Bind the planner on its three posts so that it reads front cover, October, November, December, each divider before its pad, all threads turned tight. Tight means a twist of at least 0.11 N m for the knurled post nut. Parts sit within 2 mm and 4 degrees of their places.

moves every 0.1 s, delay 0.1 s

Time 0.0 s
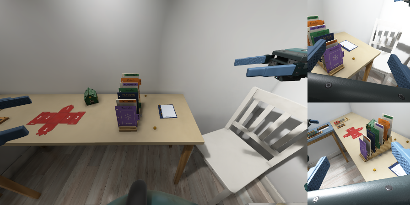C537 R563526327408522534535504593110e634540242 L429543294575511565564507424110e394605231

hold
B504499501
B515496503
B530492506
B543489509
B552486511
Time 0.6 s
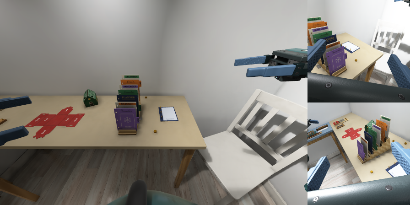C536 R565520328409522535536504593110e635535239 L430538296576511564564507423110e395600231

B556485512
B555485512
B550487511
B541490509
B528493506
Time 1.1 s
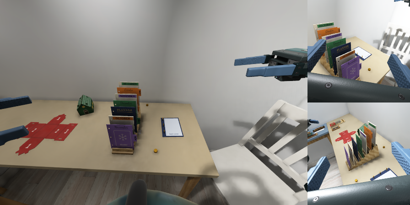C537 R563522330408522533535505594110e635536242 L429539296575512565565506424110e395601230

B513496503
hold
hold
hold
hold
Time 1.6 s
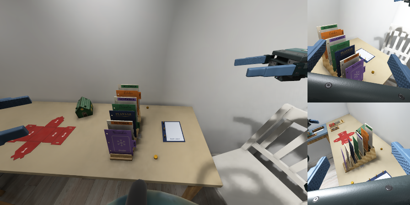C536 R567520322409522535537504593110e638534236 L433537291576511563563507423110e397599229

hold
hold
R493505505500499501460
R486512511499498502460
R476520518498497503460
R468526523498496503460
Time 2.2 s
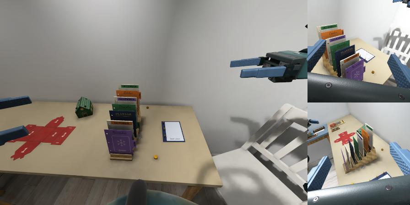C536 R565522325408520534535505593100e638535239 L433537291576511563563507423110e397599229

R463529526498495504460
R463530527498495504460
R464530527498495504460
R464530527498495504460
R464530527498496504468
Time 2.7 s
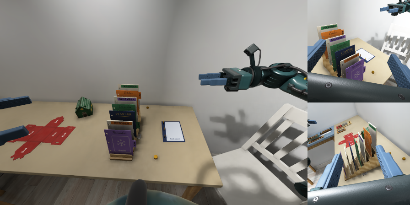C536 R546537339404515524526511596055e634542261 L433537291576511563563507423110e397599229

R464529527498496504500
R463529527498495504500
R464529526498495504500e471521537
R464530526498496504500e468520535
R464529527499496504500
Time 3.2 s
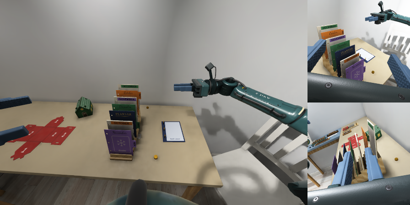C536 R526553353401508514515517597023e621555283 L433537291576511563563507423110e397599229

R464529526499495504500
R464527525498496504500
R464519519498497503500
R464512512
R470505507500500501500
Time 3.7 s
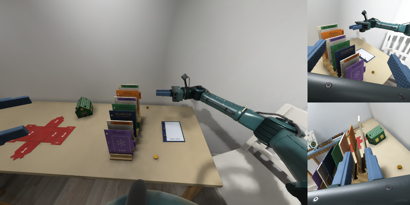C536 R506567367400500506506521598023e599565299 L433537291576512563563507423110e397599229

R479501503
R490500501
hold
hold
hold
hold
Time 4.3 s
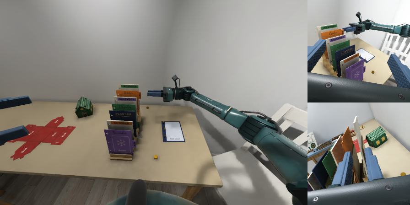C536 R497569369400500505505521598023e592567302 L433537291576511563563507423110e397599229

R494499500
R488498501
R480497502
R476497503500501500500
R474499502
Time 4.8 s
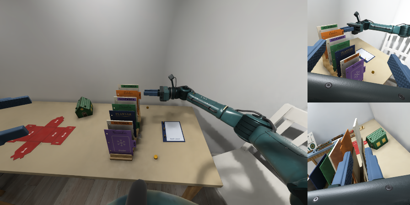C536 R491568369400499506505521598023e589567304 L433537291576511563563507423110e397599229

R477500501
R483500501
R490500501
R496500501
hold
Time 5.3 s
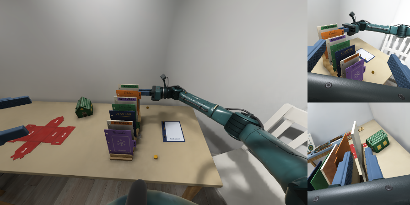C536 R481568370400499506506521598023e581567307 L433537291576511563563507423110e397599229

hold
R500500500501500500478
R500500500
hold
hold
hold
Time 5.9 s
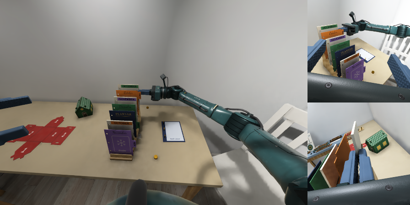C536 R481568370400499506506520598004e581567307 L433537291576511563563507423110e397599229

hold
R501497500
R503493500
R510489501e510489501
R521488501e517489498
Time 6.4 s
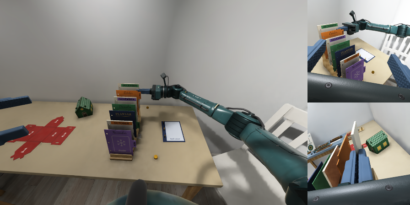C536 R482566370400500506506520598003e582566307 L433537291576511563563507423110e397599229

R534490500e525493493
R545494498e530498488
R553497497
R554499497499499500500
R548502497497500500500
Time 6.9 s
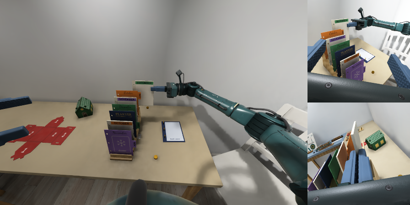C536 R504562369400500507506520598003e595563302 L433537291576511563563507423110e398600229

R537506496493500499500
R526511494488501499500
R519516493484501498500
R515519493482502498500
R513519493482502498500
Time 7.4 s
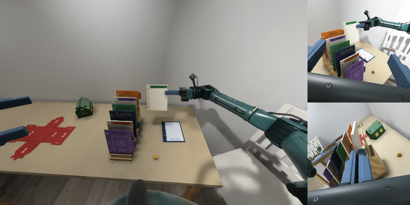C536 R521568366400503508508539592003e607562295 L433537291576511563563506423110e398600229

R513519493482502497500
R513518493482501497500
R513519493481501498500
R513519493481502498500
R514519492482502497500e509494494
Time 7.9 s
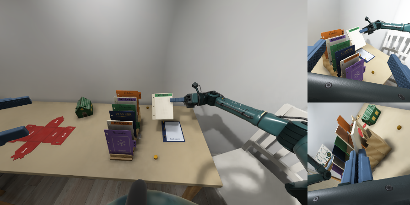C536 R528578363401510508513568572003e612562291 L433537291576511563563507423110e398600229

R513518492482501497500
R514518493482502498500
R513519493482502498500
R514519492482502497500
R514518492481501497500
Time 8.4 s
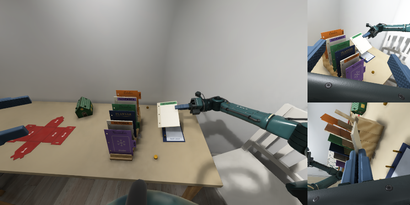C536 R535588358402517507519587545003e616560287 L433537291576511563563507423110e397599229

R513518492481501498500
R513519492482502498500
R511520493483502498500
R507521496484502498500
R502520497486501498500
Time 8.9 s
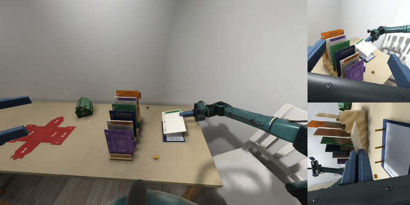C536 R542598355403523503523596512003e617560286 L433537291576511563563507423110e397599229

R501515499491501498500
R500509500495500499500
R500504500
hold
hold
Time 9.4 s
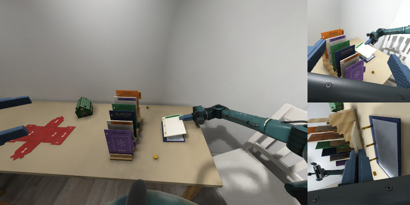C536 R542604354403525501525597500003e615562287 L433537291576511563563506423110e397599229

hold
R500501500
R499503501
R499505501
R499505500
R499505500
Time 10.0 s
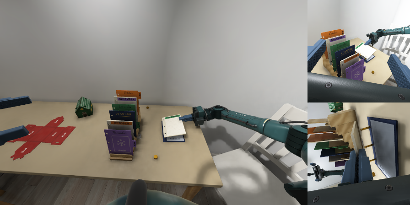C536 R542606354403525501525597500003e614562288 L433537291576511563563506423110e397599229

R500505500
R500506500
R500506500
R500506500
R500505500
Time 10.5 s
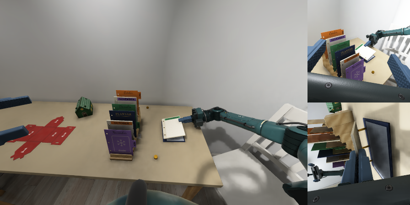C536 R542609354403525501525597500003e613564288 L433537291576511563563507423110e397599229

R500504500
hold
hold
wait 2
R500500500499501500513
hold
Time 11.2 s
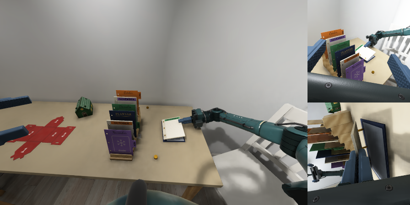C536 R542610354403525501525597500003e613565288 L433537291576511563563507423110e397599229

R500500500500500500500
hold
R500500500
R500501500500500498500
R501503500500500495500
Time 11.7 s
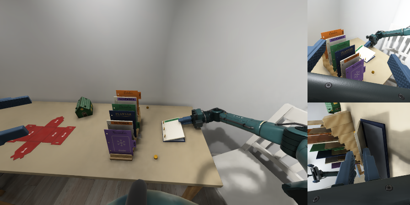C536 R542610354403525501525597500016e613565288 L433537291576511563563507423110e397599229

R503504500500500490500
R504506500500500486500e505483502
R505507500500500485500
R507506500500500487500
R513503499500500492500
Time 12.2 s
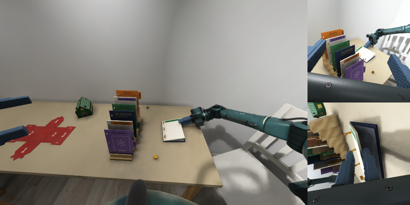C536 R543613354410543501543590500016e615559289 L433537291576511563563507423110e397599229

R517500499
R515499500
R509499500500500500506
R501497499503499501500
R493495498506498502500
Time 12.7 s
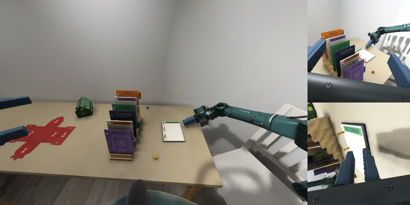C536 R550614354413550501550587500016e617556287 L433537291576511563563506423110e397599229

R486491497511497503500
R481487496515497504500
R478486495516497505500
R478485495517496505500
R477485494517496505500
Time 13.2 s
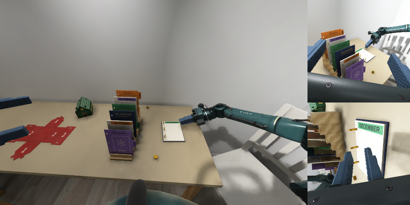C536 R542608352410544507544587521022e619557284 L433537291576511563563507423110e397599229

R477484494517496506500
R477484494517496506500
R476484494517496505500
R476484494516496505500
R475483494517496505500e497505502
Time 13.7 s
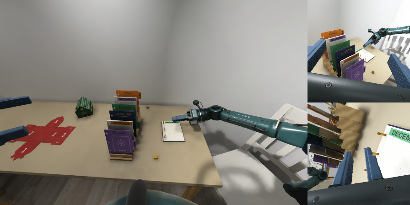C536 R530600349406532512533579551022e620560282 L433537291576511563563507423110e397599229

R475483493517496505500e496505503
R475483493517496505500
R476484493517496506500
R476484493517496506500
R475483492516496505500
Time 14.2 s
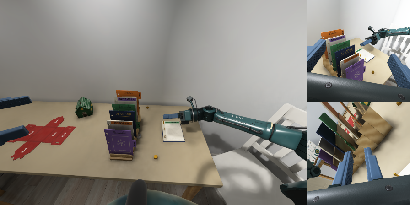C536 R516591346403519513522561576022e618564283 L433537291576511563563507423110e397599229

R476483493517496505500
R475484493517496505500
R474485493516496505500
R470488496515497505500
R466493498513497504500
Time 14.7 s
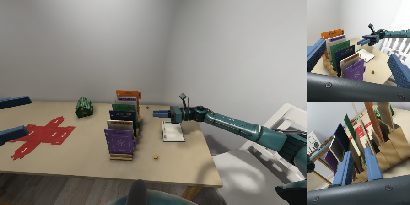C536 R503582342401506509511536593022e612570286 L433537291576511563563507423110e397599229

R471497500510498503500
R479499500506499502500
R490500500503499501500
R497500500
hold
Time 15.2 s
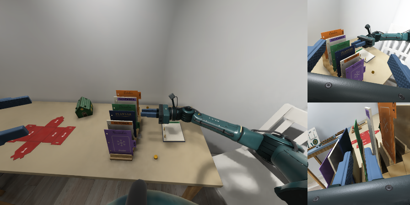C536 R490580341400500506506520598022e603576291 L433537291576511563563507423110e397599229

hold
R492500501
R484500501
R479500501
R480500501e487498510
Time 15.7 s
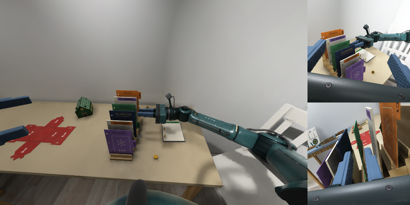C536 R485580342400500506506520598022e600577292 L433537291576511563563507423110e397599229

R485500501
R490500501
hold
hold
R500500500
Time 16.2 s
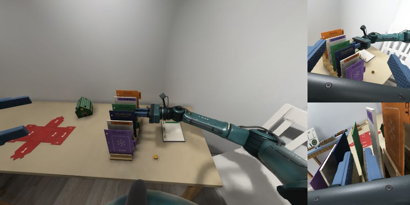C536 R479580342400500506506520598022e595577296 L433537291576511563563507423110e397599229

R500500500500500500478
hold
hold
hold
hold
hold
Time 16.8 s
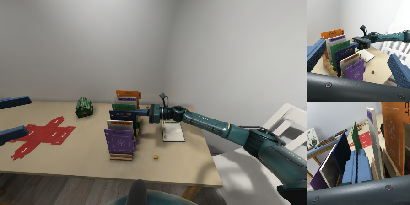C536 R479580342400500506506520598000e595577296 L433537291576511563563507423110e397599229

R501497500
R503493500
R510489501
R521488501
R534490500
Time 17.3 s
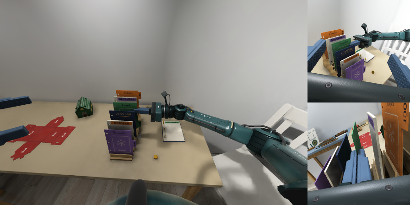C536 R482577342400500506506520598000e597575296 L433537291576511563563506423110e397599229

R546494498
R552498497
R553499497
R547501499497500500500
R538504501493501500500
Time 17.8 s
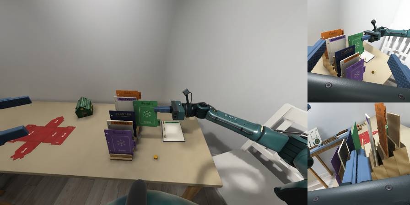C536 R508574341400500506506521598000e613571285 L433537291576511563563507423110e397599229

R528508504488501499500
R519511507484501498500
R515513508482501498500e504490501
R514513507482502498500
R514513508482502497500
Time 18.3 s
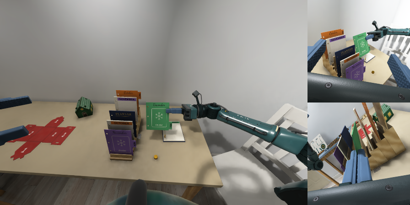C536 R521580344400505508509545589000e619566280 L433537291576511563563506423110e397599229

R514513508482502497500
R514513507482501497500
R514514507482502498500
R514513507482502498500
R514513507481502497500
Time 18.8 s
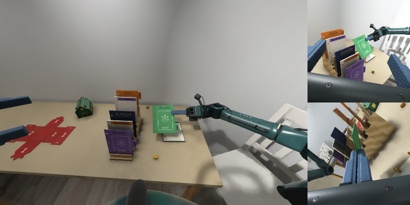C536 R528587348401512509514572568000e620563280 L433537291576511563563507423110e397599229

R514513507481501497500
R514513507482501498500
R514513507482502498500
R514513507482502497500
R513514506482502497500
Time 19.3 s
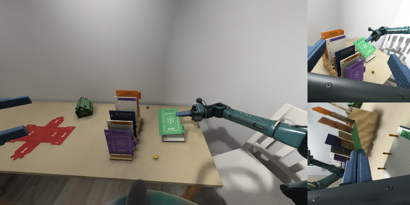C536 R536594352402519506519590538000e619562282 L433537291576511563563507423110e397599229

R513513506482502498500
R511515505483502498500
R507518503484501498500
R504519501487501498500
R501514500491501498500
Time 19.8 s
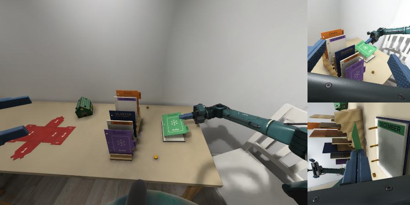C536 R542602354403524502524597507000e616563286 L433537291576511563563507423110e397599229

R500509499494501499500
R500504500
hold
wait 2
R500501500
R499503500501499500500
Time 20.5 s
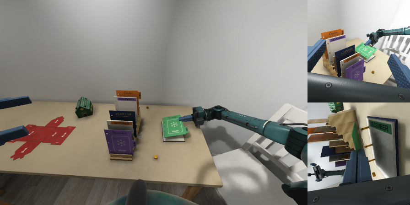C536 R542606354403525501525597500000e615564287 L433537291576511563563507423110e397599229

R499504500
R499504501
R500504500
R500504500
R500505500
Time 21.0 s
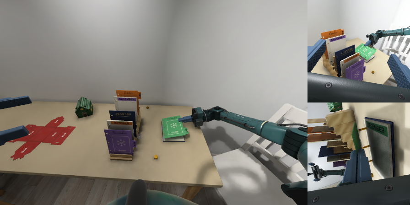C536 R542608354403525501525597501000e614565287 L433537291576511563563507423110e397599229

R500505500
R500504500
R500504500
R500504500
hold
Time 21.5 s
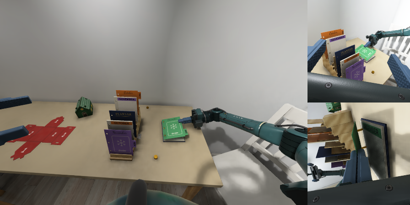C536 R542610354403525501525597501000e613566288 L433537291576511563563507423110e397599229

hold
hold
R500500500500500501516
hold
hold
hold
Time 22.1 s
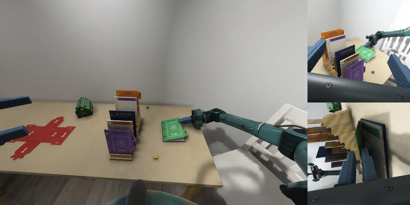C536 R542611354403524501524597501015e612567288 L433537291576511563563507423110e397599229

R500501500500500498500
R501502500500500495500
R502503500500500491500
R503505500500500486500
R506505500500500485500e506481502
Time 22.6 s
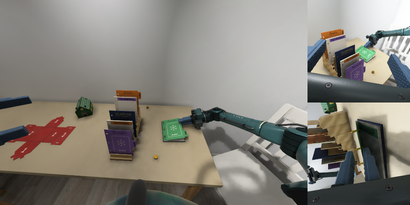C536 R542612354405531501531595501016e613565288 L433537291576511563563507423110e397599229

R511504500500500487500
R515503500500499491500
R520501500500500495500
R519500499
R515499500500500500500
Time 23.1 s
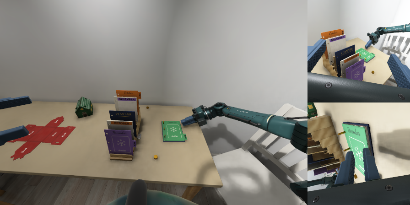C536 R549613354413549500549587501016e616558288 L433537291576511563563507423110e397599229

R506498500502499501506
R497496500504499502500
R489492499508498503500
R483488499513497504500
R479485500516497504500
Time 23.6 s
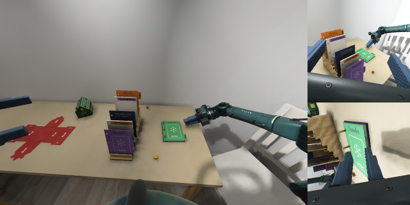C536 R550611354412547502547588507022e618558286 L433537291576511563563507423110e397599229

R477483499517496505500
R476483499517496505500
R476483499516496505500
R476482499516496506500
R475483498517496506500
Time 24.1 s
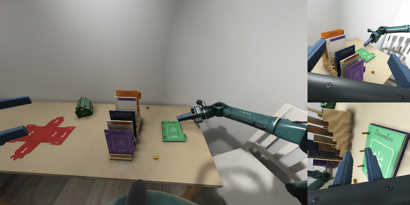C536 R538603354408538509539584537022e619559284 L433537291576511563563507423110e397599229

R475482498517496505500
R475482498517497505500
R474481498517497506500
R474482498517496506500
R475481498517496505500e493505506
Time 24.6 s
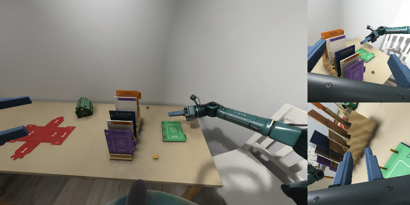C536 R524593353404525513527571565022e617563284 L433537291576511563563507423110e397599229

R475482497516496505500
R475481498516496505500
R474482497517496505500
R475482497517497505500
R474482497516497506500
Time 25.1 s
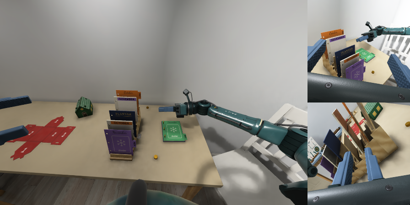C536 R511583351401512511516549586022e612567288 L433537291576511563563507423110e397599229

R471485498515496505500
R467490500514497504500
R468494501512498504500
R475498500508498503500
R485500500504499501500
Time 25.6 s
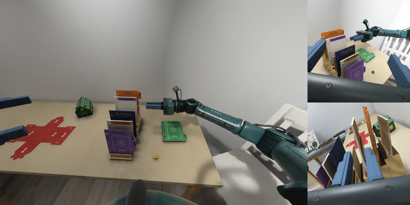C536 R494576351400501507507524597022e602574293 L433537291576511563563507423110e397599229

R494500500
hold
R500500500500500500500
hold
R496500500
R489500501
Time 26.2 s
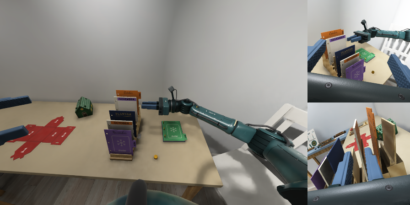C536 R490576351400500506506520598022e598575295 L433537291576511563563507423110e397599229

R482500501
R479500501
R482500501
R488500501
R493500500
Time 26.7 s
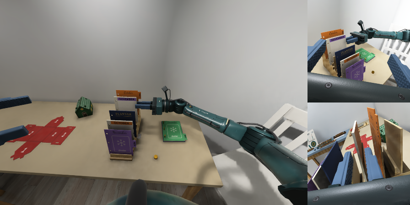C536 R482576351400500506506521598022e592576298 L433537291576511563563506423110e397599229

hold
hold
R500500500500500500478
hold
hold
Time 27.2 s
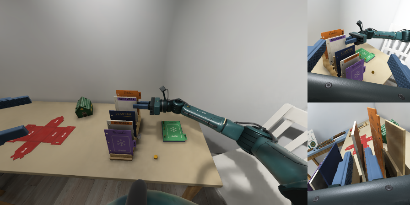C536 R480576351400500506506521598020e591576298 L433537291576511563563507423110e397599229

hold
hold
hold
R500499500
R502495500
R506491501
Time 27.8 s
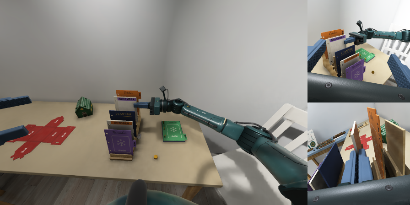C536 R480576351400500506506521598003e591576298 L433537291576511563563507423110e397599229

R516488501e513490498
R527488500e521489494
R540492499e528492487
R549496498e532495481
R553498497e532495478
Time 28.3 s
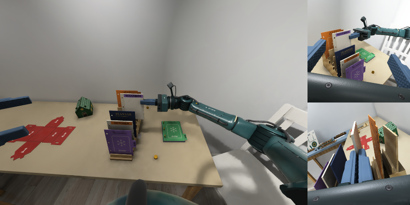C536 R491571351400500507506521598003e600571296 L433537291576511563563506423110e398600229

R551499498499500501500e529494478
R543503499495500500500
R533508500491500499500
R523511502487501498500
R517514503483502498500
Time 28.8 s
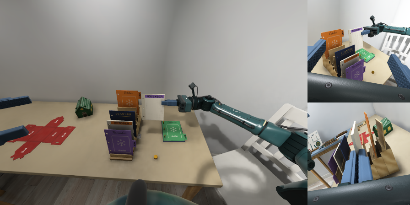C536 R516572350400501507507527596003e614568285 L433537291576511563563507423110e397599229

R514515503482502498500
R513515502482501498500
R514515503481501498500
R514515503481502497500
R513515502482502497500
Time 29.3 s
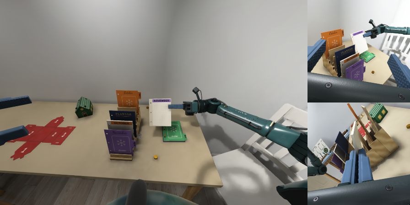C536 R524579352401507508511557581003e617566283 L433537291576511563563507423110e397599229

R513515502482502498500
R514516502482502498500
R514515502482501497500
R514515502482501497500
R514515502482502498500
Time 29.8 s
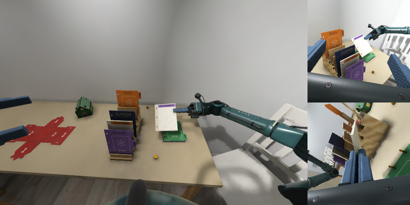C536 R532588353401515507516581557003e618564283 L433537291576511563563507423110e397599229

R514515502482502498500
R514515502482502498500
R513515502482502498500
R512516502482501497500
R508518501483501497500
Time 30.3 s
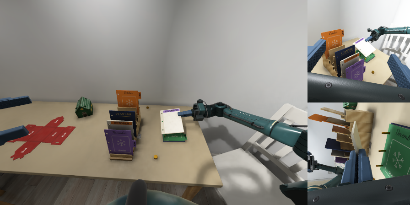C536 R540596354402520505521594526003e618563284 L433537291576511563563507423110e397599229

R505520500485501498500
R502517500489501499500e494501506
R501512500492501499500
R500506500
hold
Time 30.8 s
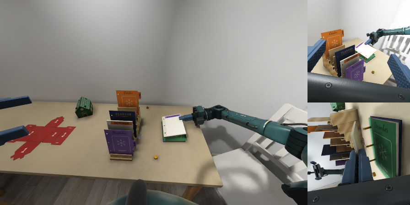C536 R542605354403524501524597502003e615564287 L433537291576511563563507423110e397599229

hold
hold
R500501500
R500503500499500500500
R499504500
R499504500
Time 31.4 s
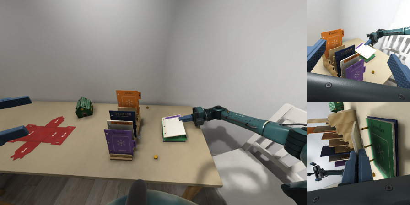C536 R542606354403525501525597500003e614564287 L433537291576511563563507423110e397599229

R500504500
R500504500
R500504501
R500505501
R500505500
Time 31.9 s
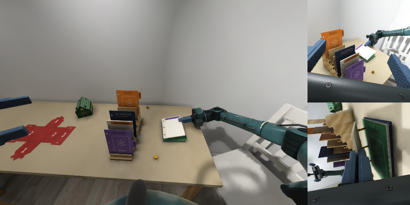C536 R542608354403525501525597500003e613565287 L433537291576511563563507423110e397599229

R500505499
hold
R500501500
hold
hold
R500500500500500500513
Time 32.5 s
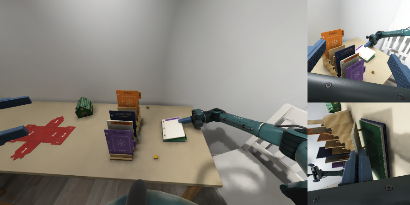C536 R542610354403525501525597500003e613566288 L433537291576511563563507423110e397599229

hold
hold
hold
R500501500500500499500
R501501500500500496500
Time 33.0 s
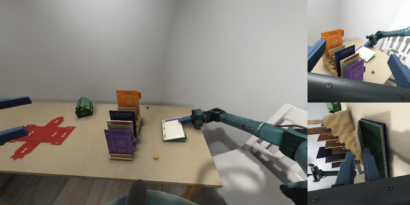C536 R542610354403525501525597500016e613566288 L433537291576511563563507423110e397599229

R502502500500500492500
R503503500500500488500
R505504500500500486500
R506504501500500485500
R510503500500500489500
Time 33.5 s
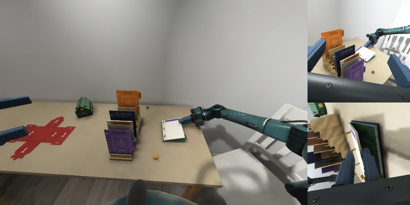C536 R543612354410543501543590500016e615562288 L433537291576511563563507423110e397599229

R515500500500500495500
R516499500
R513499500
R505498498502499500506
R497496496504499501500
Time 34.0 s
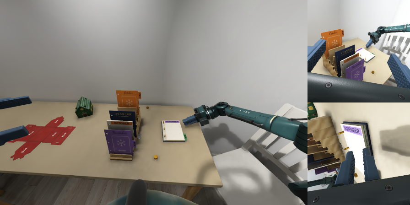C536 R550612354413549501549587500016e617558287 L433537291576511563563507423110e397599229

R489493492508498502500
R483489487513497504500
R479487483516496505500
R477486482517496505500
R477487482517496505500
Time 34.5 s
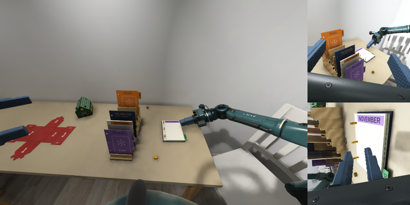C536 R542607348410544506544587521022e621558281 L433537291576511563563507423110e397599229

R476487481517496506500
R476489481516496506500
R476490480517496506500
R476491480517496505500
R475492480516496505500
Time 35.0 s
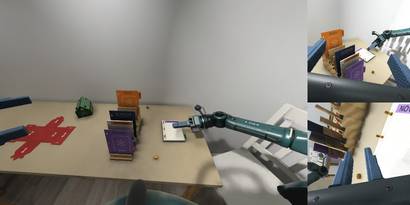C536 R529601337406532512533579552022e625560275 L433537291576511563563507423110e397599229

R474492479517496506500
R475493479517496506500e498510497
R475493479517496505500e497512497
R475493479517496505500e496514497
R475492478517496505500e494517497
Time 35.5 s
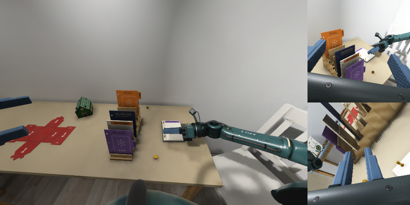C536 R515597326403519513522561576022e624565273 L433537291576511563563507423110e397599229

R475492479517496505500e493519497
R474493479517496506500e491521497
R474493479516496506500e489521498
R472494483515497505500
R467496490514497504500
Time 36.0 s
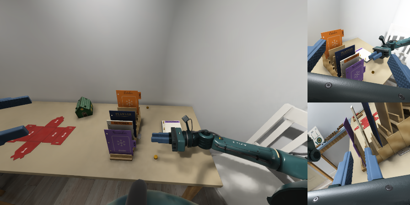C536 R501593315401505509511536593022e620576271 L433537291576511563563507423110e397599229

R467497495512497503500
R475498499508498502500
R485499500504499501500
R494500500502500501500
hold
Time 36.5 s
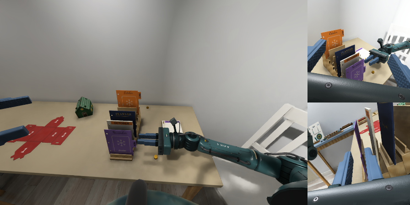C536 R488592313400500506506521598022e610585276 L433537291576511563563507423110e397599229

hold
R500500500
R495500501
R488500501
R482500501
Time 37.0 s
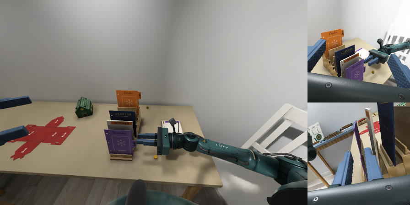C536 R486592313400499507506520598022e609585276 L433537291576511563563507423110e397599229

R480501501
R482501501
R487500501
R493500500
R498500500
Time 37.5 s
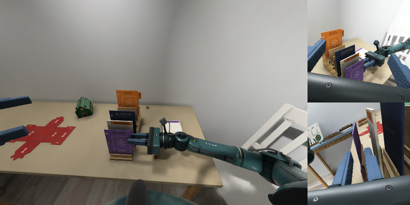C536 R478592314400499506506521598022e602587282 L433537291576511563563507423110e397599229

R500500500
R500500500500500500478
hold
hold
hold
hold
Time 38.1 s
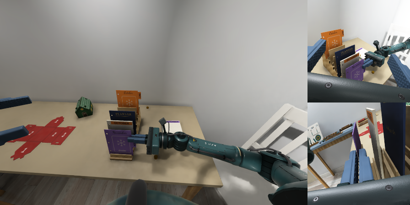C536 R477592314400499507506521598001e602587282 L433537291576511563563507423110e397599229

hold
R500499500
R502495501
R506491501
R516488500
R527488500
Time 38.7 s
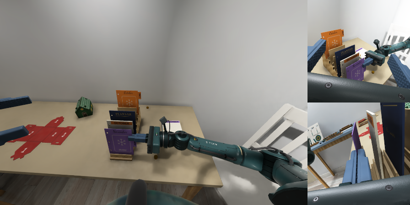C536 R479590314400499507506521598000e603586282 L433537291576511563563507423110e397599229

R540492499
R549496498
R553498497
R552499498499500500500e531479470
R543501504495500500500
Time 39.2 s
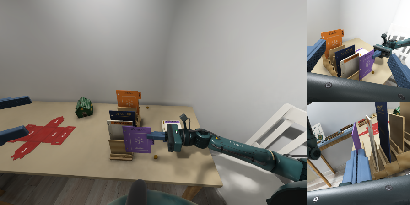C536 R501586313400500507506520598000e619579270 L433537291576511563563507423110e397599229

R533503511491500499500
R524505517486501498500
R517506521483502498500
R514507523482502498500
R515507523482502498500
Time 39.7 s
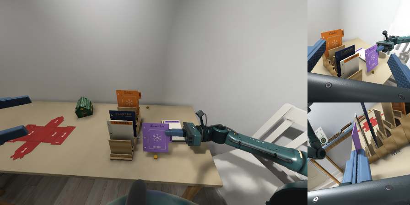C536 R518588319400504508509539592000e626570265 L433537291576511563563507423110e397599229

R515507522482502498500
R515507522481502498500
R515507522481502497500
R515507522482502497500
R514507522482502498500
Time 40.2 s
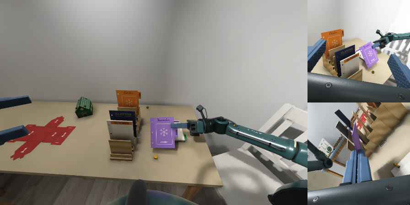C536 R526592331401511509514568572000e625567270 L433537291576511563563507423110e397599229

R514507522482501498500
R515507522482501497500
R515507522482502497500
R514507521481502498500
R515507521482502498500
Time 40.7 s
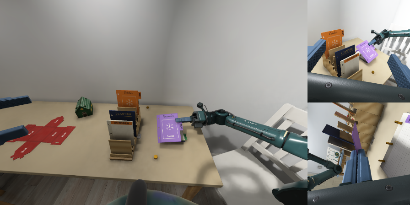C536 R534595343402517507519587545000e622565276 L433537291576511563563507423110e397599229

R515507521482502497500
R513508519482502497500
R509513514483502498500
R505517507485502498500
R502516503489501498500
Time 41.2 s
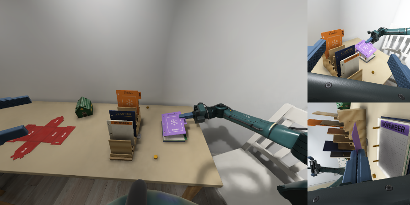C536 R541600353403523503523596512000e617565284 L433537291576511563563507423110e397599229

R501511501493500499500
R500506500
R500502499499500500500
hold
hold
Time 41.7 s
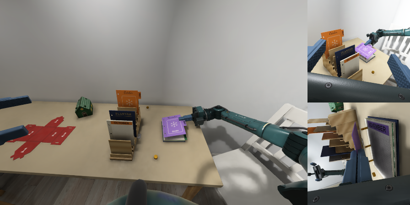C536 R542605354403525501525597500000e614567285 L433537291576511563563507423110e397599229

hold
R500502501
R500504501500501500500
R500505500e499499501
R500504500
R500504501501500500500
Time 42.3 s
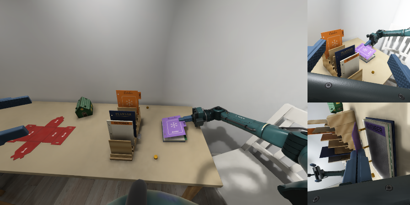C536 R542607354403525502525597500000e614567286 L433537291576511563563506423110e397599229

R500505500
R500505500
R500505500
R500505500
R499504500
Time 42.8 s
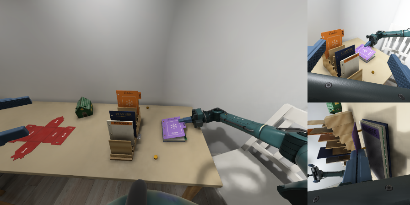C536 R542610354403525502525597501000e613568286 L433537291576511563563506423110e398600229

R499503500
R500501500
hold
hold
R500500500500500500516
hold
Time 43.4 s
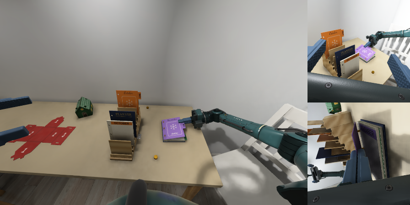C536 R542611354403525502525597501000e613569286 L433537291576511563563507423110e398600229

hold
hold
R501500500500500498500
R501501500500500496500
R502502500500500491500
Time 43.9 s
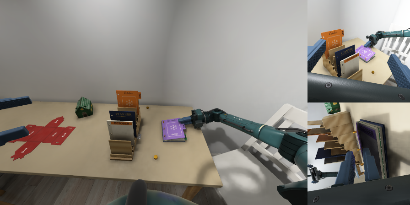C536 R542611354404527502527596501016e613569286 L433537291576511563563507423110e398600229

R503503499500500486500
R507502500500500485500
R510502500500500487500
R515501500500500491500
R519500500
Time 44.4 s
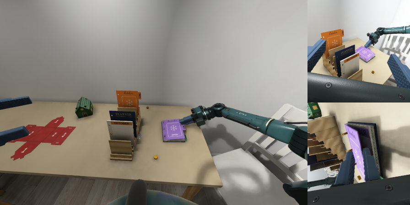C536 R546612354412548502548588500016e616562286 L433537291576511563563507423110e398600229

R519500500500500499500
R515499500
R506498498501499500506
R497497497504499501500
R489493494508498502500
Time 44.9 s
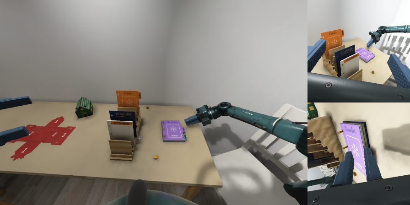C536 R552612354413549502549587502022e618560284 L433537291576511563563507423110e398600229

R482489490513497504500
R478487487516496505500
R477486486517496505500
R476486486517496505500
R475486486517496506500
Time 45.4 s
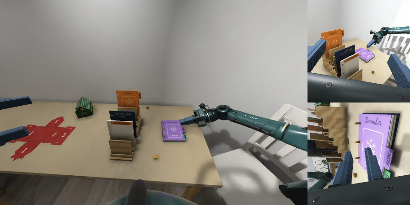C536 R542605348409541509542586528022e622560279 L433537291576511563563507423110e398600229

R475487485517496506500
R475489485516496505500
R475489485516496505500e501504496
R474489484517496505500e500506497
R474490483517496505500e499509497
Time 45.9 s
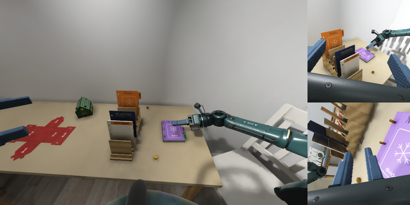C536 R528599340405529513531576557022e624563275 L433537291576511563563507423110e398600229

R473490484517496506500
R473490484517496506500
R474490483516496505500
R474490483516496505500
R473490483517496505500
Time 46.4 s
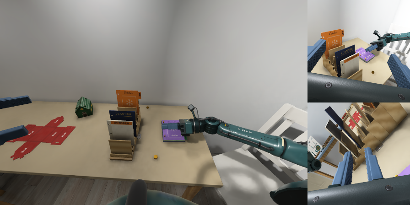C536 R514593331402516513520556580022e622569274 L433537291576511563563507423110e397599229

R473491483517496505500
R473491484517496505500
R471491487516496505500
R466494492514497505500
R467497496511497504500
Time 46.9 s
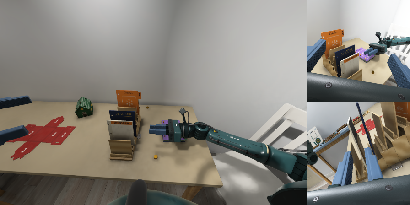C536 R498588323400503509509530595022e615579275 L433537291576511563563507423110e397599229

R474499499508498502500
R485499501505499501500
hold
hold
hold
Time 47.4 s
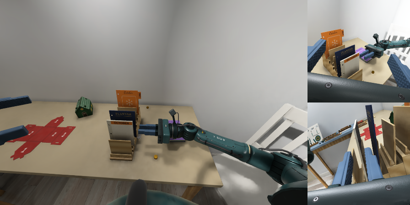C536 R488588323400499506506520598022e607585279 L433537291576511563563507423110e397599229

hold
R492500500
R483500500
R479501501
R480500501
R485500500
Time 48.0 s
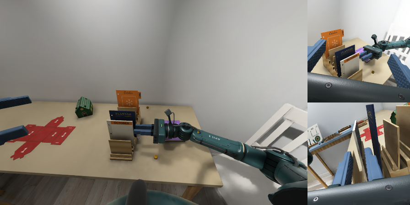C536 R483588323400499506506520598022e603586282 L433537291576511563563506423110e397599229

R491500501
R495500500
hold
R500500500
R501500500500500500478
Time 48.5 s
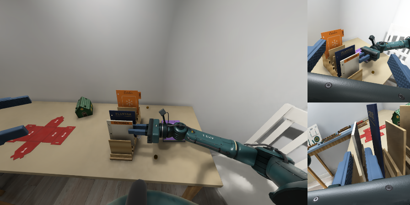C536 R478588323400499506506520598022e599587285 L433537291576511563563507423110e397599229

hold
R500500500
hold
hold
hold
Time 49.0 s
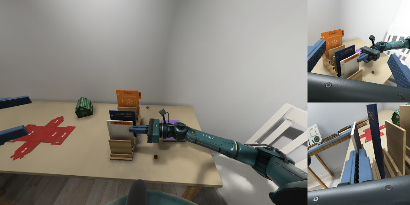C536 R478588323400499506506520598003e599587285 L433537291576511563563507423110e397599229

R500499500
R502496500
R506491501
R515488501
R527488500e522485493
R540492499e530486482
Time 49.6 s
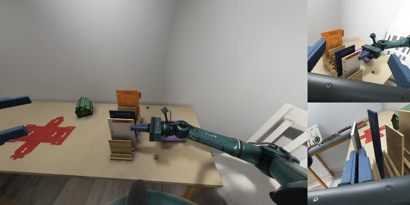C536 R481585323400500506506520598003e602584285 L433537291576511563563506423110e397599229

R549496498e533489472
R553498497e533490468
R551499498499500500500
R543501503495500500500
R533503508491501499500
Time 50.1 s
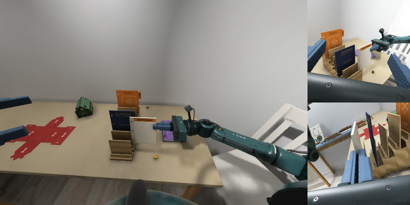C536 R506582322400500507507521598003e619577271 L433537291576511563563507423110e397599229

R524507513486501499500
R518509516483501498500
R515509518482502498500
R514509518482502498500
R514509518481502498500
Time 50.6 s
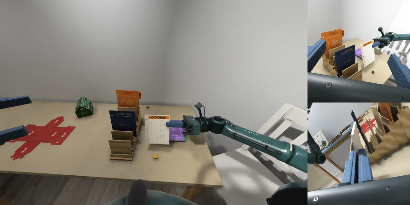C536 R520585329400505508509545589003e623571269 L433537291576511563563507423110e397599229

R514509518481502497500
R515509517482502497500
R515509517482502498500
R515509517482502498500
R514509517482502497500
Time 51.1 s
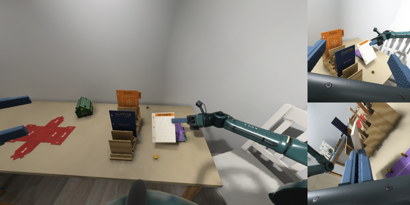C536 R528590338401511509514572568003e623568273 L433537291576511563563507423110e397599229

R514509517482502497500
R515508517482502498500
R515508517482502498500
R514509517482502498500
R514509516482502498500
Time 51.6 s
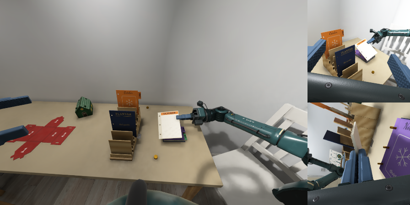C536 R536595347402518507520590539003e620567278 L433537291576511563563507423110e397599229

R513511515482502498500
R509514511483502498500
R505518505485501498500
R502516502489501498500
R501512500493501499500
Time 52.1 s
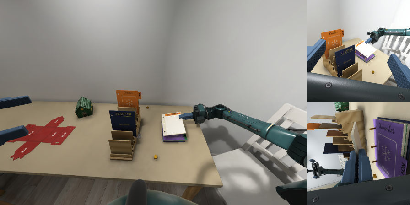C536 R542602354403523503523597508003e616567284 L433537291576511563563507423110e397599229

R500506500496500499500
hold
R500500500500500500500
hold
hold
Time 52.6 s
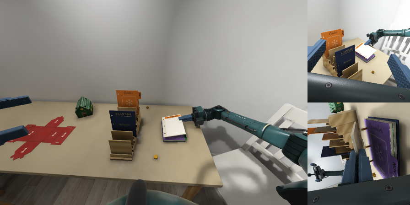C536 R542605354403525502525597500003e615568285 L433537291576511563563507423110e397599229

R500501500
R500504500
R500505500
R500505500
R500505500
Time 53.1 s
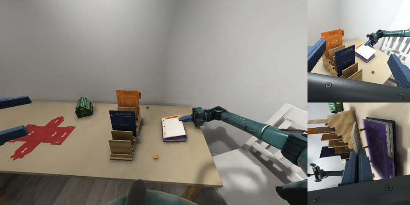C536 R542607354403525502525597501003e614569285 L433537291576511563563507423110e397599229

R500505500
R500504500e498499503
R500504500
R500504501
R500505500
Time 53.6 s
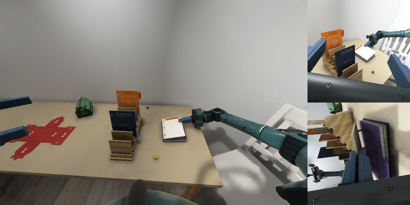C536 R542610354403524502524597501003e613569285 L433537291576511563563506423110e398600229

R500504500
hold
hold
hold
R500500500500500500513
hold
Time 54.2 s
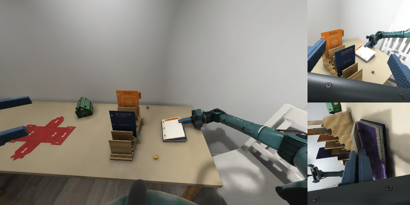C536 R542611354403525502525597500003e613570286 L433537291576511563563506423110e398600229

hold
hold
R500500500500500499500
R501500500500500496500
R502500500500500492500
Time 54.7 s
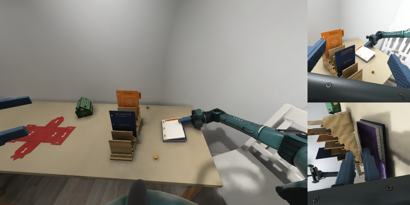C536 R542611354403526502526597500016e613570286 L433537291576511563563507423110e398600229

R502501500500500488500
R504501500500500486500
R506501500500500486500
R510500500500500489500
R515499500500500494500
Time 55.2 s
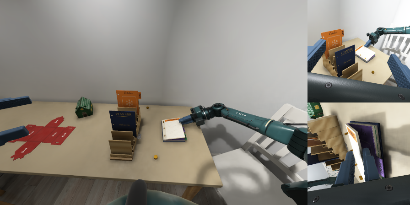C536 R544611354412547502547588500016e616563286 L433537291576511563563507423110e398600229

R516499500
R513499500
R505498500501499501506
R497496501504499501500
R489492502508498502500
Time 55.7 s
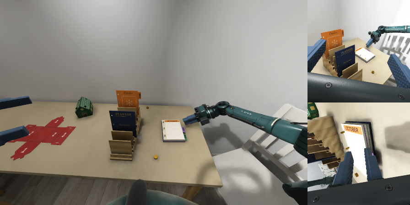C536 R550610354413549502549587502022e618561284 L433537291576511563563507423110e398600229

R483487502513497504500
R479484503516496505500
R479484503517496505500
R478483504517496505500
R478482503517496505500
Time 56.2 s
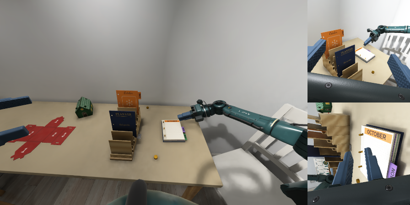C536 R540603356409541509542586528022e618562284 L433537291576511563563507423110e398600229

R477482503517496506500
R477482503517496506500
R476481503517496505500
R476481503516496505500
R477481503516496505500
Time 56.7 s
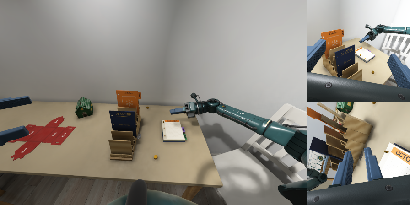C536 R527593357405529513531576557022e615566285 L433537291576511563563507423110e397600229

R476480503517496505500e491505507
R476481503517496505500e490505508
R475480503517496505500
R476480502517497505500
R476481502517496505500
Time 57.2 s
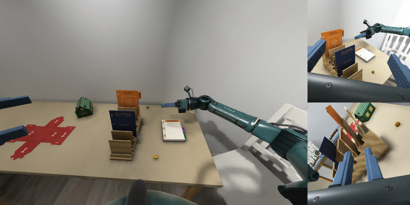C536 R514582359402516513520556580022e610569289 L433537291576511563563507423110e397599229

R476482502517496506500
R475482502516496506500
R473485502515497505500
R467489502515497504500
R468494501512497503500
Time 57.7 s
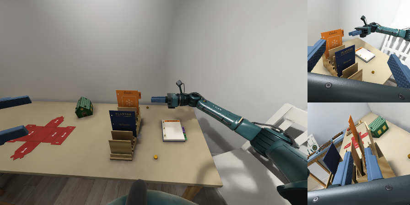C536 R500573360400503509509530595022e600574294 L433537291576511563563507423110e397599229

R474497501508498502500
R485499501504499501500
R494500500
hold
hold
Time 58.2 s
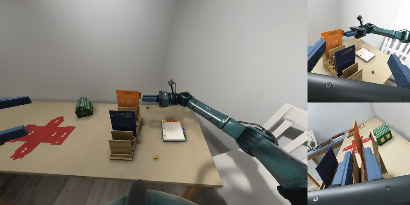C536 R491572361400500506506520598022e591576298 L433537291576511563563507423110e397599229

hold
hold
R492500500
R484500501
R479500501
R480500501
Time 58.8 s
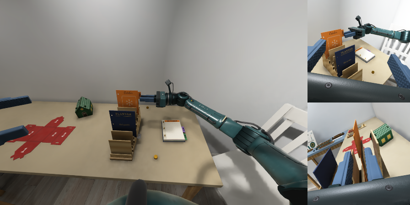C536 R486572361400500506506521598022e589577299 L433537291576511563563506423110e397599229

R485499501
R491500501
R496501500
hold
hold
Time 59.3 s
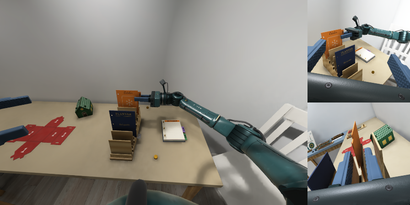C536 R480572361400500506506521598022e584577301 L433537291576511563563507423110e397599229

R500500500500500501478
hold
R500500500500500500500
hold
hold
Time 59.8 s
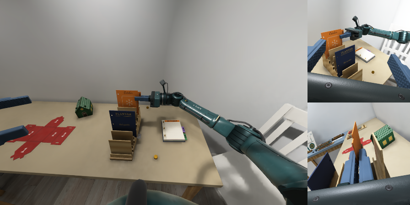C536 R480572361400500506506521598001e584577301 L433537291576511563563507423110e397599229

hold
R500499500
R502495501
R506491501
R516488500
R527488500
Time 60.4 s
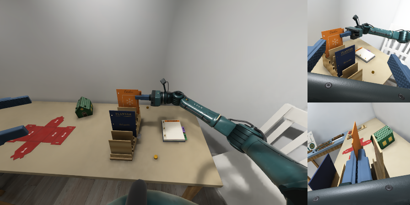C536 R482570361400500506506521598001e585576301 L433537291576511563563507423110e397599229

R540491499
R549496498e533494485
R553499498e533494483
R552500498
R543503497495500500500
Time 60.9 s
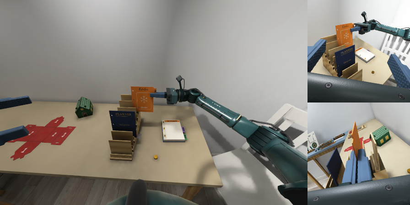C536 R503566360400500506506520598001e600573295 L433537291576511563563507423110e397599229

R532508497490501499500
R522513498486501498500
R516516498483501498500
R514517498482502498500
R514518498482502498500
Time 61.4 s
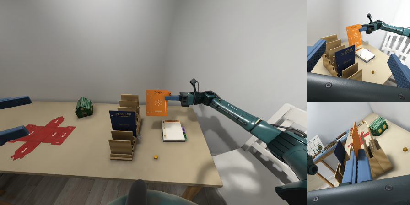C536 R520571359400503508508539592001e609571288 L433537291576511563563506423110e397599229

R513517497482502498500
R513518497481502497500
R513517497482501497500
R514517498482501498500
R513517498482502498500
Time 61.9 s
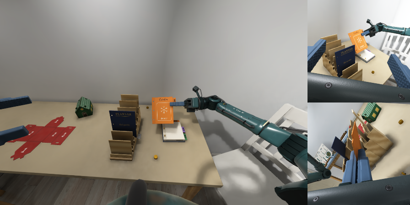C536 R527581357401511509514567573001e614569285 L433537291576511563563507423110e397599229

R513518497482502497500
R514517497481502497500
R514517497481502498500
R514517497482502498500
R513518497482502497500
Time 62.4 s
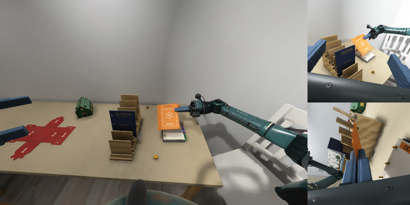C536 R535590356402517507519588544001e616568283 L433537291576511563563507423110e397599229

R513518497482502497500
R512518497483501498500
R509520498483501498500
R505520498484502498500
R502517499489501498500
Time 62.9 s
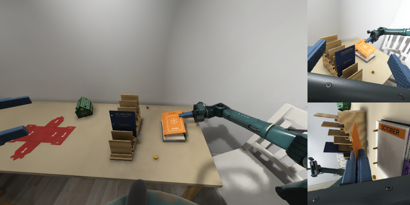C536 R541600355403523503523596513001e616568284 L433537291576511563563507423110e397599229

R500512499493501499500
R499506500
hold
R500500500
Re501495502
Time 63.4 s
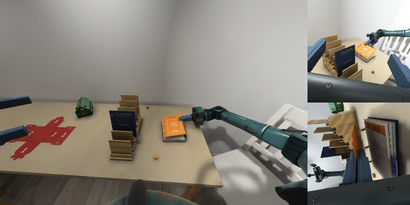C536 R542606354403525502525597500001e614569284 L433537291576511563563507423110e397599229

hold
R501500500500500500500
R500500500
R500502500
R499504500500499501500
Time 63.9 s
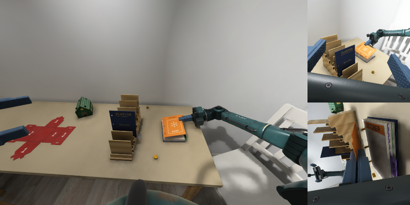C536 R542606354403525502525597500001e615568285 L433537291576511563563507423110e397599229

R500505500
R500505500
R500505500
R500505500
R500505500
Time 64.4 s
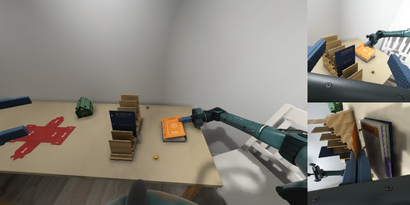C536 R542609354403524501524597500001e613569285 L433537291576511563563507423110e397599229

R500505500
hold
R500501500
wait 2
R500500500500500500515
hold
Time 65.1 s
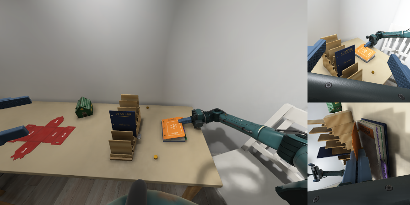C536 R542610354403524501524597500001e612570286 L433537291576511563563507423110e397599229

hold
hold
R500500500500500498500
R501500500500500495500
R502501500500499491500
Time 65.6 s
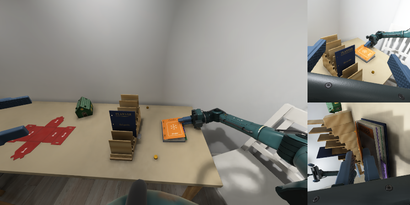C536 R542610354403525501525597500016e613570286 L433537291576511563563507423110e397599229

R503502500500499486500
R506502501500500485500
R510501500500500487500
R514500500500500491500
R519499500
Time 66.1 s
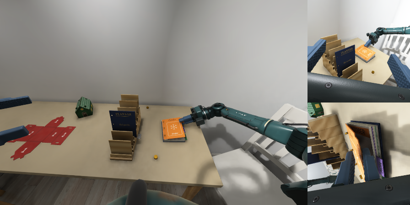C536 R545611354411546501546589500016e616563286 L433537291576511563563507423110e398599229

R520499499500500499500
R515499500
R506498499501499500506
R497497498504499501500
R489493496508498503500
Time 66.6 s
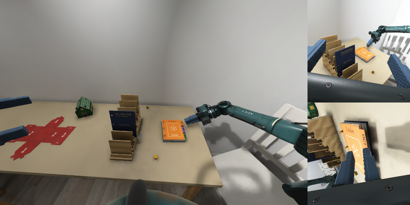C536 R552610354413549501549587501021e618561284 L433537291576511563563507423110e397599229

R483489493513497504500
R479487491516497505500
R477486490517496505500
R477486491517496505500
R476486490517496505500
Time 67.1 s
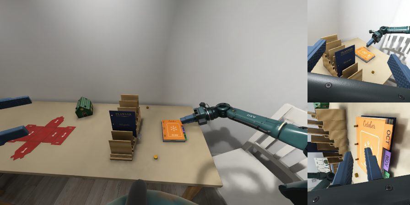C536 R543605350410542507543587525022e621562280 L433537291576511563563507423110e397599229

R476487490516496506500
R476487490517496506500
R475487489517496505500
R474487488517496505500
R475487489517496505500
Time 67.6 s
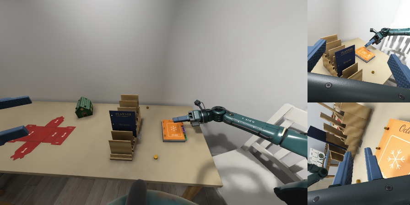C536 R530597345405530512532578554022e622565277 L433537291576511563563507423110e397599229

R475487489516496506500
R474487488516496506500
R475488488517497505500
R475488488517497505500
R475488488517496505500
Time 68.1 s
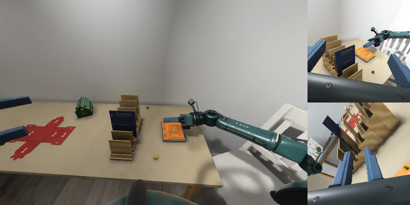C536 R516591338402517513520559578022e619571276 L433537291576511563563507423110e397599229

R474488488517496505500e489513504
R474488489517496505500e488513505
R471490490515496505500e484516507
R467493494514497505500e478518511
R468495498512497504500e477516512
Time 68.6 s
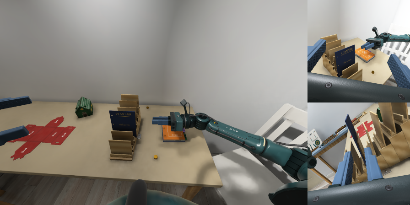C536 R501584332401505509510533594022e613579279 L433537291576511563563507423110e397599229

R475498500508498502500
R484499500504499501500
hold
R499500500
R500500500500500500500
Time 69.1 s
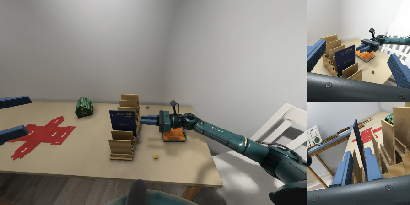C536 R490583332400500506506521598022e605584283 L433537291576511563563507423110e397599229

hold
R496501500
R488501501
R481501501
R478500501
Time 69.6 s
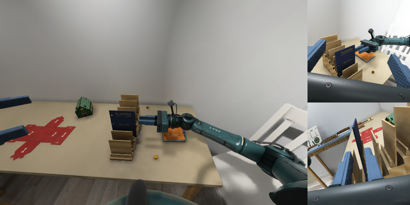C536 R487583332400500506506521598022e603584284 L433537291576511563563507423110e397599229

R481500501
R486500501
R492500501
hold
hold
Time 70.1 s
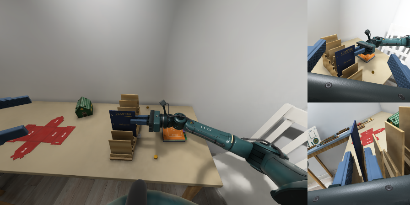C536 R479583333400500506506521598022e597585288 L433537291576511563563507423110e397599229

R500500500500500500478
hold
hold
hold
R501499500
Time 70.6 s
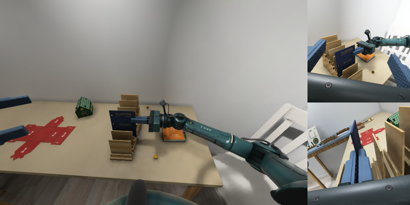C536 R479583333400500506506521598002e596585289 L433537291576511563563507423110e397599229

R502495500
R506490500
R516488500
R527488500
R539492499
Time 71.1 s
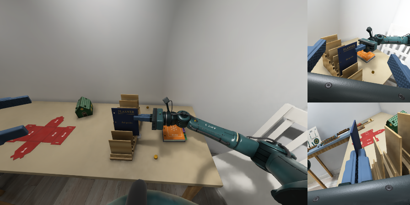C536 R484579333400500506506521598002e600583288 L433537291576511563563507423110e397599229

R549496499
R553498498
R552499498499500500500
R543502501495500500500
R533505505491501500500
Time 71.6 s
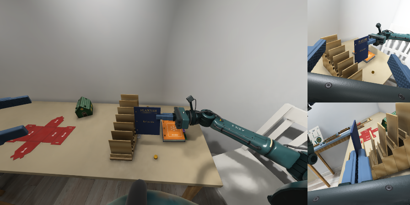C536 R510577332400501506506522597002e616578275 L433537291576511563563507423110e397599229

R524508509486501499500
R517511512483501498500e505488502
R514512513482502497500e503489504
R514512513482502497500e502493503
R515512512482502498500e502494503
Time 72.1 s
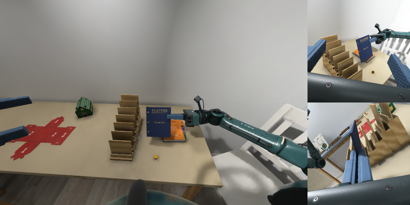C536 R521583337400506508510548587002e621573273 L433537291576511563563506423110e398600229

R515511513482502498500
R514511512482502497500
R514511512482502497500
R514511512482502498500
R514512512481502498500
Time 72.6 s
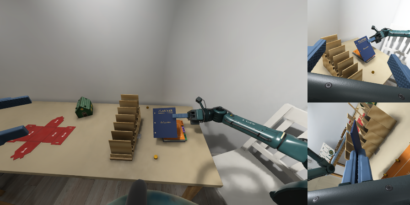C536 R530589344401513508515574565002e621569275 L433537291576511563563507423110e397599229

R514511512482501498500
R515511512482501498500
R514511512482502497500
R514511512482502497500
R514512511482502498500
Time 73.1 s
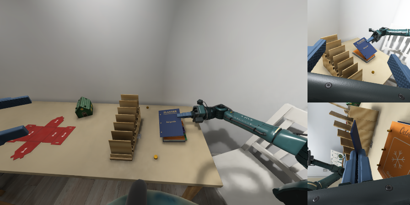C536 R537595350402519506520591535002e619568279 L433537291576511563563507423110e397599229

R513513510482502498500
R509515507483502498500
R505518504485501498500
R502516502489501498500
R501512500493501499500
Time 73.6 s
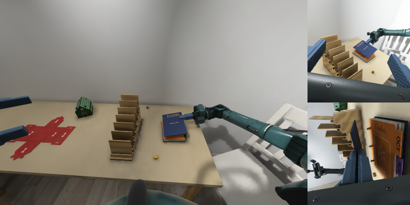C536 R543603354403524502524597505002e615568284 L433537291576511563563507423110e397599229

hold
R500502500499500500500
hold
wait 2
R499501500
R498503499
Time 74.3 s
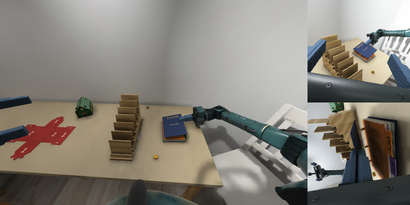C536 R543605354403524501524597500002e614569285 L433537291576511563563507423110e397599229

R498505499500500499500
R499505500
R500505500
R500505500
R500505500
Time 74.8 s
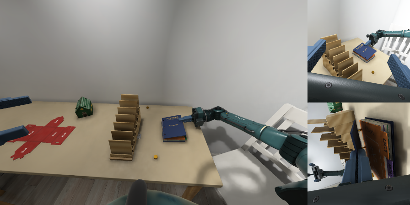C536 R542608354403525501525597500002e613570285 L433537291576511563563507423110e397599229

R500504500
hold
hold
hold
R500500500499500500514
hold
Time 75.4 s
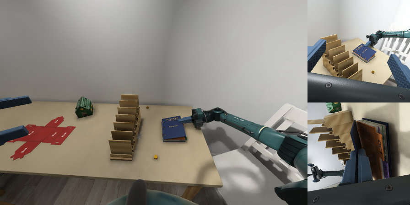C536 R542609354403525501525597500002e613571285 L433537291576511563563507423110e397599229

hold
hold
R500501500501500499500
R501501500501500497500
R502501500500500492500
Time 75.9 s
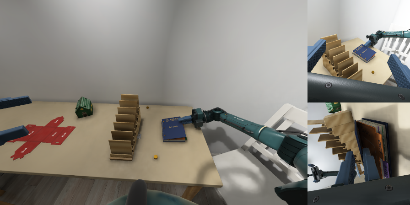C536 R542609354403526501526597500016e613571285 L433537291576511563563507423110e397599229

R503501500500500488500
R505501500500500486500
R507502500500500486500
R510501500500500489500
R515500499500500494500
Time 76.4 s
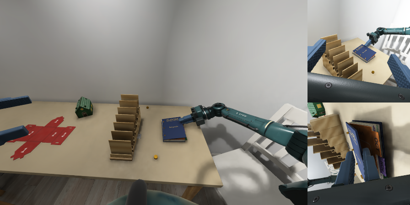C536 R544610354411545501545589500016e616564285 L433537291576511563563507423110e397599229

R516499499
R513499500
R507495500
R502487500
R498479494
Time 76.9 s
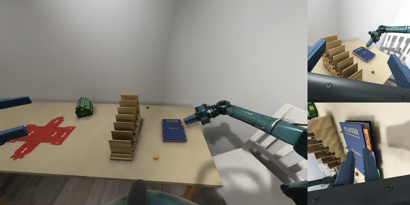C536 R551609354413550501550587500016e618562284 L433537291576511563563507423110e397599229

R493475483
R489474471
R486475462
R484478457
R483479456
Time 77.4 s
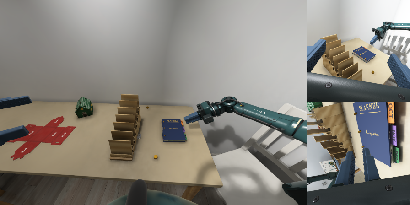C536 R546597342414550502550586500016e626555275 L433537291576511563563507423110e397599229

R483480457
R485483460
R489489471
R495495486
hold
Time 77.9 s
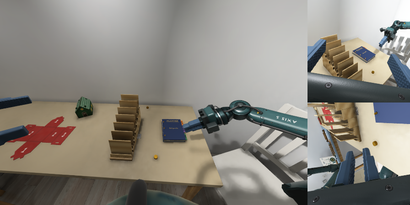C536 R538588321414550502550586500016e633548264 L433537291576511563563507423110e397599229

hold
hold
B499501498
B499502490
B499504480
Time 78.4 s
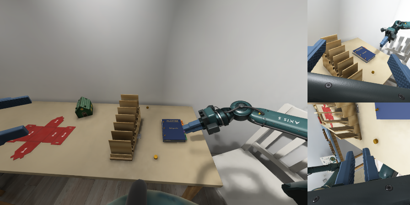C536 R538587320414550501550586500016e633548263 L433537291577511563563507423110e397599229

B499506469
B498508459
B498509450
B497511442
B497513435
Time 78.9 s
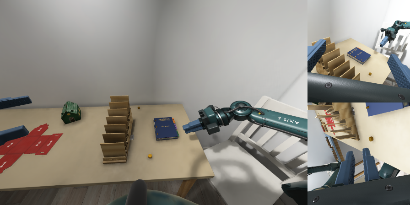C536 R536590321414550503550586499016e630551262 L431540294578511562562507422110e394602232

B497514429
B498514425
B497515423
B497515421
B497516420
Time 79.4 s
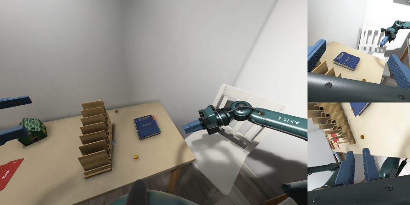C537 R534593321414550502550587500016e629553263 L429542293577512563562506422110e393605231

B497515422
B497514425
B497513429
B498513436
B498512442
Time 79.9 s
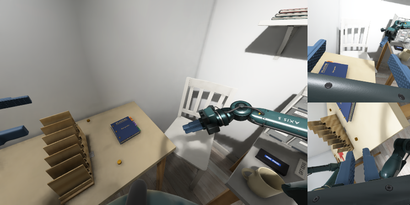C536 R533588322414550504550587499016e626548262 L427537296578511561561507421110e390600234

B498510450
B498507459
B499505469
B499504480
B499502491
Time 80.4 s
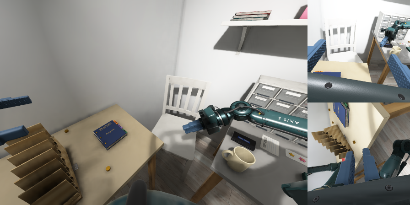C537 R535589325413550500550587501016e630550268 L430539295576511564564507423110e395601232

hold
hold
hold
hold
R498491500500500500484 L499503509498498500460
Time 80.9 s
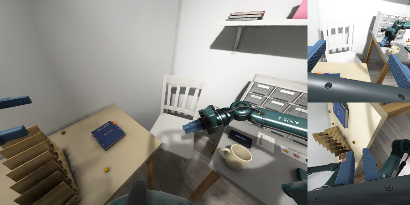C537 R534589325414550499550586501016e630550270 L429539294575511565565507424110e395601231

R492484502 L497507520496497500460
R476492506500499498500 L494511534493494501460
R460506510500498497500 L493515544490492501460
R451513512 L494517544489490500460
R449515513500499498500 L497518538489489500460
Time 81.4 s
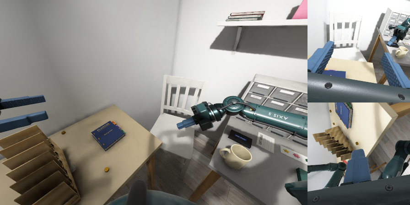C537 R524587328415552498552585502000e626553278 L427543307570519569570499429080e391598232

R449515512500499497500 L501518527488488500465
R449515513500499497500 L504518519487488499500
R450515513501499497500 L508517511487487499500e494493502
R450515512501498497500 L510517506487486499500
R450515513500499497500e455503532 L511517504487486498500
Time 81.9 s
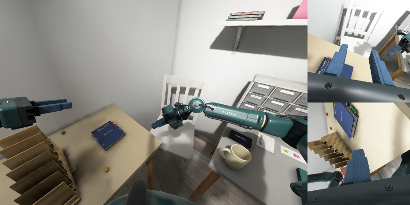C537 R496595334417556496556583503000e607561299 L429553321555535576583484447036e386592234

R450515513500499497500 L511518504487487498500
R450515513501499497500 L510518503487487498500
R450515513501499497500 L510517502487487498500
R450515513500499497500 L511517502487487498500
R450515514500499497500 L511518502487487499500
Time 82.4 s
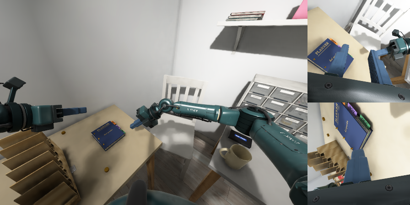C537 R468603340421560494560580505000e580563313 L435563323537552577592471475036e383587239

R452515513500499497500 L510519501486488499500
R456516512501499498500 L510520498486488498500
R469516509501499499500 L509521496486488499500
R484515505500500499500 L509522493486488500500
R495512503 L509522491485489500500e507498518
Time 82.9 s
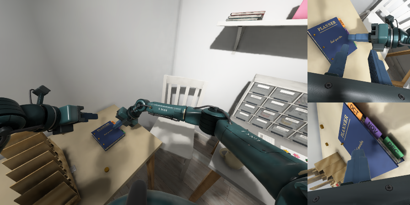C537 R444611346424564491564577507000e552567315 L440573323522571567594466505036e385585251

R499508501 L508523489485490500500e503494515
R500504500 L506525486485490500500e500492511
L506526484484490501500e499492510
L506526482484491501500e498490508
L506526480484492501500e496489506
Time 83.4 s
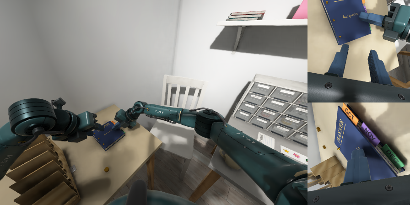C537 R443615346424564492564577507000e549568314 L445586316510587548591472532036e387582259

L505527478483492501500e496489506
L505527479483492501500e497490506
L505527479483492501500e498491506
L506526479484492501500e499492506
L506526479485492501500e499492505
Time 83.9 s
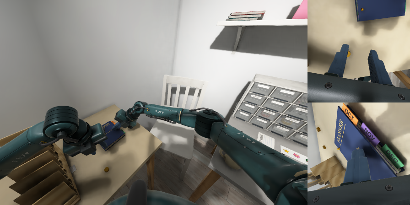C537 R443615347424564492564577507000e549568314 L448601305502598520584488552036e385577262

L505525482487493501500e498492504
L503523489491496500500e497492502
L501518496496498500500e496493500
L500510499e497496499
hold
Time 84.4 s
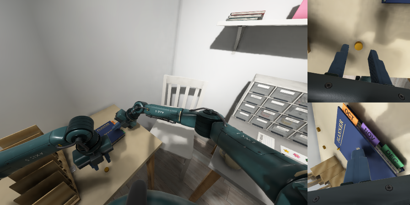C537 R443615347424564492564577507000e549568314 L450614297500600500579500562036e384573264

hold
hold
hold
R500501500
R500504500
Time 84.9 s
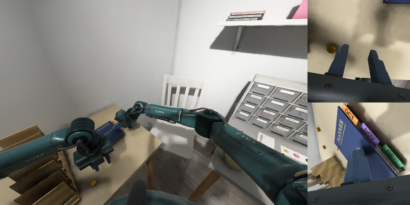C537 R443615347424564492564577507000e549568314 L450614297500600500579500562036e384572263

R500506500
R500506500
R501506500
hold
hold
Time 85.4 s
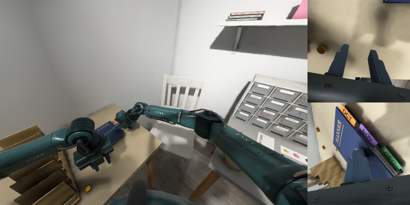C537 R443616347423564492563577507000e549569314 L450614297500600500579500562036e383572264

L499500501500508500500
R500507500 L498500502500518500500
L497499503500530500500
R501508500 L496499504499540500500
L496499504499545500500
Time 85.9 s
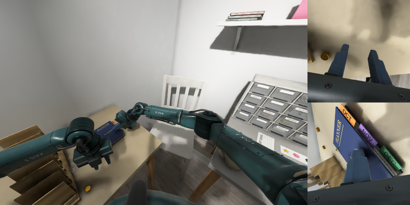C537 R443616347423563492563577507000e549570314 L449614298500600501592500540036e383571264

L496499504500546500500
L494499501500546500500
L493499497499546500500
L491498492499547500500
L489497488500546500500
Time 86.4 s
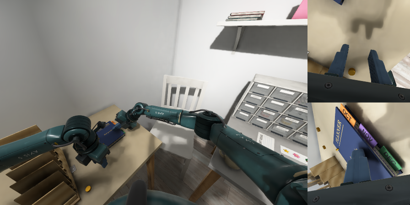C537 R443616347423563492563577507000e549570314 L447614298500600500590500457036e380567263

L487497483500546500500
L487498479499542500500
L489500471499529500500
L493502465500515500500
L496508475500506500500
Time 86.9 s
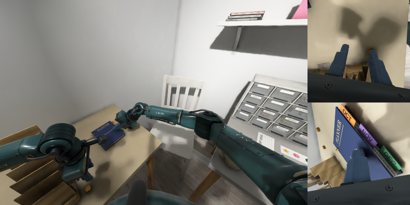C537 R443616347423563492563578507000e549570314 L441612288500600500536500407036e374561252

L498513490
L500510499
L500504501
hold
hold
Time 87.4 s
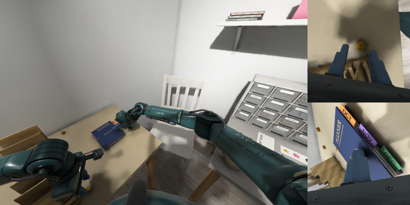C537 R443616347423563492563578507000e549570314 L440616281500600500531500405036e372561247

hold
hold
L499500501
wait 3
L500506500
L500511499
L500515498
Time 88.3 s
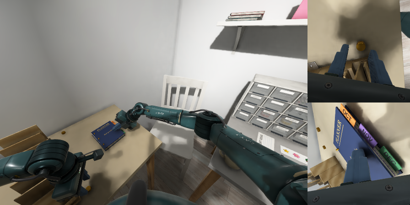C537 R443616347423563492563578507000e549570314 L440618281500600500531500405036e372561247

L500516499
L500513500e502502501
L500508501500500500473
L501509500
hold
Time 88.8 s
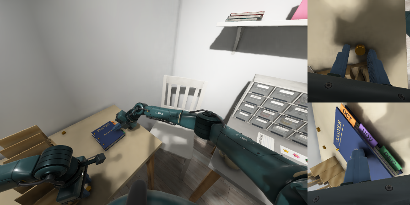C537 R443616347423563492563578507000e549570314 L439622280499600501531501405027e372563247

R500509500
hold
hold
L502507500
L502498501500500498504
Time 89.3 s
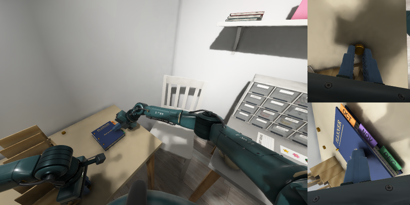C536 R443616347423563492563578507000e548570314 L439622280498600500531501405015e372563247

L502488504501497497500
R501508500 L500480518506487495500
L500480525509482494500
L500489516506489496500
hold
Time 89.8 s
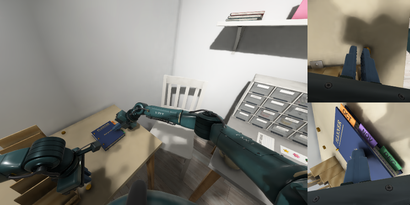C537 R443616347423563492563578507000e549570314 L440615287505599509547506412009e371560246

hold
L500501499499501500527
L499503497498502501500
L499505494497503502500
L499506492496504502500
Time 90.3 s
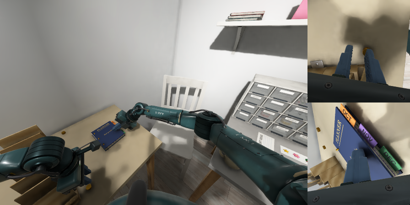C537 R443616347423563492563578507000e549570314 L440615286504600508546505411027e371559245

L499506491495504503500
L499506491495504503500
L499505493496503502500
L499503496498502501500
L500502498
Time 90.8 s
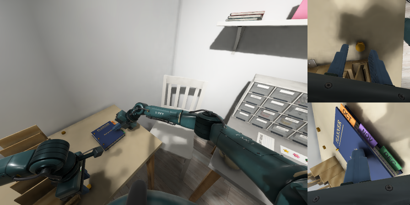C537 R443616347423563492563578507000e549570314 L439618282500600500540500408036e372561247

hold
hold
hold
L499505501
L499510501
L500513501
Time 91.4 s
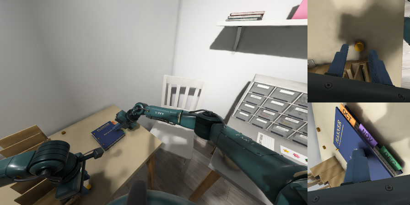C537 R443616347423563492563578507000e549570314 L440619281500600501539500408036e372562247

L500512501
L500509501
L500508501499500500473
hold
L501508501
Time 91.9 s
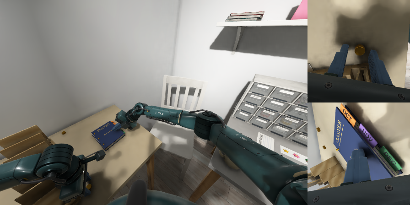C537 R443616347423563492563578507000e548570314 L439622281498600500540501408035e372563247

hold
hold
R501509500
L502506501
L502498501500500497494
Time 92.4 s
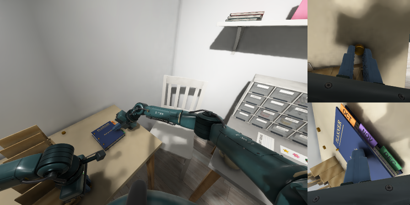C536 R443616347423563492563578507000e548570314 L439622282498600500540501408015e373563248

L502488503500497497500
L499478513500485499500
R501508500 L499477517500479500500
L500487511500487500500
hold
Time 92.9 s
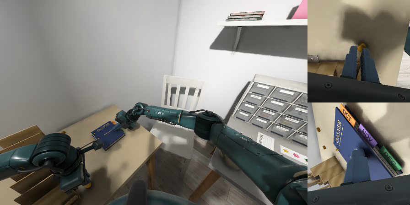C537 R443616347423563492563578507000e549570314 L439615285500600500555500417009e373562249

hold
L499502499500502500527
L499505497500505500500
L499508494499509500500
L499511492499512500500
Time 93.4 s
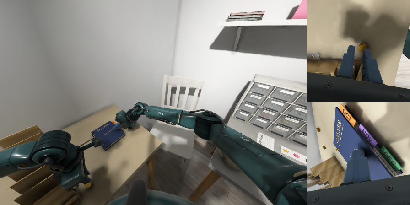C537 R443616347423563492563578507000e549570314 L439614285500600501555500417020e373561249

L499513494500510500500
L499514496500506500500
L499513498500503500500
L500513500
L500510501
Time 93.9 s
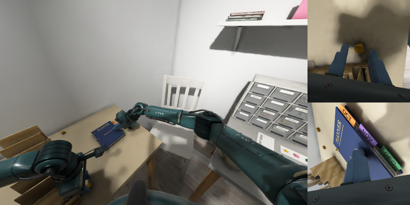C537 R443616347423563492563578507000e549570314 L439621282500600500542500409036e372563247

L500508501
hold
hold
R501509500 L502505502499499498500
L504500503500498498500
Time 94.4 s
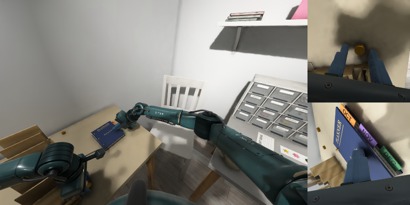C537 R442616347423563492563578507000e548570314 L439622282498600500542501409036e372564247

L506493506500495498500
L505487506500489499500
L503489504500475499500
L502495503501461499500
L501499502501454500500
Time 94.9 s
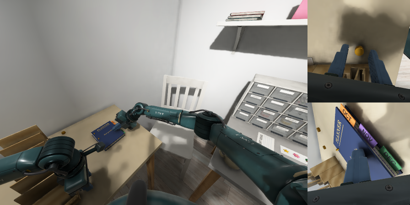C537 R443616347423563492563578507000e549570314 L441618284500600500560500420036e373564250

L501499502500453500500
L501499501500451499500
L500500501500451500500
L499500501501451500500e501501500
L499500501501451500500
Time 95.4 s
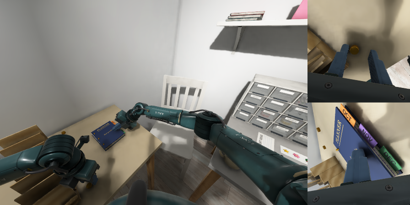C537 R443616347423563492563578507000e549570314 L441617285500600500600500496036e375567249

L499500500500451500500
L499501499500452499500
L498502499500451499500
L498502498500452500500
L497502497500454500500
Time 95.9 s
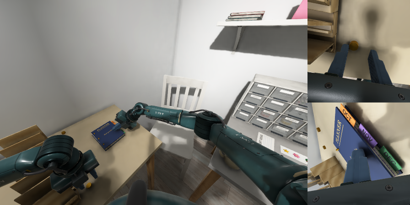C537 R443616347423563492563578507000e549570314 L441617284501600500564499577036e375569248

L496501497501458500500
L496501497501468500500
L497501498500479500500
L498501499499489500500
hold
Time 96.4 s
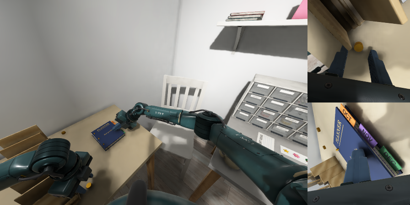C537 R443616347423563492563578507000e549570314 L439618283500600501503499600036e374570244

hold
hold
L502505501
L503510501
L502512501
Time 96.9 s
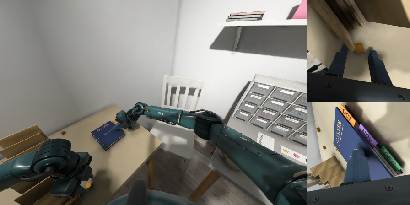C537 R443616347423563492563578507000e549570314 L440619282500600500500500600036e374570245

L500512501
L500510501
L500506501500500500473
L500503501
hold
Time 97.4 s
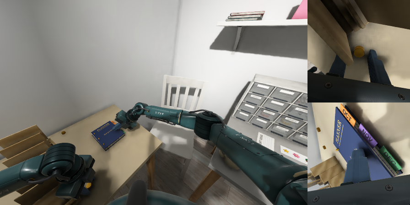C537 R443616347423563492563578507000e549570314 L440624282500600500500500600029e375572244

hold
hold
hold
L500498501
L500490501500501500500
L500481504500503500500
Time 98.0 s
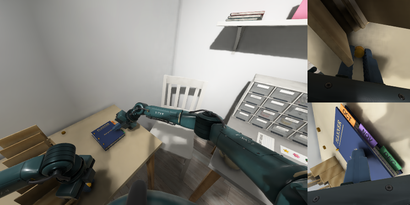C537 R443616347423563492563578507000e549570314 L440624283500600500500500600017e375573244

L499476518500513500500
L499474532500525500500e505492525
L499475542499533500500
L499479546499535500500
L499485549500536500500
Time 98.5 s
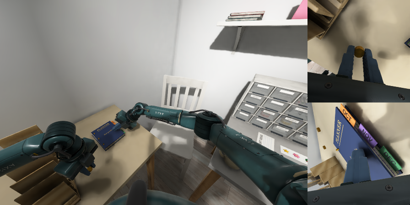C537 R443616347423563492563578507000e549570314 L440611294500600500532500595017e377569254

L499492550500535500500e512490529
L499501548500527500500e512488527
L500508544501519500500e512494522
L500514527501510500500
R501508499 L499515510
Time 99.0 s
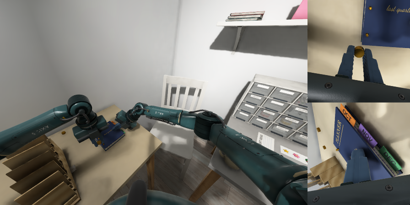C537 R443616347423563492563578507000e549570314 L439608320500600499577500564017e384566270

L499511501
L499505500
hold
hold
hold
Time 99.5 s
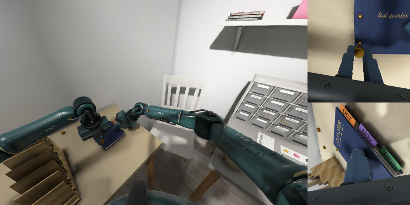C537 R443616347423563492563578507000e549570314 L439612322500600500579500562017e385567270

L500503501
L499505501
L499505501
L499505502
L499506502
L499506501
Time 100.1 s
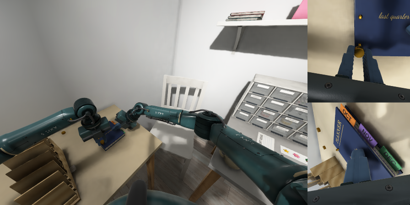C537 R443616347423563492563578507000e549570314 L439614322500600500579500562017e385567270

L499505501
L499504501
L500504501
L500505501
L500505500
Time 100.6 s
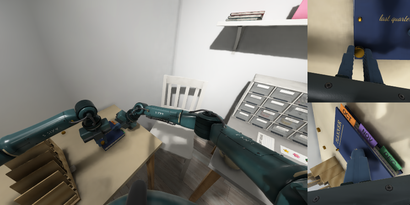C537 R443616347423563492563578507000e549570314 L439617323500600500578500562017e385568270

L500504500
L500504500
L500504500
L500500501
hold
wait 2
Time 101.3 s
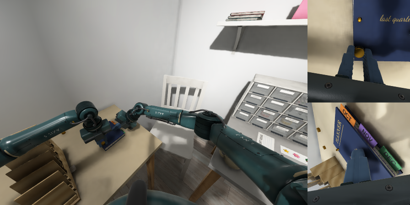C537 R443616347423563492563578507000e549570314 L439618323500600500579500562017e385569269

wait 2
L500501500500522500500
L500501500500544500500
L500501500499552500500
L500501501499552500500
L501501501500553500500
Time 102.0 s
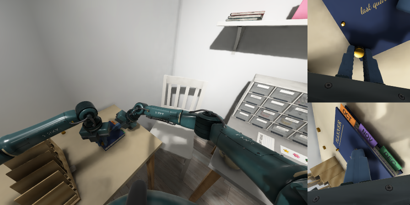C537 R443616347423563492563578507000e549570314 L439618323500600500600500506017e385567270

L501501501500553500500
L502501501500552500500
L502501501500552500500
L502501500500553500500
L503501500499553500500
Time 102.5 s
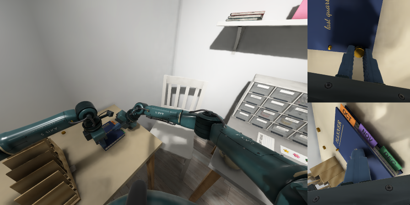C537 R443616347423563492563577507000e549570314 L438618323500600500561500421017e384564270

L503501500499553500500
L503501499499553500500
L503501499499552499500
L503501499499552499500
L503501498499553500500
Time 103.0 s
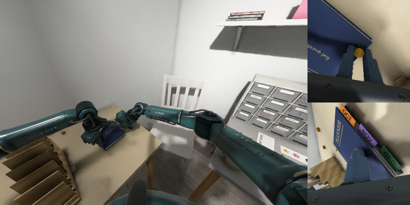C537 R443616347423563492563577507000e549570314 L438618323500600501469501405017e384561271

L503501498498553500500
L503501497498553500500
L502501497498553500500e499492502
L502501497498553500500
R501508500 L501501497498552500500
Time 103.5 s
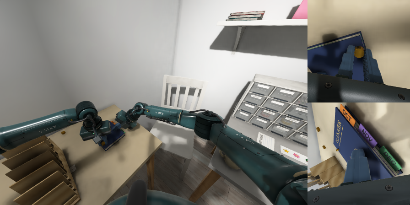C537 R443616347423563491563578507000e549570314 L439618324500600502404500474017e383558271

L501501497498552501500
L500501497498549501500
L500501497498531501500
L500501497499512500500
hold
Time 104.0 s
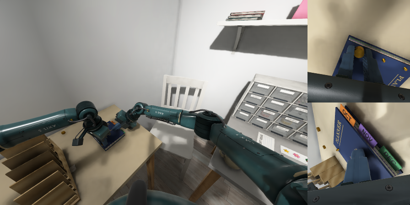C537 R443616347423563491563578507000e549570314 L439618323500600501412500547017e383556272

hold
L500500500500500500500
hold
hold
hold
L500500501500500500500
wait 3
L500500501500500500510
L500501501500500500508
L499501500
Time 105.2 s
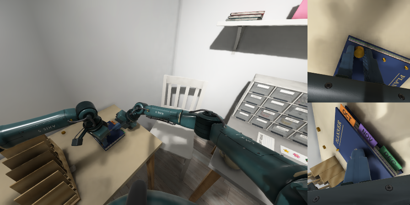C537 R443616347423563492563578507000e549570314 L439618324501600502413500549022e383556272

L499501499498485500500
L499501498498464499500
L500501498499451499500
L499501499500447499500
L500501501500447499500
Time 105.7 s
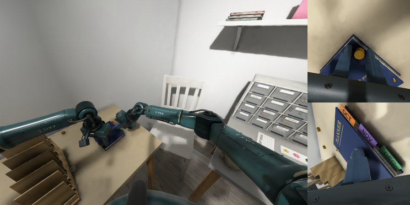C537 R443616347423563492563578507000e549570314 L439618323501600500400501507025e383557271

L500501501500447499500
L500500501500447499500
L500501500500447498500
L500500501500448498500
L499501501500448499500
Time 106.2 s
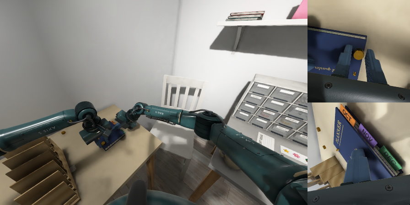C537 R443616347423563492563578507000e549570314 L439618323502600501440502420025e383560270

L499500501500447499500
L500501500500447499500
L500501501500447499500e500502499
L500501501500447499500
L499500501500447499500
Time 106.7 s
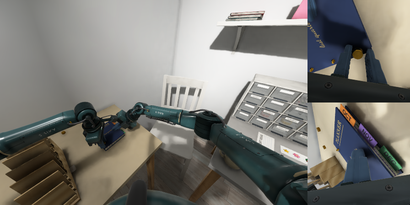C537 R443616347423563492563578507000e549570314 L439618323501600503534502406025e383563270

L500500500500447498500
L500501501500447498500
L499501501500447499500
L499501500500447499500
L500500500500447499500
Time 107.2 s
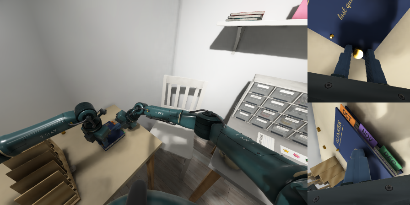C537 R443616347423563492563578507000e549570314 L439618323501600503597500477025e384566269

L500501501500448499500
L499500501500447499500
L499501500500447499500
L500501500500448499500
L500501501500447499500
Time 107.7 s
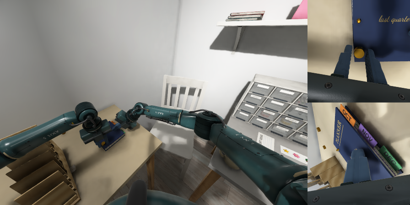C537 R443616347423563492563578507000e549570314 L439618323499600503573499568025e385570269

L500500501500447499500
L500501500500447499500e503506500
L499501500500448499500
L499500501500461499500
L500500501500482499500
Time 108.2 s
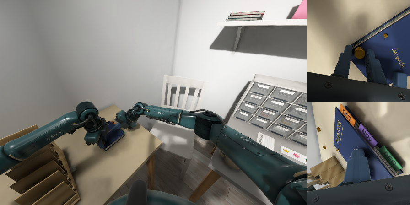C537 R443616347423563492563578507000e549570314 L439618323499600501483498599025e387574268

hold
L500501500500500500475
hold
hold
hold
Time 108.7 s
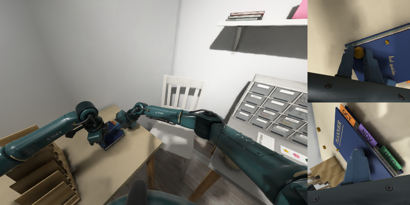C537 R443616347423563492563578507000e549570314 L439618323499600502467498594017e388575268

hold
L500501499499514500500
L500501499499536501500
L500501500499550501500
L500501500499553501500
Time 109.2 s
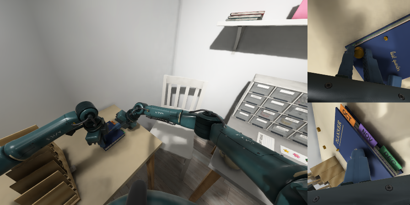C537 R443616347423563492563578507000e549570314 L439618323499600502491498600017e387574268

L500501500499553501500
L500501500499554502500
L500501500500554502500
L500501500500554501500
L500501500499553501500
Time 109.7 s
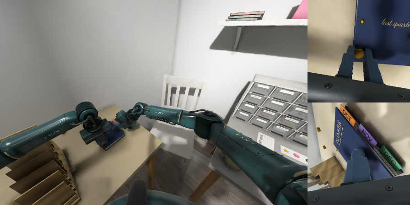C537 R443616347423563492563578507000e549570314 L439618323499600503579499561017e385569269

L500501500499553501500
L500501500499553501500
L501501500500554502500
L501501500500553502500
L501501500500553501500
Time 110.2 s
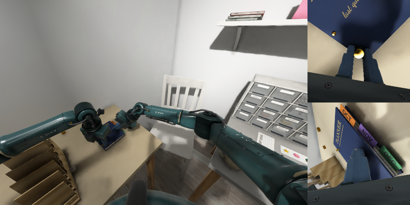C537 R443616347423563492563578507000e549570314 L439618323501600504594501467017e384566269

L501501500499554501500
L501501500499553501500
L501501500500554501500
L501501500500553501500e499493502
L501501500500554501500
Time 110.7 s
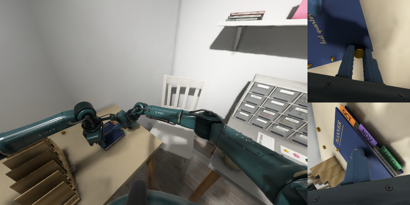C537 R443616347423563492563578507000e549570314 L439618323502600503524502403017e383563269

L501501500500553501500
L501501500500554501500
L501501499499554501500
L501501499499554501500
L501501499499553501500
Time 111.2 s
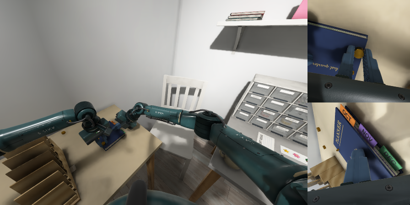C537 R443616347423563492563578507000e549570314 L439618323502600502431502427017e383560270

L501501499499553501500
L501501499499553501500
L500501499499554502500
L500501499500553502500e500492503
L500501499500539501500
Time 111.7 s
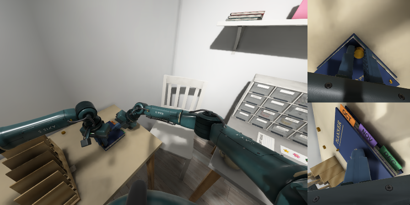C537 R443616347423563492563578507000e549570314 L439618323501600500402501518017e383558271

L500501499499518500500
L500501499499505500500
hold
L500501500500500500500
hold
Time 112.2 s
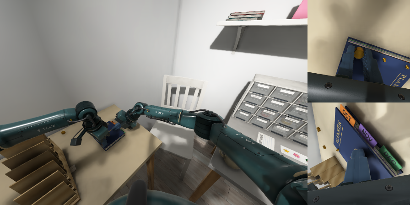C537 R443616347423563492563578507000e549570314 L439618323501600501415500552017e383556272

hold
hold
hold
L500501501500500500500
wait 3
L500501501500500500510
L500501501500500500508
hold
L499500500
L499500500499493500500
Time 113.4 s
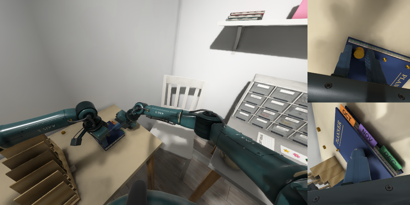C537 R443616347423563492563578507000e549570314 L439618323501600501415500552025e383556272

L500501500499472500500
L500501500499455500500
L500501500500448499500
L500501501500447499500
L500501501500447499500
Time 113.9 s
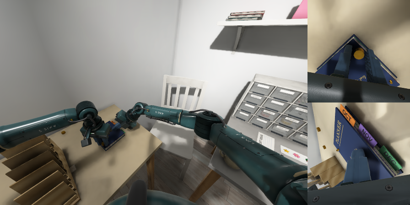C537 R443616347423563492563578507000e549570314 L439618323501600500400501498025e383557272

L500500500500446499500
L499500500500447499500
L499501500500446499500
L500501501500446499500
L500501501500447499500
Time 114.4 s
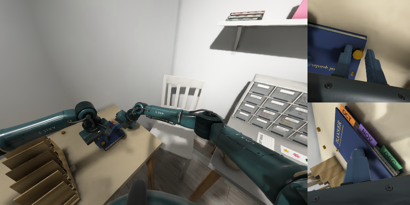C537 R443616347423563492563578507000e549570314 L439618323502600501447502415025e383560270

L500501501500447500500
L500501501500446500500e501503500
L500500501500447499500
L499500501500447499500
L499501500500447499500
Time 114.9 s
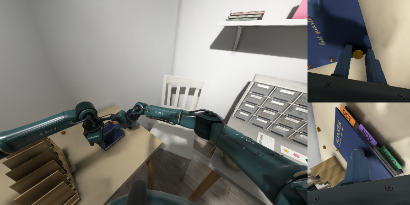C537 R443616347423563492563578507000e549570314 L439618323501600502543501410025e383563270

L500501501500447499500
L500501501500447499500
L499501501500447499500
L499501500500446499500
L500500500500447500500
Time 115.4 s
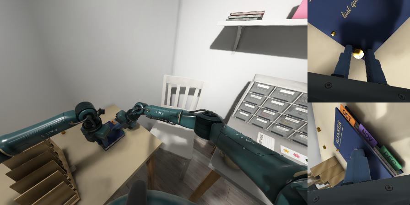C537 R443616347423563492563578507000e549570314 L439618323501600502599499487025e384566269

L500501500500446500500e502504501
L500501501500446499500
L499500501500447499500
L499500501500447499500
L500501500500446499500
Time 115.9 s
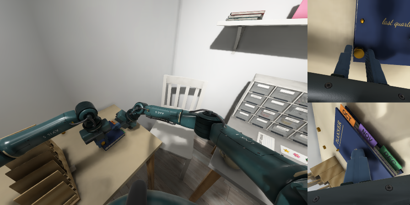C537 R443616347423563492563578507000e549570314 L439618323500600502565499576025e385569269

L500501500500446499500
L500501501500447500500
L500501501500453500500
L500501500500473499500
hold
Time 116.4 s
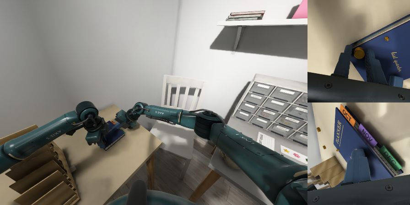C537 R443616347423563492563578507000e549570314 L439618323499600501475499597025e387573269

hold
L499500501500500500475
hold
hold
L500501499499501500500
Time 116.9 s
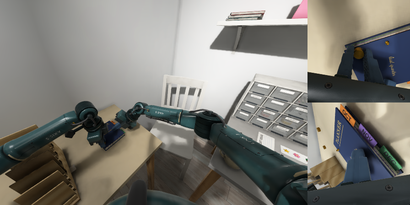C537 R443616347423563492563578507000e549570314 L439618323500600501467499594017e387574268

L500501499499507500500
L500501500499527501500
L500501500499545501500
L500501500499553501500
L500501500499554501500
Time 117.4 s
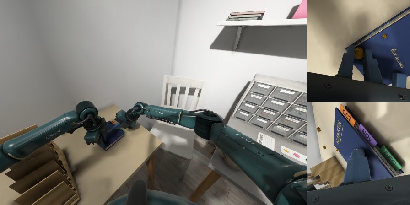C537 R443616347423563492563578507000e549570314 L439618323500600501502499600017e387572269

L500501499499554501500
L500501499499553500500
L500501499499553500500
L500501499499553501500
L500501499500553501500
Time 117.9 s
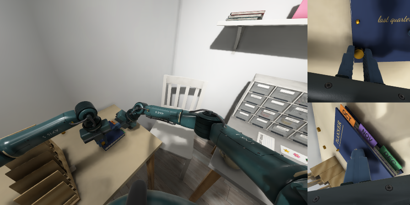C537 R443616347423563492563578507000e549570314 L439618323500600502586499551017e385568269

L500501499499553501500e498490502
L500501499499553501500
L500501499499553501500
L500501499500553501500
L500501499500554501500
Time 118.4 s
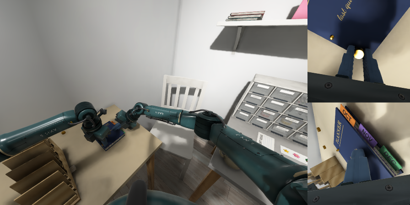C537 R443616347423563492563578507000e549570314 L439618323501600502590500456017e384564269

L500501499500554501500
L500501499499553502500
L500501500499554502500
L500501500500554501500
L500501500500553500500
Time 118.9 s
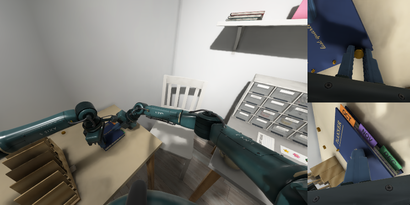C537 R443616347423563492563578507000e549570314 L439618323501600501512501401017e383562270

L500501500500553501500
L500501500500553501500
L500502500499554501500
L500502500499553501500
L500502500499553501500
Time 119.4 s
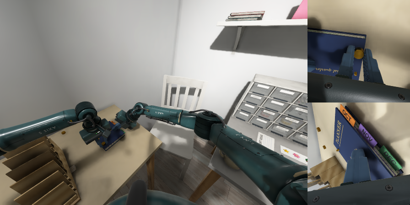C537 R443616347423563492563578507000e549570314 L439618323501600501423501436017e383560271

L500502500500553501500
L500501500500554501500
L500501500499554501500e500493503
L500502500499547501500
L500501500500527501500
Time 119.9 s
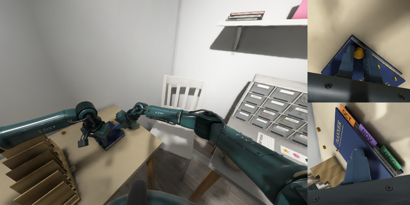C537 R443616347423563492563578507000e549570314 L439618323501600500405500530017e383557272

hold
hold
L500501500500500500510
L500501500500500500508
hold
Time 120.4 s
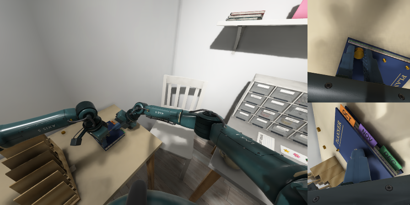C537 R443616347423563492563578507000e549570314 L439618323500600500415500552018e383556272

L500501501
L500501501500499500500
L500501501500484500500
L500500501500463500500
L500500501500450499500
L499501501500447499500
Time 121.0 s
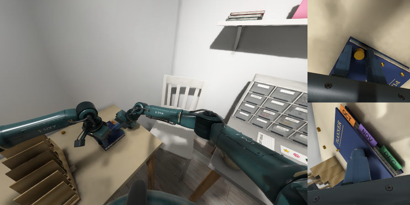C537 R443616347423563492563578507000e549570314 L439618323500600500404500528025e383557272

L499501501500447499500
L500501501500447499500
L500500500500447500500
L500500500500447500500
L500501500500447499500
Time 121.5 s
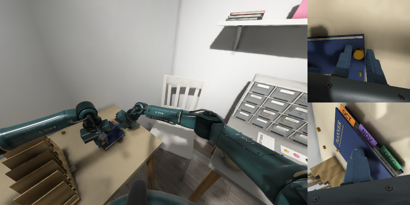C537 R443616347423563492563578507000e549570314 L439618323500600501424501435025e383559271

L499501501500447499500e500502499
L499501501500446500500
L500500501501446500500
L500501500501446499500
L499501500500447499500
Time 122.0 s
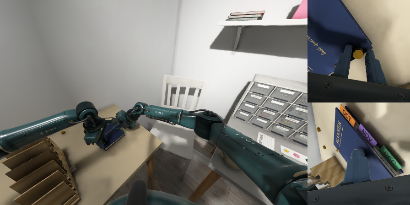C537 R443616347423563492563578507000e549570314 L439618323500600501514501401025e383562271

L499501501500447499500
L500501501500447500500
L500501501500447500500
L500500501500446499500
L500500501501446499500
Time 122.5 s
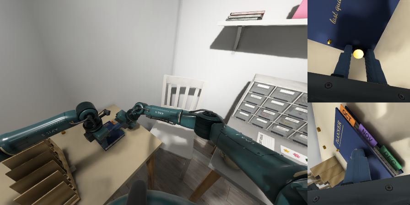C537 R443616347423563492563578507000e549570314 L439618323500600501590501457025e384565270

L500501500500447500500
L500501500500447500500
L500501501500447499500
L499501501500447499500e501504499
L499501500500447500500
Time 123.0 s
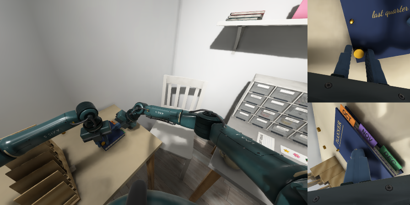C537 R443616347423563492563578507000e549570314 L439618323500600501585500553025e385569269

L500500500500446500500
L500500501500447500500
L500501501500447500500
L500501501501447499500
L500501500501463499500
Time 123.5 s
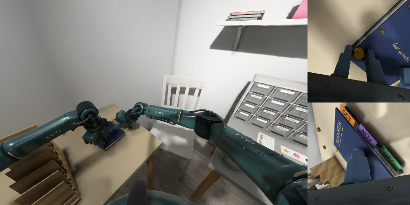C537 R443616347423563492563578507000e549570314 L439618323500600500501500600025e387572269

L500500500500484500500
hold
L499501501500500500475
hold
hold
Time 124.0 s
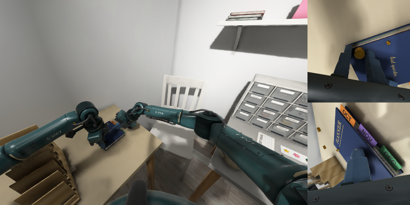C537 R442616347423563492563578507000e549570314 L439618323500600501468499595023e387574268

hold
L500501499499501500500
L500501499499516500500
L500501499499537500500
L500501499499550501500
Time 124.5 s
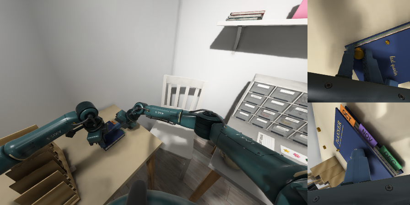C537 R443616347423563492563578507000e549570314 L439618323500600501476499597017e387573268

L500501499499554501500
L500501499499555501500
L500501499499554501500
L500501499499554501500
L500501499498554501500
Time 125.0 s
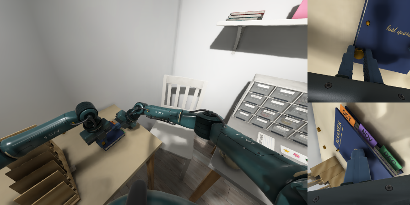C537 R443616347423563492563578507000e549570314 L439618323500600502566499575017e385570269

L500501499498555501500
L500501499499554501500
L500501499499554501500
L500501499499555501500
L500501499499554501500
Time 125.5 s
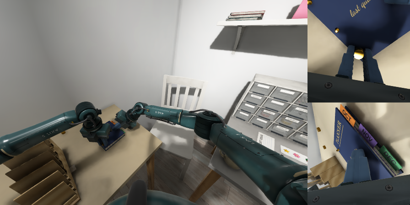C537 R443616347423563492563578507000e549570314 L439618323500600502599500485017e384566270

L500501500499554501500e498490502
L500501500499555501500
L500501500499555501500
L500501500499554501500
L500501500500553501500
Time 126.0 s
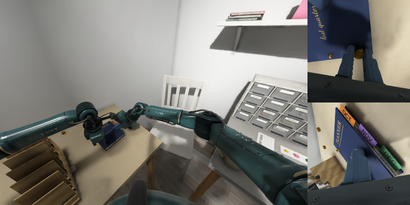C537 R443616347423563492563578507000e549570314 L439619323500600501541501409017e384562271

L500501500500553500500
L500501500499553500500
L500501500499553501500
L500501500499554501500
L500501500499553501500
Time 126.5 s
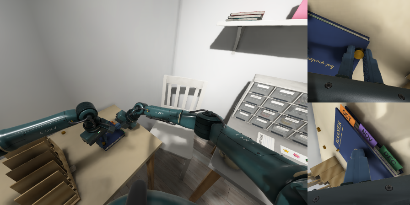C537 R443616347423563492563578507000e549570314 L439619323500600501445501416017e383560271

L500501500499553500500
L500501500499553500500
L500501500499554501500
L500501500499554501500
L500501500500552501500
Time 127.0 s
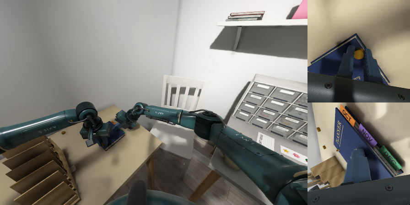C537 R443616347423563492563578507000e549570314 L439619323501600500400501501017e383558271

L500501500500538501500
L500501500500516501500
hold
hold
L500501500500500500510
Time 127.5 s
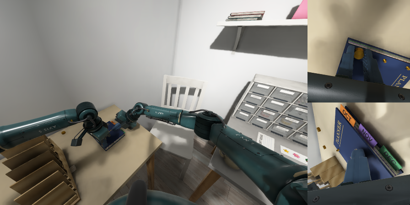C537 R443616347423563492563578507000e549570314 L439619323500600501414500552017e383557272

L500501500500500500508
hold
hold
L500500501500493500500
L500500501500474500500
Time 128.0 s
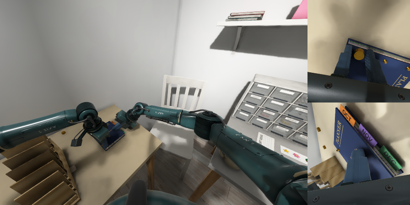C537 R443616347423563492563578507000e549570314 L439619323500600501415500552025e383557272

L500501501500456500500e500499501
L499501501500447499500
L499500501500446499500
L500501501500447499500
L500501500500447499500
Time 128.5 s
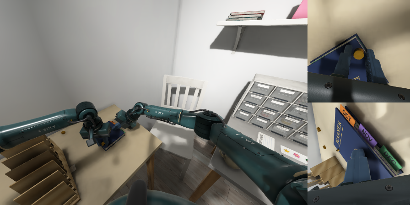C537 R442616347423563492563578507000e549570314 L439618323500600500402501479025e383557272

L500501500500447499500
L499500501500447499500
L500500501500447499500
L500501500500446500500
L500501501500446500500
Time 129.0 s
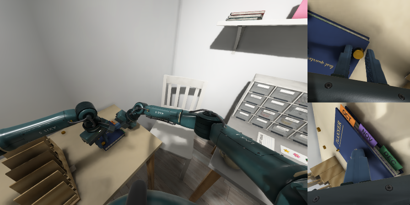C537 R443616347423563492563578507000e549570314 L439618323501600501464501407025e383560271

L500501501500447499500
L499500501500447499500
L499500500500447500500
L500501500500447500500
L500501501501446499500
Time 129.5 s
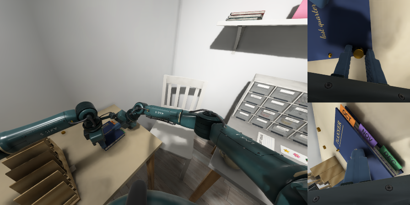C537 R443616347423563492563578507000e549570314 L439618323500600501559500419025e384563270

L500501501501446499500
L499500500500447500500
L500500500500448500500
L500501501500447499500
L500501501500447499500e501503499
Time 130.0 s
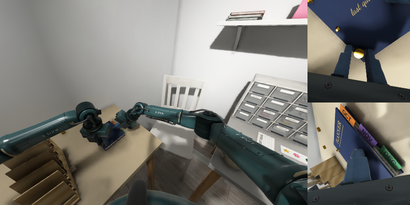C537 R443616347423563492563578507000e549570314 L439618323500600501600500506025e385567270

L499501501500446499500
L499500501500446500500
L500501500500446500500
L500500500500447500500
L500501500500447499500
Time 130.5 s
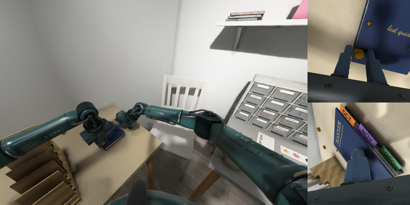C537 R443616347423563492563578507000e549570314 L439619323499600501549500587025e386570269

L500501501501447499500
L500501501501453500500
L500500500500473500500
hold
hold
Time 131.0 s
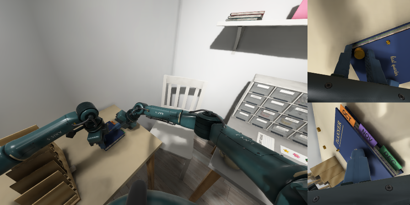C537 R443616347423563492563578507000e549570314 L439619323499600501469499595025e387574268

L499501501500500500475
hold
hold
hold
L500501500499506500500
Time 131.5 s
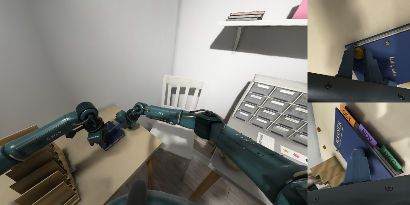C537 R442616347423563492563578507000e549570314 L439619323500600501468499595017e387574268

L500501500499525500500
L500501500499542500500
L500501500499549500500
L500501500499549501500
L500501499499549501500
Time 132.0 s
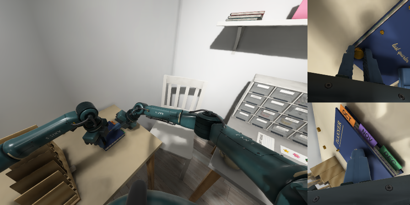C537 R443616347423563492563578507000e549570314 L439619323500600501519499598016e386572269

L500500499499549501500
L500500499499550500500
L500500500499550500500
L500500500499549501500
L500500500500549501500
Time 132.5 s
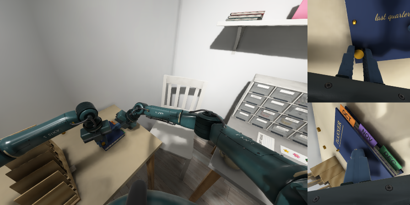C537 R442616347423563492563578507000e549570314 L439619323500600501590499544016e385568269

L500500500500549501500
L500500500499547501500
L500500500499537500500
L500500500499528500500
L500500500500524500500
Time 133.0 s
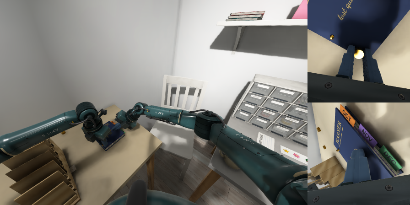C537 R443616347423563492563578507000e549570314 L439619323500600501593500462016e384565270

L500500500500523500500
L500500500500523501500
L500500500500524501500
L500500500500524500500
L500500500500523500500e498494501
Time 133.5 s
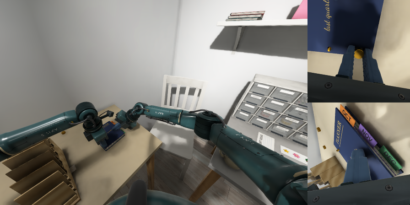C537 R443616347423563492563578507000e549570314 L439619323500600501567501426016e384564270

L500500500500523500500
L500500500500522501500
L500500500500517501500
L500500500500511500500
L500500500500509500500
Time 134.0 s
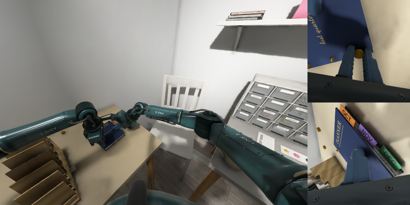C537 R443616347423563492563578507000e549570314 L439618323500600501534501406016e383562270

L500500500499509500500
L500500500499508500500
L500501500500498500500
hold
hold
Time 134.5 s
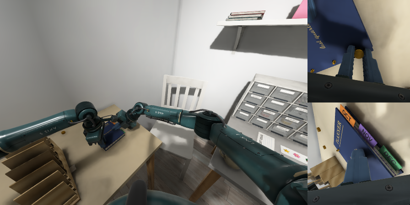C537 R443616347423563492563578507000e549570314 L439618323501600501525501403016e383562270

L500500500500499500500
hold
L500500500500501500500
L499500500500505500500
L499500500500507500500
L499500500500505500500
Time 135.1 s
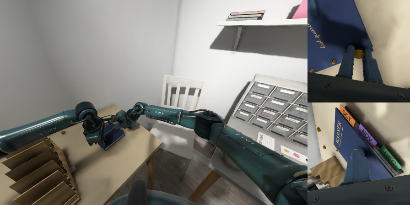C537 R442616347423563492563578507000e549570314 L439618323501600501524501403016e383562270

hold
hold
L500500500500501500514
hold
hold
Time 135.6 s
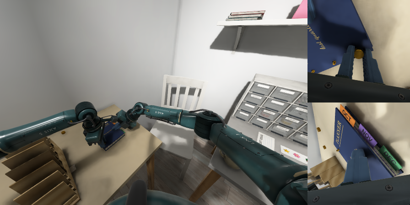C537 R442616347423563492563578507000e549570314 L439618323501600501521501402021e383561270

L499501501
L499497502500500500506
L499489502
L494481505503500500500
L481478514508500500500
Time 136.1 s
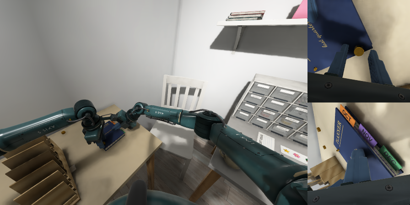C537 R443616347423563492563578507000e549570314 L439615323501600502521502402036e383561270

L469478522512500499500
L462479526515500499500
L459482526515502500500
L457486525512505502500
L455489523509507503500
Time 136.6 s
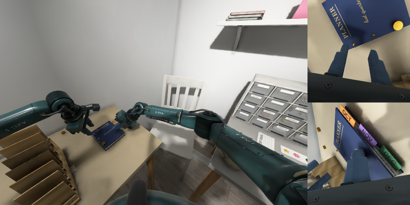C537 R443616347423563492563578507000e549570314 L420604335502597526519525405036e376555261

L453493519506510505500
L452497516504514507500
L452501514500517508500
L453504511497519508500
L457509507494521507500
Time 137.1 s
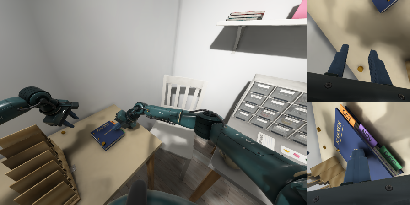C537 R443616347423563492563578507000e549570314 L394601344498595532492532405036e372552254

L460514503490524506500
L463518500486528505500
L466521497484529504500
L471523496484527503500
L476523496486522503500
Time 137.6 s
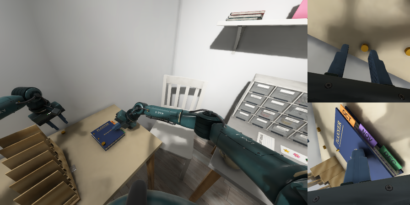C537 R442616347423563492563578507000e549570314 L374610344501599510446509416036e376553261

L487520498492512502500
L495516500
R502508500
L499502501500500500500
hold
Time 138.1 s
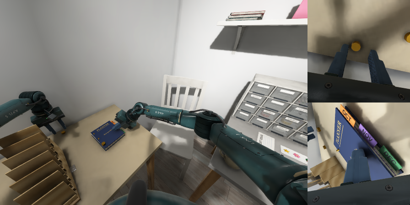C537 R443616347423563492563578507000e549570314 L369618343500600500434500425036e380555269

hold
L501505503
L502510504
L502514504
L501514503
L500511502
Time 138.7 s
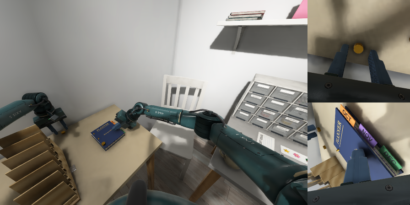C537 R443616347423563492563578507000e549570314 L370621344500600500434500425036e382556270

L499507501500500500473
L500504500
hold
hold
hold
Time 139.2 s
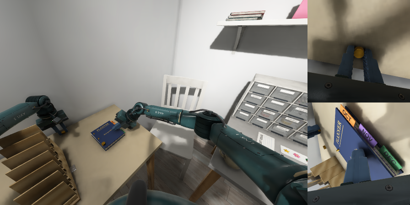C537 R443616347423563492563578507000e549570314 L370624344500600500434500425017e382558271

hold
L500499501
L500491501
L502483501501497500500
L508479503506486498500
L515479506510474497500
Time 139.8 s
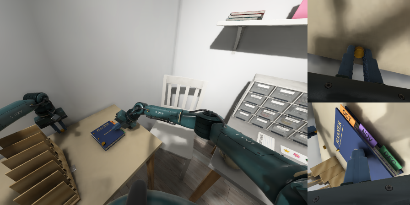C537 R443616347423563492563578507000e549570314 L371619345500600502437501422017e382556270

L520480508513466495500
L522483508514462494500
L523485506513461493500
L525487505511460492500e492495485
L526490502509459491500
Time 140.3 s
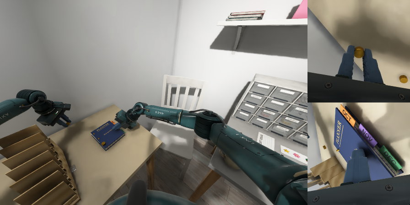C537 R443616347423563492563578507000e549570314 L382609348500597526499526403017e375555259

L527493500506460489500
L529496498504460487500
L530499496502460485500
L531501494501460484500
L531501494500460484500
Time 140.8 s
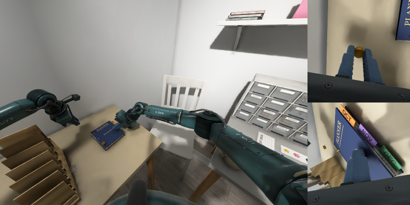C537 R443615347423563492563578507000e549570314 L398606347498594533570525433017e374554257

L531502492498460486500
L531502489495460487500
L530503487493460489500
L530504485491460491500
L531504482488460493500
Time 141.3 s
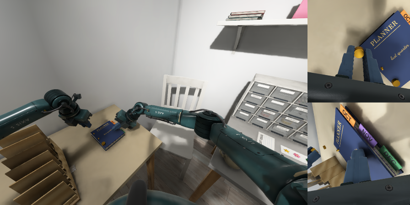C537 R443615347423563492563578507000e549570314 L415606341498597525600503499017e377558262

L531505480486460494500
L529506481487463494500
L525509483488468495500
L515512490492480497500
L505513497
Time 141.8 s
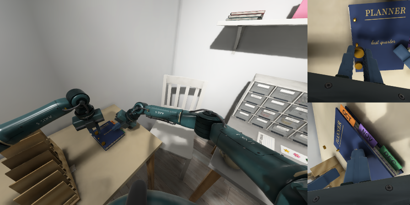C537 R443615347423563492563578507000e549570314 L430610331499600501580500560017e384562271

L500509500500499499500
L499504501
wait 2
L499501500
L498503500
L498505500
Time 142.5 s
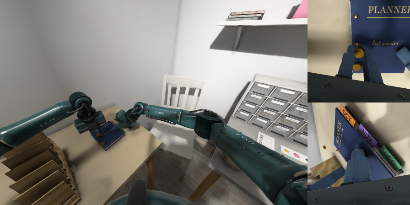C537 R443615347423563492563578507000e549570314 L430613331500600500579500562017e385564271

L498506500
L498506500
L498505500
L498505500
L499505500
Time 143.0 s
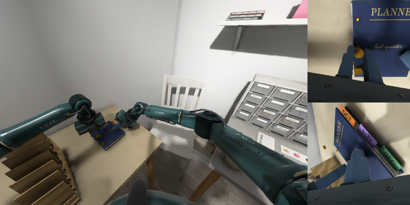C537 R443615347423563492563578507000e549570314 L429615331500600500579500562017e384565270

L500504500
L500504501
L500504501
L500504501
L500503500
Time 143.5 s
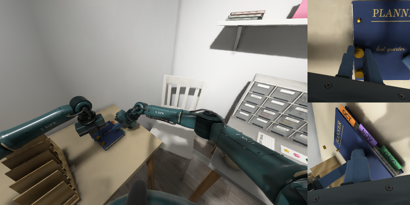C537 R443615347423563492563578507000e549570314 L429617331500600500579500562017e384566270

L500501501
R501509500
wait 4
L500501500500522500500
L500501500500545500500
L500501500499555500500
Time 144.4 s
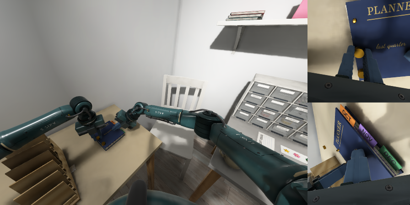C537 R442616347423563492563578507000e549570314 L429617331500600500590500543017e384565270

L500501501499556500500
L500501501499555500500
L501501501500556500500
L501501501500555500500
L501501500500555500500
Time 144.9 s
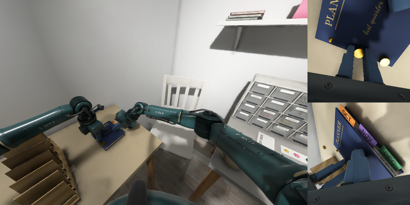C537 R443616347423563492563578507000e549570314 L429617331500600500583500444016e383563270

L501501500499555500500
L501501500499556500500
L502501500499556500500
L502501500499556500500
L501501499499556500500
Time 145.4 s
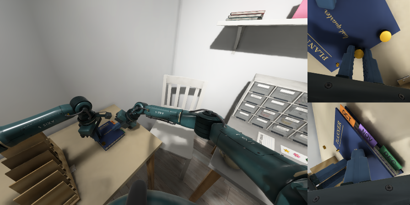C537 R443616347423563492563578507000e549570314 L429617331499600500494500400016e383560271

L501501499499555500500
L501501499499556500500
L501501499499555500500
L501501500499556500500
L501501500499556500500
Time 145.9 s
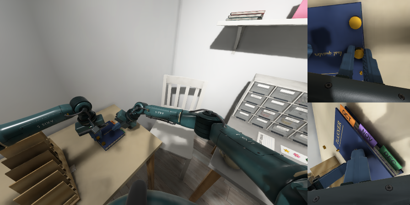C537 R443616347423563492563578507000e549570314 L429617331500600501411500454016e382558271

L501501500499555500500
L501501500499552500500e499493501
L501501500499533500500
hold
L501501500500502500500
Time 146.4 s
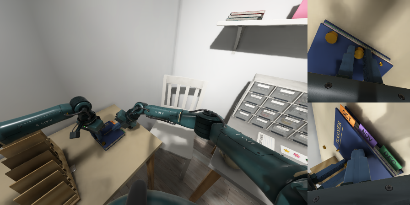C537 R443616347423563492563578507000e549570314 L429618331500600500405500533016e382556271

hold
L500501501
hold
hold
hold
L500501501500500500500
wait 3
L500501501500500500510
L500501501500500500509
hold
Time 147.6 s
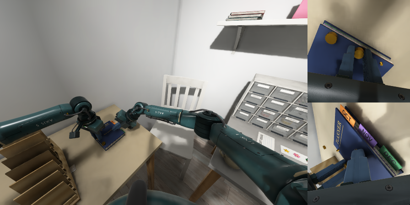C537 R443616347423563492563578507000e549570314 L429618331500600501406500534016e382556271

hold
hold
L499501500499486500500
L500501499499464500500
L500501499500451499500
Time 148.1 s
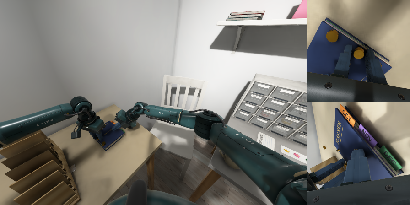C537 R443616347423563492563578507000e549570314 L429618331500600500402500518025e382556271

L500500500500448499500
L500500501500447499500
L500501501500447500500
L500501501500447500500
L500501501500447500500
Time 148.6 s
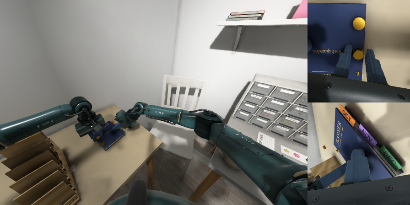C537 R443616347423563492563578507000e549570314 L429618331500600500430500429025e382558271

L499501500500447499500
L499501500500447499500
L500501501500447500500
L500501501500447500500
L500501501500447499500
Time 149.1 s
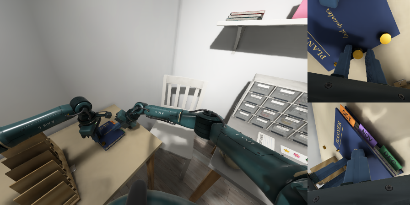C537 R443616347423563492563578507000e549570314 L429618331500600500521500402025e383561270

L499500501501447499500
L499501500500447500500e500502499
L500500500500447500500
L500500501500447500500
L500501501500447499500
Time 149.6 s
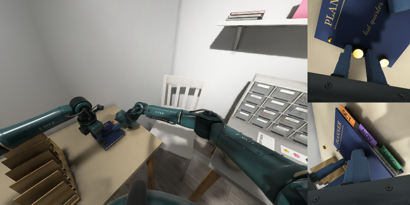C537 R443616347423563492563578507000e549570314 L429618331500600501593500464025e383563270

L499502500500447499500
L499501500500447500500
L500500501500447500500
L500501501500447500500
L500501501500447499500
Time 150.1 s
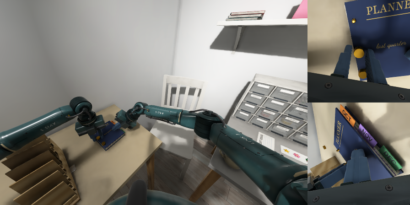C537 R442616347423563492563578507000e549570314 L429618331500600501581500558025e384566269

L500501500500447499500
L500500501500447500500
L500501501500447500500
L499501501500447500500e501503499
L499501500500447499500
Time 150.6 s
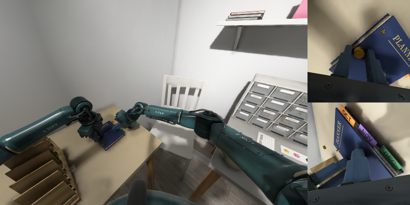C537 R442616347423563492563578507000e549570314 L429618331500600501496499600025e385569269

L500501500500461499500
L500501500500482500500
hold
L500500501500500500475
hold
hold
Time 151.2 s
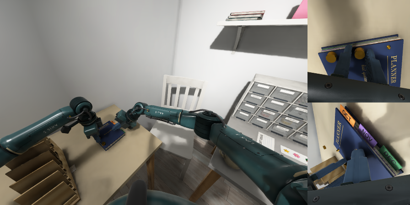C537 R442616347423563492563578507000e549570314 L429618330500600501452500588025e386571269

hold
hold
hold
hold
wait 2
L500501499499514500500
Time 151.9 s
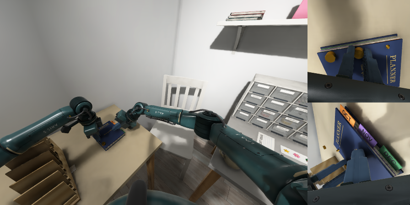C537 R443616347423563492563578507000e549570314 L429618331500600501452499588016e386571269

L500501499499536500500
L500501499499550500500
L500501499499553501500
L500501499499554501500
L500501500499554500500
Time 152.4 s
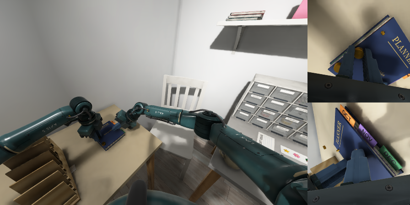C537 R442616347423563492563578507000e549570314 L429618331500600501513499599016e385568269

L500501500499554500500
L500501500500554500500
L500501499500553500500
L500501500500554501500
L501501500499554501500
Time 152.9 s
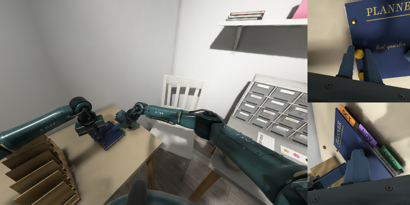C537 R442616347423563492563578507000e549570314 L429618331501600501591499542016e384565269

L501501500499553501500
L500501500499553500500
L500501500499554500500
L500501500500553500500
L501501500500553500500
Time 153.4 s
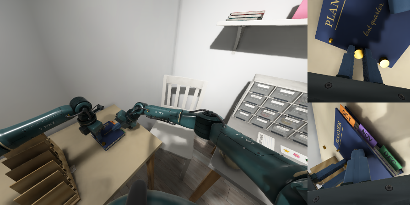C537 R443616347423563492563578507000e549570314 L429618331501600501584500446016e383563270

L501501500500554501500
L501501500500554501500
L501501500499554501500
L501501500499553500500
L501501500500553500500
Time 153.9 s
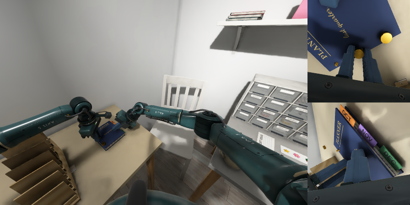C537 R443616347423563492563578507000e549570314 L429618331500600501500501400016e383561270

L501501500500554500500
L501501500499554500500
L501502500499553500500e499493502
L500502500500553501500
L500502500500554501500
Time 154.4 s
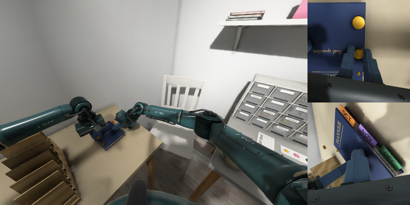C537 R443616347423563492563578507000e549570314 L429618331501600501416501445016e382558271

L500502500499553501500
L500502500499553501500
L500502500499540501500
L500502500499518500500
L500501500500505500500
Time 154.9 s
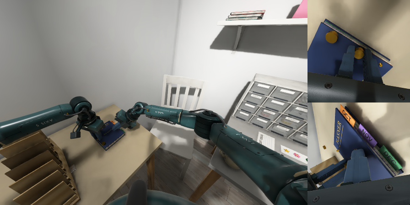C537 R442615347423563492563578507000e549569314 L429618331500600501406500533016e382556271

hold
L500501500500500500510
L500501500500499500509
hold
L500501501
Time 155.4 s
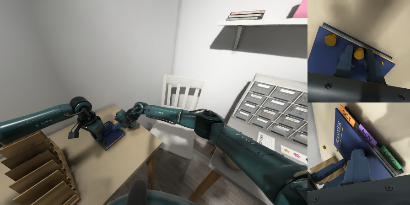C537 R442615347423563492563578507000e549569314 L429618330500600501407500537025e382556271

hold
L500501501500486500500
L499501501500465500500
L499500500500451499500
L500500500500447499500
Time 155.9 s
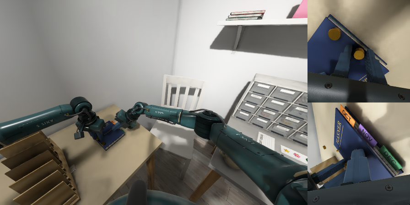C537 R442615347423563492563578507000e549569314 L429618331500600501400500504025e382556271

L500501501500446499500
L500501501500446499500
L500500501500447499500
L500500501500447499500
L499501500500446499500
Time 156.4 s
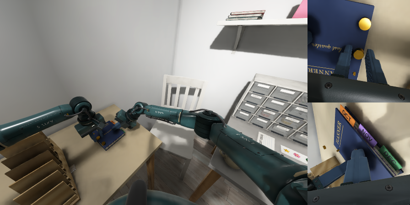C537 R442615347423563492563578507000e549569314 L429618331501600501442501418025e382559270

L499501500500446499500
L500501500500447500500e500502499
L500501501500447500500
L500500501500447499500
L500501501500446499500
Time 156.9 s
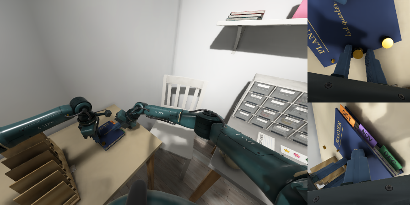C537 R442615347423563492563578507000e549570314 L429618331500600501537501407025e383561270

L500501501500447499500
L500501500500447500500
L499500501500447500500
L499500501500446499500
L499501500500447499500
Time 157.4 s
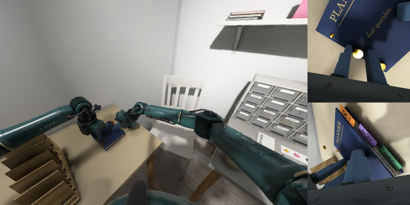C537 R442615347423563492563578507000e549570314 L429618331500600501598500481025e383563270

L500501500500447500500
L500501501500446500500e501502500
L500501501500447500500
L499500501500447499500
L500500500500447499500
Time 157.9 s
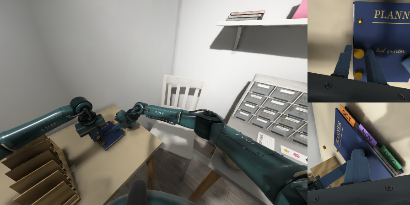C537 R442616347423563492563578507000e549570314 L429618331500600501569500572025e384566270

L500501500500446500500
L500501501500446500500
L499501501500447500500
L500500500501447499500
L500500500500460499500
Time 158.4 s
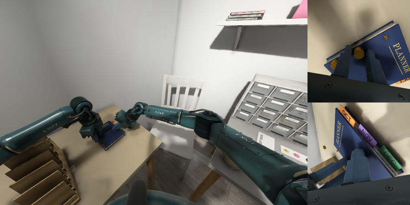C537 R442616347423563492563578507000e549570314 L429618331500600500477500597025e385569269

L499501500500482500500
L500501501500496500500
L500501501500500500475
hold
hold
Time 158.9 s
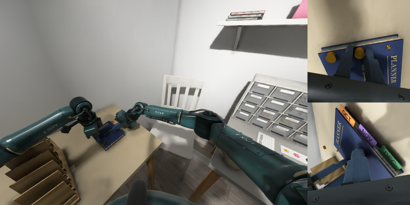C537 R442616347423563492563578507000e549570314 L429618331500600501452499588017e386571269

hold
hold
L501501500499514500500
L501501500499536500500
L501501500500550500500
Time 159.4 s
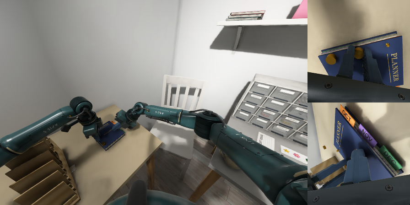C537 R442616347423563492563578507000e549570314 L429618331500600500466500594016e386570269

L501501500500553500500
L500501500499553501500
L500501500499554501500
L500501500499554500500
L500501500499554500500
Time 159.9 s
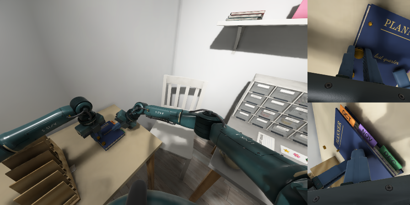C537 R442616347423563492563578507000e549570314 L429618331500600501560499580016e385567269

L500501500500554500500
L500501500500553501500
L500501500499553501500
L500501500499554501500
L500501500499554501500
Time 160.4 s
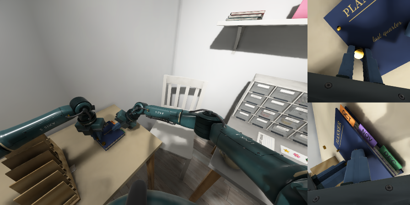C537 R442616347423563492563578507000e549570314 L429618331500600501600500493016e384564270

L500501500500553501500
L500501500500553500500
L500501500499553501500
L500501500499553501500
L500501500500554501500
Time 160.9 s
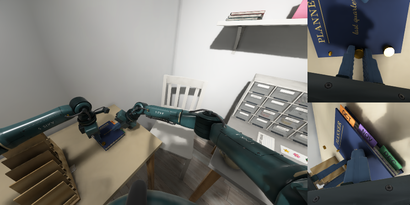C537 R442616347423563492563578507000e549570314 L429618331500600501548501413016e383562270

L500501500500553500500e498492501
L500501500499553501500
L500501500499554501500
L500501500500553501500
L500501500500553500500
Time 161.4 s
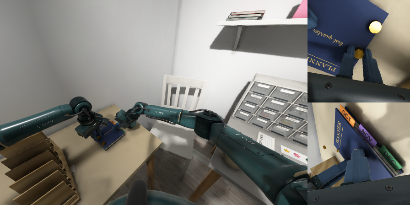C537 R442615347423563492563578507000e549570314 L429618331501600501453501412016e382559270

L500501500499554501500
L500501500499553501500
L500501500499553501500
L500501500499554501500
L500501500499553501500
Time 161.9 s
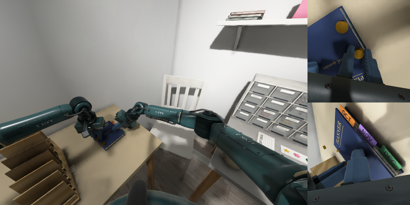C537 R442615347423563492563578507000e549570314 L429618331500600501400500492016e382557271

L500501500499540500500
L500501500500518500500
L500501500500504500500
hold
L500501500500500500510
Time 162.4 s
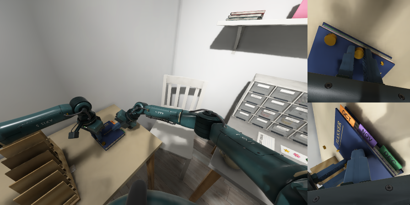C537 R442615347423563492563578507000e549570314 L429618331500600501407500537016e382556271

L500501500500500500509
hold
hold
hold
L500500501500486500500
L500501501500464500500
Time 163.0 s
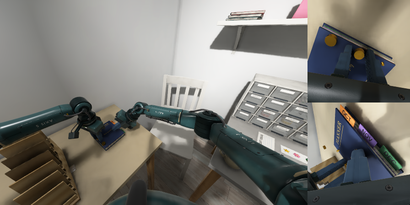C537 R442615347423563492563578507000e549570314 L429618330500600501407500537025e382556271

L500501501499451499500
L500501501500448499500
L500501500500447499500
L500501500500446499500
L499500501500446500500e500500500
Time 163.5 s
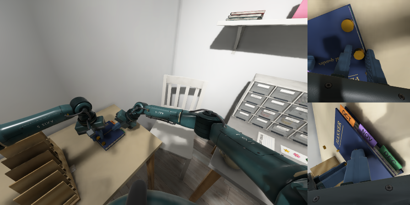C537 R442615347423563492563578507000e549570314 L429618330501600500410501456025e382558271

L500501501500447500500
L500500501500447499500
L500501500500447499500
L499501501500446499500
L500501501500446499500
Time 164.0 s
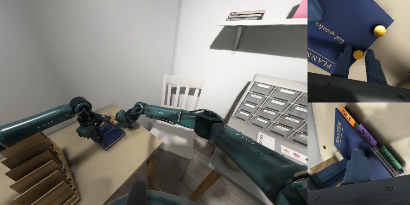C537 R442615347423563492563578507000e549570314 L429618330501600501488501401025e382559270

L500501501500446500500
L500500500500447500500
L499500500500447499500
L499501500500447499500
L500501501500447500500
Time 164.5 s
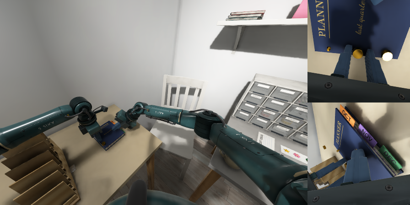C537 R442615347423563492563578507000e549570314 L429618330501600501577500437025e383562270

L500501501500447500500
L499501501500447499500
L499500501500447499500
L500501500500446500500
L500501500500446500500e501502500
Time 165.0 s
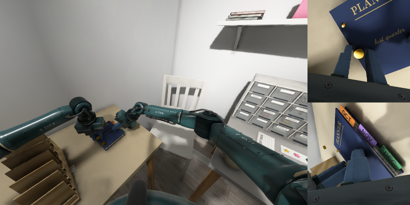C537 R442615347423563492563578507000e549570314 L429618331501600501595499530025e384565269

L500501501500447499500
L500500501500447499500
L500501500500446500500
L500501501500446500500
L500501501500447499500
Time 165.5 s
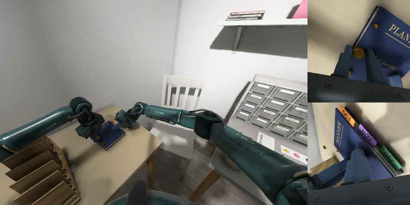C537 R442616347423563492563578507000e549570314 L429618330500600501526499597025e385568269

L499501500500447499500
L499501500500460500500
L500501501500482500500
L500500501
L500500501500500500475
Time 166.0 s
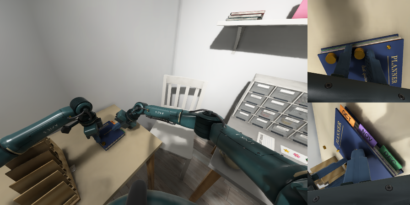C537 R442616347423563492563578507000e549570314 L429618331500600501452499588025e386571269

hold
hold
hold
hold
L500501500499514500500
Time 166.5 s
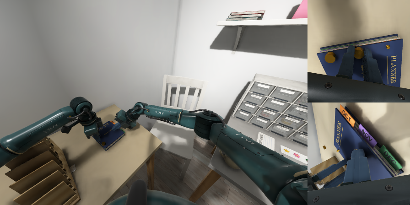C537 R442616347423563492563578507000e549570314 L429618331500600501452499588016e386571269

L500501500499536500500
L500501500500549500500
L500501500500553500500
L500501500500553501500
L500501500500554501500
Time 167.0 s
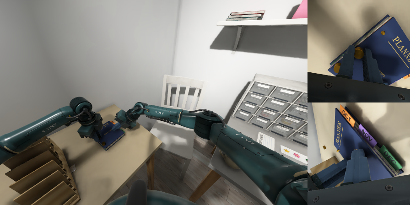C537 R442616347423563492563578507000e549570314 L429618331500600501514499599016e385568269

L500501500499554501500
L500501500499553501500
L500501500499553500500
L500501500500553500500
L500501500500554501500
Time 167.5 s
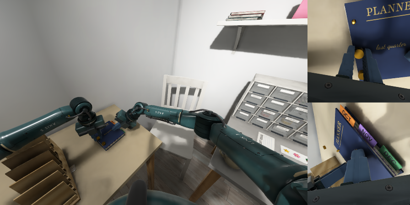C537 R442616347423563492563578507000e549570314 L429618331500600501591499542016e384565269

L500501500499553501500
L500501500499553501500
L500501500500554500500
L500501500500554500500
L500501500500554501500
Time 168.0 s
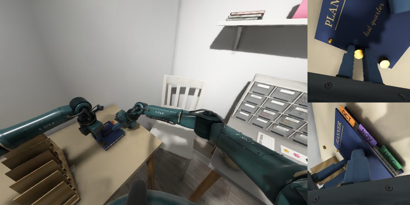C537 R442616347423563492563578507000e549570314 L429618331501600501584500446016e383563269

L500501500500553501500
L500501500499553501500e499492502
L501501500499554501500
L501501500500554501500
L501501500500553500500
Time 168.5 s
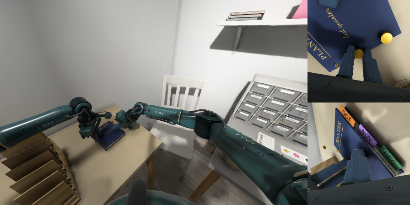C537 R442616347423563492563578507000e549570314 L429618331501600501500501400016e383560270

L500501500499553500500
L500501500499553501500
L500501500500554501500
L500501500500553501500
L500501500499553501500
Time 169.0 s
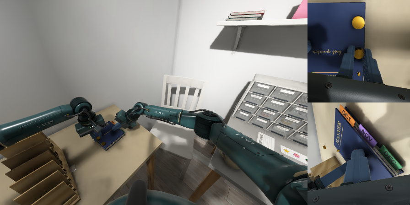C537 R442616347423563492563578507000e549570314 L429618331500600501416501446016e382558271

L500501500499553501500
L500501500499553501500
L500501500499540500500
L500501500500518500500
hold
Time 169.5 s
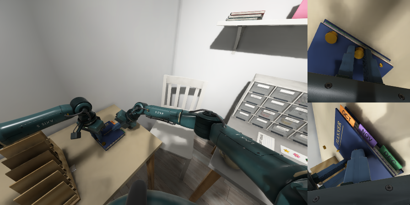C537 R442616347423563492563578507000e549570314 L429618331501600500406500533016e382556271

hold
L500501500499500500510
L500501500499500500509
hold
hold
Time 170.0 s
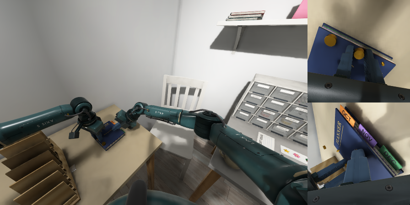C537 R442616347423563492563578507000e549570314 L429619330501600500407501538024e382556271

L500501501500494500500
L500501501500475500500
L500500501500457500500
L499500501500449500500
L499501500500447499500
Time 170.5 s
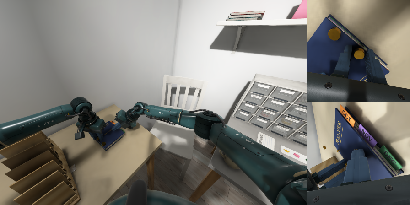C537 R442616347423563492563578507000e549570314 L429618331500600500400500504025e382557271

L500501500500446499500e499500499
L500500501500447499500
L500500501500447499500
L499501500500447500500
L500501501500447500500
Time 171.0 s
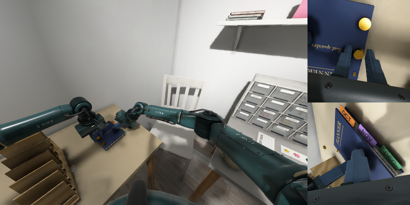C537 R442615347423563492563578507000e549570314 L429618330501600500442501418025e382558271

L500501501500446499500
L499501501500446499500
L499500501500446500500
L500500500500446500500
L500501500500447499500
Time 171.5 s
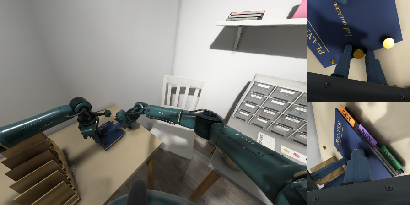C537 R442615347423563492563578507000e549570314 L429618331501600501538500407025e383561270

L500501501500447499500
L500501501500447500500
L500500501500447500500
L499500501500447499500
L499501500500447499500
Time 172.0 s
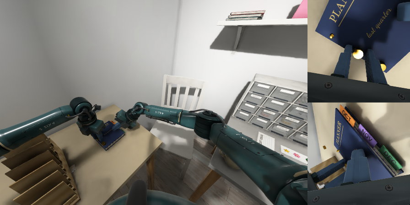C537 R442615347423563492563578507000e549570314 L429618331500600501598500481025e383563270

L500501500500447500500
L500501500500447500500
L500501501500446499500
L500500501500446499500
L500501500500446500500e501503500
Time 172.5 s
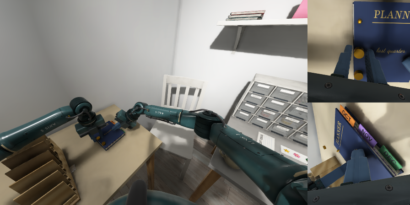C537 R442615347423563492563578507000e549570314 L429618331500600501569499572025e384567269

L500500501500447500500
L499500501500448499500
L499501500500448499500
L499501500500451500500
L500501501500470500500
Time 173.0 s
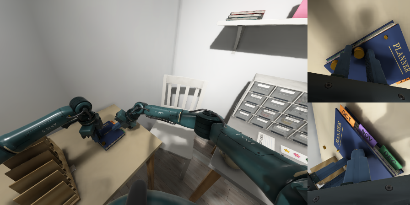C537 R442615347423563492563578507000e549569314 L429618330500600501477499597025e385569269

hold
hold
L500500501500501500475
hold
L500501500500500500500
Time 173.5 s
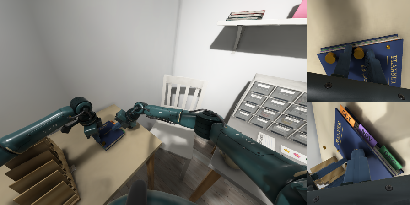C537 R442615347423563492563578507000e549569314 L429618331500600501452499588025e386570269

L500501500
hold
hold
L500501500500505500500
L500501500499524500500
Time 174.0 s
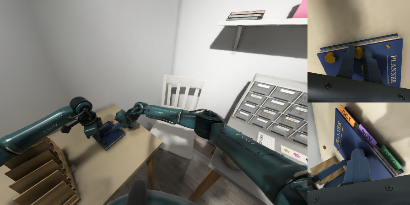C537 R442615347423563492563578507000e549570314 L429618331500600501452499588016e386570269

L500501500499543500500
L500501500500551500500
L500501500500553501500
L500501500500553501500
L500501500500552500500
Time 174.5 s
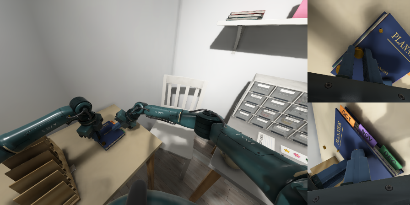C537 R442615347423563492563578507000e549570314 L429618331500600501524499597016e385568269

L500501500499553500500
L500501500499553501500
L500501500500553501500
L500501500500553501500
L500501500500553501500
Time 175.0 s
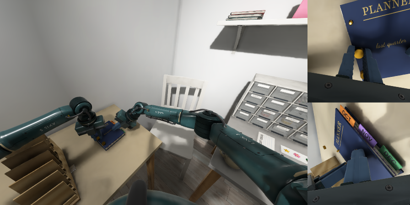C537 R442615347423563492563578507000e549569314 L429618331500600502594499534016e384565269

L500501500499550500500
L500501500499540500500
L500501500500529500500
L500501501500524501500
L500501501500523501500e500494502
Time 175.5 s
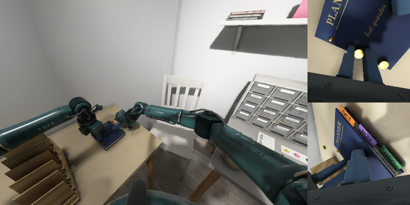C537 R442615347423563492563578507000e549569314 L429618331501600502590500456016e383563269

L500501500500523500500
L500501500500524500500
L500501500500524500500
L500501500500523500500
L500501501500523501500
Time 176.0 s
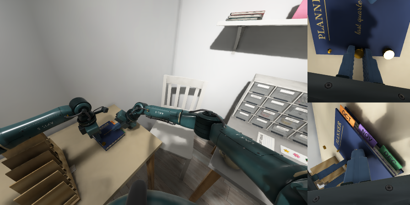C537 R442616347423563492563578507000e549570314 L429618331501600501562500422016e383561270

L500501500500523501500
L500501500500523501500
L500501500500523500500
L500501500500524500500
L500501500500521500500
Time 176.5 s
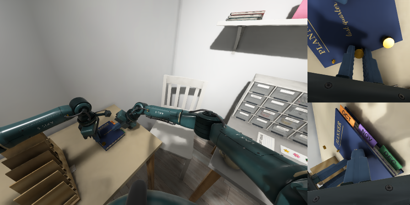C537 R442616347423563492563578507000e549570314 L429618331501600501524501403016e382560270

L500501500499513500500
hold
hold
L500501500500501500500
L500501500500505500500
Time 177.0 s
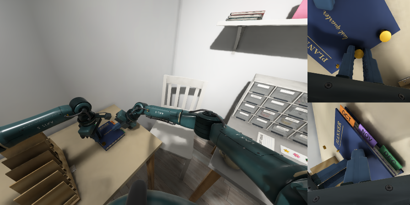C537 R442616347423563492563578507000e549570314 L429618331501600501503501400016e382560270

L500501500500509500500
L500501500500512500500
L500501500500513500500
L500501500500513500500
L500501500500512500500
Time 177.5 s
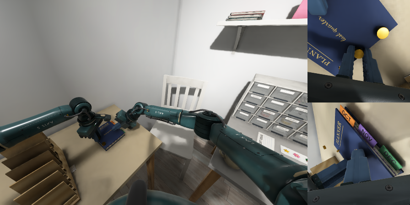C537 R442616347423563492563578507000e549570314 L429618331501600501488501401016e382560270

L500501500500508500500
hold
hold
L500501501500500500514
hold
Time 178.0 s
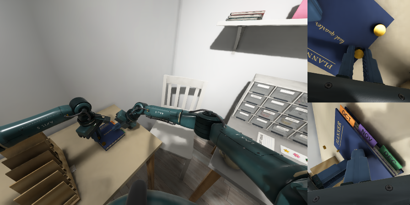C537 R442616347423563492563578507000e549570314 L429618331501600501477501403016e382559270

hold
hold
L500499501500500500506
L499491501
L497483503501499500500
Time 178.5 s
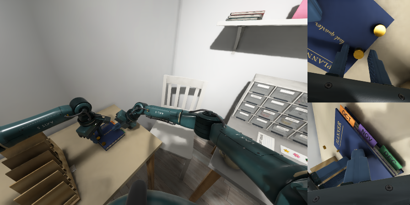C537 R442616347423563492563578507000e549570314 L429618331501600501477501403036e382559270

L485482512505494499500
L473486522509489498500
L464489529511486498500
L460491531513484498500
L458492530513482497500
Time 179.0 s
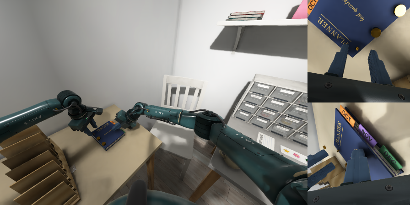C537 R442616347423563492563578507000e549570314 L419610339502599513491513401036e379556267

L456494525511482497500
L455495518509481497500
L454496511508480497500
L452497504505479497500
L451499497503478497500
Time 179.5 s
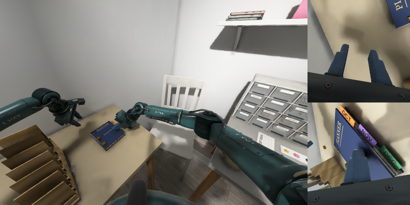C537 R442616347423563492563578507000e549570314 L395607350499595532526531409036e375555260

L453501490501477496500
L456503485498477496500
L462505478495477495500
L468508470492477494500
L477511461488478493500
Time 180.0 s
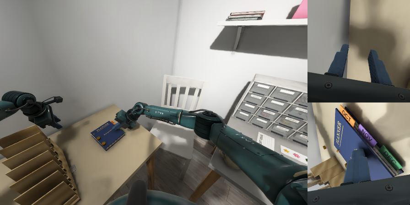C537 R442616347423563492563578507000e549570314 L371607343492595529564527428036e372554252

L483513456485479493500
L488514457485480493500
L491516462486483494500
L495517477491490496500
L498516492
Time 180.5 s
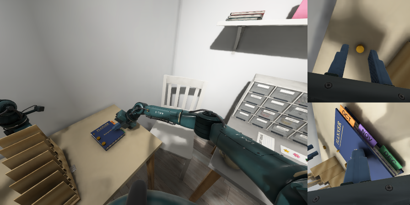C537 R442616347423563492563578507000e549570314 L362614321499600503589503454036e369553245

L500509499
L500504500500500500500
hold
hold
L500505502
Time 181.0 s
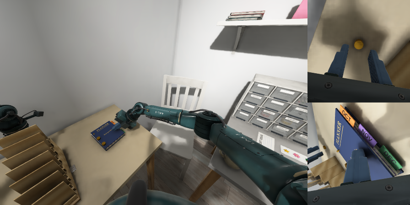C537 R442616347423563492563578507000e549570314 L362618318500600500590500457036e369553244

L500510503
L500514503
L500514502
L500511501
L500507501500500500473
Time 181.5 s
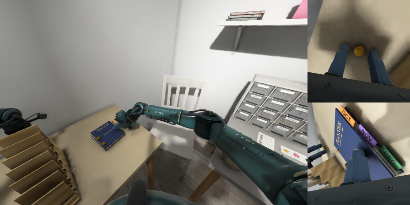C537 R442616347423563492563578507000e549570314 L362623319500600500590500457036e370555245

hold
L499502501
hold
hold
hold
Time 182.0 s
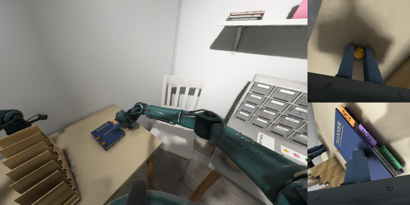C537 R442616347423563492563578507000e549570314 L362624319500600500590500457017e370556246

L500499501
L501491501
L502481505502498500500
L507475517508492501500
L513474530514486501500e498491499
L519476537517482501500
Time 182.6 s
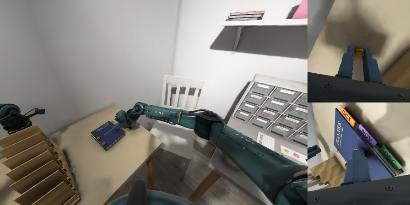C537 R442616347423563492563578507000e549570314 L364616324499600508593504465017e370554245

L523479538517480500500
L529484534515479497500
L536489530511478495500
L542495523506477492500
L548498518503477490500
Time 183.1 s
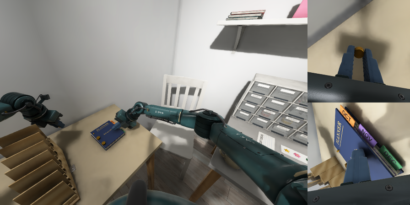C536 R441615348423563493563578506000e547569314 L379606345495595532600505503017e367552252

L550502510499477490500
L551504502494477491500
L548504493488478493500
L547505487485479494500
L544508483483481495500
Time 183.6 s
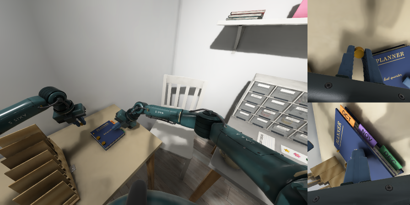C536 R441615348423563493563578506000e547569314 L405606346498598520590493544017e374556265

L539509482483483496500
L524512488489489497500
L510515496
L502511500499499499500
hold
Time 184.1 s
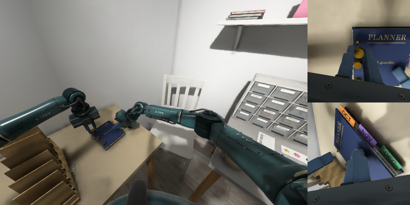C536 R441615348423563493563578506000e547569314 L419612339500600500578500562017e381560274

hold
hold
L498502500
L497504501
L497505501
L497505501
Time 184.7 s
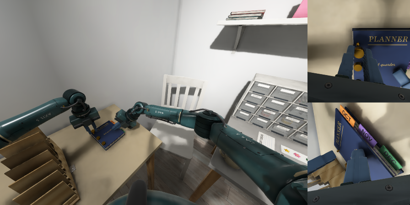C536 R441615348423563493563578506000e547569314 L419613339501600500578499562017e381561274

L497505501
L497505502
L497505502
L499505501
L500505500
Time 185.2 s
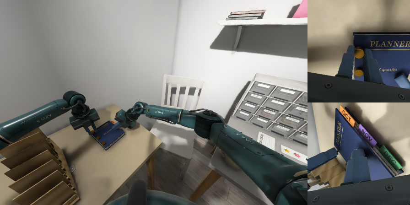C536 R441615348423563493563578506000e547569314 L418616340501600500578499562017e381561274

L500505500
L500505500
L500505501
L500501501
hold
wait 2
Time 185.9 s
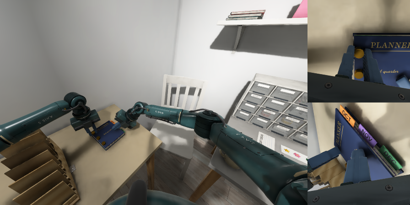C536 R441615348423563493563578506000e547569314 L418617340501600500578499562017e381562273

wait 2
L499501501500522500500
L499501501500544500500
L500501501500553501500
L500501501500554501500
L500501501500554500500
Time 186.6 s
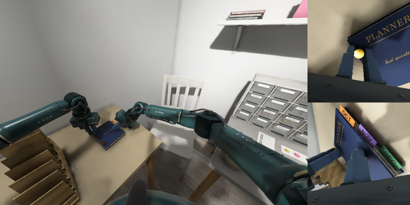C536 R441615348423563493563578506000e547569314 L418617340500600500600500505017e381561274

L500501501500553500500
L500501501500553500500
L501501501500554500500
L501501501500554501500
L501501501500554500500
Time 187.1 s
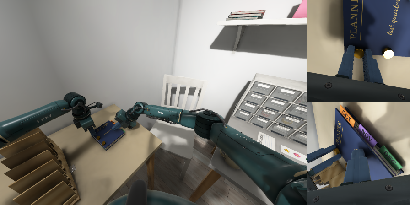C536 R441615348423563493563578506000e547569314 L417617340500600500558500419017e380559274

L501501500500555500500
L501501500500554500500
L501501500500554500500
L501501500500554500500
L501501500500554500500
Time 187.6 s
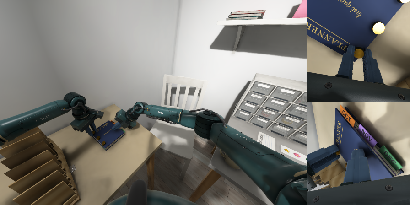C536 R441615348423563493563578506000e547569314 L417617340500600501462501408017e380558274

L501501500500554500500
L501501499499554500500
L501501499499553501500
L501501499499554501500
L501501499499551500500
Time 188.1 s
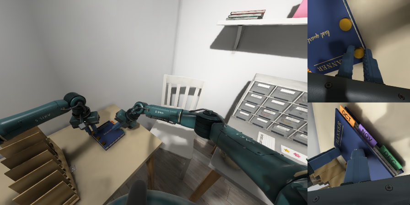C536 R441615348423563493563578506000e547569314 L418617340501600501402501482017e380556274

L500501499499532500500
L500501499499512500500
hold
hold
L500501499499499500510
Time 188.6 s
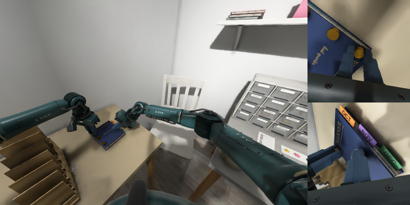C536 R441615348423563493563578506000e547569314 L418617340501600501402501521017e380556274

L500501499500499500508
hold
hold
L500501501499496500500
L500501501499478500500e501497502
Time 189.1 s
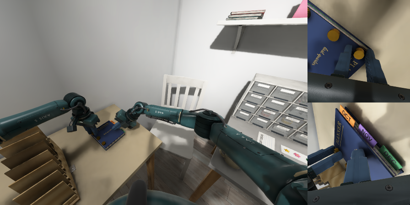C536 R441615348423563493563578506000e547569314 L418617340501600501402501520025e379556274

L500501500499458500500
L500500500500449499500
L500501501500447499500
L499501501500447499500
L500501501499447499500
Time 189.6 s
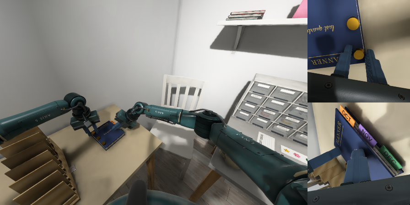C537 R442615347423563492563578507000e549569314 L419618338501600500419501442025e383556272

L499500500499446500500
L500501500500446500500
L500501501500447499500
L499500501500447499500
L500501501500447499500
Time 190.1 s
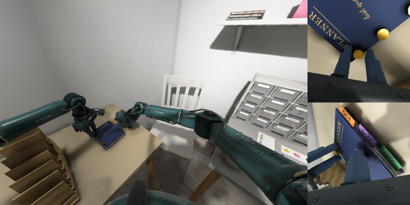C537 R442615347423563492563578507000e549569314 L419617338502600501505501400025e383558271

L500501501500447499500
L500501500499447499500
L500500500499447500500
L499501501499447500500
L500501501500447499500
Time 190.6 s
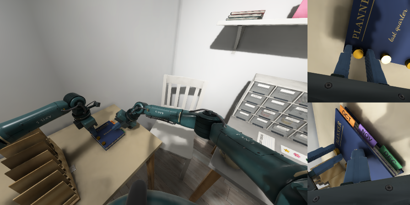C537 R442615347423563492563578507000e549569314 L419617338501600501586499449025e383560271

L500501501500447499500e499500499
L499500500500447500500
L499500501499446500500
L500501501499446499500
L500501500500446499500
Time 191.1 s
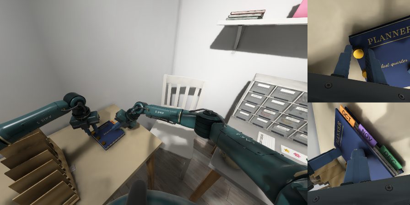C536 R441615348423563493563578506000e547569314 L418617340501600501590499543025e380561273

L499501500500446500500
L499501500499447500500
L500501501500447499500
L500501501500447499500
L500501501500447499500
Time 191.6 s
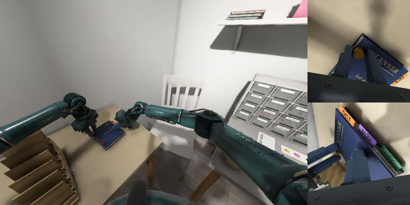C536 R441615348423563493563578506000e547569314 L418617340501600501513499599025e381564273

L500501500499447499500
L500501500499450500500
L499500501500469500500
L500500501500489500500
hold
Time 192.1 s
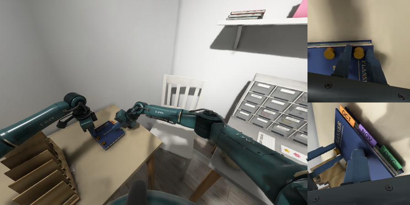C536 R441615348423563493563578506000e547569314 L418617340500600501440499580025e382566273

L500501500500500500475
hold
hold
L500501500
L500501500499504500500
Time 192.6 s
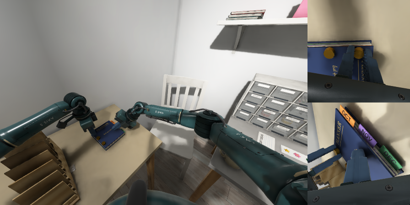C536 R441615348423563493563578506000e547569314 L418617340500600501439499580017e382566273

L500501500499522500500
L500501500500542500500
L500501500500551500500
L500501500500553501500
L500501500500553501500
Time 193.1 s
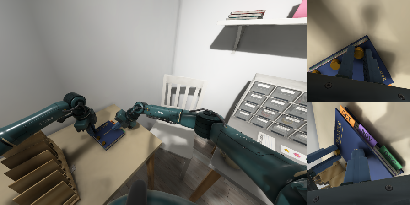C536 R441615348423563493563578506000e547569314 L418617340501600501497499600017e382565273

L500501500500553501500
L500501501500553500500
L500501501500554500500
L500501501500554501500
L500501501500553501500
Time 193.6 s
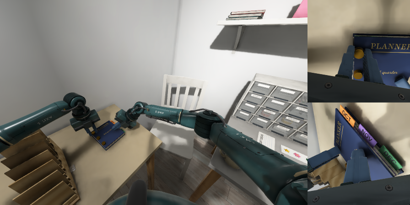C536 R441615348423563493563578506000e547569314 L418617340501600501582499557017e381563273

L500501501500553500500
L500501501500553500500
L500501501501554501500e498493500
L500501501501553501500
L500501501500553501500
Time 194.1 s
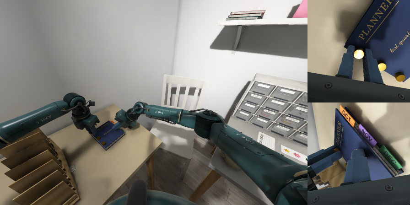C536 R441615348423563493563578506000e547569314 L418617340501600501592499462017e380560273

L500501500500554501500
L500501500500553500500
L500501500500553500500
L501501500500553501500
L501502500500554501500
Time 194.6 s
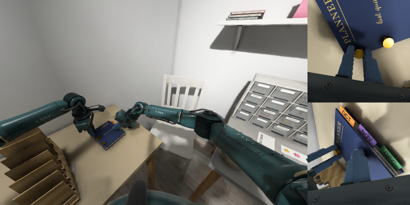C536 R441615348423563493563578506000e547569314 L418617340502600500518500402017e380558273

L501502500500553500500
L500502500500553500500
L500502500500554500500
L500502500500554500500
L500502500500553500500
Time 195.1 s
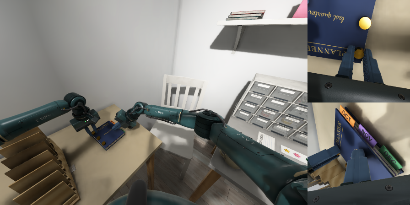C536 R441615348423563493563578506000e547569314 L418618340501600500427501432017e380557274

L500502500500553501500
L500502500500554501500
L500502500500550501500
L500502500500531500500
L500502500500511500500
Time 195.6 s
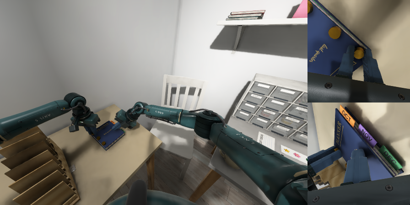C536 R441615348423563493563578506000e547569314 L418618340501600501402501518017e380556274

hold
hold
L500502500500500500510
L500502500500500500508
hold
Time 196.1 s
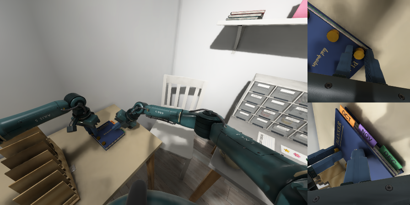C536 R441615348423563493563578506000e547569314 L418618340501600501403501523026e380556274

hold
L500500501499488500500
L500500501499467500500
L500500501500452499500e499499499
L499501501500447499500
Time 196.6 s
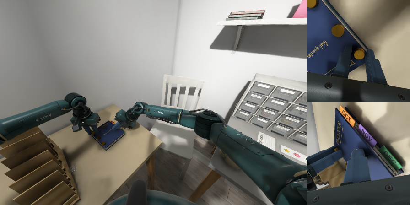C536 R441615348423563493563578506000e547569314 L418618340501600500400501491025e380556274

L499501501500447499500
L500501500500447500500
L500500500499447500500
L500500501500447499500
L500501501500446499500
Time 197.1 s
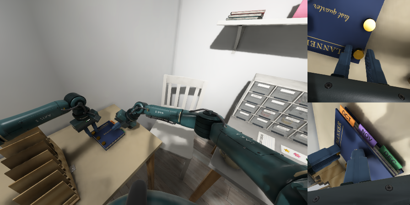C536 R441615348423563493563578506000e547569314 L418617340501600500454501411025e380557274

L499501500500447499500
L500501501500447499500
L500501501500446499500
L500501501499447499500
L499501500499447499500
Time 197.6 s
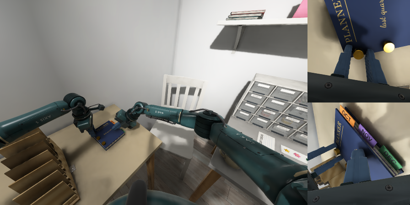C536 R441615348423563493563578506000e547569314 L418618340502600501550500413025e380559273

L499501500500447500500
L500500501500447500500
L500501501500447499500
L499501501500447499500e500500500
L499501500499447500500
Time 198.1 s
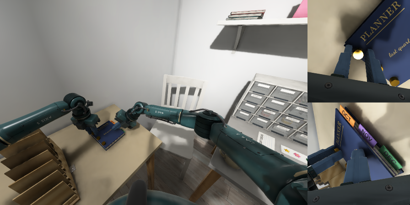C536 R441615348423563493563578506000e547569314 L418618340501600502600499494025e380561273

L500500501499447500500
L500501501500446499500
L499501500500447499500
L500501500500447499500
L500501501500446500500
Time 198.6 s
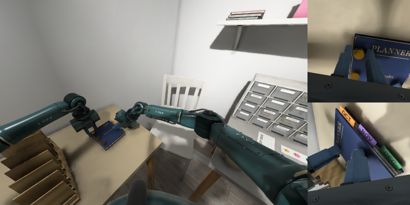C536 R441615348423563493563578506000e547569314 L417618340501600501559499581025e381563273

L500501500499447500500
L500501500499447499500
L500500501500447499500
L500501501500447499500
L500501500500458500500
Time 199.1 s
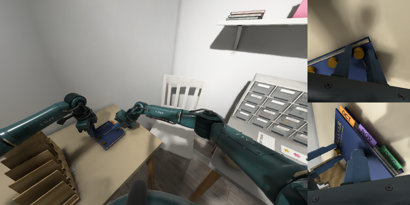C536 R441615348423563493563578506000e547569314 L418618340501600501465500594025e382566273

L499501500500479500500
hold
hold
L500500501500501500475
hold
hold
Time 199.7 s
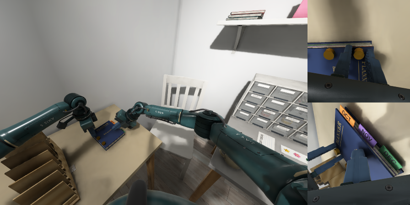C536 R441615348423563493563578506000e547569314 L418618340500600501440500580024e382567273

hold
hold
hold
L500501500499512500500
L500501500499533500500
L500501500500548500500
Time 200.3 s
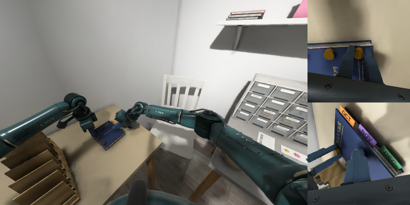C536 R441615348423563493563578506000e547569314 L418618340500600501446500584016e382566273

L500501500500552500500
L500501501500553501500
L500501501500553501500
L500501501500553501500
L500501501500554500500
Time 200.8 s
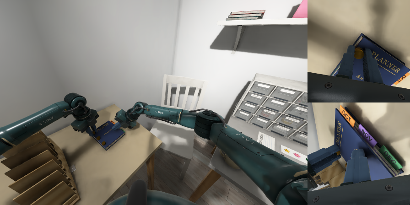C536 R441615348423563493563578506000e547569314 L418618340500600501536499593016e381564273

L500501501500554500500
L500501501500553501500
L500501501500553501500
L500501501500553500500e498493500
L500501500500553500500
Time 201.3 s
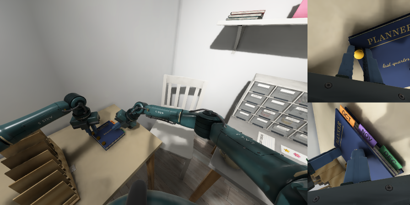C536 R441615348423563493563578506000e547569314 L418618340501600501598499519016e381562273

L500501500501553500500
L500502500501554500500
L500502500500554501500
L500502500500553501500
L500502500500553501500
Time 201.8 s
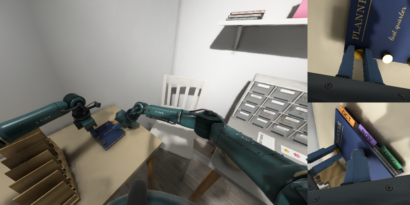C537 R442615347423563492563578507000e549569314 L419618338502600501571500429016e383559271

L500502500500553501500
L500502500500554501500
L500502500500554501500
L500502500500554500500
L500502500500554500500
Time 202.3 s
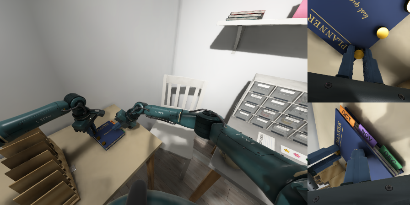C537 R442615347423563492563578507000e549569314 L419618338501600501480501402016e383558271

L500502500500553501500
L500502500500553501500
L500502500500553501500
L500502500499553501500
L500502501499553501500
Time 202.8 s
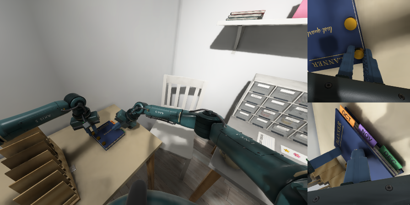C537 R442615347423563492563578507000e549569314 L419618338501600501407501464016e382557271

L500502501500542500500
L500502501500521500500
hold
hold
L500502501500500500510
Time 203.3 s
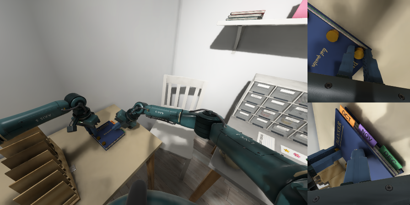C537 R442615347423563492563578507000e549569314 L419618338501600500402501521016e383556272

L500502501500500500509
hold
hold
L500500501500496500500
L500500500500477500500
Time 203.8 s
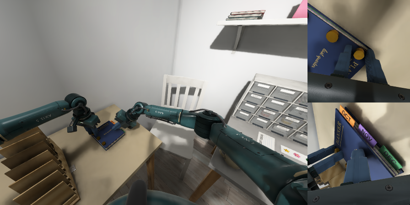C537 R442615347423563492563578507000e549569314 L419618338501600500402501521025e383556272

L499500500500458500500e500499501
L499501501500448499500
L500500501500446499500
L500501500500447499500
L500501500500447500500
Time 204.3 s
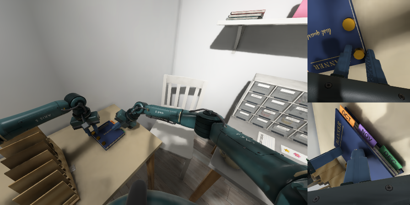C536 R441615348423563493563578506000e547569314 L418618340501600500412501453025e380556274

L499501501500447500500
L500500501500447500500
L500501500500447499500
L500501501500447499500
L499500501500446499500
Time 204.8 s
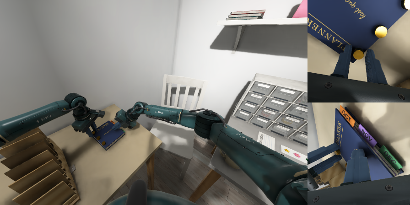C536 R441615348423563493563578506000e547569314 L418618340500600501491501400025e380558274

L500501500500447500500
L499501500500447500500
L499501501500447499500e500500500
L500500501500447499500
L500500500499447500500
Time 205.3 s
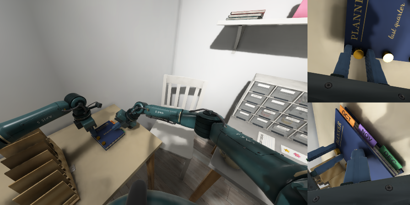C536 R441615348423563493563578506000e547569314 L418618340501600501579500439025e380560274

L500501500499447500500
L499501501500447500500
L499501501500446500500
L500500501500447500500
L500501500500447499500
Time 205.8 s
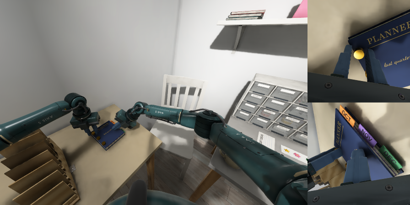C536 R441615348423563493563578506000e547569314 L418618340500600500594500534025e381561274

L500501500500446499500
L500501500500447500500
L500500501500447500500
L500501501500446500500
L500500501500447500500
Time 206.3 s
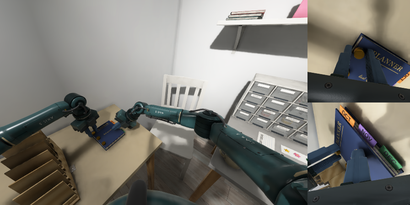C536 R441615348423563493563578506000e547569314 L418618340501600500523500597025e381564273

L500501500500447499500
L499501500500451499500
L499501501500469500500
L500501501499489500500
hold
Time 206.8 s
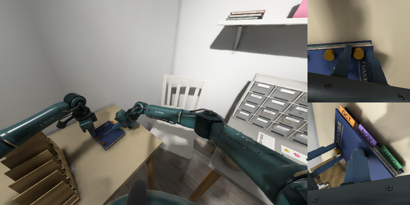C536 R441615348423563493563578506000e547569314 L418618340501600501441500581025e382567273

L500500501500500500475
hold
hold
hold
hold
hold
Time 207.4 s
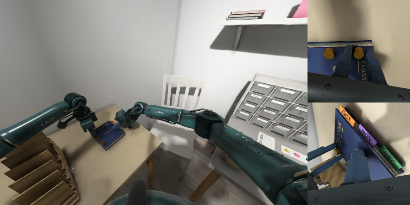C536 R441615348423563493563578506000e547569314 L418618340501600500440500580019e382567273

hold
hold
L500501500500504500500
L500501500500522500500
L500501500500542500500
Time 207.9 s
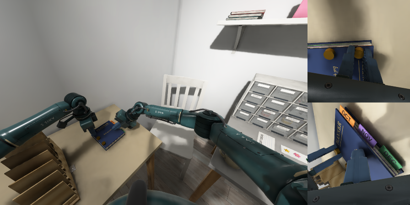C536 R441615348423563493563578506000e547569314 L418618340501600500445500584016e382567273

L500501500500551500500
L499501500500553501500
L499501500500554501500
L499501500500553500500
L499501501500553500500e498492501
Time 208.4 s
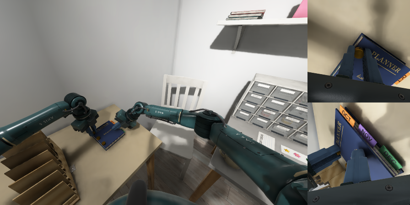C536 R441615348423563493563578506000e547569314 L418618340501600500537499593016e382564273

L500501501500554501500
L500501501500553501500
R502509499 L500501501500553501500
L500501501500554500500
L500501501500553500500
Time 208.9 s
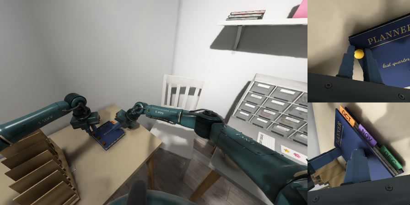C537 R442615347423563492563578507000e549569314 L419618338500600500598499522016e384561271

L500501501500553500500
L500501501500553501500
L500501501500553501500
L500501501500553500500
L500501501500553500500
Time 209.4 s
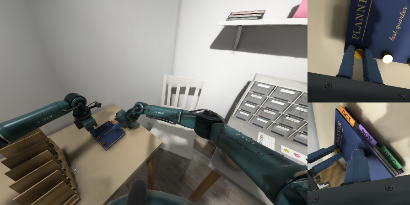C537 R442615347423563492563578507000e549569314 L419618338500600500572500430016e383560271

L500501501500554500500
L500501501500554500500
L500501501500554500500
L500501500500553500500
L500501500500554500500
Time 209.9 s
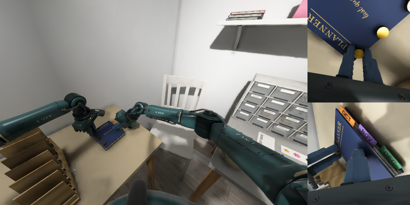C537 R443615347423563492563578507000e549569314 L419618338501600500480500402016e383558271

L500501500500553501500
L500501500501553501500
L500502500500554500500
L500502500500554500500
L500502500500553500500
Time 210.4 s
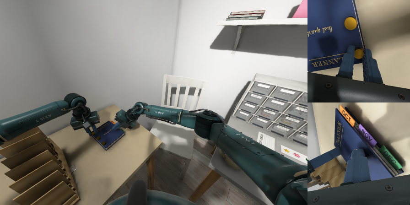C537 R442615347423563492563578507000e549569314 L419618338501600501407501464016e383557271

L500502500499550501500
L500502500499531501500
L500502500500511500500
hold
hold
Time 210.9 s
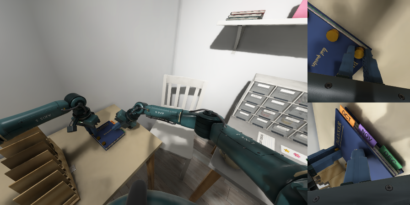C537 R442615347423563492563578507000e549569314 L419618338501600501402501521016e383556272

L500501500500500500510
L500501500500500500509
hold
hold
L500501501500496500500
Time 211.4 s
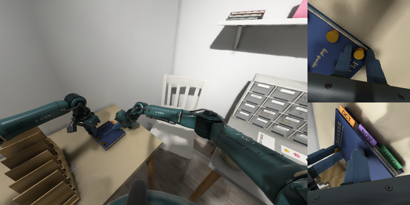C537 R442615347423563492563578507000e549569314 L419618338501600501402501521025e382556272

L500501501499477500500e500497501
L500500501499458499500
L500500501500449499500
L499501500500447500500
L499501500500446500500
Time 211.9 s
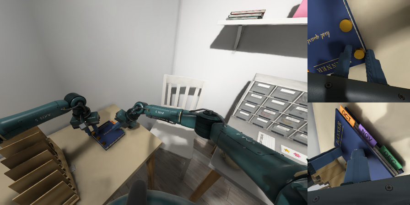C536 R441615348423563494563578506000e547569314 L418618340501600500407501463025e380555274

L500500501500446499500
L500500501500447499500
L500501501500447499500
L500501500499446499500
L500501500499447499500
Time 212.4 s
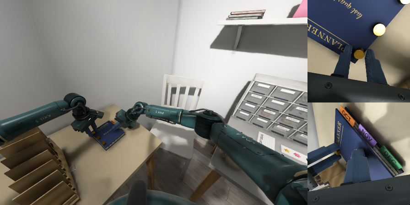C536 R441615348423563494563578506000e547569314 L418618340501600501482501402025e380557274

L500500501500447499500
L500501501500447500500
L499501500500447500500
L500500500500446499500
L499500501500446499500
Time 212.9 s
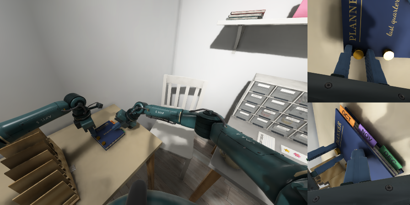C536 R441615348423563494563578506000e547569314 L418618340501600501572500431025e380559273

L499501501499447499500
L500501500499447499500e501501501
L500500501500447500500
L500500501500447500500
L500501500500447499500
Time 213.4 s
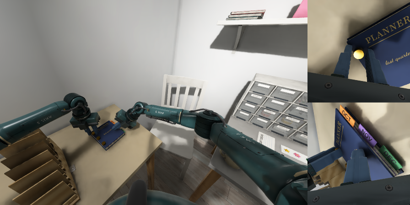C536 R441615348423563494563578506000e547569314 L418618340501600501597499524025e380561273

L499501500500447499500
L499501500499446500500
L500501501499446500500
L500500501500447499500
L500501500500447499500
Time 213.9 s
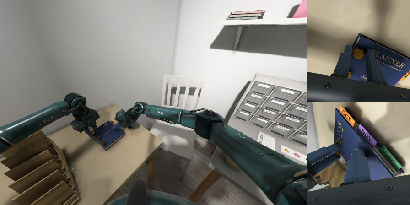C536 R441615348423563494563578506000e547569314 L418618340500600501532499595025e381563273

L500501500500447499500
L500501501500447500500
L500500501499451500500
L500500500499468499500
hold
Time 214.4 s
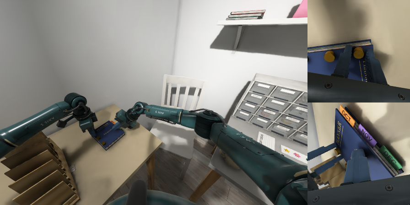C536 R441615348423563494563578506000e547569314 L418618340500600500443500582025e382566273

hold
L499501501500500500475
hold
hold
hold
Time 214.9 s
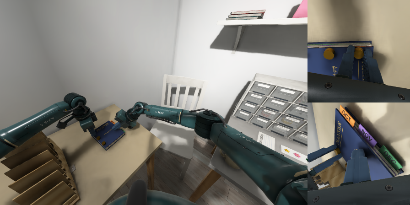C536 R441615348423563494563578506000e547569314 L418618340501600500440500580016e382567273

L500501501500504500500
L500501501500523501500
L500501501500544501500
L500501501500553501500e497491500
L500501501501554500500
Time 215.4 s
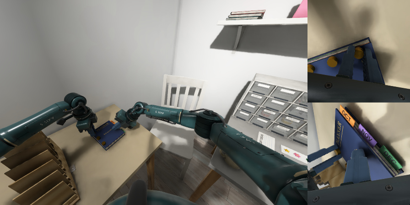C536 R441615348423563494563578506000e547569314 L418618340500600500479500598016e382566273

L500501501501555500500
L500501501500556501500
L500501501500555501500
L500501501501555501500
L500501500501555500500
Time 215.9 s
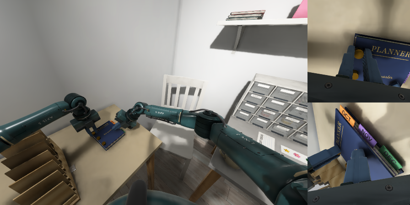C537 R443615347423563492563578507000e549569314 L419618338500600501572499570016e384563271

L500501500500554500500
L500501500500555501500
L500501500500553501500
L500501500500542501500
L500501500500530500500
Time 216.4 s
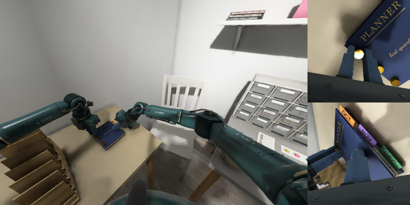C537 R443615347423563492563578507000e549569314 L419618338501600502598499478016e383561271

L500501500499525500500
L500501500499523501500
L500501500500523501500
L500501500500523500500
L500501501500524500500
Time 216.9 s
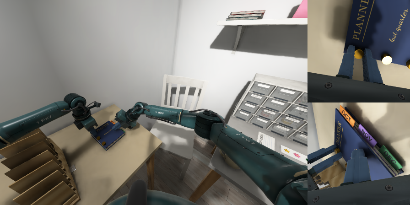C537 R443615347423563492563578507000e549569314 L419618338501600501578500437016e383560271

L500501501500524500500
L500501501500523500500
L499501500500523500500
L499501500500524500500
L499501501500523501500
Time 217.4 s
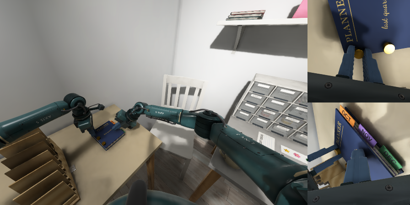C537 R443615347423563492563578507000e549569314 L419618338502600501544500410016e383559271

L500501501500518501500
L500501501500512500500
L500501501500496500500
hold
hold
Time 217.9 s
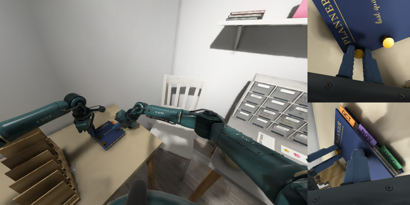C537 R443615347423563492563578507000e549569314 L419618338501600501529500404016e383559271

hold
hold
L499501501500503500500
L499501501500507500500
hold
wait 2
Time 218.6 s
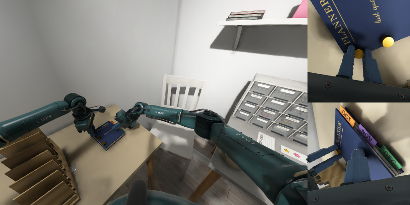C537 R443615347423563492563578507000e549569314 L419618338501600501525500403016e383559271

R502501500500500498540 L500501501500501500514
R502493499 L500500501500501500524
R508482494 L500493500
R514472488 L501485499501501500500
R519466482 L501478498504501501500
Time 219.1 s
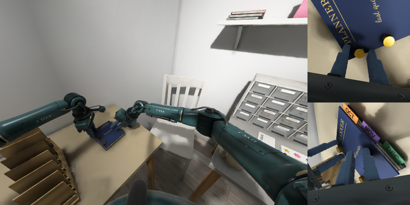C536 R443611347423564494564577506020e550567315 L418617340501600500522500402035e380558273

R523468478 L500475498507500501500
R522470478 L500475497511500502500
R518476481 L501478495514500503500
R511486489 L501478495516500504500
L501478495516500504500
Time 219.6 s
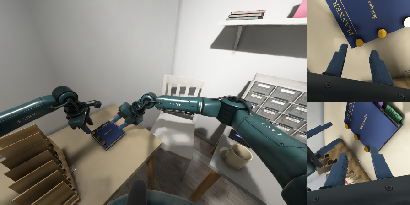C537 R455595335424564493564577507040e568556318 L419604336498599517523517404040e378554265

L501479495516500503500
L501478495516500503500
L502478494516500503500
L502478494515500503500
L502479491511500503500
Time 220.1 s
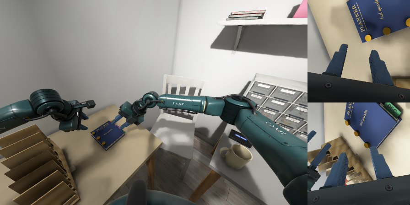C537 R456594335424564492564577507040e569555318 L420592334491588546521547414040e372551254

L502480489507500502500
L502488493504500501500
hold
L499501500
hold
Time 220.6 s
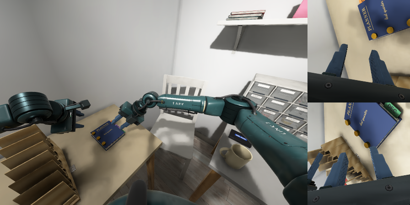C537 R456594335424564492564577507040e569555318 L421584330489581557519558421040e371549250

R500500499
hold
R500500500
hold
hold
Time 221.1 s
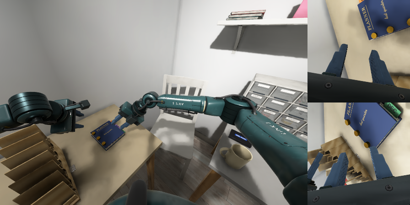C537 R456594334424564492564577507040e569555318 L421584330489582557519558421040e371549249

hold
hold
hold
hold
hold
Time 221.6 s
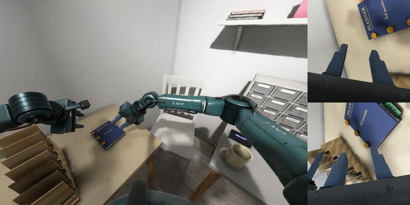C537 R456594334424564492564577507040e569555318 L421584330489582557519558421040e371549249

done
